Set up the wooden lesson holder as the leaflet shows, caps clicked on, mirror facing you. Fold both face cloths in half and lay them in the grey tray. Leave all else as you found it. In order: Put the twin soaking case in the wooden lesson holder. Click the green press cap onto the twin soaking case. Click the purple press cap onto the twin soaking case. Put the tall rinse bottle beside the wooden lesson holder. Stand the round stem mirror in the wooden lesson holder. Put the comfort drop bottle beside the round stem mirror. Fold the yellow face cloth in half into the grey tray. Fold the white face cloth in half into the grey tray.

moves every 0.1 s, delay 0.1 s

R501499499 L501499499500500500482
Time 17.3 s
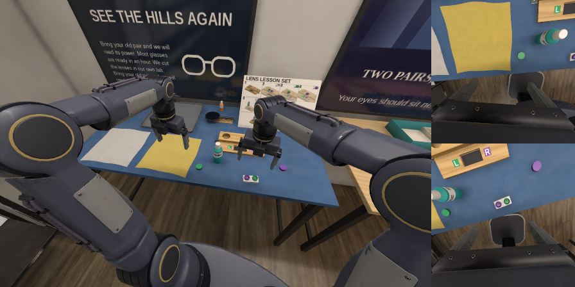C545 R536619340500600500593500464110e561541268 L457613360500600500594500465110e435537286

R506499494 L505501498500505500500
R514499488 L512503497500512500500
R523497479 L520505496500520500500
R532496472 L527508495500527500500
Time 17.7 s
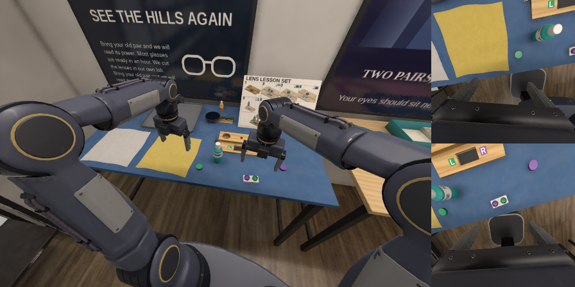C545 R540618337500600500593500464110e563540266 L460614359500600500588500453100e436537287

R536496469 L530510494501530500500
R537496467 L530510495501532500500
R537496466 L530509495500533500500
R538496466 L529509495500532500500
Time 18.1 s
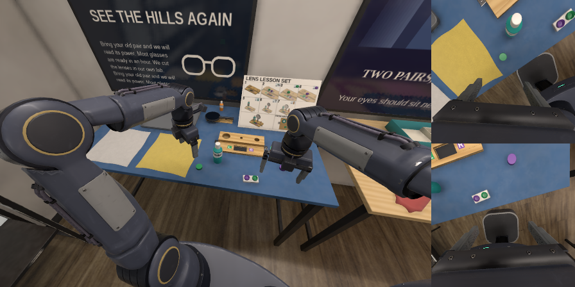C545 R556617324500600500593500464110e572536252 L473619358500600500557500418092e437538290

R539496466 L529510494500533500500
R538496466 L528509495500533500500
R537497467 L527508496500532500500
R538497466 L526509495500533499500
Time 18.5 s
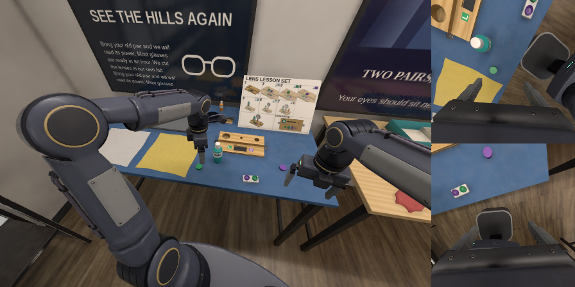C545 R574615307500600500593500464110e579535232 L487624356499600500504500400092e441540298

R538496466 L529510495500533499500
R537496467 L535511494500532500500
R536496469 L538513494500532500500
R534496470 L538513494501532500500
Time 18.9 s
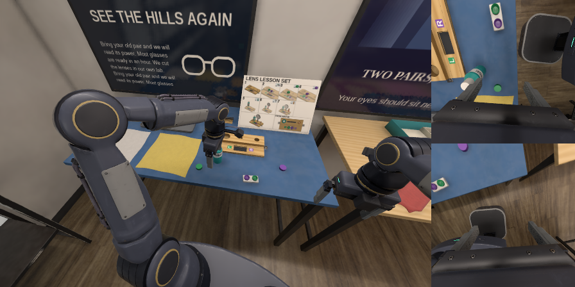C545 R589614294500600500593500464110e581536220 L500628354499600499460499408092e445541304

R529497474 L536512494501532499500
R522498480 L535512494500533499500
R512498489 L532511495500532500500
L532511495500532500500
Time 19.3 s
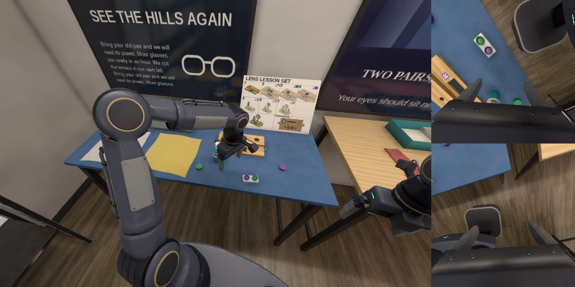C545 R601613285500600500593500464110e580538211 L516634352500600500421500439092e453546313

R500499499 L531510495500532500500
L531511494500533499500
L529512495500531499500
L524515496500528499500
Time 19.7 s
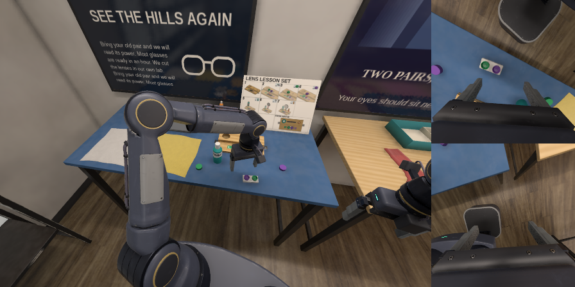C545 R601613284500600500593500464110e580538210 L530639350500600500401500484092e461551321

L517518497500519500500
L508519498501507500500
L502514499
L500507499500500499500
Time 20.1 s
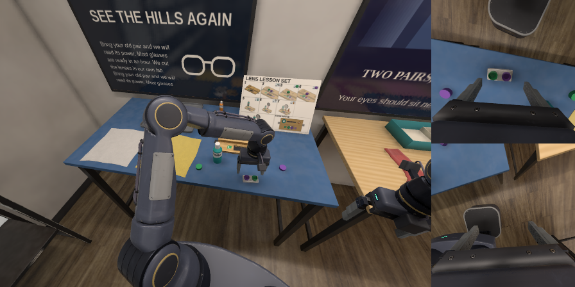C545 R601613284500600500593500464110e580538210 L536647349499600500400499507092e468557326

hold
hold
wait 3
R499499499 L498499499
hold
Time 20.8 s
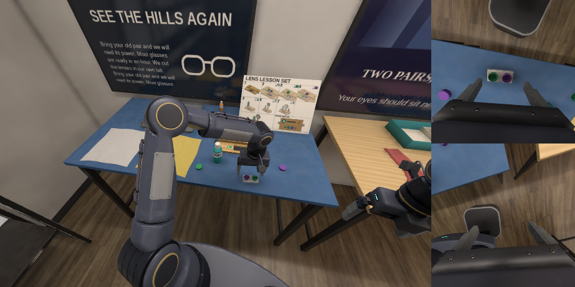C545 R601613284500600500593500464110e580538210 L536648349500600500400500507092e468557327

hold
R499499499 L499500500
L499508500
L499518500
L500521500
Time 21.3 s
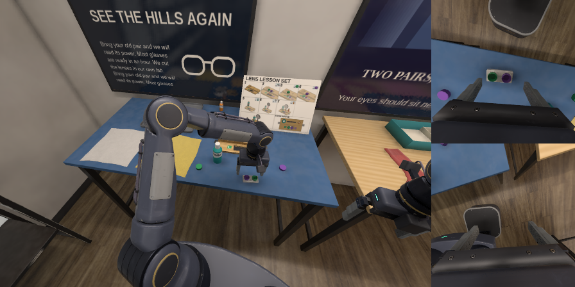C545 R601613284500600500593500464110e580538210 L536650349500600500400500507092e468558327

L499519500
L499511499
hold
hold
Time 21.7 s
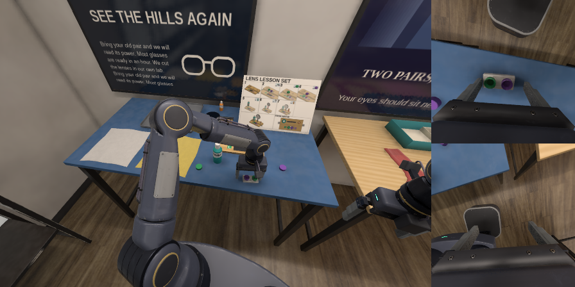C545 R601613284500600500593500464110e580538210 L536657349500600500400500507092e470561330

L499499500501499500464
hold
L499499499500500500500
hold
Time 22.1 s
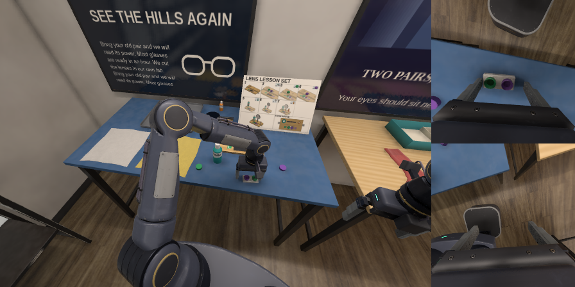C545 R601613284500600500593500464110e580538210 L536657349500600501400500506092e470561329

hold
hold
hold
hold
L499488501
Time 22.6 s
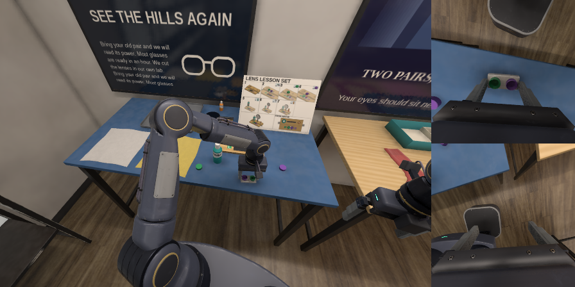C545 R601613284500600500593500464110e580538210 L536657349500600500400500507069e470561329

L499478502500498500500
L499479505500489500500
L497486509500479500500
L496492512500472500500
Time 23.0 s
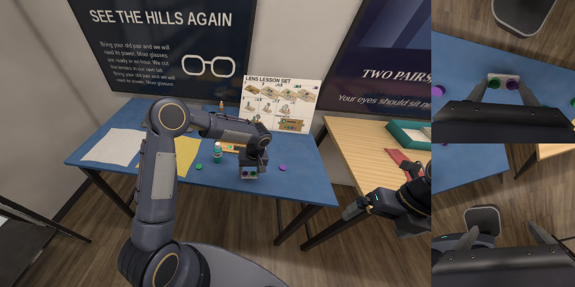C545 R601613284500600500593500464110e580538210 L536650351500600500400500495069e469558328

L496496512500469500500
L496497513500467500500
L496497513500468500500
L496498514501469500500
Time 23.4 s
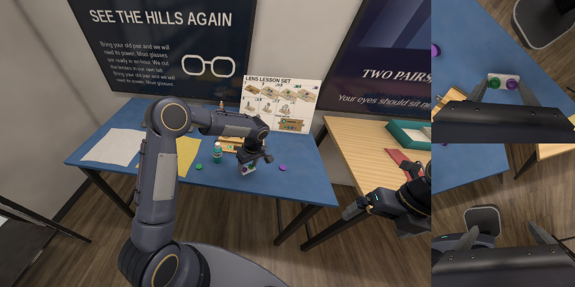C545 R601613284500600500593500464110e580538210 L534648357500600500417500444069e470557326

L495499514501468500500
L496498514500468500500
L496498514500468500500
L496498514500468500500
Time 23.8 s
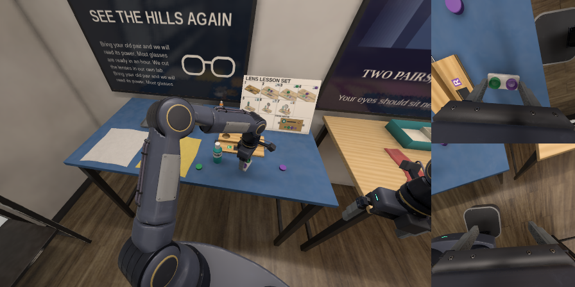C545 R601613284500600500593500464110e580538210 L533648363500600500448500415069e472556325

L495498514501468499500
L495498514501468499500
L496498514500468500500
L496499514500468500500
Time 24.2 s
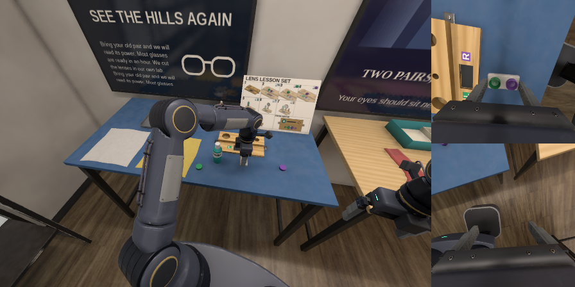C545 R601613284500600500593500464110e580538210 L531647370500600500495500400069e474556325

L495498514500468500500
L495498514500468500500
L496498513500468500500
L496498514500468500500
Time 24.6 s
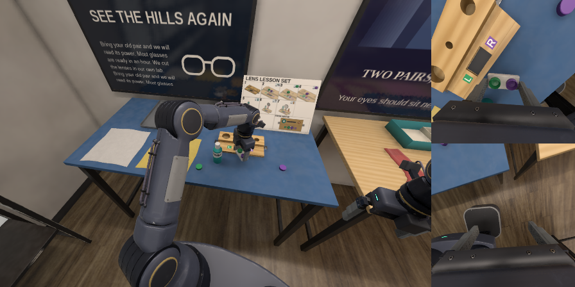C545 R601613284500600500593500464110e580538210 L529647377500600500549500413069e478558325

L496498514500469500500
L496499514500468500500
L496499513501468500500
L497498512501468500500
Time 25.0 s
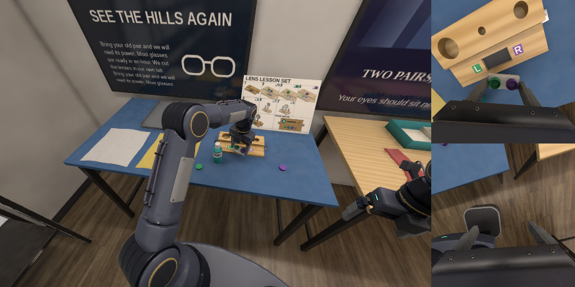C545 R601613284500600500593500464110e580538210 L528646382500600500581500441069e480560326

L498499513500469500500
L500502518500476499500
L502505524500484499500
L502510521500492500500
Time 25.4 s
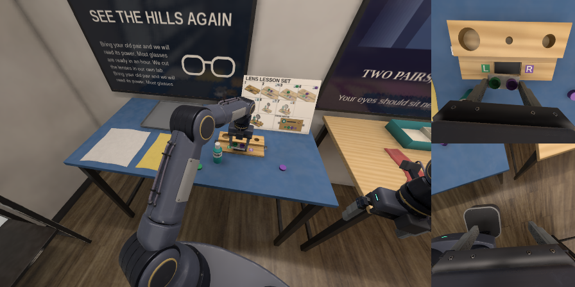C545 R601613284500600500593500464110e580538210 L528647391500600500598500481069e485566330

L503514513
L502509506
L500503501
L499500499
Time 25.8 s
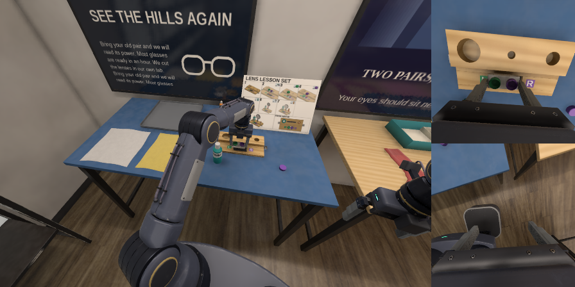C545 R601613284500600500593500464110e580538210 L529651395500600500599500483069e487571332

hold
hold
hold
L504499495
L507499492
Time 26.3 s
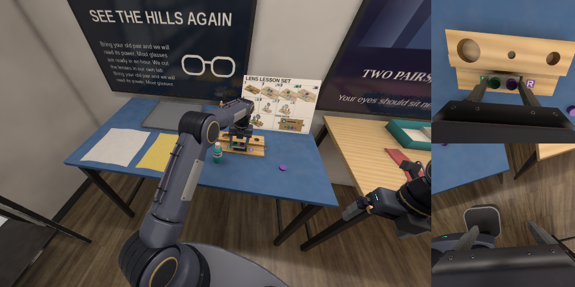C545 R601613284500600500593500464110e580538210 L529651395500600500599500483069e487571332

L506499494
L502500497500499500500
L500500499
hold
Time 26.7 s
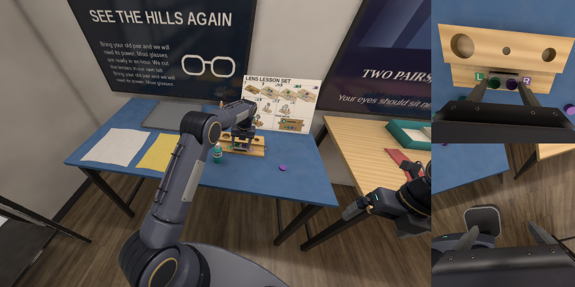C545 R601613284500600500593500464110e580538210 L531652393500600500599500484069e489570331

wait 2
L499500499
L499502499
L499504499
L498505499
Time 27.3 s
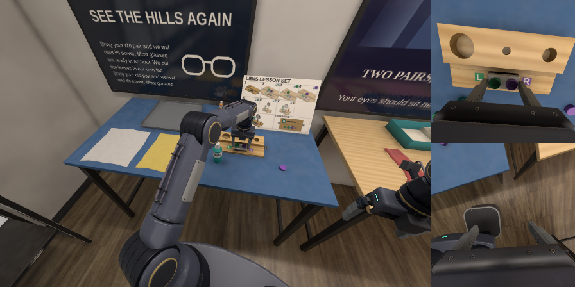C545 R601613284500600500593500464110e580538210 L531652393500600500599500483069e489570331

L498505499
L499505500
L500505500
L499505500
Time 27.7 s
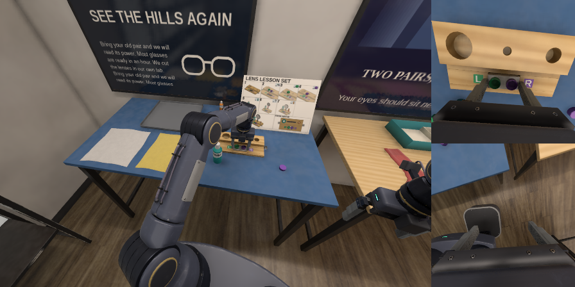C545 R601613284500600500593500464110e580538210 L531655393500600500599500483069e489571332

L499499499
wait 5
L499499500500500500512
hold
hold
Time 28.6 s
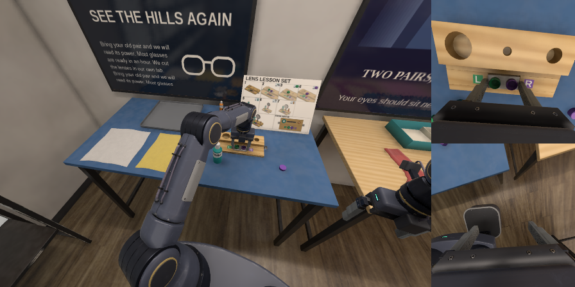C545 R601613284500600500593500464110e580538210 L531655393500600500599500484069e489571332

hold
hold
hold
L499488498
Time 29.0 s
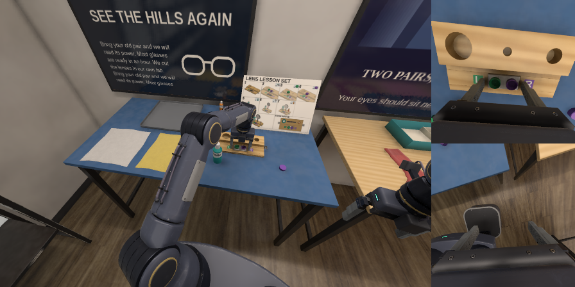C545 R601613284500600500593500464110e580538210 L531655393500600500599500484081e489571332

L497475497500501500473
L488464493501506500500
L478460488500512500500
L471461484500517500500
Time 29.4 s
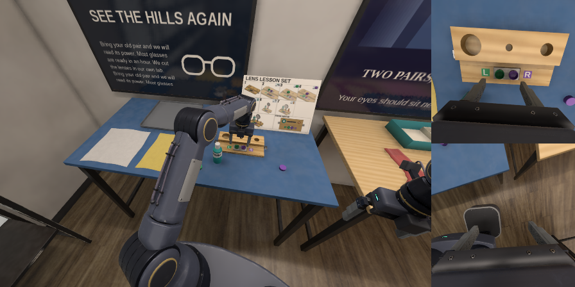C545 R601613284500600500593500464110e580538210 L527644391500600500597500477068e486566329

L465464482500520500500
L462468480500521500500
L459471478499522500500
L456480476499524500500
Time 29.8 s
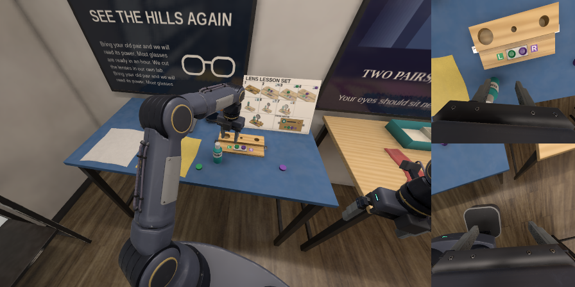C545 R601613284500600500593500464110e580538210 L513629383500600501586500449054e472552321

L454489475500526500500
L452502475500526500500
L456513476500525500500
L457522478500526501500
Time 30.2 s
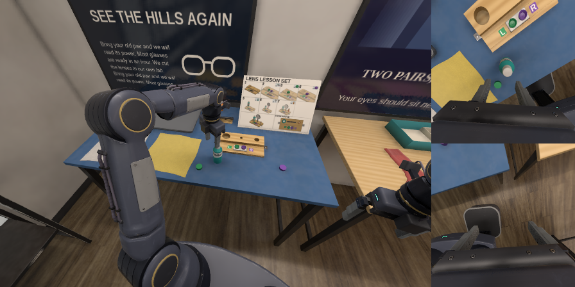C545 R601613284500600500593500464110e580538210 L493626373501600501560500420054e455543310

L462528479500525501500
L474536486500515500500
L486541492
L495535497
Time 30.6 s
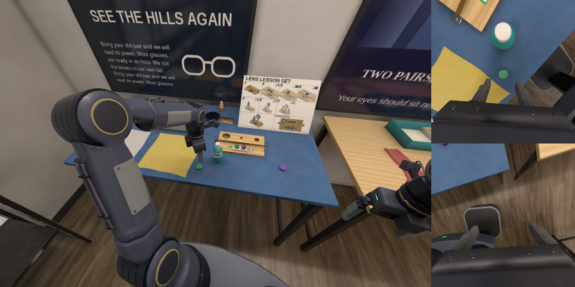C545 R601613284500600500593500464110e580538211 L479641365501600501535500406054e446542305

L499524498
L499513499500500500500
L499504499
hold
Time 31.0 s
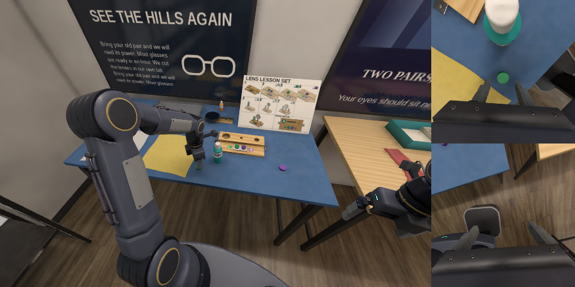C545 R601613284500600500593500464110e580538210 L478650365501600500535500406054e447544310

hold
hold
L500508500500500501500
L501517500
L501519500
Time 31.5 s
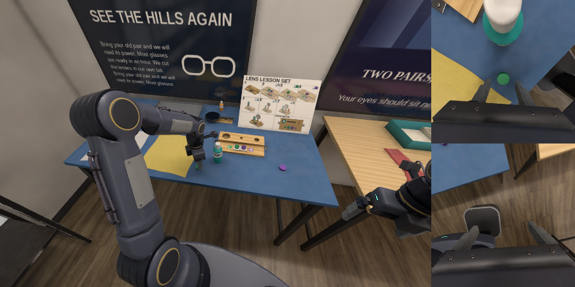C545 R601613284500600500593500464110e580538211 L478653365500600500535500406054e448545311

L500516500
L500510499
hold
hold
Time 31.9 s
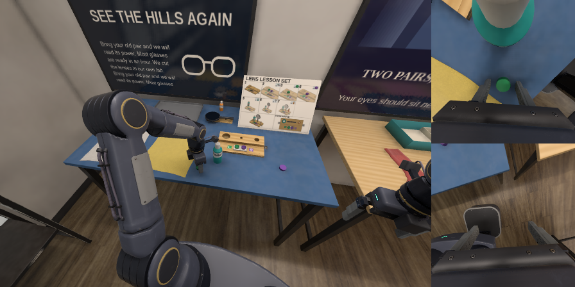C545 R601613284500600500593500464110e580538210 L479659365500600500535500406054e449547315

L499499499500500500464
hold
hold
hold
hold
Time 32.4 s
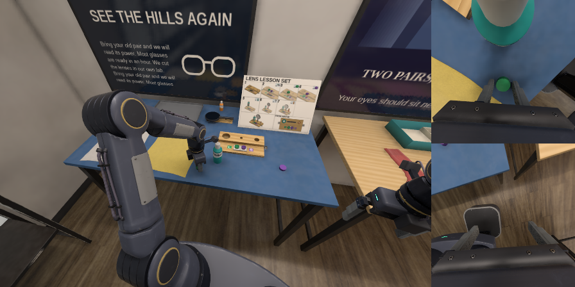C545 R601613284500600500593500464110e580538210 L478659365500600500535500406030e449547315

hold
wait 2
L500488499
L501475499
L503463499
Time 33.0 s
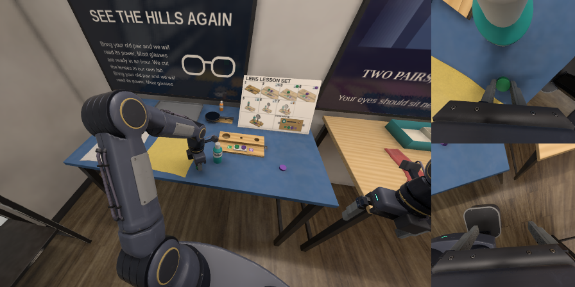C545 R601613284500600500593500464110e580538210 L478657365500600500535500406030e449547314

L507456498500501500500
L519457495500508500500
L532464492499514500500
L540468491499517500500
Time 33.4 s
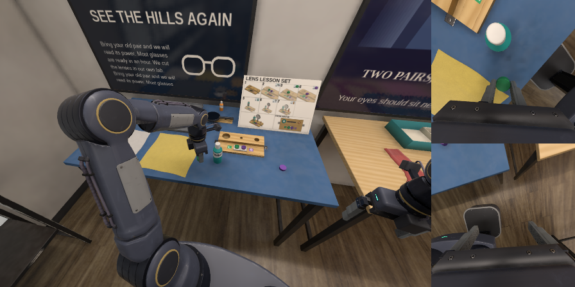C545 R601613284500600500593500464110e580538210 L483639364500600501530501405030e447542306

L542472491500517500500
L543476495500518500500
L542482502500517500500
L536498517500512500500
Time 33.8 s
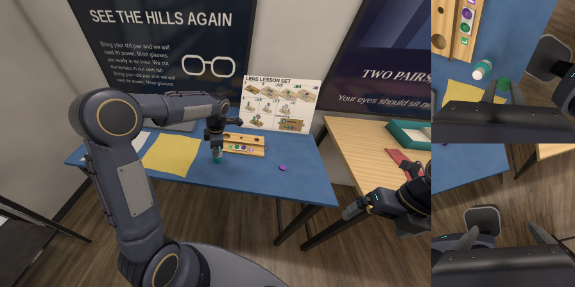C545 R601613284500600500593500464110e580538211 L501627361500600500504500400030e452542306

L528513532500506500500
L524520539500504499500
L522521541501504499500
L522521542501505499500
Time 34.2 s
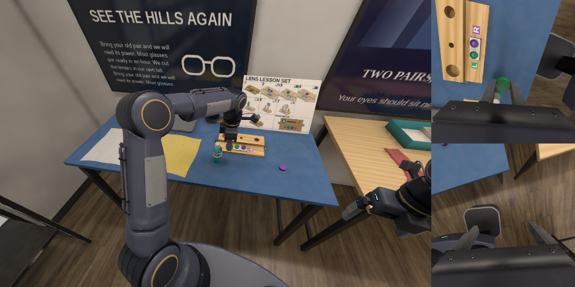C545 R601613284500600500593500464110e580538210 L515630373499600499491499400030e464550319

L522522541501504500500
L518524534501503500500
L514526527501503500500
L508525516501502499500
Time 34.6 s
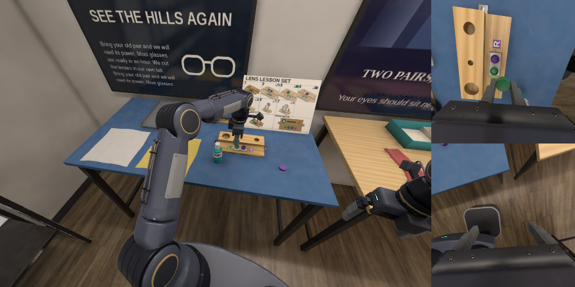C545 R601613284500600500593500464110e580538210 L525640390499600499484499401030e476565331

L502521505
L499512501
hold
hold
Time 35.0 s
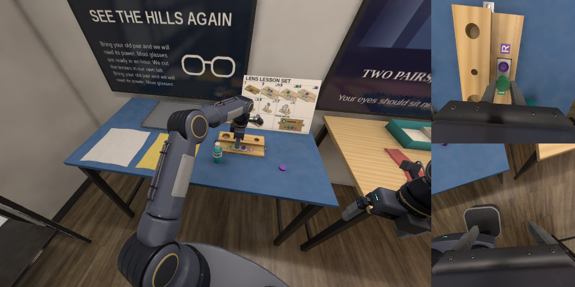C545 R601613284500600500593500464110e580538210 L527649394500600500482500402030e479571335

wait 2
L499501499
L498503500
L498505500
L498505500
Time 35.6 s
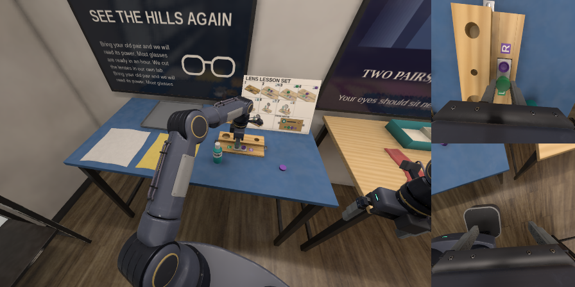C545 R601613284500600500593500464110e580538210 L527650395500600500483500402030e479572336

L499505499
L499505499
L499505500
L499504500
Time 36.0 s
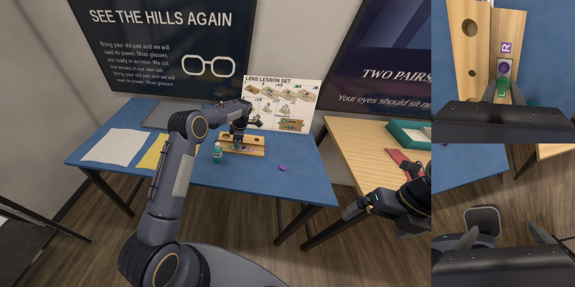C545 R601613284500600500593500464110e580538210 L527652395500600500483500402030e479572336

L500504499
L500506499
L500508499
L499510499
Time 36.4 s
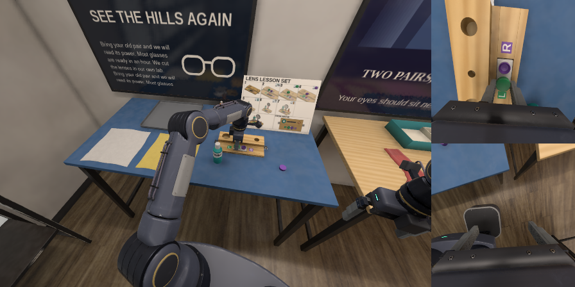C545 R601613284500600500593500464110e580538210 L527654395500600500483500402030e479573337

L499512499
L499514499
L499500500
hold
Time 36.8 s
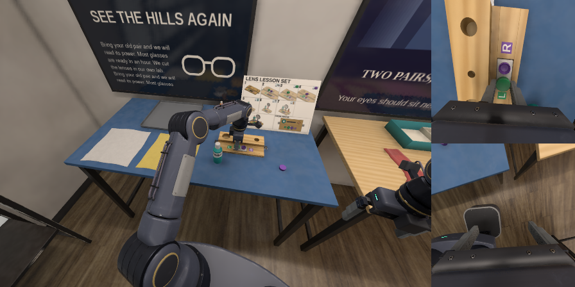C545 R601613284500600500593500464110e580538211 L527654395500600501483501401030e479573337

hold
hold
hold
hold
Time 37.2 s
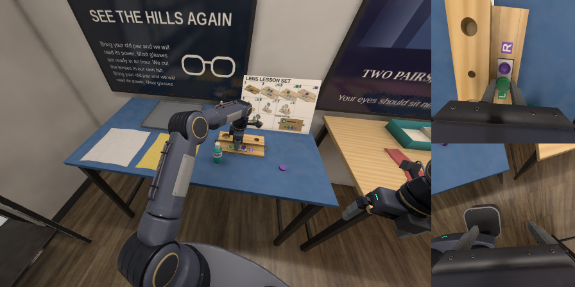C545 R601613284500600500593500464110e580538210 L527654395500600500483500402030e479573336

L499500498500500500510
L499500498500500500509
hold
hold
hold
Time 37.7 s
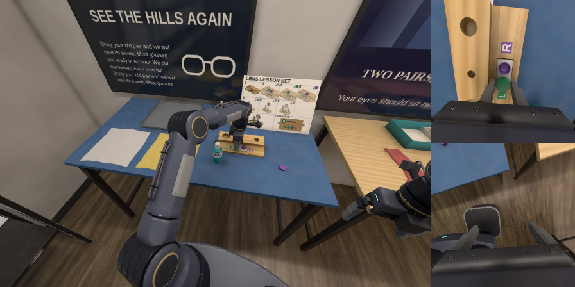C545 R601613284500600500593500464110e580538210 L527654395500600500483500402040e479573336

hold
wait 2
R496504510500505500460 L500487500
R493508523500512500460 L499473499
R490513535500518500460 L497461497
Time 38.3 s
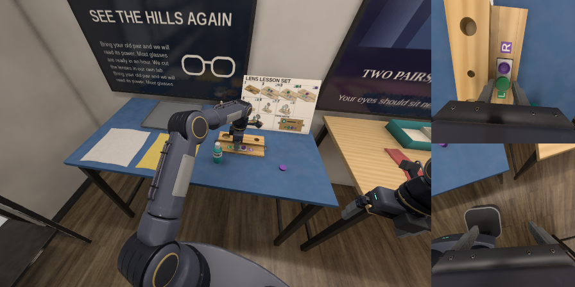C545 R600614287500600500591500459110e580537216 L527650395500600500483500402039e479571335

R487516543500522500500 L492454492500498500500
R486517547501525500460 L480457483500489500500
R486517547501527500467 L469466474500480500500
R486517547501527500500 L464473469500477500500
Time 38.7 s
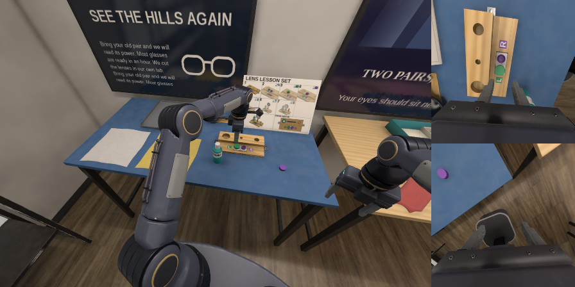C545 R596620304500600499575500434073e581536231 L522634391500600500490500401039e474562330

R487518548501526500500 L463476467499477500500
R487518548501524500500 L462479467499478500500
R486518549501522500500 L460480465499478501500
R487517549501521500500 L459483464499479501500
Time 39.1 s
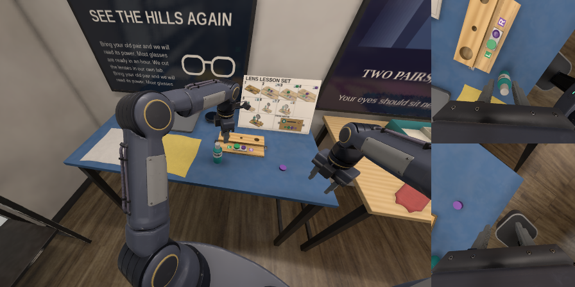C545 R590629325500600499544500410054e578539254 L507623377501600501524500403039e460547315

R487518549501522500500 L458485464500479500500
R487517548501523499500 L459489465500477500500
R487518548501524499500 L458490463499473500500
R488520545501523500500 L458492463499472501500
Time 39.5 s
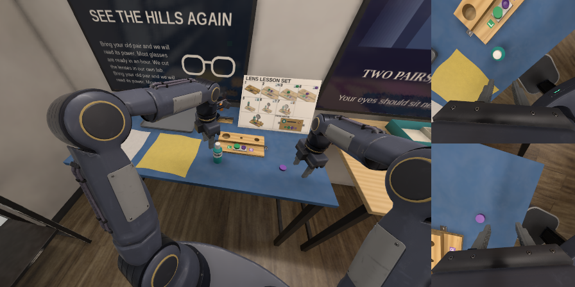C545 R584636347500600500512500401054e573547276 L489617362500600501554501416039e447539298

R490522537501520500500 L458493463499472501500
R495522522501512500500 L459495464499473500500
R498520509 L462497466500476500500
R501512502 L470497472500481501500
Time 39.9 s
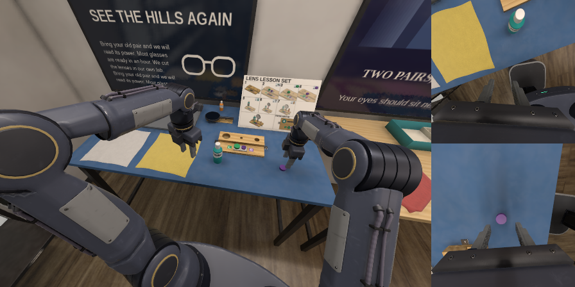C546 R580646363500600499484499401054e568558291 L471614346500600500584500445039e434536279

L479498481499487501500
R501500499 L489499491499493500500
hold
hold
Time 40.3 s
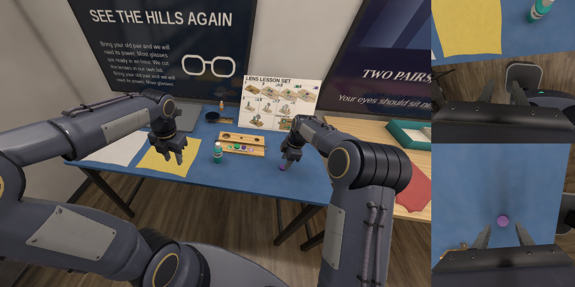C545 R580650364500600500483500401054e568560292 L461613338500600500593500464039e429537268

hold
hold
hold
R501499499 L501499498
hold
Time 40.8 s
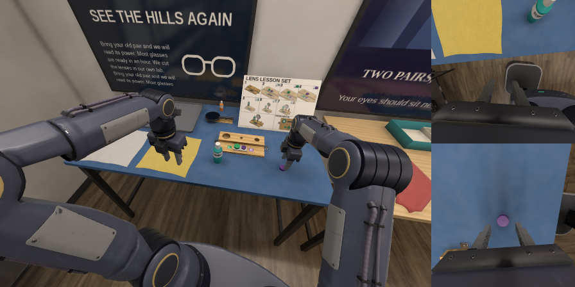C545 R580650364500600500483500401054e568560292 L461613338500600500593500465039e429537268

hold
hold
R501509498
R501518498
R501521498
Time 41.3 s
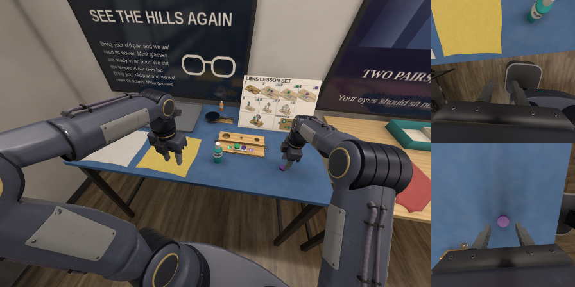C545 R581652363500600500483500401054e568561293 L461613338500600500593500464039e429537268

R500518499
R500510499
hold
hold
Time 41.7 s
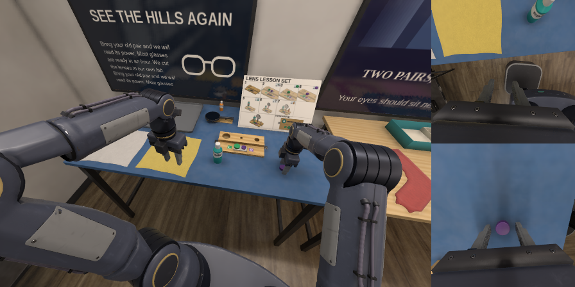C545 R581659363500600500484500401054e568563295 L461613338500600500593500464039e429537268

R500499499500500500464
hold
hold
hold
hold
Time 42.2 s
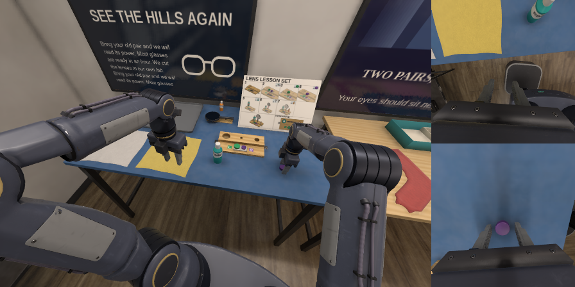C545 R581659363500600500484500401043e568563295 L461613338500600500593500464039e429537268

hold
hold
hold
R501491499
R501482499
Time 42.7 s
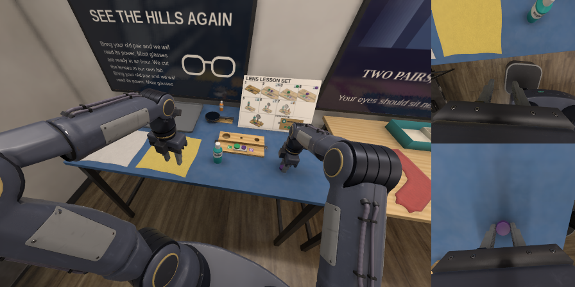C545 R581657363500600500483500401031e568562294 L461613338500600500593500464039e429537268

R500473499
R500470500
R500474500
R501481499
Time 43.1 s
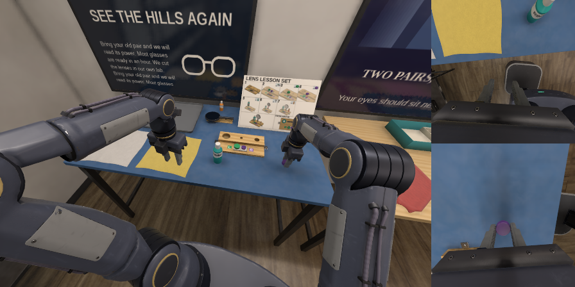C545 R581647363500600500484500401031e568559292 L461613338500600500593500464039e429537268

R501491498
R500497499
hold
hold
hold
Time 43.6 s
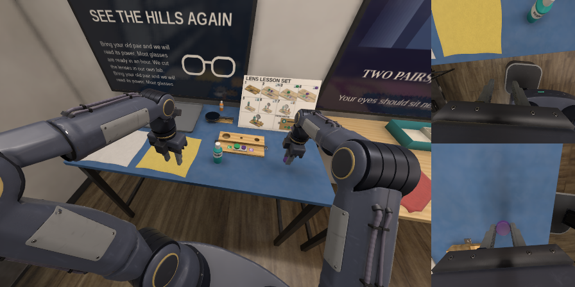C545 R581644363500600500484500401031e568558291 L461613338500600500593500464039e429537268

R500496499e500497501 L501496499e501496501
R500489499e500491501 L501489499e501489501
R500482499e500484501 L500482499e500483501
R501476498e500480500 L500477499e500480500
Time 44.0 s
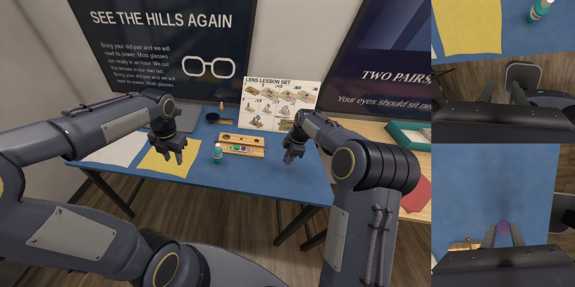C545 R581643363500600500484500401031e568559291 L461613338500600500593500465039e429538268

R501474498e500480500 L500474499e500480500
R500476499e500481501 L500476498e500480500
R500480500e500482502 L501480498e500480501
R500480499e500481502 L500481499e500479502
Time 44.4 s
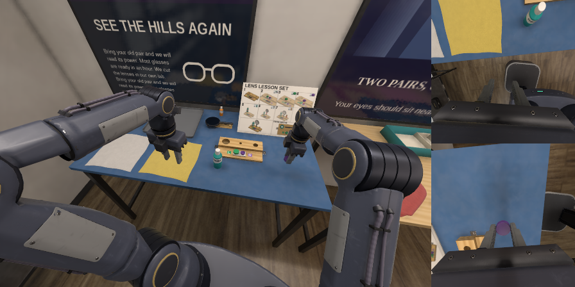C545 R581642363500600500483500401031e568559290 L461611338500600500593500465039e429538268

R500479499e500480501 L500479499e500479501
R500479499e501481501 L500479499e501479501
R500479499e501482501 L500480499e501480501
R500480499e500482501 L500480499e501480501
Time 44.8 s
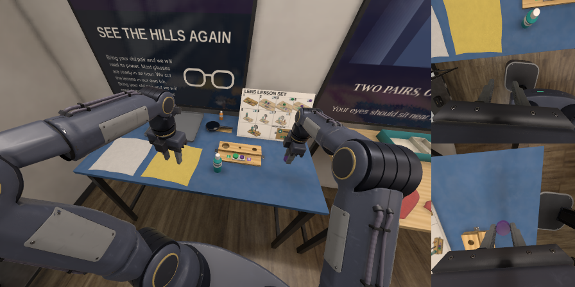C545 R581642363500600500484500401031e568559290 L461611338500600500593500464039e429538268

R500481499e500482502 L500481498e500480501
R500482499e500482502 L501482498e500479502
R500486498e500483503 L501486499e501479503
R501492498e500490502 L500491499e501487502
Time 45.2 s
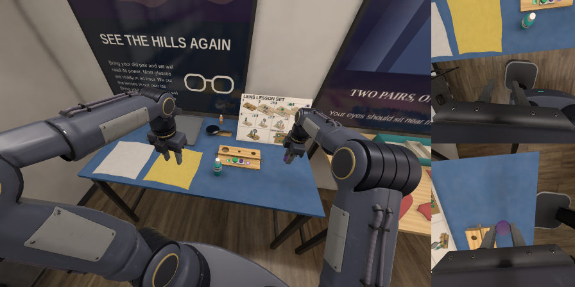C545 R581643363500600500484500401031e568559290 L462612338500600500593500464039e429538268

Le501496501
L500499499
R500498499
hold
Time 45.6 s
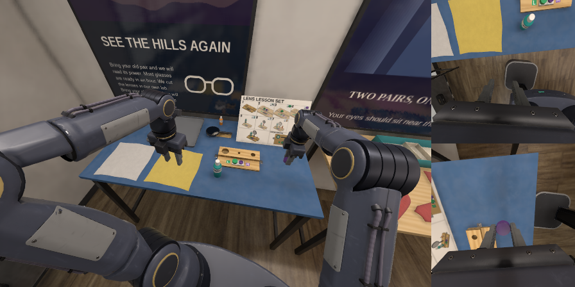C545 R581644363500600500483500401031e568558291 L461613338500600500593500464039e429537268

hold
B501502501
B503508502
B506516504
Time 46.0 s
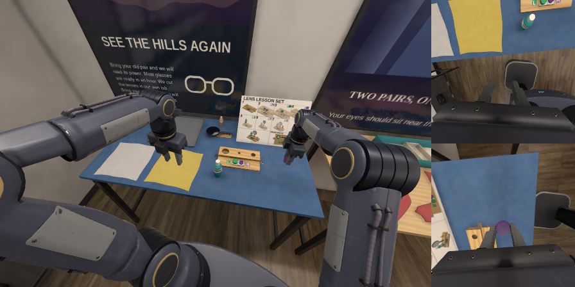C545 R581644363500600500484500401031e568558291 L461613338500600500593500464039e429537269

B510524506
B513531507
B515539509
B517545511
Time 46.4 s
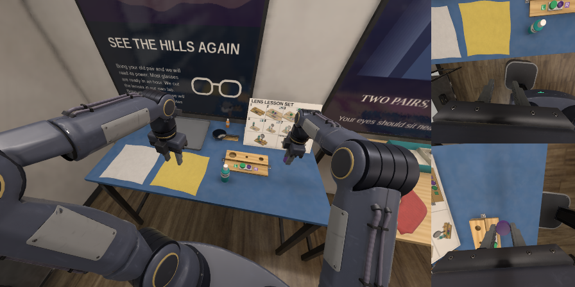C545 R581644364500600500484500401031e569558289 L461613338500600500593500464039e430537268

B520551513
B522555514
B523558514
B523561514
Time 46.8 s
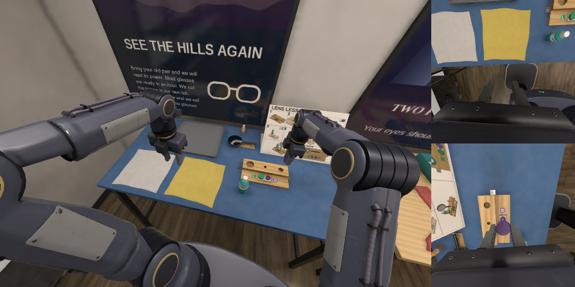C545 R581644363500600500484500401031e568558291 L461613338500600500593500464039e429537268

B524563515
B524563516
B525563516
B525564515
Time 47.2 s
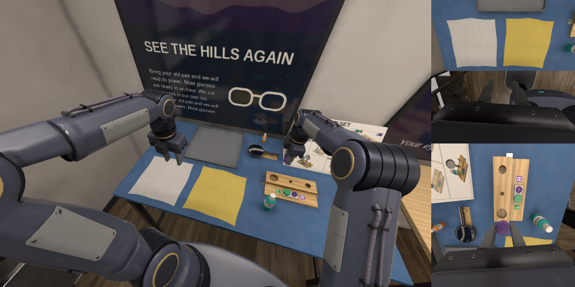C545 R581644363500600500483500401031e567558291 L461613338500600500593500464039e429537269

B523560514
B522556514
R501499498500500501500 B521552513
B519547512
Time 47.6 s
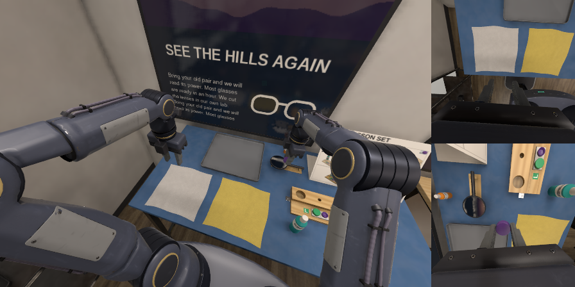C546 R581644363500600500484500401031e571558288 L462613338500600500593500465039e432537266

R502499498 B517543511
B514535508
B511529507
B508521505
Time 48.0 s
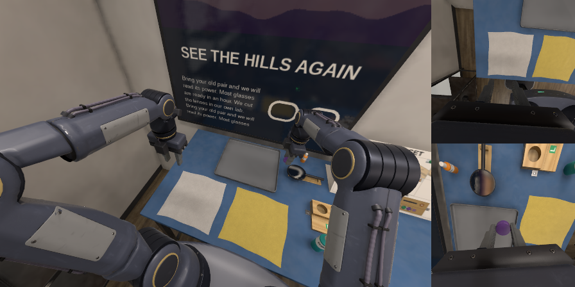C546 R581644363500600500484500401031e570558289 L462613337500600500593500464039e431537267

B505513503
hold
hold
hold
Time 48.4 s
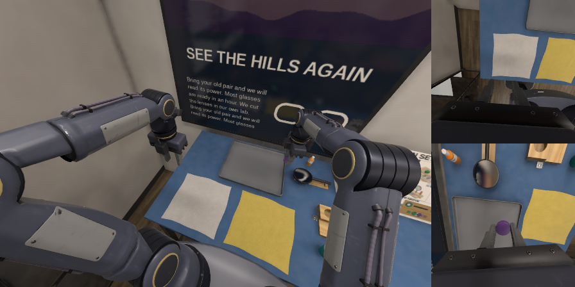C546 R581644363500600500484500401031e568558290 L462613337500600500593500464039e429537268

hold
hold
hold
hold
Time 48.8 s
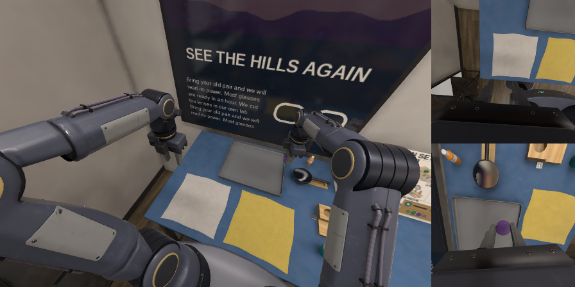C545 R581644363499600500484500401031e568558291 L461613338500600500593500464039e429537268

R508503490500501500500
R517507480
R527510471500502500500
R532513465500503500500
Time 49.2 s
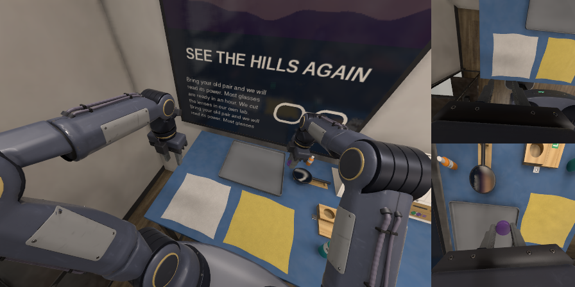C545 R586646358500600500482500402031e570557288 L461613338500600500593500464039e429537268

R535515461500503500500
R535515461500503500500
R535515461500504500500
R535515461500504500500
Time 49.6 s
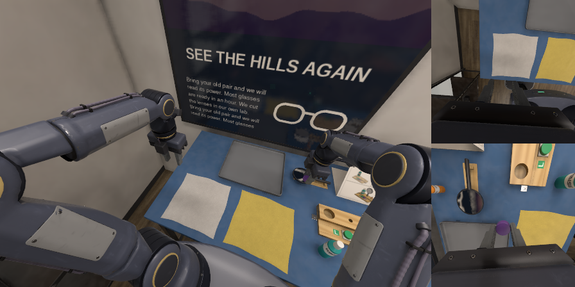C545 R601653342499600500477500403031e577552281 L461613338500600500593500464039e429537268

R536515460500503500500
R536515461500503500500
R536515461500503499500
R535515462500503499500
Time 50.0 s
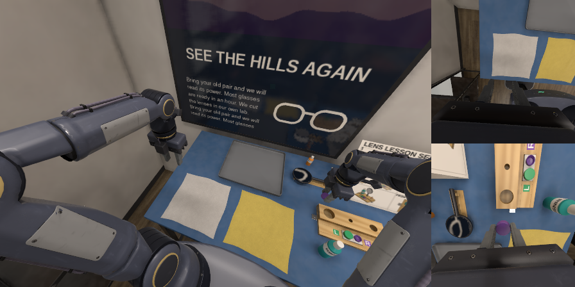C545 R619661322500600500472500404031e587551273 L461613338500600500593500464039e429537269

R534514462500503500500
R535515461500503500500
R536515460500503500500
R534515463500503500500
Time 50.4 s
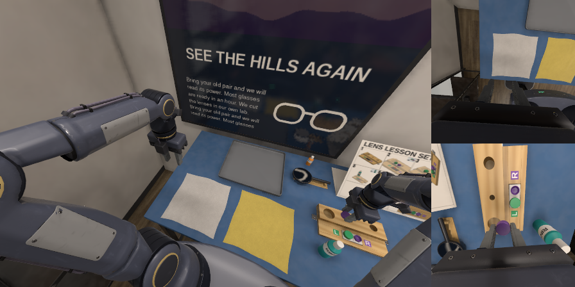C545 R633667308499600500468500405031e594552269 L461613338500600500593500464039e429537269

R530518467500503499500
R525522472500502499500
R515523483
R505521493
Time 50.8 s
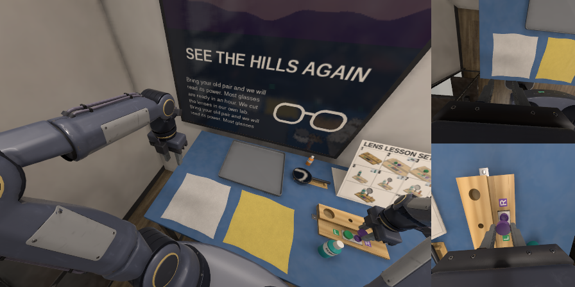C545 R645676295500600500465500406031e603556265 L461613338500600500593500464039e429537269

R500512498
R499504500
hold
hold
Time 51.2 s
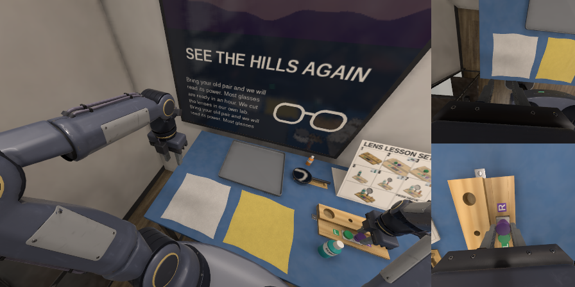C545 R645681294500600500465500406031e606560267 L461613338500600500593500464039e429537269

hold
R499499499
hold
R499501499
R499504499
R499505499
R500505499
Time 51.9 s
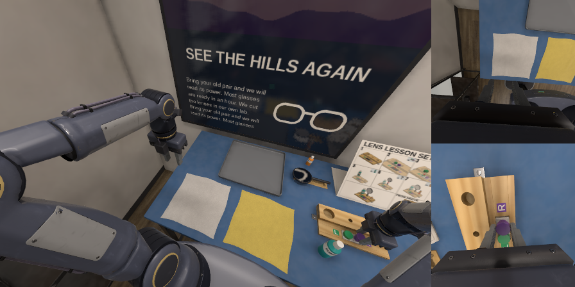C545 R645682294500600500465500406031e606560267 L461613338500600500593500464039e429537269

R500505499
R500505500
R499505500
R499505499
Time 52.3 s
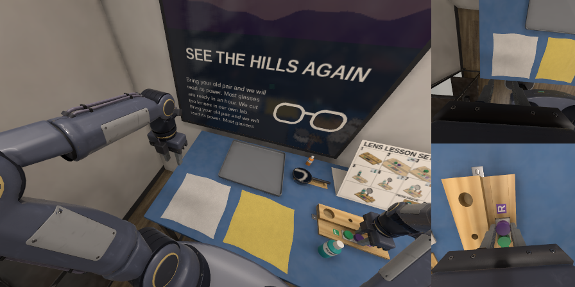C545 R645685294500600500465500406031e607562268 L461613338500600500593500464039e429537269

R499504499
R500506499
R500508499
R499510499
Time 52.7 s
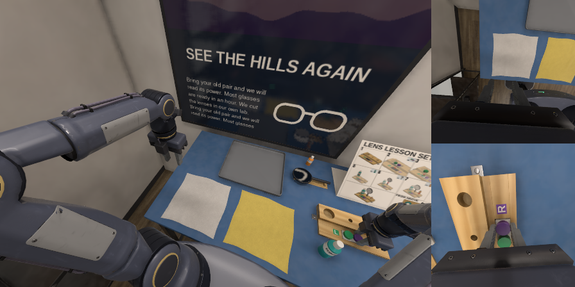C545 R646686294500600500465500406031e608563269 L462613338500600500593500464039e429537269

R499512499
R500500499
hold
hold
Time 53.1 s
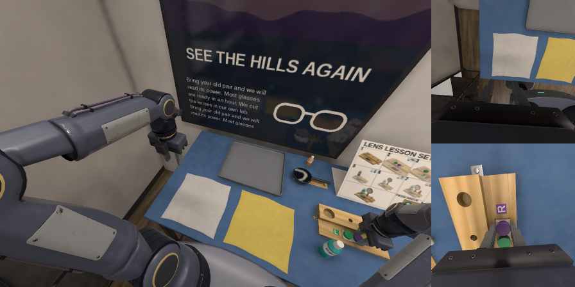C545 R645685294500600500465500406031e608563269 L461613338500600500593500464039e429537269

hold
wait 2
R499499499500500500510
R499499499500500500508
hold
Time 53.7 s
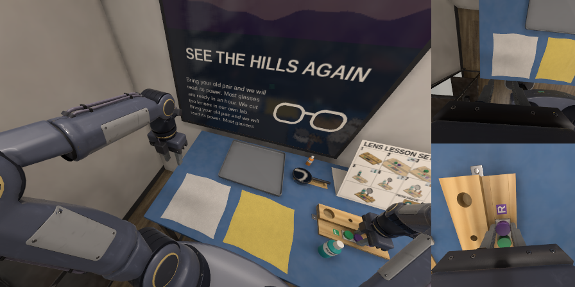C545 R645686294500600500465500406031e608563269 L461613338500600500593500464039e429537269

hold
hold
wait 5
R499500500
hold
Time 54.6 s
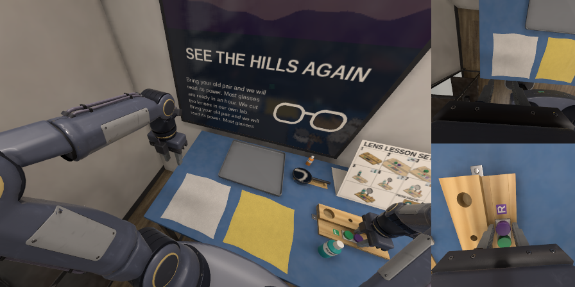C545 R645686294500600500465500406039e608563269 L461613338500600500593500464039e429537269

hold
hold
R498487499
R495474498500500500529
R484465495
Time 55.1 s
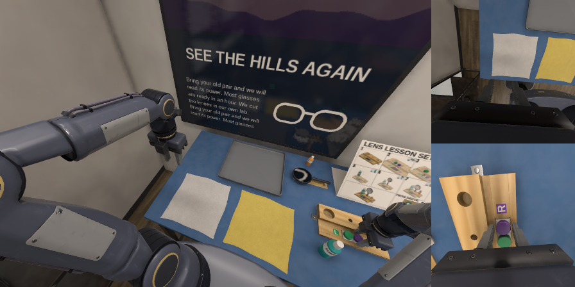C545 R645684294500600500465500406039e606562268 L461613338500600500593500464039e428537269

R471462491
R462464489
R457466488
R457468487
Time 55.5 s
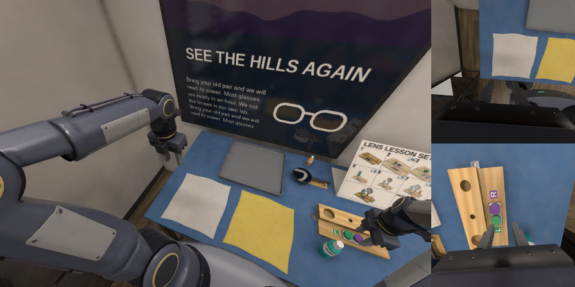C545 R632667291500600500465500406039e593545256 L461613338500600500593500464039e429537269

R456468487
R458471488
R460476489
R473494492
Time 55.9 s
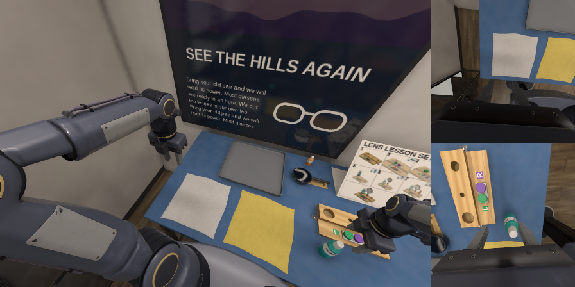C545 R615655286501600500465501406068e584538243 L461613338500600500593500464039e429537269

R488511495
R497512498
hold
R499500500
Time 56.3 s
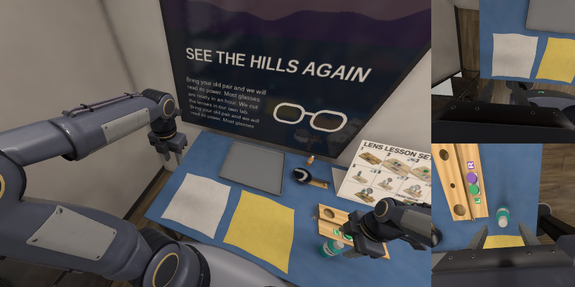C545 R608656284500600500465500406068e582537240 L461613338500600500593500464039e429537269

hold
hold
hold
R500509498
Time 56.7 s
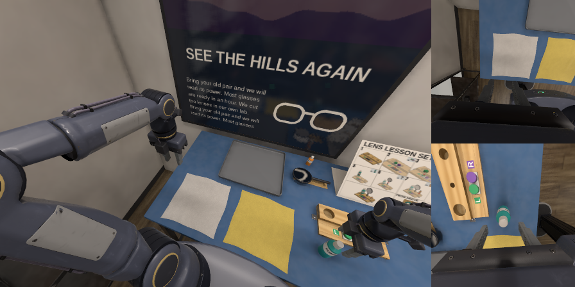C545 R608656284500600500465500406068e582537241 L461613338500600500593500464039e429537269

R500518498
R500525499
R500527500
R500526499
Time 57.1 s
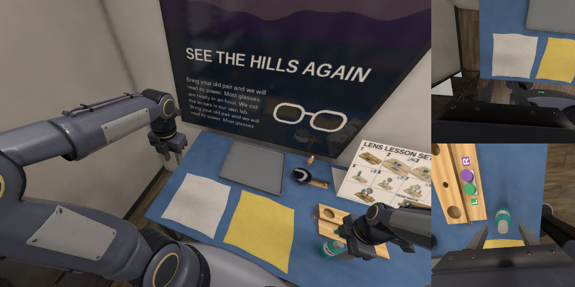C545 R608665284500600500465500406068e584539248 L461613338500600500593500464039e429537269

R500522499
R499519499
R500515499
R500508499
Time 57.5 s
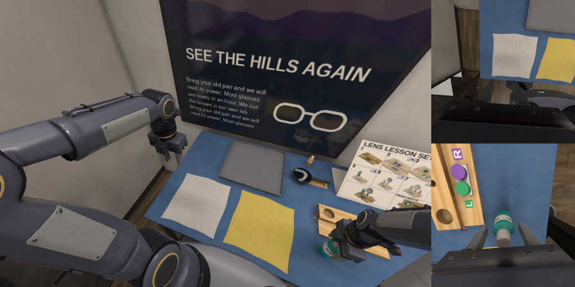C545 R608674284500600500465500406068e588544258 L461613338500600500593500464039e429537269

R500502499
hold
R499499499500499500462
hold
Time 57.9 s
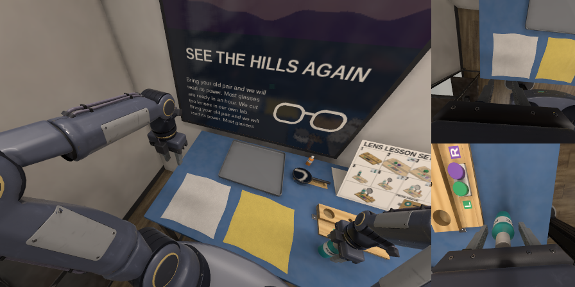C545 R608676284500600500465500406068e589545260 L461613338500600500593500464039e429537269

hold
hold
hold
R500500499
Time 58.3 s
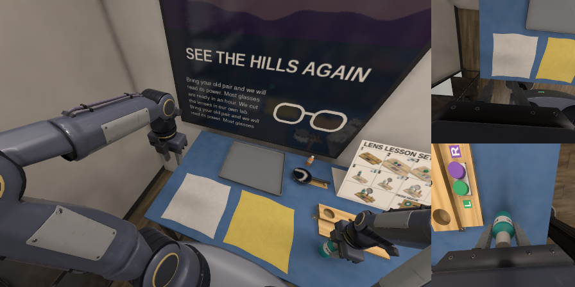C545 R608676284500600500466500406044e589545260 L461613338500600500593500464039e429537269

hold
hold
R500490500
R502479502
R508475513501501500500
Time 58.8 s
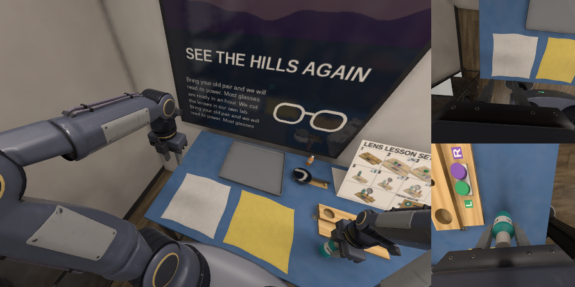C545 R608673284500600500466500406043e588544258 L461613338500600500593500464039e429537269

R515477525
R520482534
R523487538
R524489540
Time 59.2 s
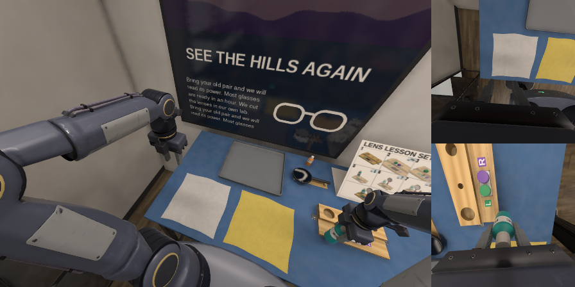C545 R617663299500600500465500406043e587544259 L461613338500600500593500464039e429537269

R523491539
R521495539501501499500
R518501536
R511508525
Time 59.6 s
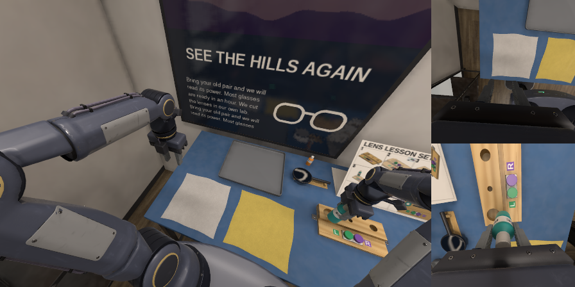C545 R625662314500600500464500407043e589548267 L461613338500600500593500464039e429537269

R505512512500500500500
R502508503
R500502500
hold
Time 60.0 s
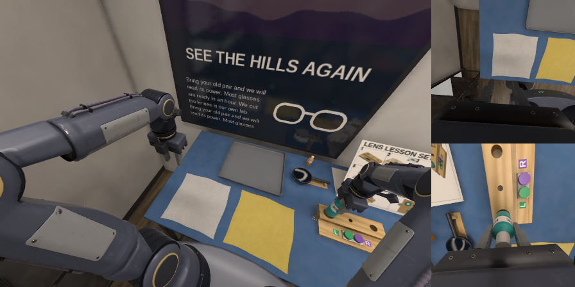C545 R627665319500600500464500407043e591554274 L461613338500600500593500464039e429537268

hold
R500499499
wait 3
R499500499
R500502499
R500504499
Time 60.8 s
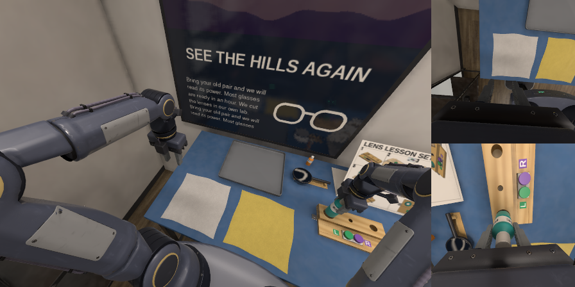C545 R627666319500600500464500407043e592554274 L461613338500600500593500464039e429537269

R500505499
R499505499
R499505499
R500504499
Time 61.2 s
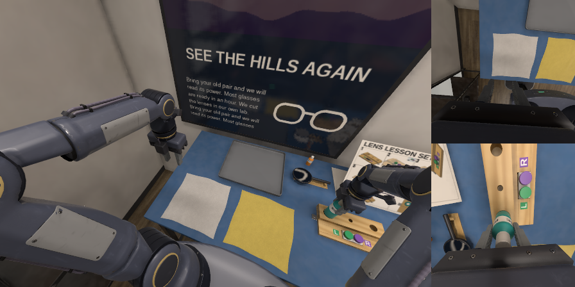C545 R627669319500600500464500407043e592555275 L461613338500600500593500464039e429537269

R500504499
R499504499
R499505499
R500505499
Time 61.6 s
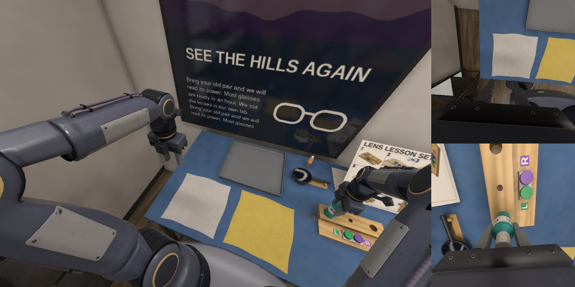C545 R627671319500600500464500407043e593556276 L461613338500600500593500464039e429537269

R500504500
R500504500
R500504499
R500504499
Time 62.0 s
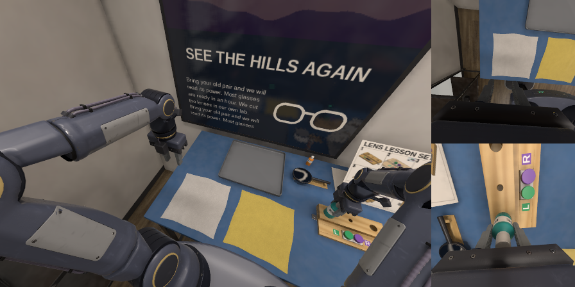C545 R627674319500600500464500407043e593558277 L461613338500600500593500464039e429537268

R499505499
R500499499
hold
hold
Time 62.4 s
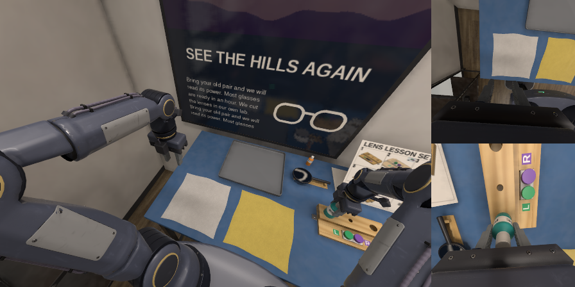C545 R627674319500600500464500407043e593558278 L461613338500600500593500464039e429537269

hold
hold
hold
R499499499500500500515
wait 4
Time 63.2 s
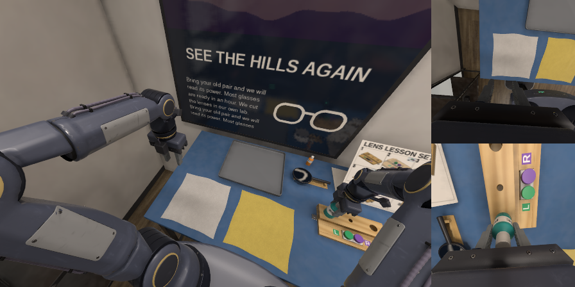C545 R627674319500600500464500407044e593558277 L461613338500600500593500464039e429537269

hold
hold
hold
R500488498
R500474498
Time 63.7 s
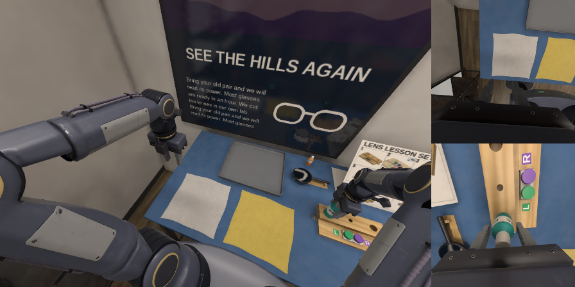C545 R627673319500600500464500407058e593558277 L461613338500600500593500464039e429537268

R499462499
R499455500500498500473
R498463503498490499500
R497477506495482498500
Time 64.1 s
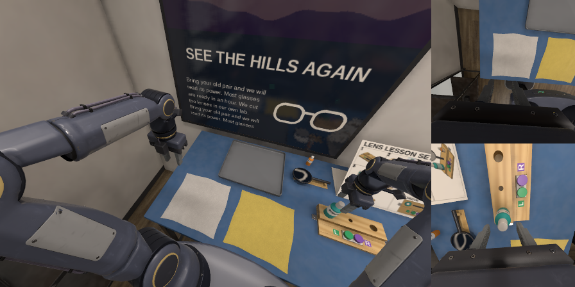C545 R627656319500600500467500406058e590550270 L461613338500600500593500464039e429537269

R496489508492475498500
R497496507491470498500
R497500507492469498500
R496500507492469497500
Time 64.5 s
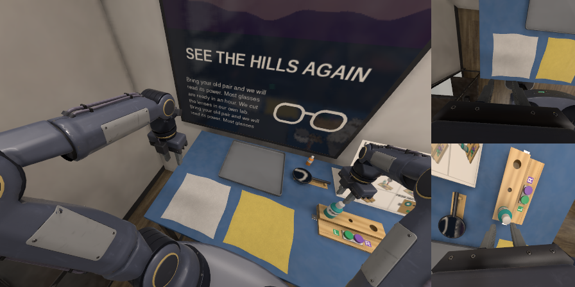C545 R626652322506599489506489401031e588551272 L461613338500600500593500464039e429537269

R496500508491468497500
R497501509491469497500
R497501510492469498500
R497500509492468498500
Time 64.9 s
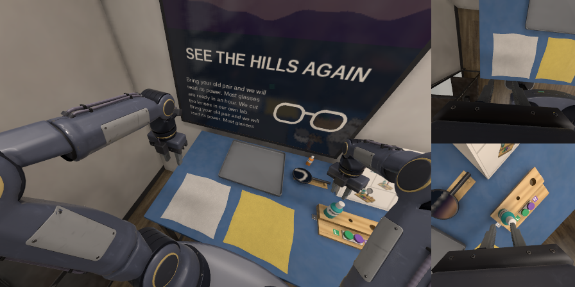C545 R624653327518597481555474421031e586554278 L461613338500600500593500464039e429537268

R497500509492469497500
R497501510491469497500
R498501511491469497500
R498502511492468497500
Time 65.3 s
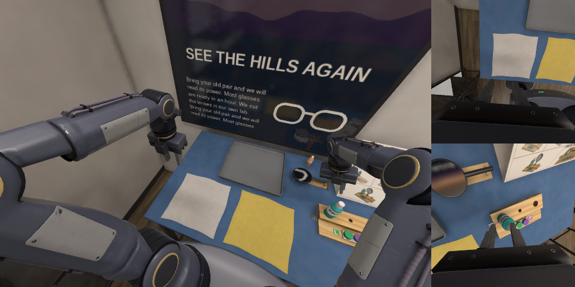C545 R623653331530593480581464454031e584555281 L461613338500600500593500464039e429537268

R498502510492469497500
R498502511492469497500
R499503512492469498500
R499504512491469498500
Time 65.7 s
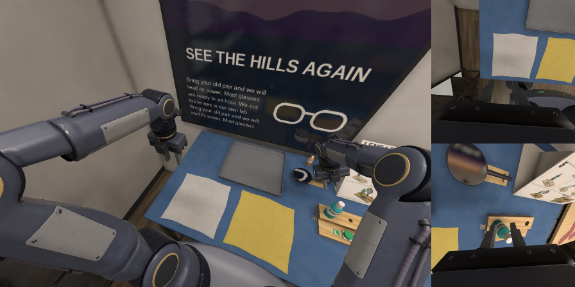C545 R623655337543589487590458508031e582556283 L461613338500600500593500464039e429537268

R499506516489470497500
R498510521487470497500
R499515526485472497500
R501520531483473496500
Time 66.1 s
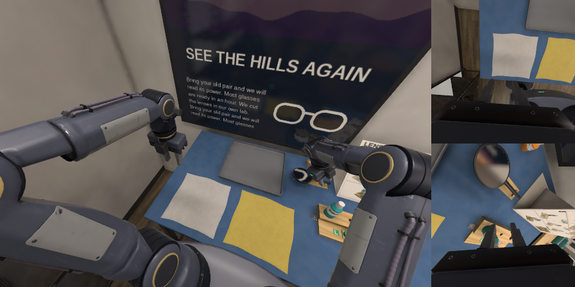C545 R622658345550586491577460549031e581559287 L461613338500600500593500464039e429537268

R502524534482474496500
R504525532483475496500
R506526529484476496500
R508525523487480497500
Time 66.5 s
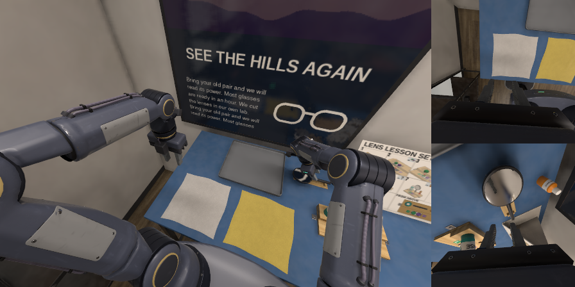C545 R624671361560579490545477586031e579580302 L461613338500600500593500464039e429537268

R511522513492488498500
R512517503
R508510499
R503502499
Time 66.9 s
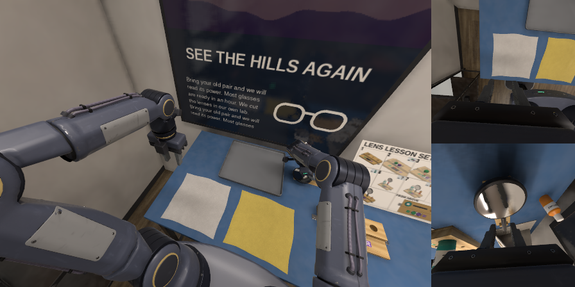C545 R628678365562578490535483592031e580589306 L461613338500600500593500464039e429537268

hold
hold
hold
R505505498
R510510498
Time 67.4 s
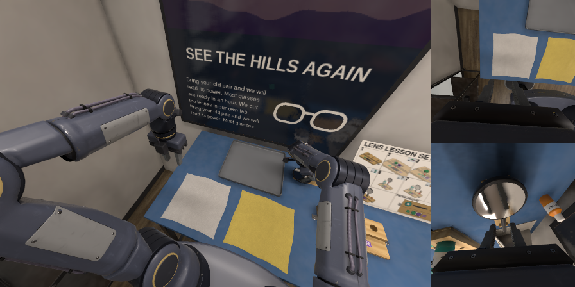C545 R628679365562578491535483592031e580589306 L461613338500600500593500464039e429537268

R512513498
R511513498
R510511497
R508509498
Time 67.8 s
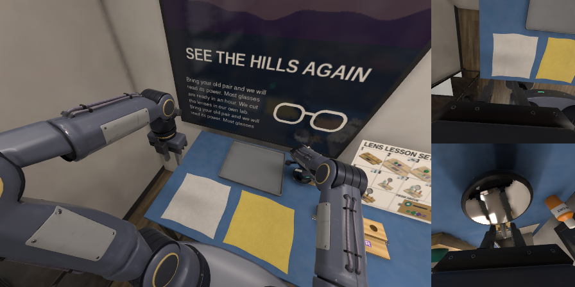C545 R634685364562578491535483592031e583595307 L461613338500600500593500464039e429537268

R504505499
hold
hold
R500499498501500500469
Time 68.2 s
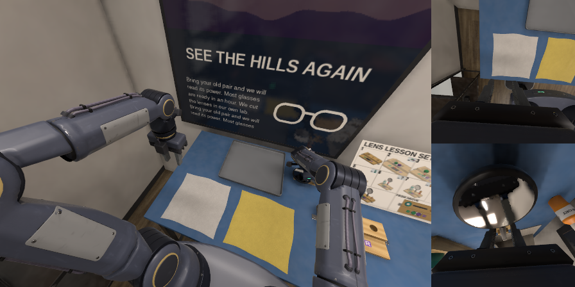C545 R635687364562578491535483592031e584596307 L461613338500600500593500464039e429537268

hold
hold
hold
hold
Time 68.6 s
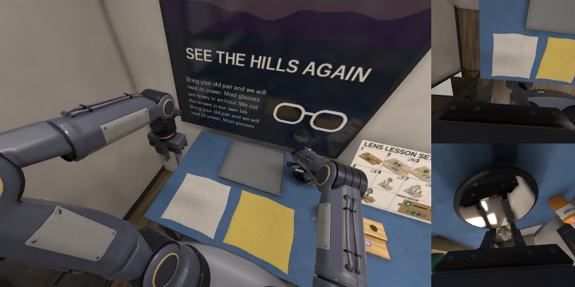C545 R635687364562578491535482592024e584595307 L461613338500600500593500464039e429537268

hold
hold
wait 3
R500488499
R501476498501501500500
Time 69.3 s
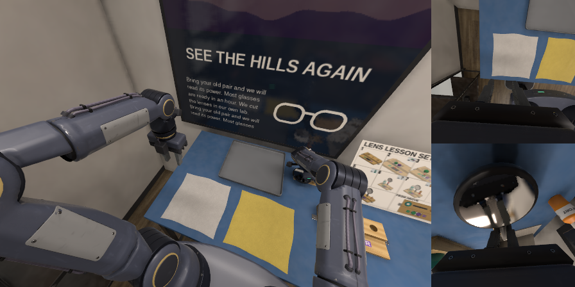C545 R635686364562578491535482592013e584595307 L461613338500600500593500464039e429537268

R502468493509505501500
R502467487518510503500
R504468481524514504500
R506471476526516504500
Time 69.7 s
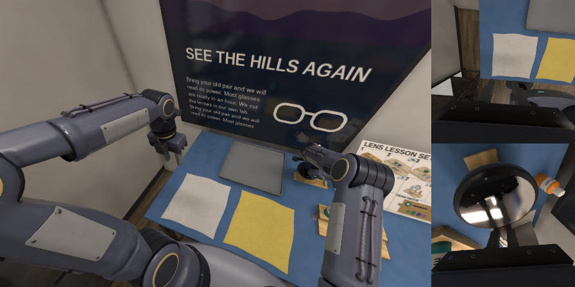C545 R636673360560580500545466583013e585581301 L461613338500600500593500464039e429537268

R507478471526517506500
R507484469525517508500e507465467
R507489471525517510500
R505492475524517513500
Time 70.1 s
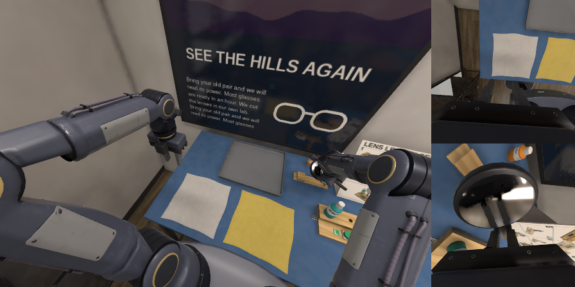C545 R639664348554582518567445550013e587562287 L461613338500600500593500464039e429537268

R505494476524517514500
R506494474524517514500
R506495471525517514500
R506496470525517514500
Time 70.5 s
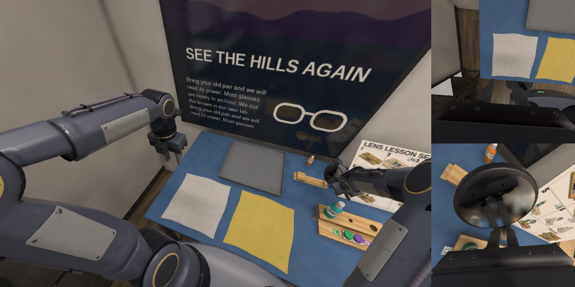C545 R642662337544582536586450510013e589553276 L461613338500600500593500464039e429537269

R506495471524516513500
R507494470524516513500
R509493469525516513500
R509495470524516513500
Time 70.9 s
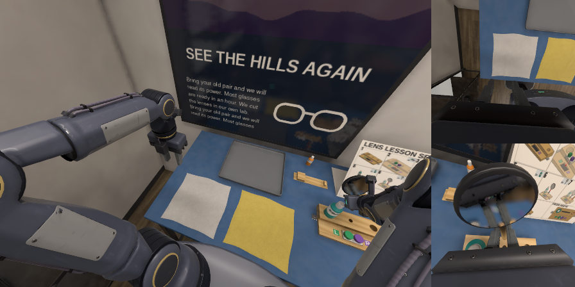C545 R645660324539574555592472472013e584550274 L461613338500600500593500464039e429537269

R508500473522515512500
R505506480517511509500
R503514487510506505500
R501518495
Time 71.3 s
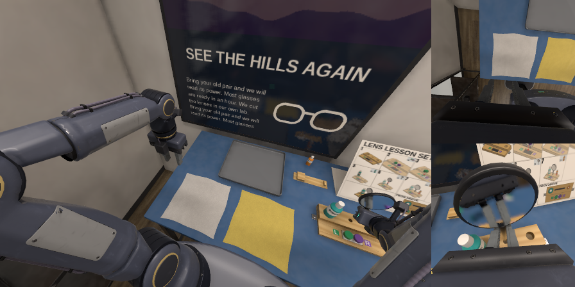C545 R648661314541562567586498449013e593552269 L461613338500600500593500464039e429537269

R500512498
R499504499500500500500
hold
hold
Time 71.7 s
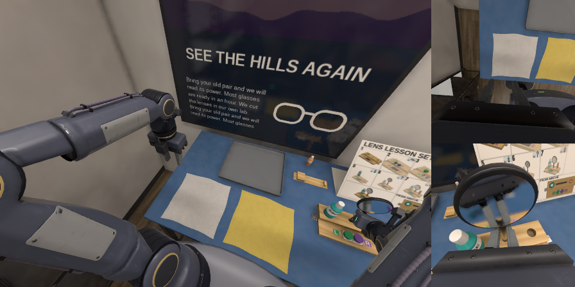C545 R648666313540562568586500449013e597556273 L461613338500600500593500464039e429537269

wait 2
R500501499
R499504499
R499505499
R499504500
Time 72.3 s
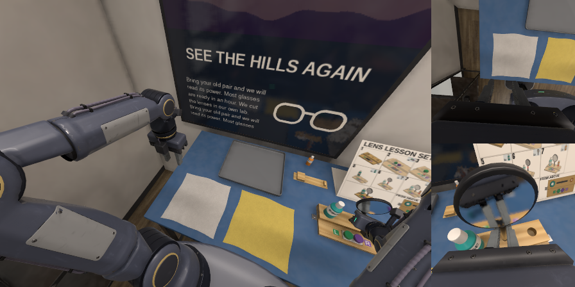C545 R648667313540562568586500449013e597557274 L461613338500600500593500464039e429537269

R499504500
R499505499
R500505499
R500505499
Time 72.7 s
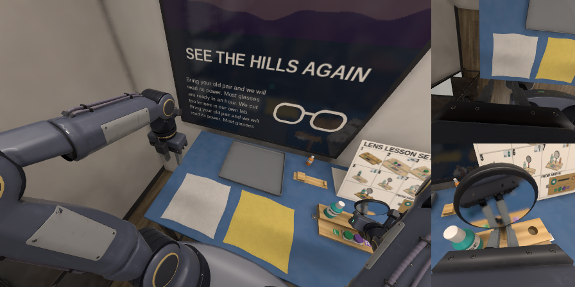C545 R648670313540562568586500449013e598559276 L461613338500600500593500464039e429537269

R500505499
R499505499
R499504499
R500504499
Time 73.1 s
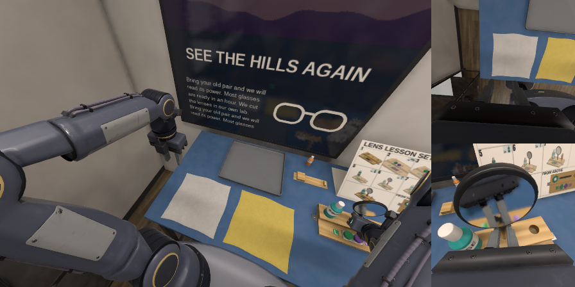C545 R648673313540562568586500449013e599562278 L461613338500600500593500464039e429537269

R500505499
R499505499
R499504499
R499499499
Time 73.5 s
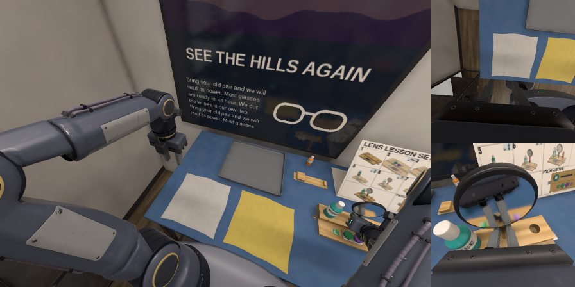C545 R648674313541561568586500449013e600564279 L461613338500600500593500464039e429537269

hold
hold
hold
hold
R500499499
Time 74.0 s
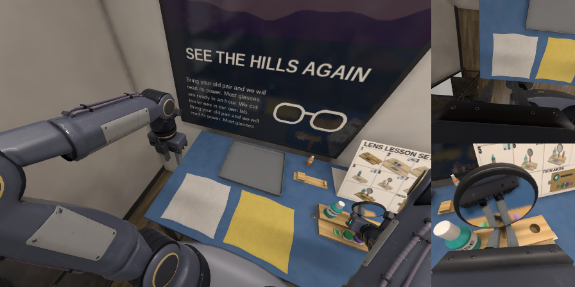C545 R648674313540562568586500449013e600563278 L461613338500600500593500464039e429537269

R500499499500500500517
hold
hold
hold
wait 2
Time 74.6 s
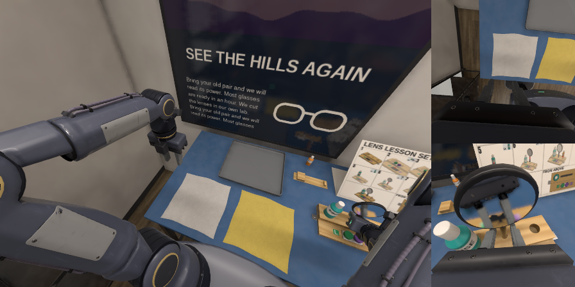C545 R648674313540562568586500449030e600563278 L461613338500600500593500464039e429537269

hold
hold
hold
hold
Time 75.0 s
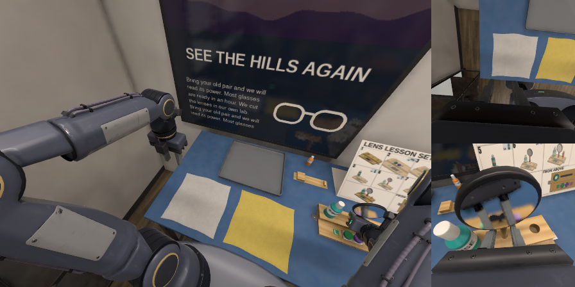C545 R648674313540562568586500449030e600563278 L461613338500600500593500464039e429537269

hold
hold
hold
hold
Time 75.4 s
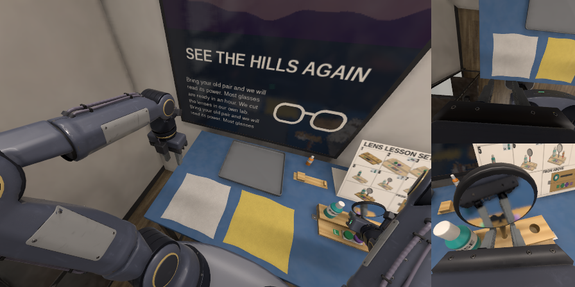C545 R648674313540562568586500449030e600563278 L461613338500600500593500464039e429537269

hold
hold
hold
hold
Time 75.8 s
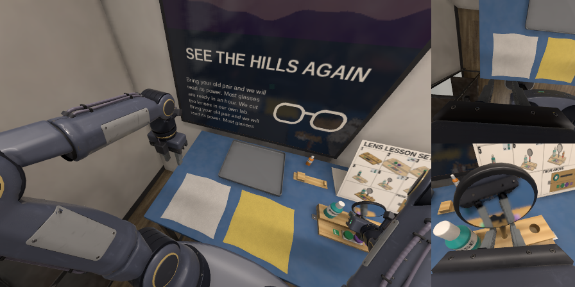C545 R648674313540562568586500449030e600563278 L461613338500600500593500464039e429537269

hold
hold
hold
hold
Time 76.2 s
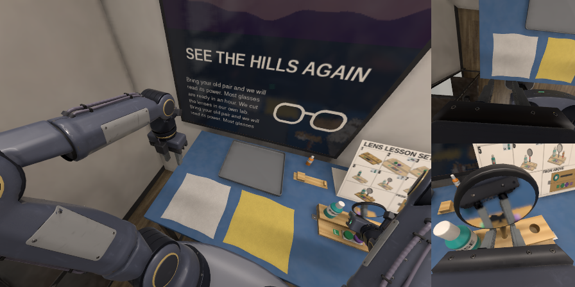C545 R648674313540562568586500449030e600563278 L461613338500600500593500464039e429537269

R494492491
R488484483500500500520
R479477480499500501500
R470471481498501501500
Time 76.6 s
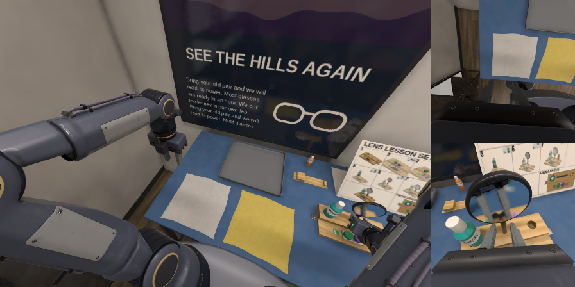C545 R644669308540562567586500449031e599560275 L461613338500600500593500464039e429537269

R463469487498502501500
R459470496497502502500
R463473511497502503500e462471474
R471477526497502503500
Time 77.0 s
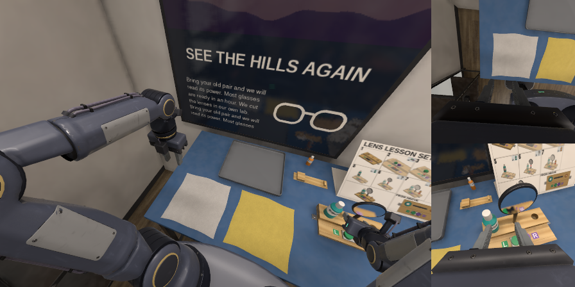C545 R628656305541566564584500446050e587544261 L461613338500600500593500464039e429537269

R486484540
R498489549498501501500
R504493552
R505493551
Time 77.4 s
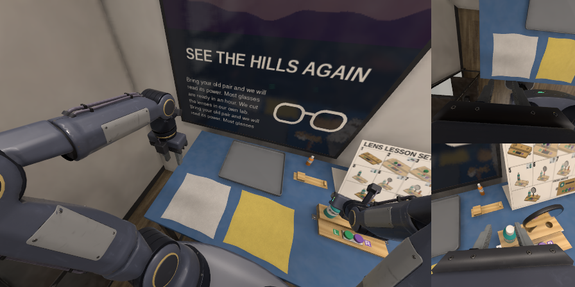C545 R624650324540569560583500445050e575540261 L461613338500600500593500464039e429537269

R505493551499501501500
R505493551
R505493551
R505494550499501500500
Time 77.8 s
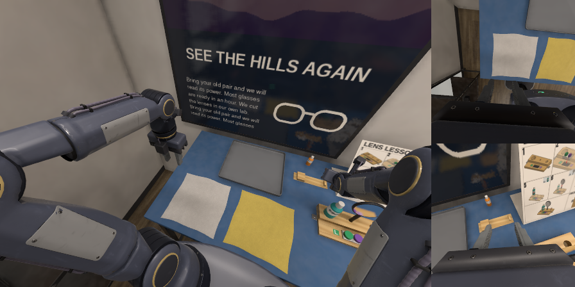C545 R626647350540570559583500444050e572546275 L461613338500600500593500464039e429537269

R505494550499501501500
R505496551
R506501550500501501500
R506508548499501501500
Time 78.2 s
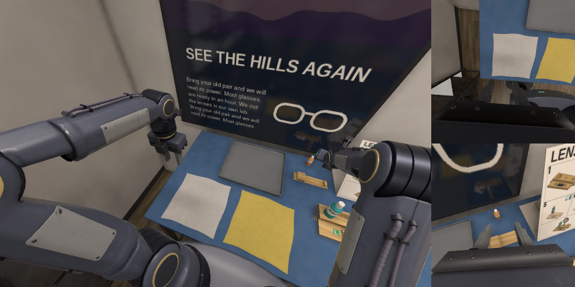C545 R628646370540571557582500443050e573552283 L461613338500600500593500464039e429537269

R505521539
R505534528
R504542515
R504544506
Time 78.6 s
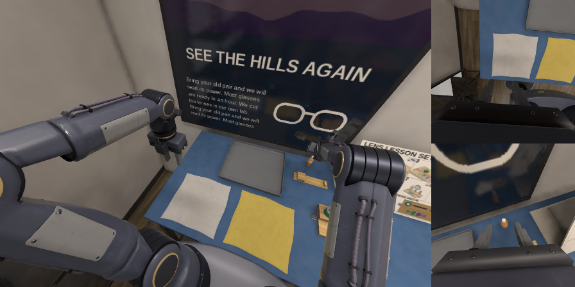C545 R630658386540573556581500442050e575567296 L461613338500600500593500464039e429537268

R505535505
R506524506
R504510504
hold
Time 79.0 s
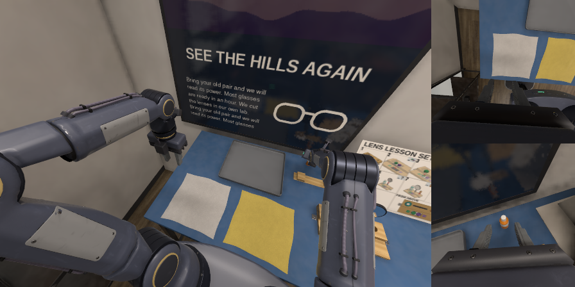C545 R632671389540572556582500442050e577579303 L461613338500600500593500464039e429537268

R500499499
hold
hold
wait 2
R505507504
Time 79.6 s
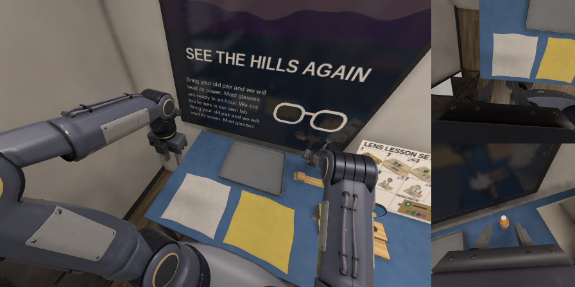C545 R632672389540572557582500442050e578580303 L461613338500600500593500464039e429537268

R510514510
R512517513500500499500
R511517513
R509515511
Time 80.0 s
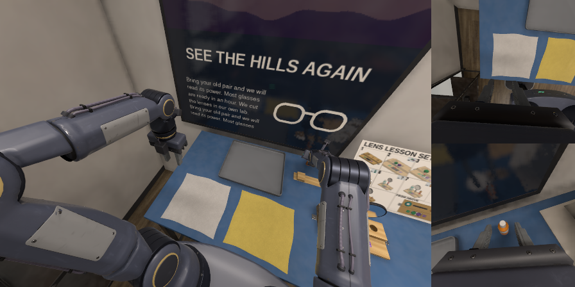C545 R637679395540572556582499442050e582591306 L461613338500600500593500464039e429537268

R507512509
R504506505
hold
hold
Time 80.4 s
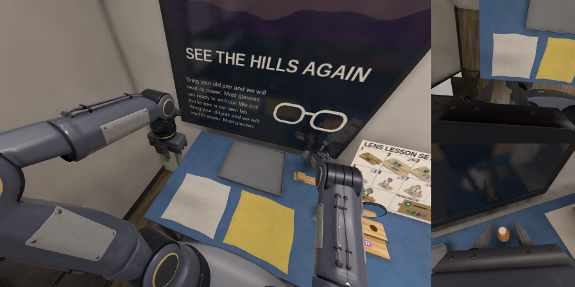C545 R639682397540572556582499442050e583597307 L461613338500600500593500464039e429537268

R500499499500500500462
hold
hold
hold
hold
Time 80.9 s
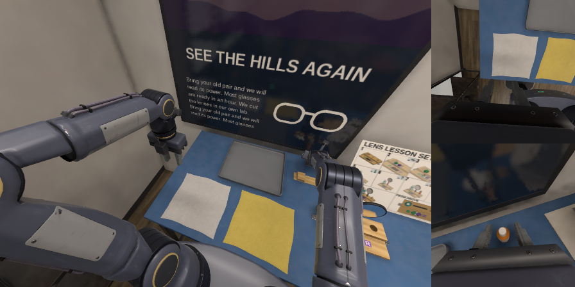C545 R639682397540572556582499442050e583597307 L461613338500600500593500464039e429537268

hold
hold
hold
hold
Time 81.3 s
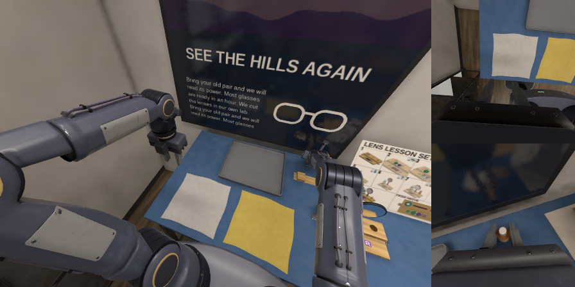C545 R639682397540572556582499442025e584597307 L461613338500600500593500464039e429537268

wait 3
R500487498
R501474496500499500500
R503463488499495501500
R506459478497491501500
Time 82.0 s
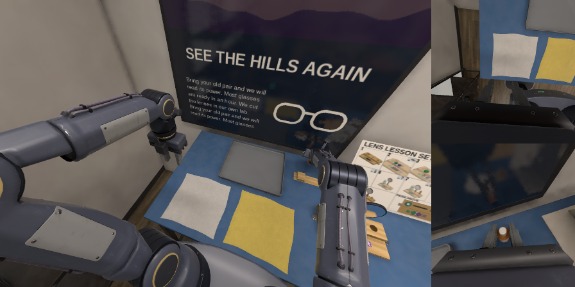C545 R639677397540572557582499443025e584592306 L461613338500600500593500464039e429537268

R508458471497488501500
R508458468497486502500
R509458467496485502500
R509458466496485501500
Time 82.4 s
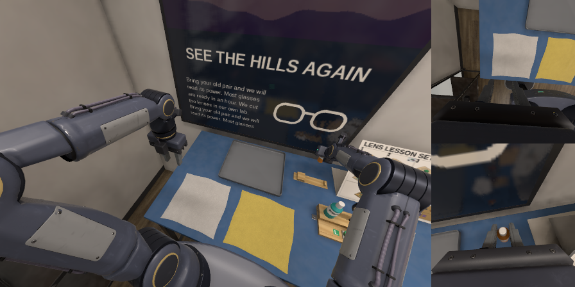C545 R642659386529575559590499457025e597574290 L461613338500600500593500464039e429537268

R509460465496485501500
R510462463496485501500
R511465460496485502500
R512469457496484502500
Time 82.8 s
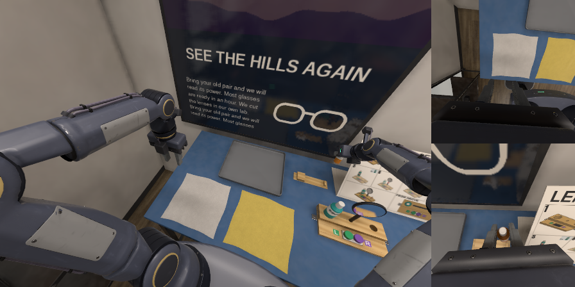C545 R647640369513579560598498481025e610563265 L461613338500600500593500464039e429537268

R512473455498483502500
R513476453500483502500
R514481451502483502500
R514486450502483501500
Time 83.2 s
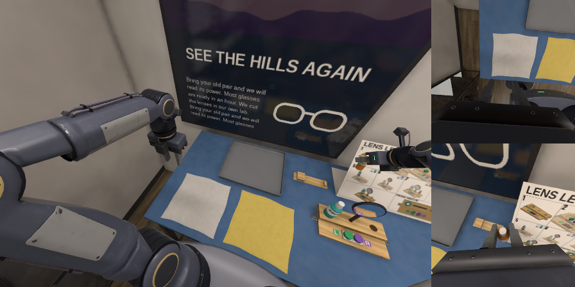C545 R653629349497581559600500506025e615561248 L461613338500600500593500464039e429537269

R515490448502483501500
R514494449502482502500
R514502448503481503500
R514509449503480502500e518521479
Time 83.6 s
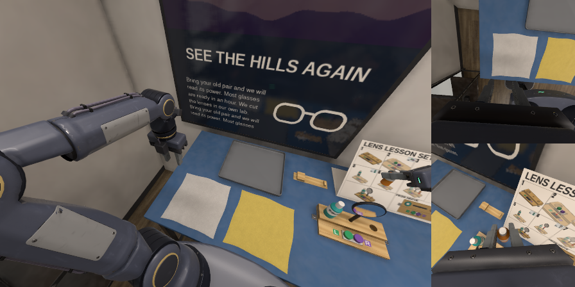C545 R659625327479578559595501532025e620563235 L461613338500600500593500464039e429537269

R514519455503483502500
R513530461503487502500
R509540472503490501500
R506548480503492501500
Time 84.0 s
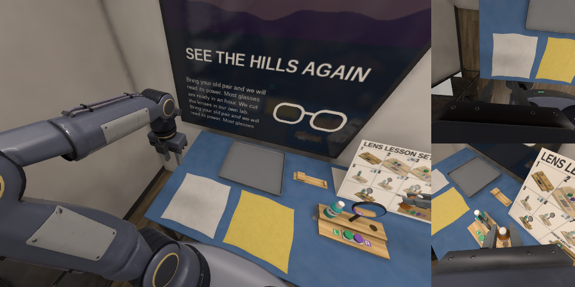C545 R665636309464575556585502553025e627574229 L461613338500600500593500464039e429537269

R504551488502494501500
R503552491502495500500
R498549498502496500500
R493545505502497500500
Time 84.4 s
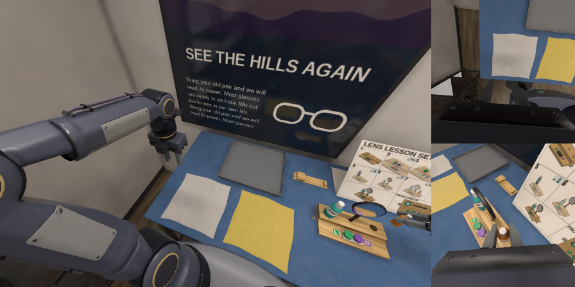C545 R667656304458572554580501561025e632585229 L461613338500600500593500464039e428537269

R492534507
R494523506
R497510502
R498503500
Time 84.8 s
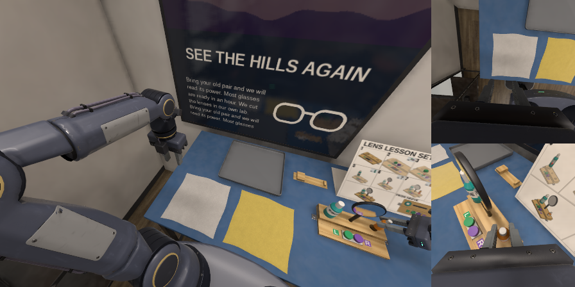C545 R664672307456571555578500563025e635595231 L461613338500600500593500464039e428537269

hold
hold
R499499500500499500500
hold
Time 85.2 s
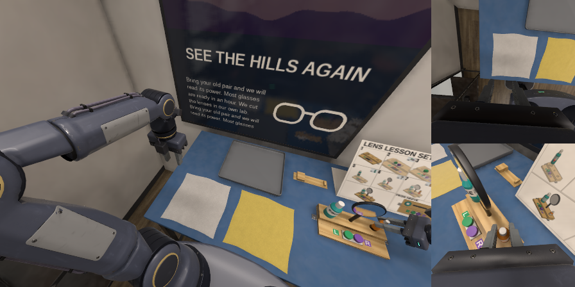C545 R664673307456571554578500563025e636595231 L461613338500600500593500464039e428537269

hold
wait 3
R498498499
hold
hold
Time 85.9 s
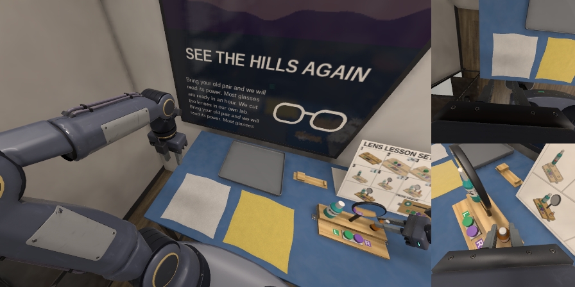C545 R664673307456571554577500563025e636595231 L461613338500600500593500464039e428537269

hold
R499500500
R499502500
R499504500
R499505500
R499505500
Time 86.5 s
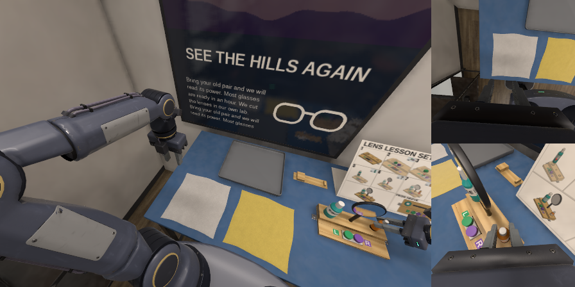C545 R664674307456571554577500563025e636596232 L461613338500600500593500464039e428537269

R499504500
R499504499
R499504499
R499505499
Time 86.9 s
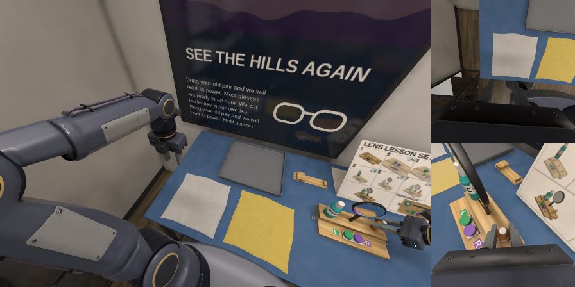C545 R664676307456571554577500563025e636598232 L461613338500600500593500464039e428537269

R499505500
R499504500
R498504500
R498505499
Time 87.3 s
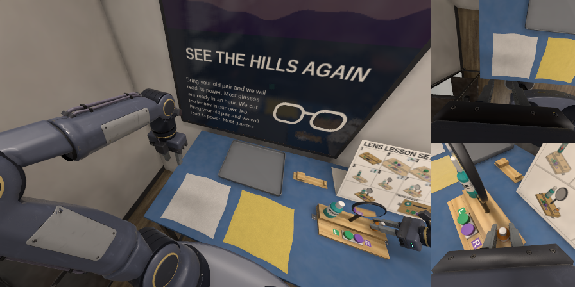C545 R664679307456571554577500563025e636599232 L461613338500600500593500464039e428537269

R499505499
R499504499
R499499499
hold
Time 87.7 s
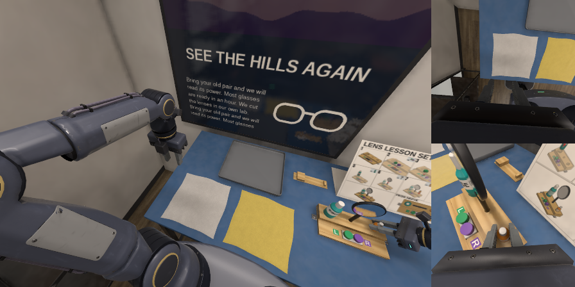C545 R664680307456571554577500563025e637600233 L461613338500600500593500464039e429537269

hold
R499499500
hold
hold
R499499499500500500516
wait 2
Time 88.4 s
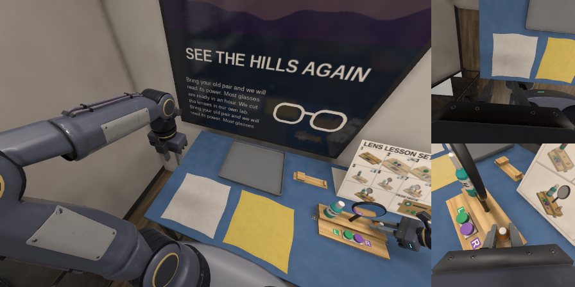C545 R664680307456571554577500563025e637600232 L461613338500600500593500464039e428537269

hold
R499499500
hold
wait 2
R504490493 L506507497500506500500
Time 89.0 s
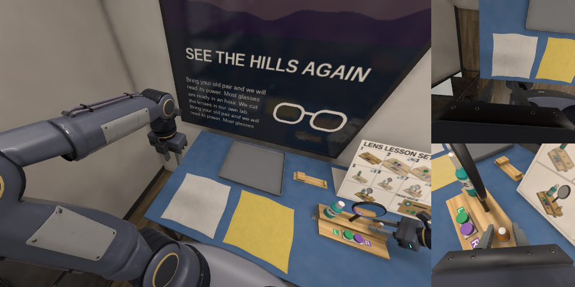C545 R664680307456571554577500563041e637600232 L461613338500600500593500464039e428537269

R510480485 L515515495500512500500
R512471477500500499500 L524523492500518500500
R506465472499499498500 L530529490500523500500
R486467474497498495500 L532531490500526499500
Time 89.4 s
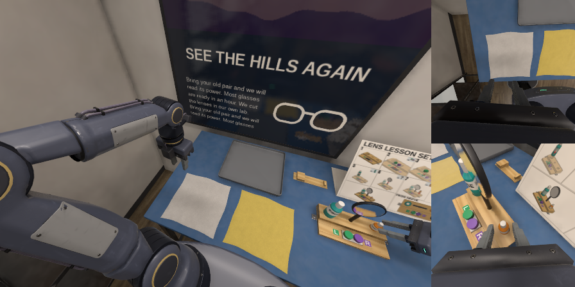C545 R668673301456572554577500563041e636596229 L468619336500600500586500449039e430537272

R467473476495496493500 L533533490500528499500
R455478479495495492500 L534533489501529499500
R452483483495495492500 L534533489501528499500
R449488489495496492500 L534533489500527500500
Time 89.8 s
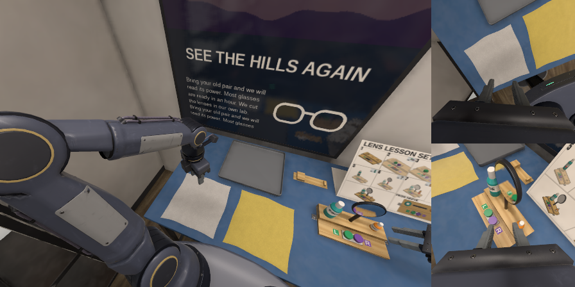C545 R654660290462580547573495568041e623569219 L485636331500600500553500415039e439536286

R447495495495496492500 L534532490500525500500
R447501499493493491500 L534533490500523499500
R448505501491491490500 L534533489500522499500
R448508504491492490500 L535532489500523499500
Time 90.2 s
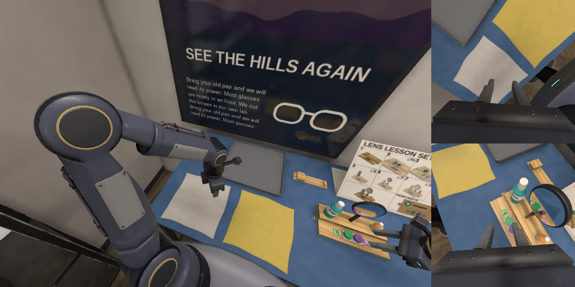C545 R631659288470589535566493575041e611555221 L501651327499600500518500402039e454539301

R449509506491492490500 L535532490500524499500
R449511508492492491500 L535533490500525499500
R450512509493493492500 L533532490501525499500
R449513509492493492500 L529532491501522499500
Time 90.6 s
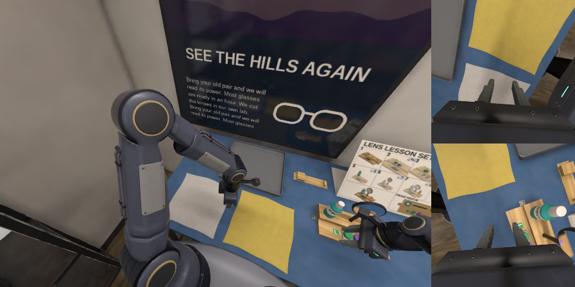C545 R612663291479595522557493582041e606550227 L515664323500600499485499401039e467544311

R449513510492493491500 L523532492500518500500
R451512510493494491500 L512526496500510500500
R450513510493494491500 L504520498
R455515510493494492500 L499511499
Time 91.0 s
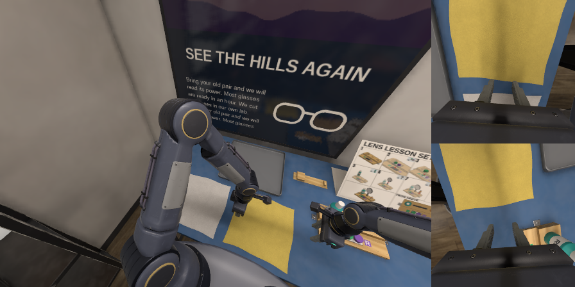C545 R589669295491599509547496588041e602548244 L525678320499600500460499408039e483553318

R460518508493495493500e487511552
R475520505496497496500e492513541 L499500500
R489519502e497512528
R497511500
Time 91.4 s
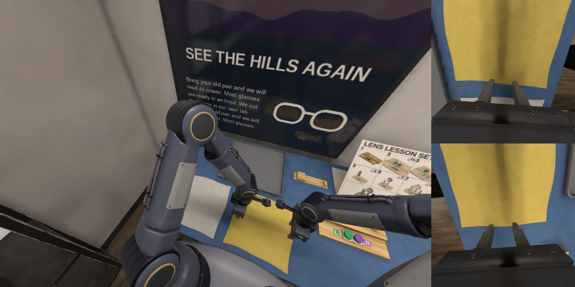C545 R574677299500600500540500592041e598552265 L525681319500600500460500408039e485555318

R499504499
R499501499
hold
hold
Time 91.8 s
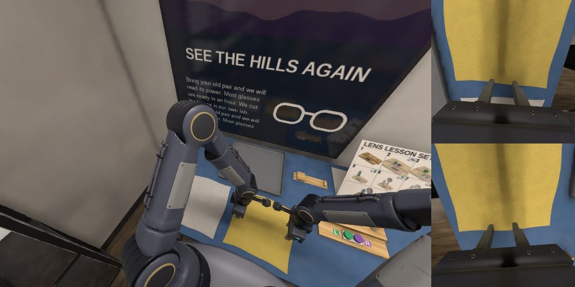C545 R573681299500600500540500591041e597554269 L525681320500600500460500408039e485555319

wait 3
L499500500
hold
R500500499
hold
L499499499
R499501499 L499501499
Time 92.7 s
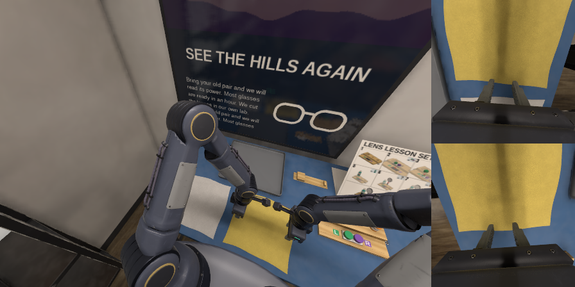C545 R573681299500600500540500591041e597554269 L525681320500600500460500408039e485555319

R499508499 L499509499
R500516499 L500516499
R500518499 L501519499
R500516499 L501517500
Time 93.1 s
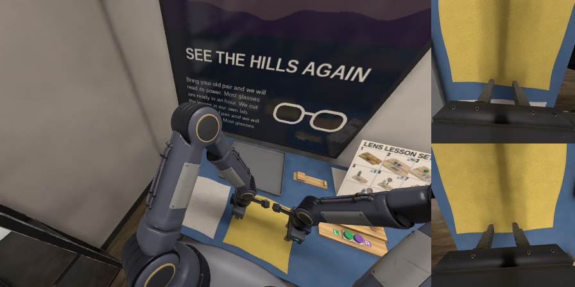C545 R573685299500600500540500591041e597557272 L525685320500600500460500408039e488557320

R499512499 L500513500
R499509499 L500508499500500499500
L499504499
hold
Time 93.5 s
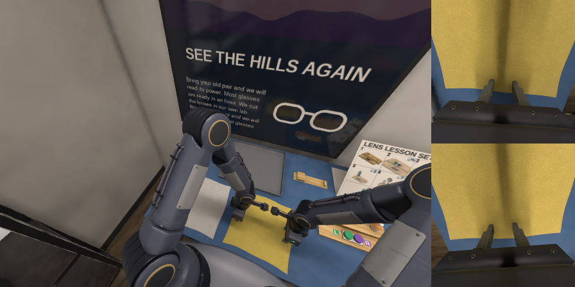C545 R573691298500600500540500591041e596560278 L525691320500600500460500408039e493561321

R500501500
hold
R500501500501500500490 L499501499500500500490
R499501500 L498502499500500500490
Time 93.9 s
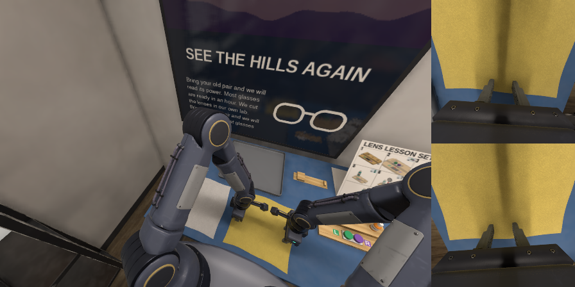C545 R573691299500600500540500591041e596560278 L526691320500600500460500408039e493561321

R499501500500500499490 L498502500500500500490
R498501500 L498502500500500500490
R498501501500500500490 L497501501500500500490
R498501501501500501490 L497501500500500500490
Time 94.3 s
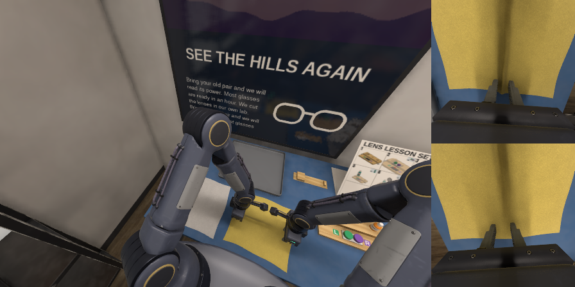C545 R573691299501600500540500591031e595560279 L525691320500600500460500408020e493561321

R497501502501500500490 L496502500500500500490
L496502500500500500493
R497500502 L496502500500500501494
L497501500
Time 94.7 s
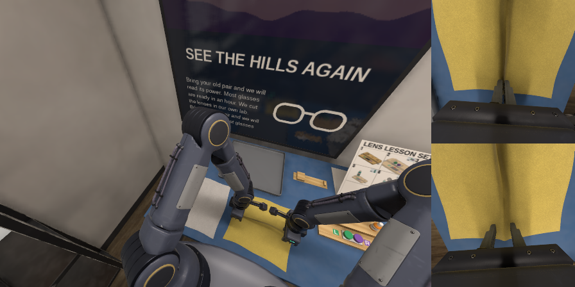C545 R573691299501600500540500592031e594560279 L525691320501600500460501409003e493561321

R498501501
R498501501500500500490 L497502500500500500500
R499501500500500500490
R499501500501500500492
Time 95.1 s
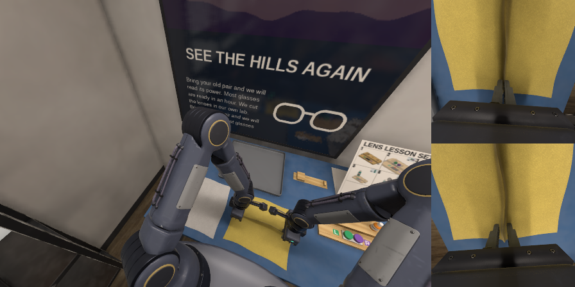C545 R572691299501600500540500592012e594560279 L525691320501600500459501409003e493561321

R499501500501500500494
hold
R500501501500500500495
hold
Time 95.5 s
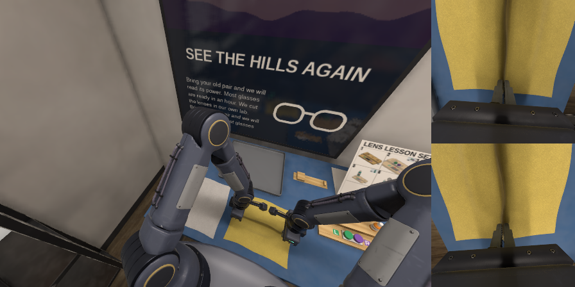C545 R572691299501600500540500592002e594560280 L525691320501600500459501409003e493561321

hold
R500488500 L496490500500500501500
R500474500501500501500 L496476500
R500462499 L498462499
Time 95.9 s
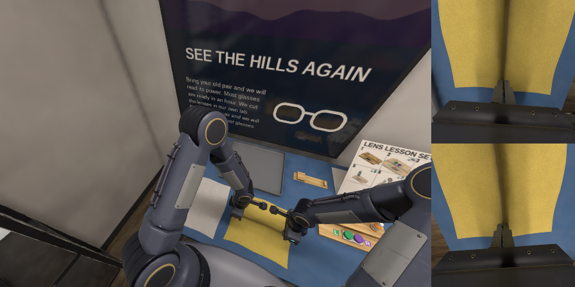C545 R572686299500600501540499591002e596556273 L524686320500600500460500409003e488557320

R500455498 L499454499
R500452499 L499452500
R500451502 L500452503
R502454509 L501455510
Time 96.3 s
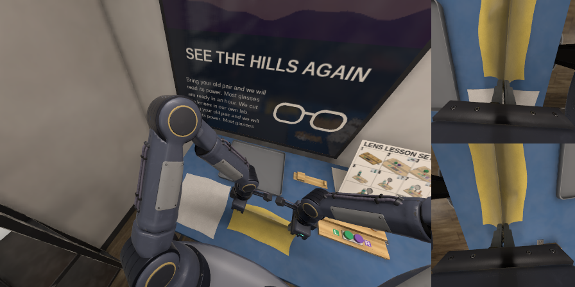C545 R573668299500600501540499591002e596548259 L524668320500600500459500409003e477549316

R503459519501500499500 L502460519501500500500
R505469531504500498500 L504470531505500499500
R506480540508500497500 L505480540508499497500
R507491545509499496500 L506490545509499497500
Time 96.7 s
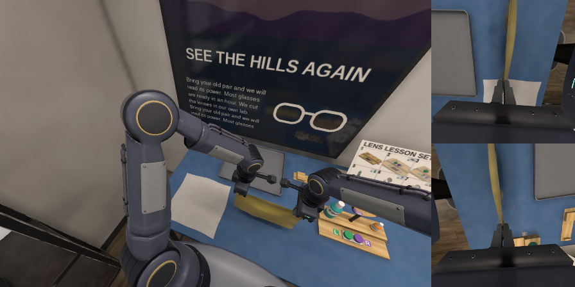C545 R575651313502600507540493591002e594544250 L526652333503600507460507409003e466544311

R508497547509499496500 L506497547509499497500
R508500548509500496500 L506501547509499497500
R507501547509500496500 L506502546509500496500
R507501548509499496500 L506502546509500496500
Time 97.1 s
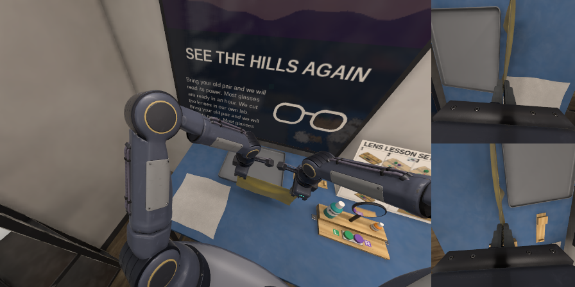C545 R578651331507598518539481590002e594547258 L529651352507598518461519410003e467546314

R508501547509499496500 L506501546509499497500
R508501548509500496500 L507501547509499497500
R508501547509500496500e499516526 L507502546508499496500
R508501547509500496500 L506502547509499496500
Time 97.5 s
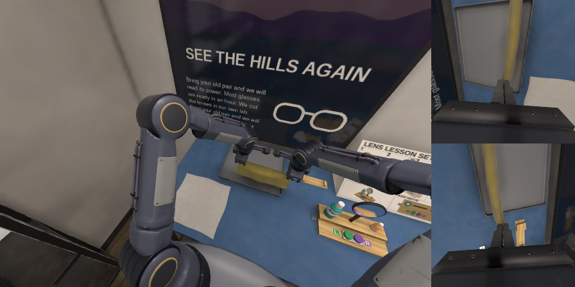C545 R581651352511595530537468587002e593552270 L532652372512595530463532413003e470551319

R508501547509500496500 L506501546509500497500
R508501548509499496500 L506501547509500497500
R508501547509499496500 L507502547509499496500
R509501547509500496500 L507502546509499496500
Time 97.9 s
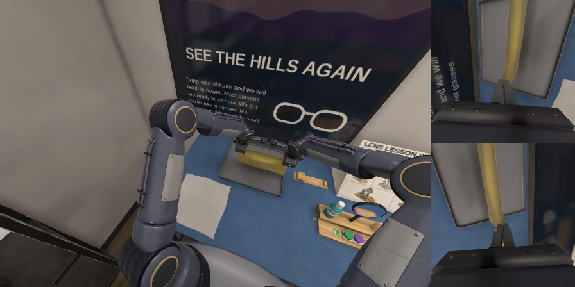C545 R584652373516589542534455583002e592560281 L535653393516590541466544417003e474557325

R508500547509500496500 L506501546509499497500
R508500548509499496500 L507501547509499497500
R508501547509499496500 L507502546509500496500
R508501547509500496500 L506502546509500496500
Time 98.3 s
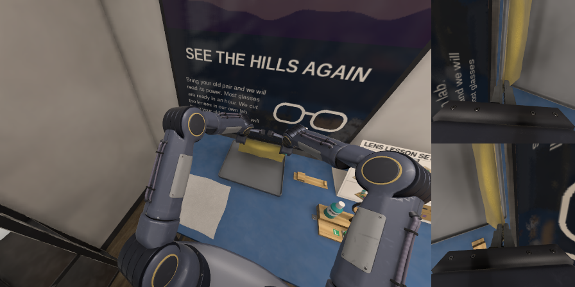C546 R588653394520583553530444577002e588569292 L539653414520583552469556423003e478567332

R508500546509500496500 L506501544509499497500
R507500537507500497500 L505501536507499497500
R505500525506500498500 L504500525505500498500
R502499512 L501499513503500499500
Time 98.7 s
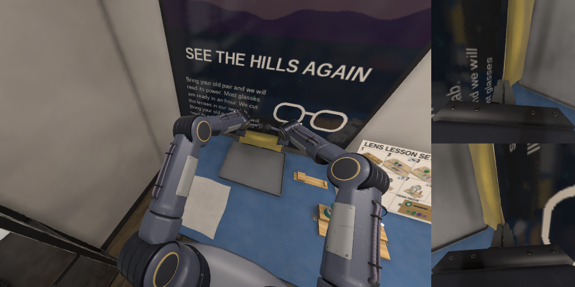C546 R590653412523576561528435571002e584582301 L541654431523576561473565429003e481578338

R501499503
R501499499
L500500499
R501500499500500499500
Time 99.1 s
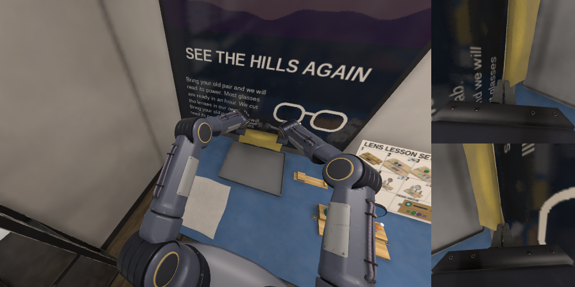C546 R591653415523574563527433569002e583585303 L541654433524575562473566430003e482581339

hold
R500503497 L500502497501499500500
R499512494 L500510494
R499521491500500499500 L499518491501500499500
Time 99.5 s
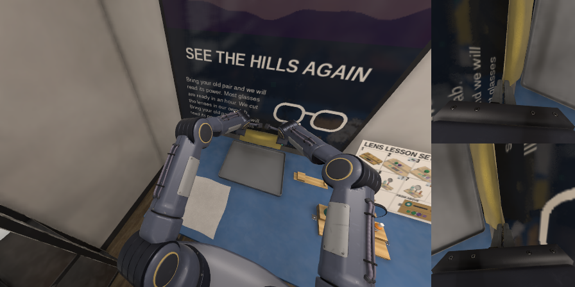C546 R591654414524574563527433569002e583585303 L541655433523575563473567430003e482581339

R497525487e501503501 L497524487501500499500
R494525484 L494525483
R493524480 L493524479
R492521478 L492522478
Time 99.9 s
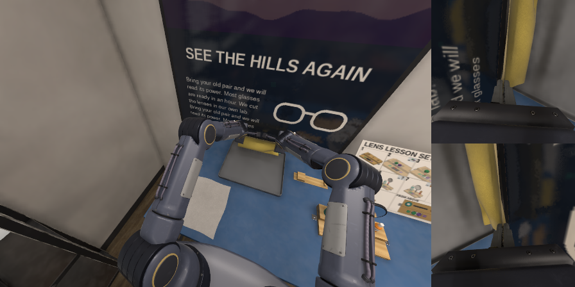C546 R588667408524574563526433569002e581584303 L539667426524574563474568431003e486579337

R492521477 L492521478
R492521477 L492521478
R492522477 L492523476
R492521478e479497504 L492521477
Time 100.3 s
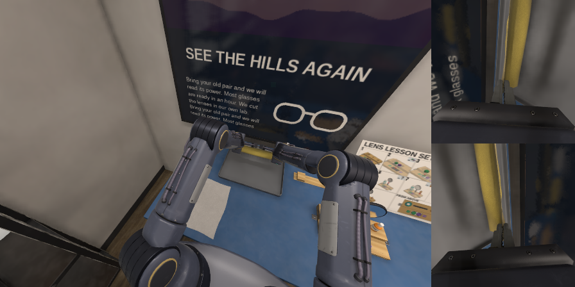C546 R585677398524574563526433569002e574579303 L536677417524574563474568431003e499577330

R492521477e481499504 L491521478
R492521477e491502503 L491521479
R493518481 L492517482
R495514485 L494513485
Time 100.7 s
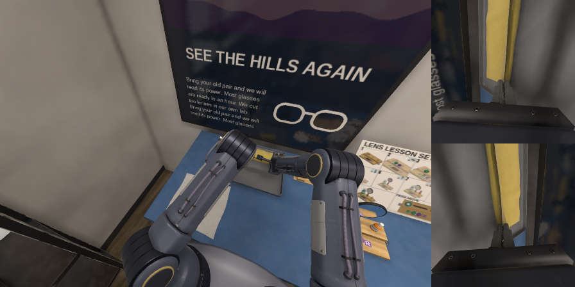C546 R582685390524574563526433570002e569579305 L533685409524574563474568431003e512581322

R497506492 L497506492
hold
hold
hold
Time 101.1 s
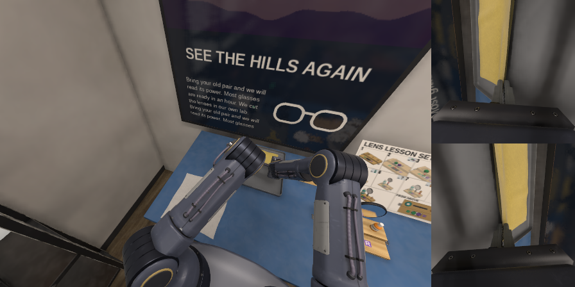C545 R581687387524574563526433569002e572580305 L532687406524574563474568431003e518584318

R500500499501500499513 L499500500500500501512
hold
R500499499500500500500
hold
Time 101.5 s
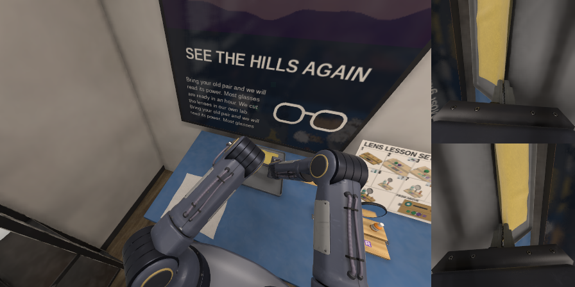C546 R581688387524574563526433569002e572581305 L532688406523574563473567431003e518584318

hold
hold
hold
hold
hold
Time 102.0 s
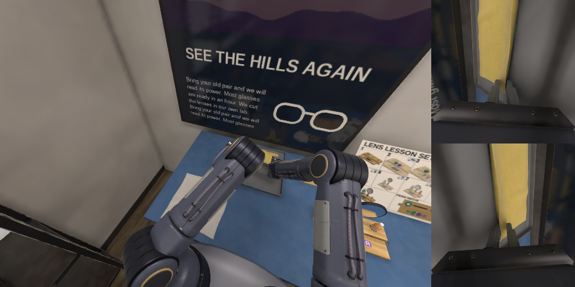C546 R581687388524574563526433569015e572580305 L532687407523574563474568431014e518584318

hold
R496491492 L497492490
R492481484499500500525 L493482482499500500526e502482486
R484475476498500501500 L484475475498500500500e493471486
R474477469495500502500 L474477469495500502500e479462492
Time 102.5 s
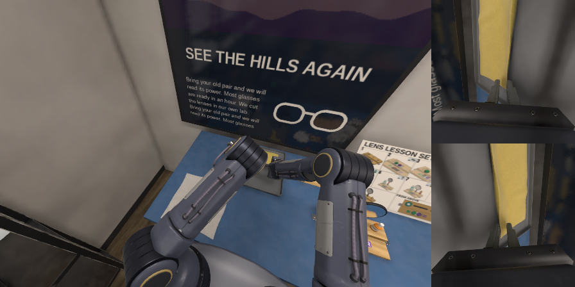C546 R580684384524574562526433570015e572576302 L530684403523574563474567431015e518580315

R464486467491500503500 L464487467491500503500e465461503
R456493467489500504500 L457494466488500504500
R453498467488500505500 L453499466487500505500
R455499468487500505500 L455500467487500505500
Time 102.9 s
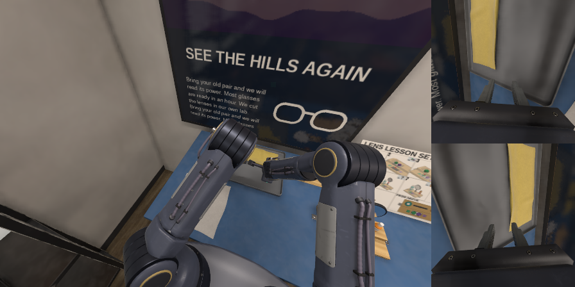C545 R562677369520583552529444578040e562562295 L513677387519583552471555422040e498560316

R458499469488499504500 L459499469488500504500e406479525
R459498471489499504500 L460496472490500504500e408489518
R458498470489500504500 L459497469489500504500e416496509
R456498468488500505500 L456496468489500504500
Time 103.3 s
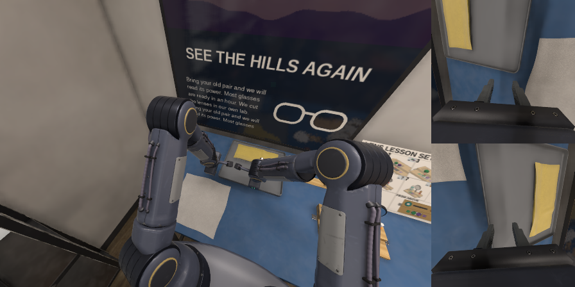C545 R546676358515591539531459585040e563561294 L498677376514591538468541414040e470554322

R454497467487500505500 L454497466488500504500
R454497466487500505500 L455497466487500505500
R453497466488500505500 L454497465487500505500
R454497466488500505500 L454497465487500504500
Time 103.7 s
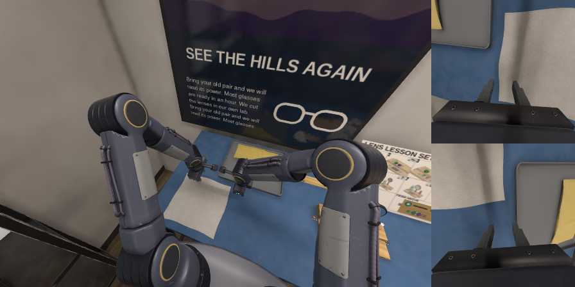C545 R527675344508597521534477591040e561561294 L478675362508597522466523409040e444552319

R457499468488500505500 L456499467487500504500
R459503470488500505500 L459503470488500505500
R471509478491500504500 L471509477491500504500
R487516489 L487516488
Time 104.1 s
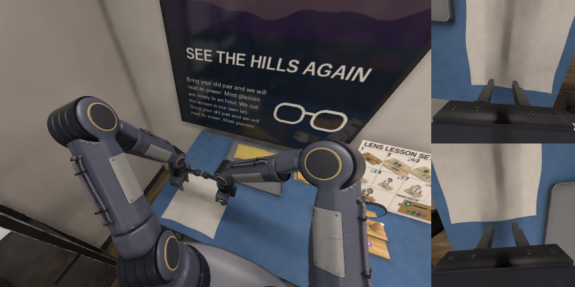C545 R507675330501600503535497594040e556564297 L459675348502600503465504406040e432551312

R496515496 L497515496
R500507498 L499507499
hold
R501499499
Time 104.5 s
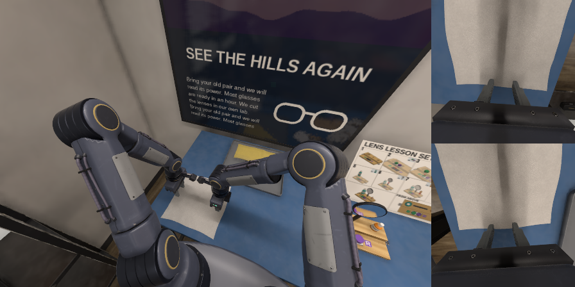C546 R503681327500600500535500594040e553567299 L455681345500600499465500406040e431554315

hold
hold
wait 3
L502499498
R501500498
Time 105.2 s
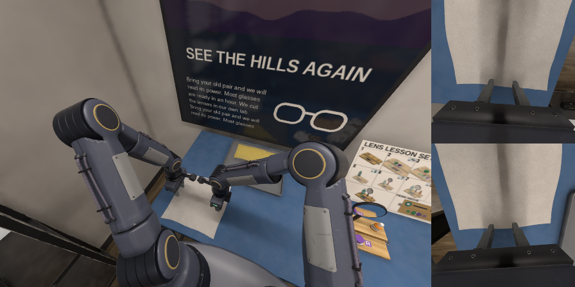C545 R504681327500600500535500594040e553567300 L455681345500600500465500406040e431554315

hold
R501499499
hold
R500501499 L500501499
R499509500 L498509500
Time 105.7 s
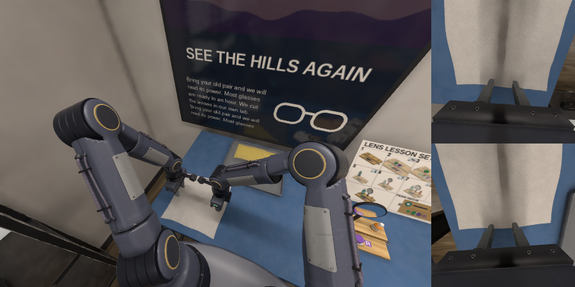C545 R504681327500600500535500594040e553567299 L455681345500600500465500406040e431554315

R498517500 L496516500
R498519500 L496518500501499500500
R498516500500499499500 L497515499
R499512499 L498512499
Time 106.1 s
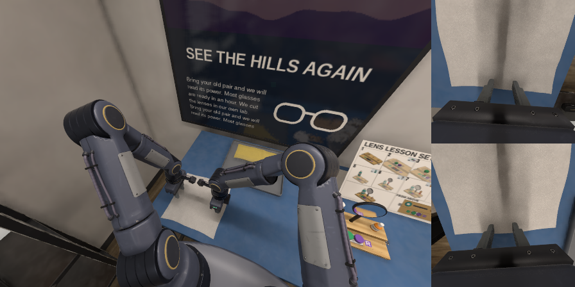C546 R503687327500600500535500594040e551571302 L454687345500600500466500406040e432557320

R500508499501500500500 L499508499
R501504499 L501504498
hold
L501501499
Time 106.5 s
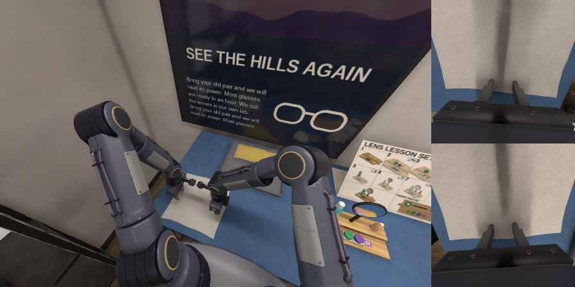C545 R502691328500600500534500594040e548574303 L453691345500600500466500406040e433560323

hold
R501501499500500500490 L501501499500500500490
R500501499 L500501499
R500501499500500500490 L500501499500500500490
R499501500 L499501499
R499502500500500500490
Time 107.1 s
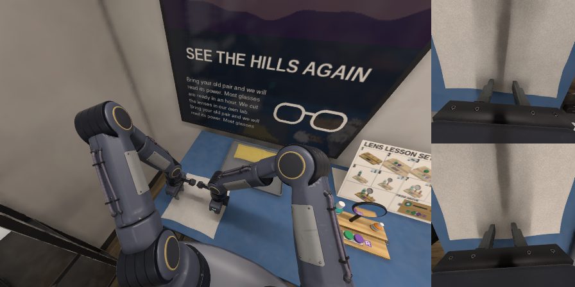C545 R502691328501600500534500594031e548574303 L453691346500600500466500406040e433560323

R498502500500500500490 L498501500
R498501500500500501490
R497501500 L497501500
L498501500500500500490
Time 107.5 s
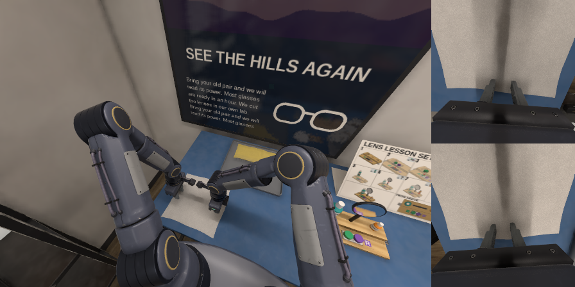C545 R502691328501600500534500594030e548574304 L452691346500600500466500406031e433560323

R498501499500500500490 L498501500500500500490
R499501499500500500490 L499501499500500500490
R499501499500500500490 L499502499500500500490
R499502499 L499501499500500500494
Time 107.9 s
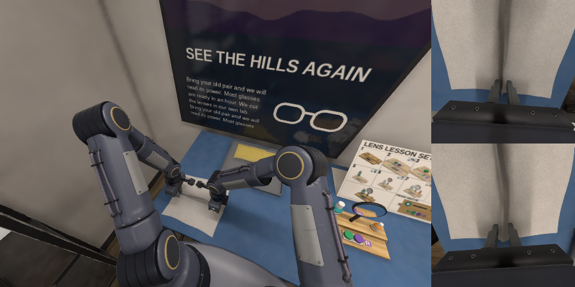C545 R502691328501600500534500594021e548574304 L452691346500600500466500406012e432560323

R500502499500500500494 L499501499500500500494
R500502499500499501494
hold
R500502499500500500500
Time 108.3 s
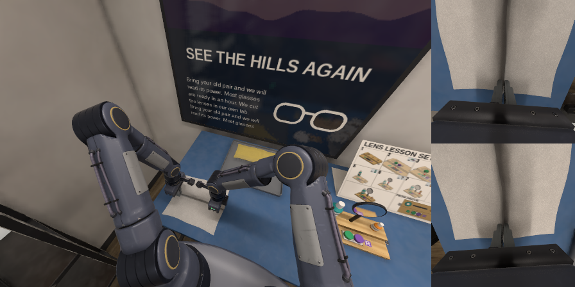C545 R501691328500600500534500594003e548574304 L452691346500600500466501406004e432560323

hold
hold
hold
hold
R500489499501500501500 L499489498
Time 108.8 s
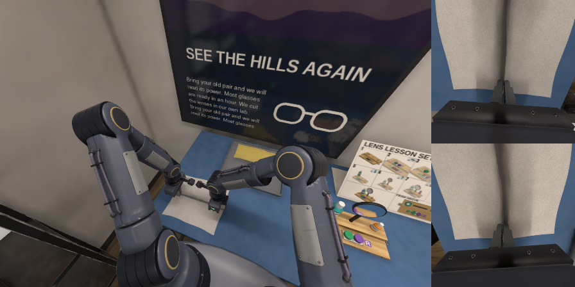C545 R501691328501600500534500594003e548574304 L452691346500600500466501406004e432560323

R500475499 L499475499499499501500
R501461498 L500462499500499501495
R501454498 L501454498
R502452499 L502451499
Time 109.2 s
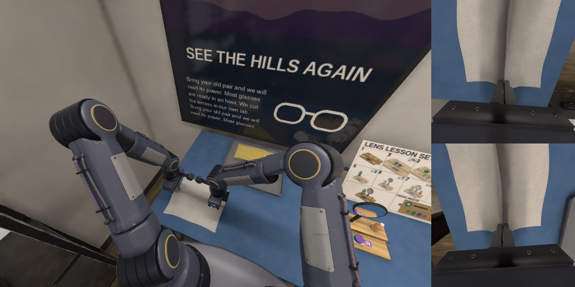C546 R501678328500600501534500594003e551568300 L452678346499600500467500406003e430554315

R503453500 L503453501
R510453506 L509454506
R518459511 L517458511
R527471517502500499500 L527470519502500499500
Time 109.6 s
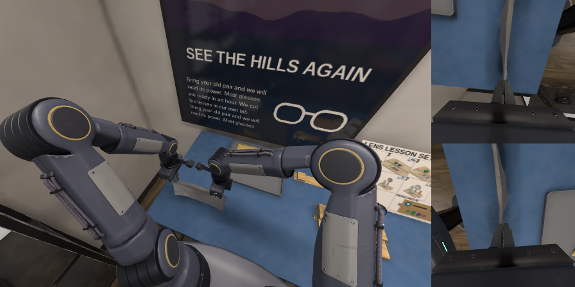C545 R504658330500600501534499594003e558558292 L455658348500600500467500406002e430544299

R534480523504500498500 L535480524504500498500
R538491524504500498500 L538492526504500498500
R539498526504500498500 L538498527504501499500
R539501527504501499500 L539501527504501499500
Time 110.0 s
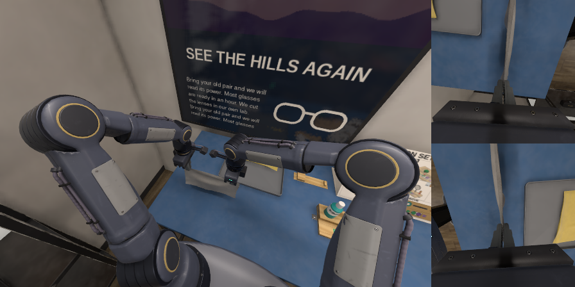C545 R519651340502600506534494594003e566555288 L470651359502600505466505406002e433544302

R540502526504501499500 L540501527505500498500
R541501527504500498500 L540501527505500498500
R540501526504500498500 L540501527504500499500
R540502526504500498500e517510504 L539502527504500499500
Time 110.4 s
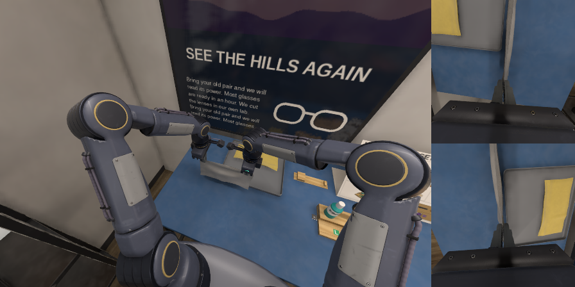C545 R538652354504599512534488593003e575558288 L489652372504599511466511407002e442551317

R540502526504500499500 L539502528505500498500
R540501526504501499500 L539501528505500498500
R539501526504501498500 L539501527504501499500
R540501527504500498500 L539501527504501499500
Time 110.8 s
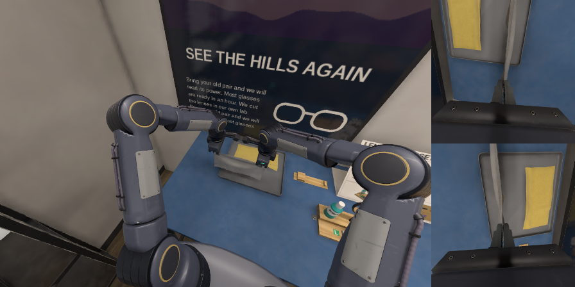C545 R556653366506598517535482592003e581563290 L507653385506599516466517408002e453558327

R539501526504500498500 L539501527504500498500
R540501526504501498500 L539501527505500498500
R537501525504500499500 L536501526505500499500
R531500521503500499500 L530501522504500499500
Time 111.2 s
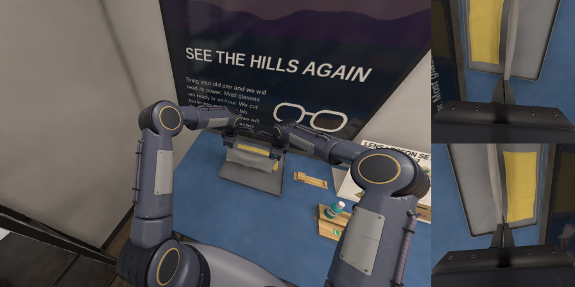C546 R573654378508597522534476591003e586569293 L524654397508597522466523409002e466567334

R523500515503500499500 L522501515
R511499507502500499500 L510499508
hold
hold
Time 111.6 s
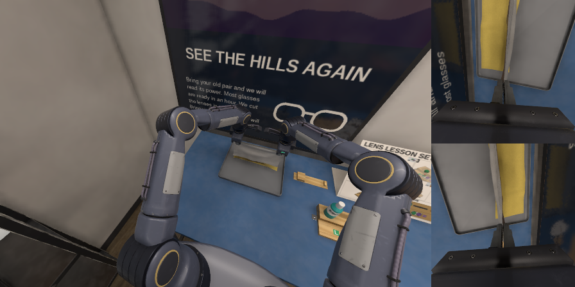C546 R579654382508597524534474590003e587572294 L530654401509597523466525409002e471571336

R500499499 L499499499501500500500
hold
hold
hold
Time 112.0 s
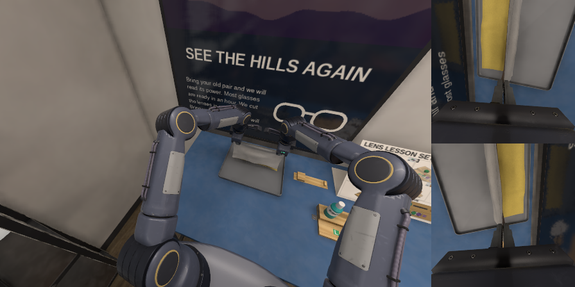C546 R579654383509597525534474590003e587572294 L530654401509597524466525409002e471570336

hold
hold
R500501498 L499501499
R498508496502500499500 L498508496502500499500
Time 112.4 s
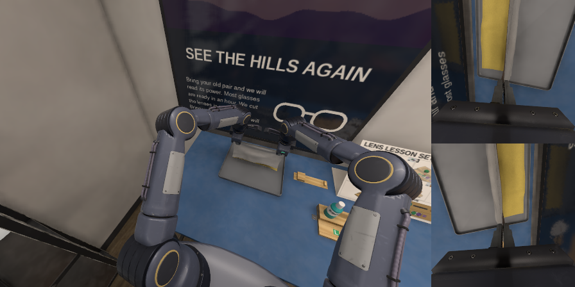C546 R579654382509597525534474590003e587572294 L530654401509597524466525409002e471570336

R497517493503501498500 L497517492504501498500
R495523488505501498500 L495522487506500498500e494497499
R494525484506500497500 L494525484506500498500
R493523480507500497500 L493524481507500497500
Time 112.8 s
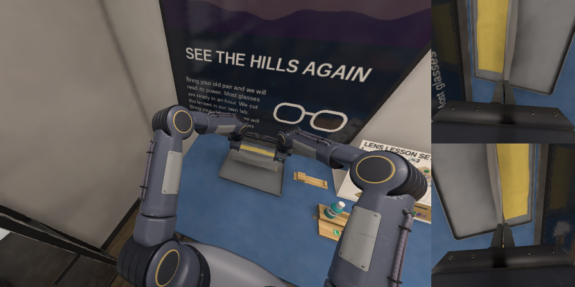C546 R577662379511595530534468588003e587571293 L528662398511595530467532411002e469569335

R492521479507500497500e494491496 L492521480507500497500
R492522478507500497500e488491499 L492521477507500498500
R493521479507500497500 L492520478507500498500
R493518480506500498500 L492519480506500498500
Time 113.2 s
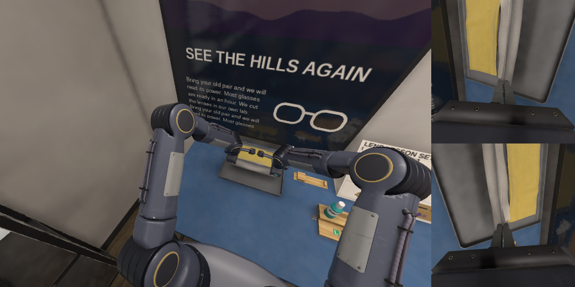C546 R574672370516590540532457584003e583566292 L525672389515591540468542415002e471564332

R493516482505500498500 L493517483506500498500
R494514484504500498500 L493515483e544495479
R496511487503501499500e477499505 L493512485502499500500e513501496
R497508490503501499500e490502504 L495508490503499499500e482507514
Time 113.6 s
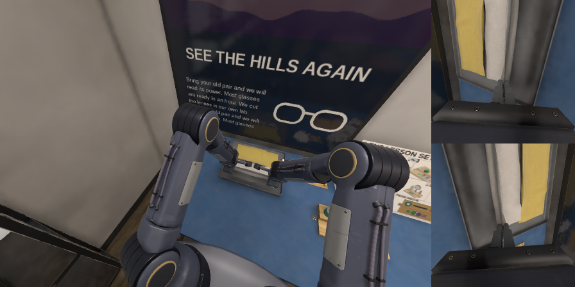C545 R571679363518587546530450581003e570563294 L522680382517587545468548419002e487560324

R496508491e498504504 L496507494504500498500e476509517
R497508490502500499500e506506503 L497507493504500498500
R498509490503500499500e513508503 L498507491503500499500
R497511488504500498500 L496510489504500499500
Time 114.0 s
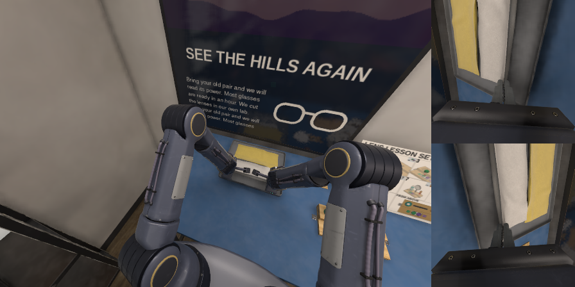C546 R570683359519585549530447579003e569563295 L521683378519585550470553421002e479564330

R495512487504500498500 L495512487505500498500
R496507491503500499500 L497507491
L499502497
R500500499
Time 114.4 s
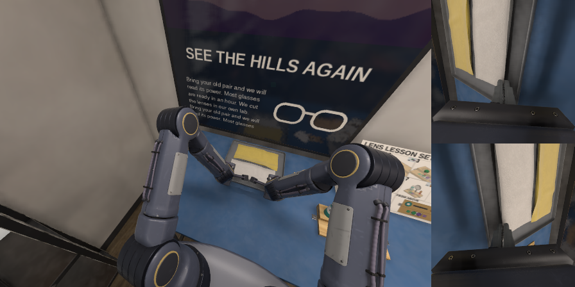C546 R568687355521582553529443577003e575568296 L519687374520582554471557423002e473569335

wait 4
L499499499
hold
hold
R500499499501500500512 L499499499500500500513
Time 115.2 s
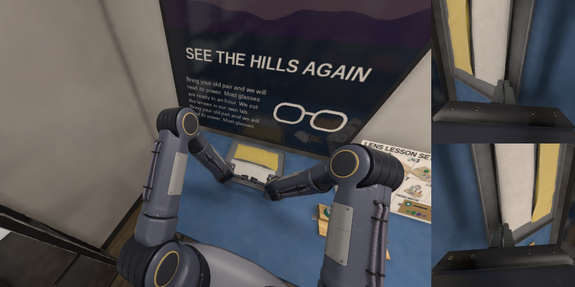C545 R568687356521582553529443577003e575568297 L519687374520582554471557423002e473569335

hold
hold
hold
hold
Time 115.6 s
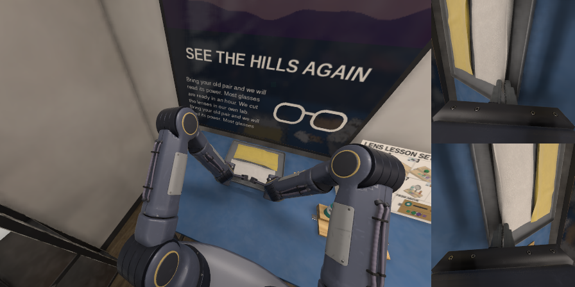C545 R568687356520582554529442576010e576568297 L519687374520582553471557423014e472569335

hold
hold
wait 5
R497489493 L498489493
R496477486500500500540 L494477487501500500540
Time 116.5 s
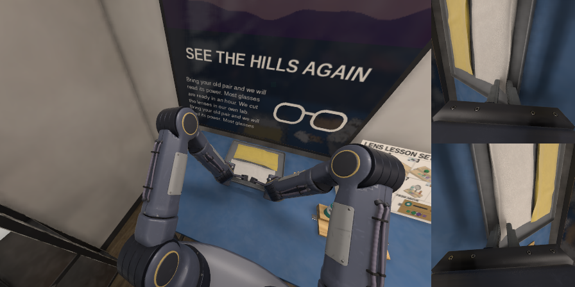C546 R568687355521582554529442576015e576568296 L519687374520582553471557423015e472569335

R499466476500500500540 L486466482501500500540
R505462470500500500540 L476462481500500500540
R514462466500500500540 L467462483500500500540
R521465465500500500540 L462465487500500500540
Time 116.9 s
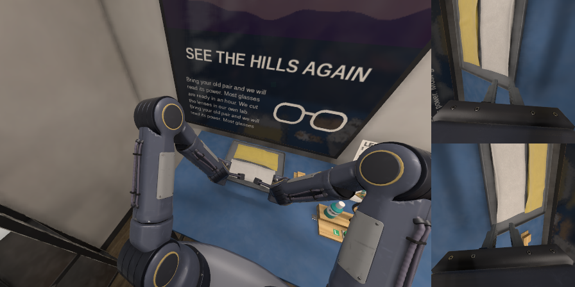C545 R569672345520582554529442576033e576556286 L511672367521582554471558424031e465557326

R524467465500500500540 L460467489500500500540
R523469466499500500536e502473451 L461469489500500500538
R517476473 L469476491
R512482482 L478482494
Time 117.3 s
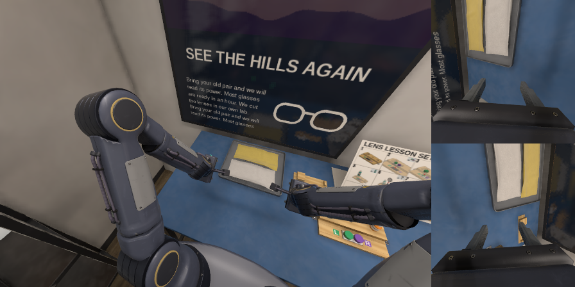C545 R579658330520582554529443577076e580543265 L494658362521581554471558424084e450544310

R507491491500501500500 L489491497
R502497497
hold
hold
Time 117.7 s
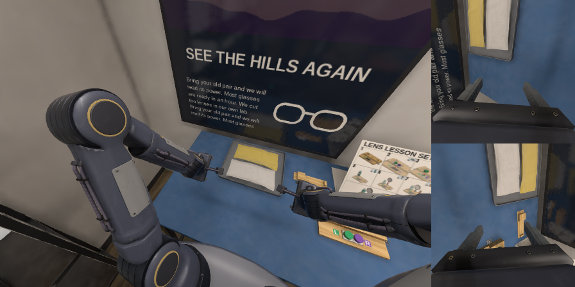C545 R581655327520582554530443576090e580540256 L490655361521582554471558424090e446541303

hold
hold
hold
hold
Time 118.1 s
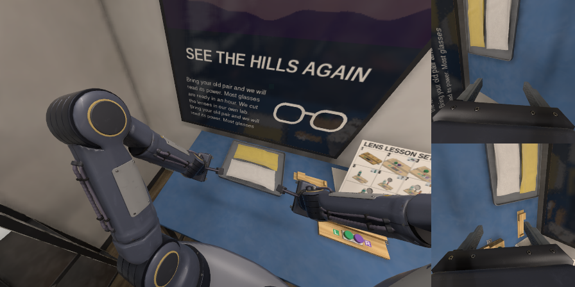C545 R581655327521582554530443576090e580539256 L490655361521582554471558424090e446541303

hold
hold
hold
hold
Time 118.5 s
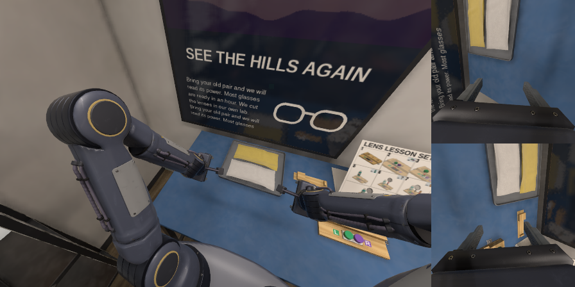C545 R581655327521582554530443576090e580539256 L490655361521582554471558424090e446541303

done
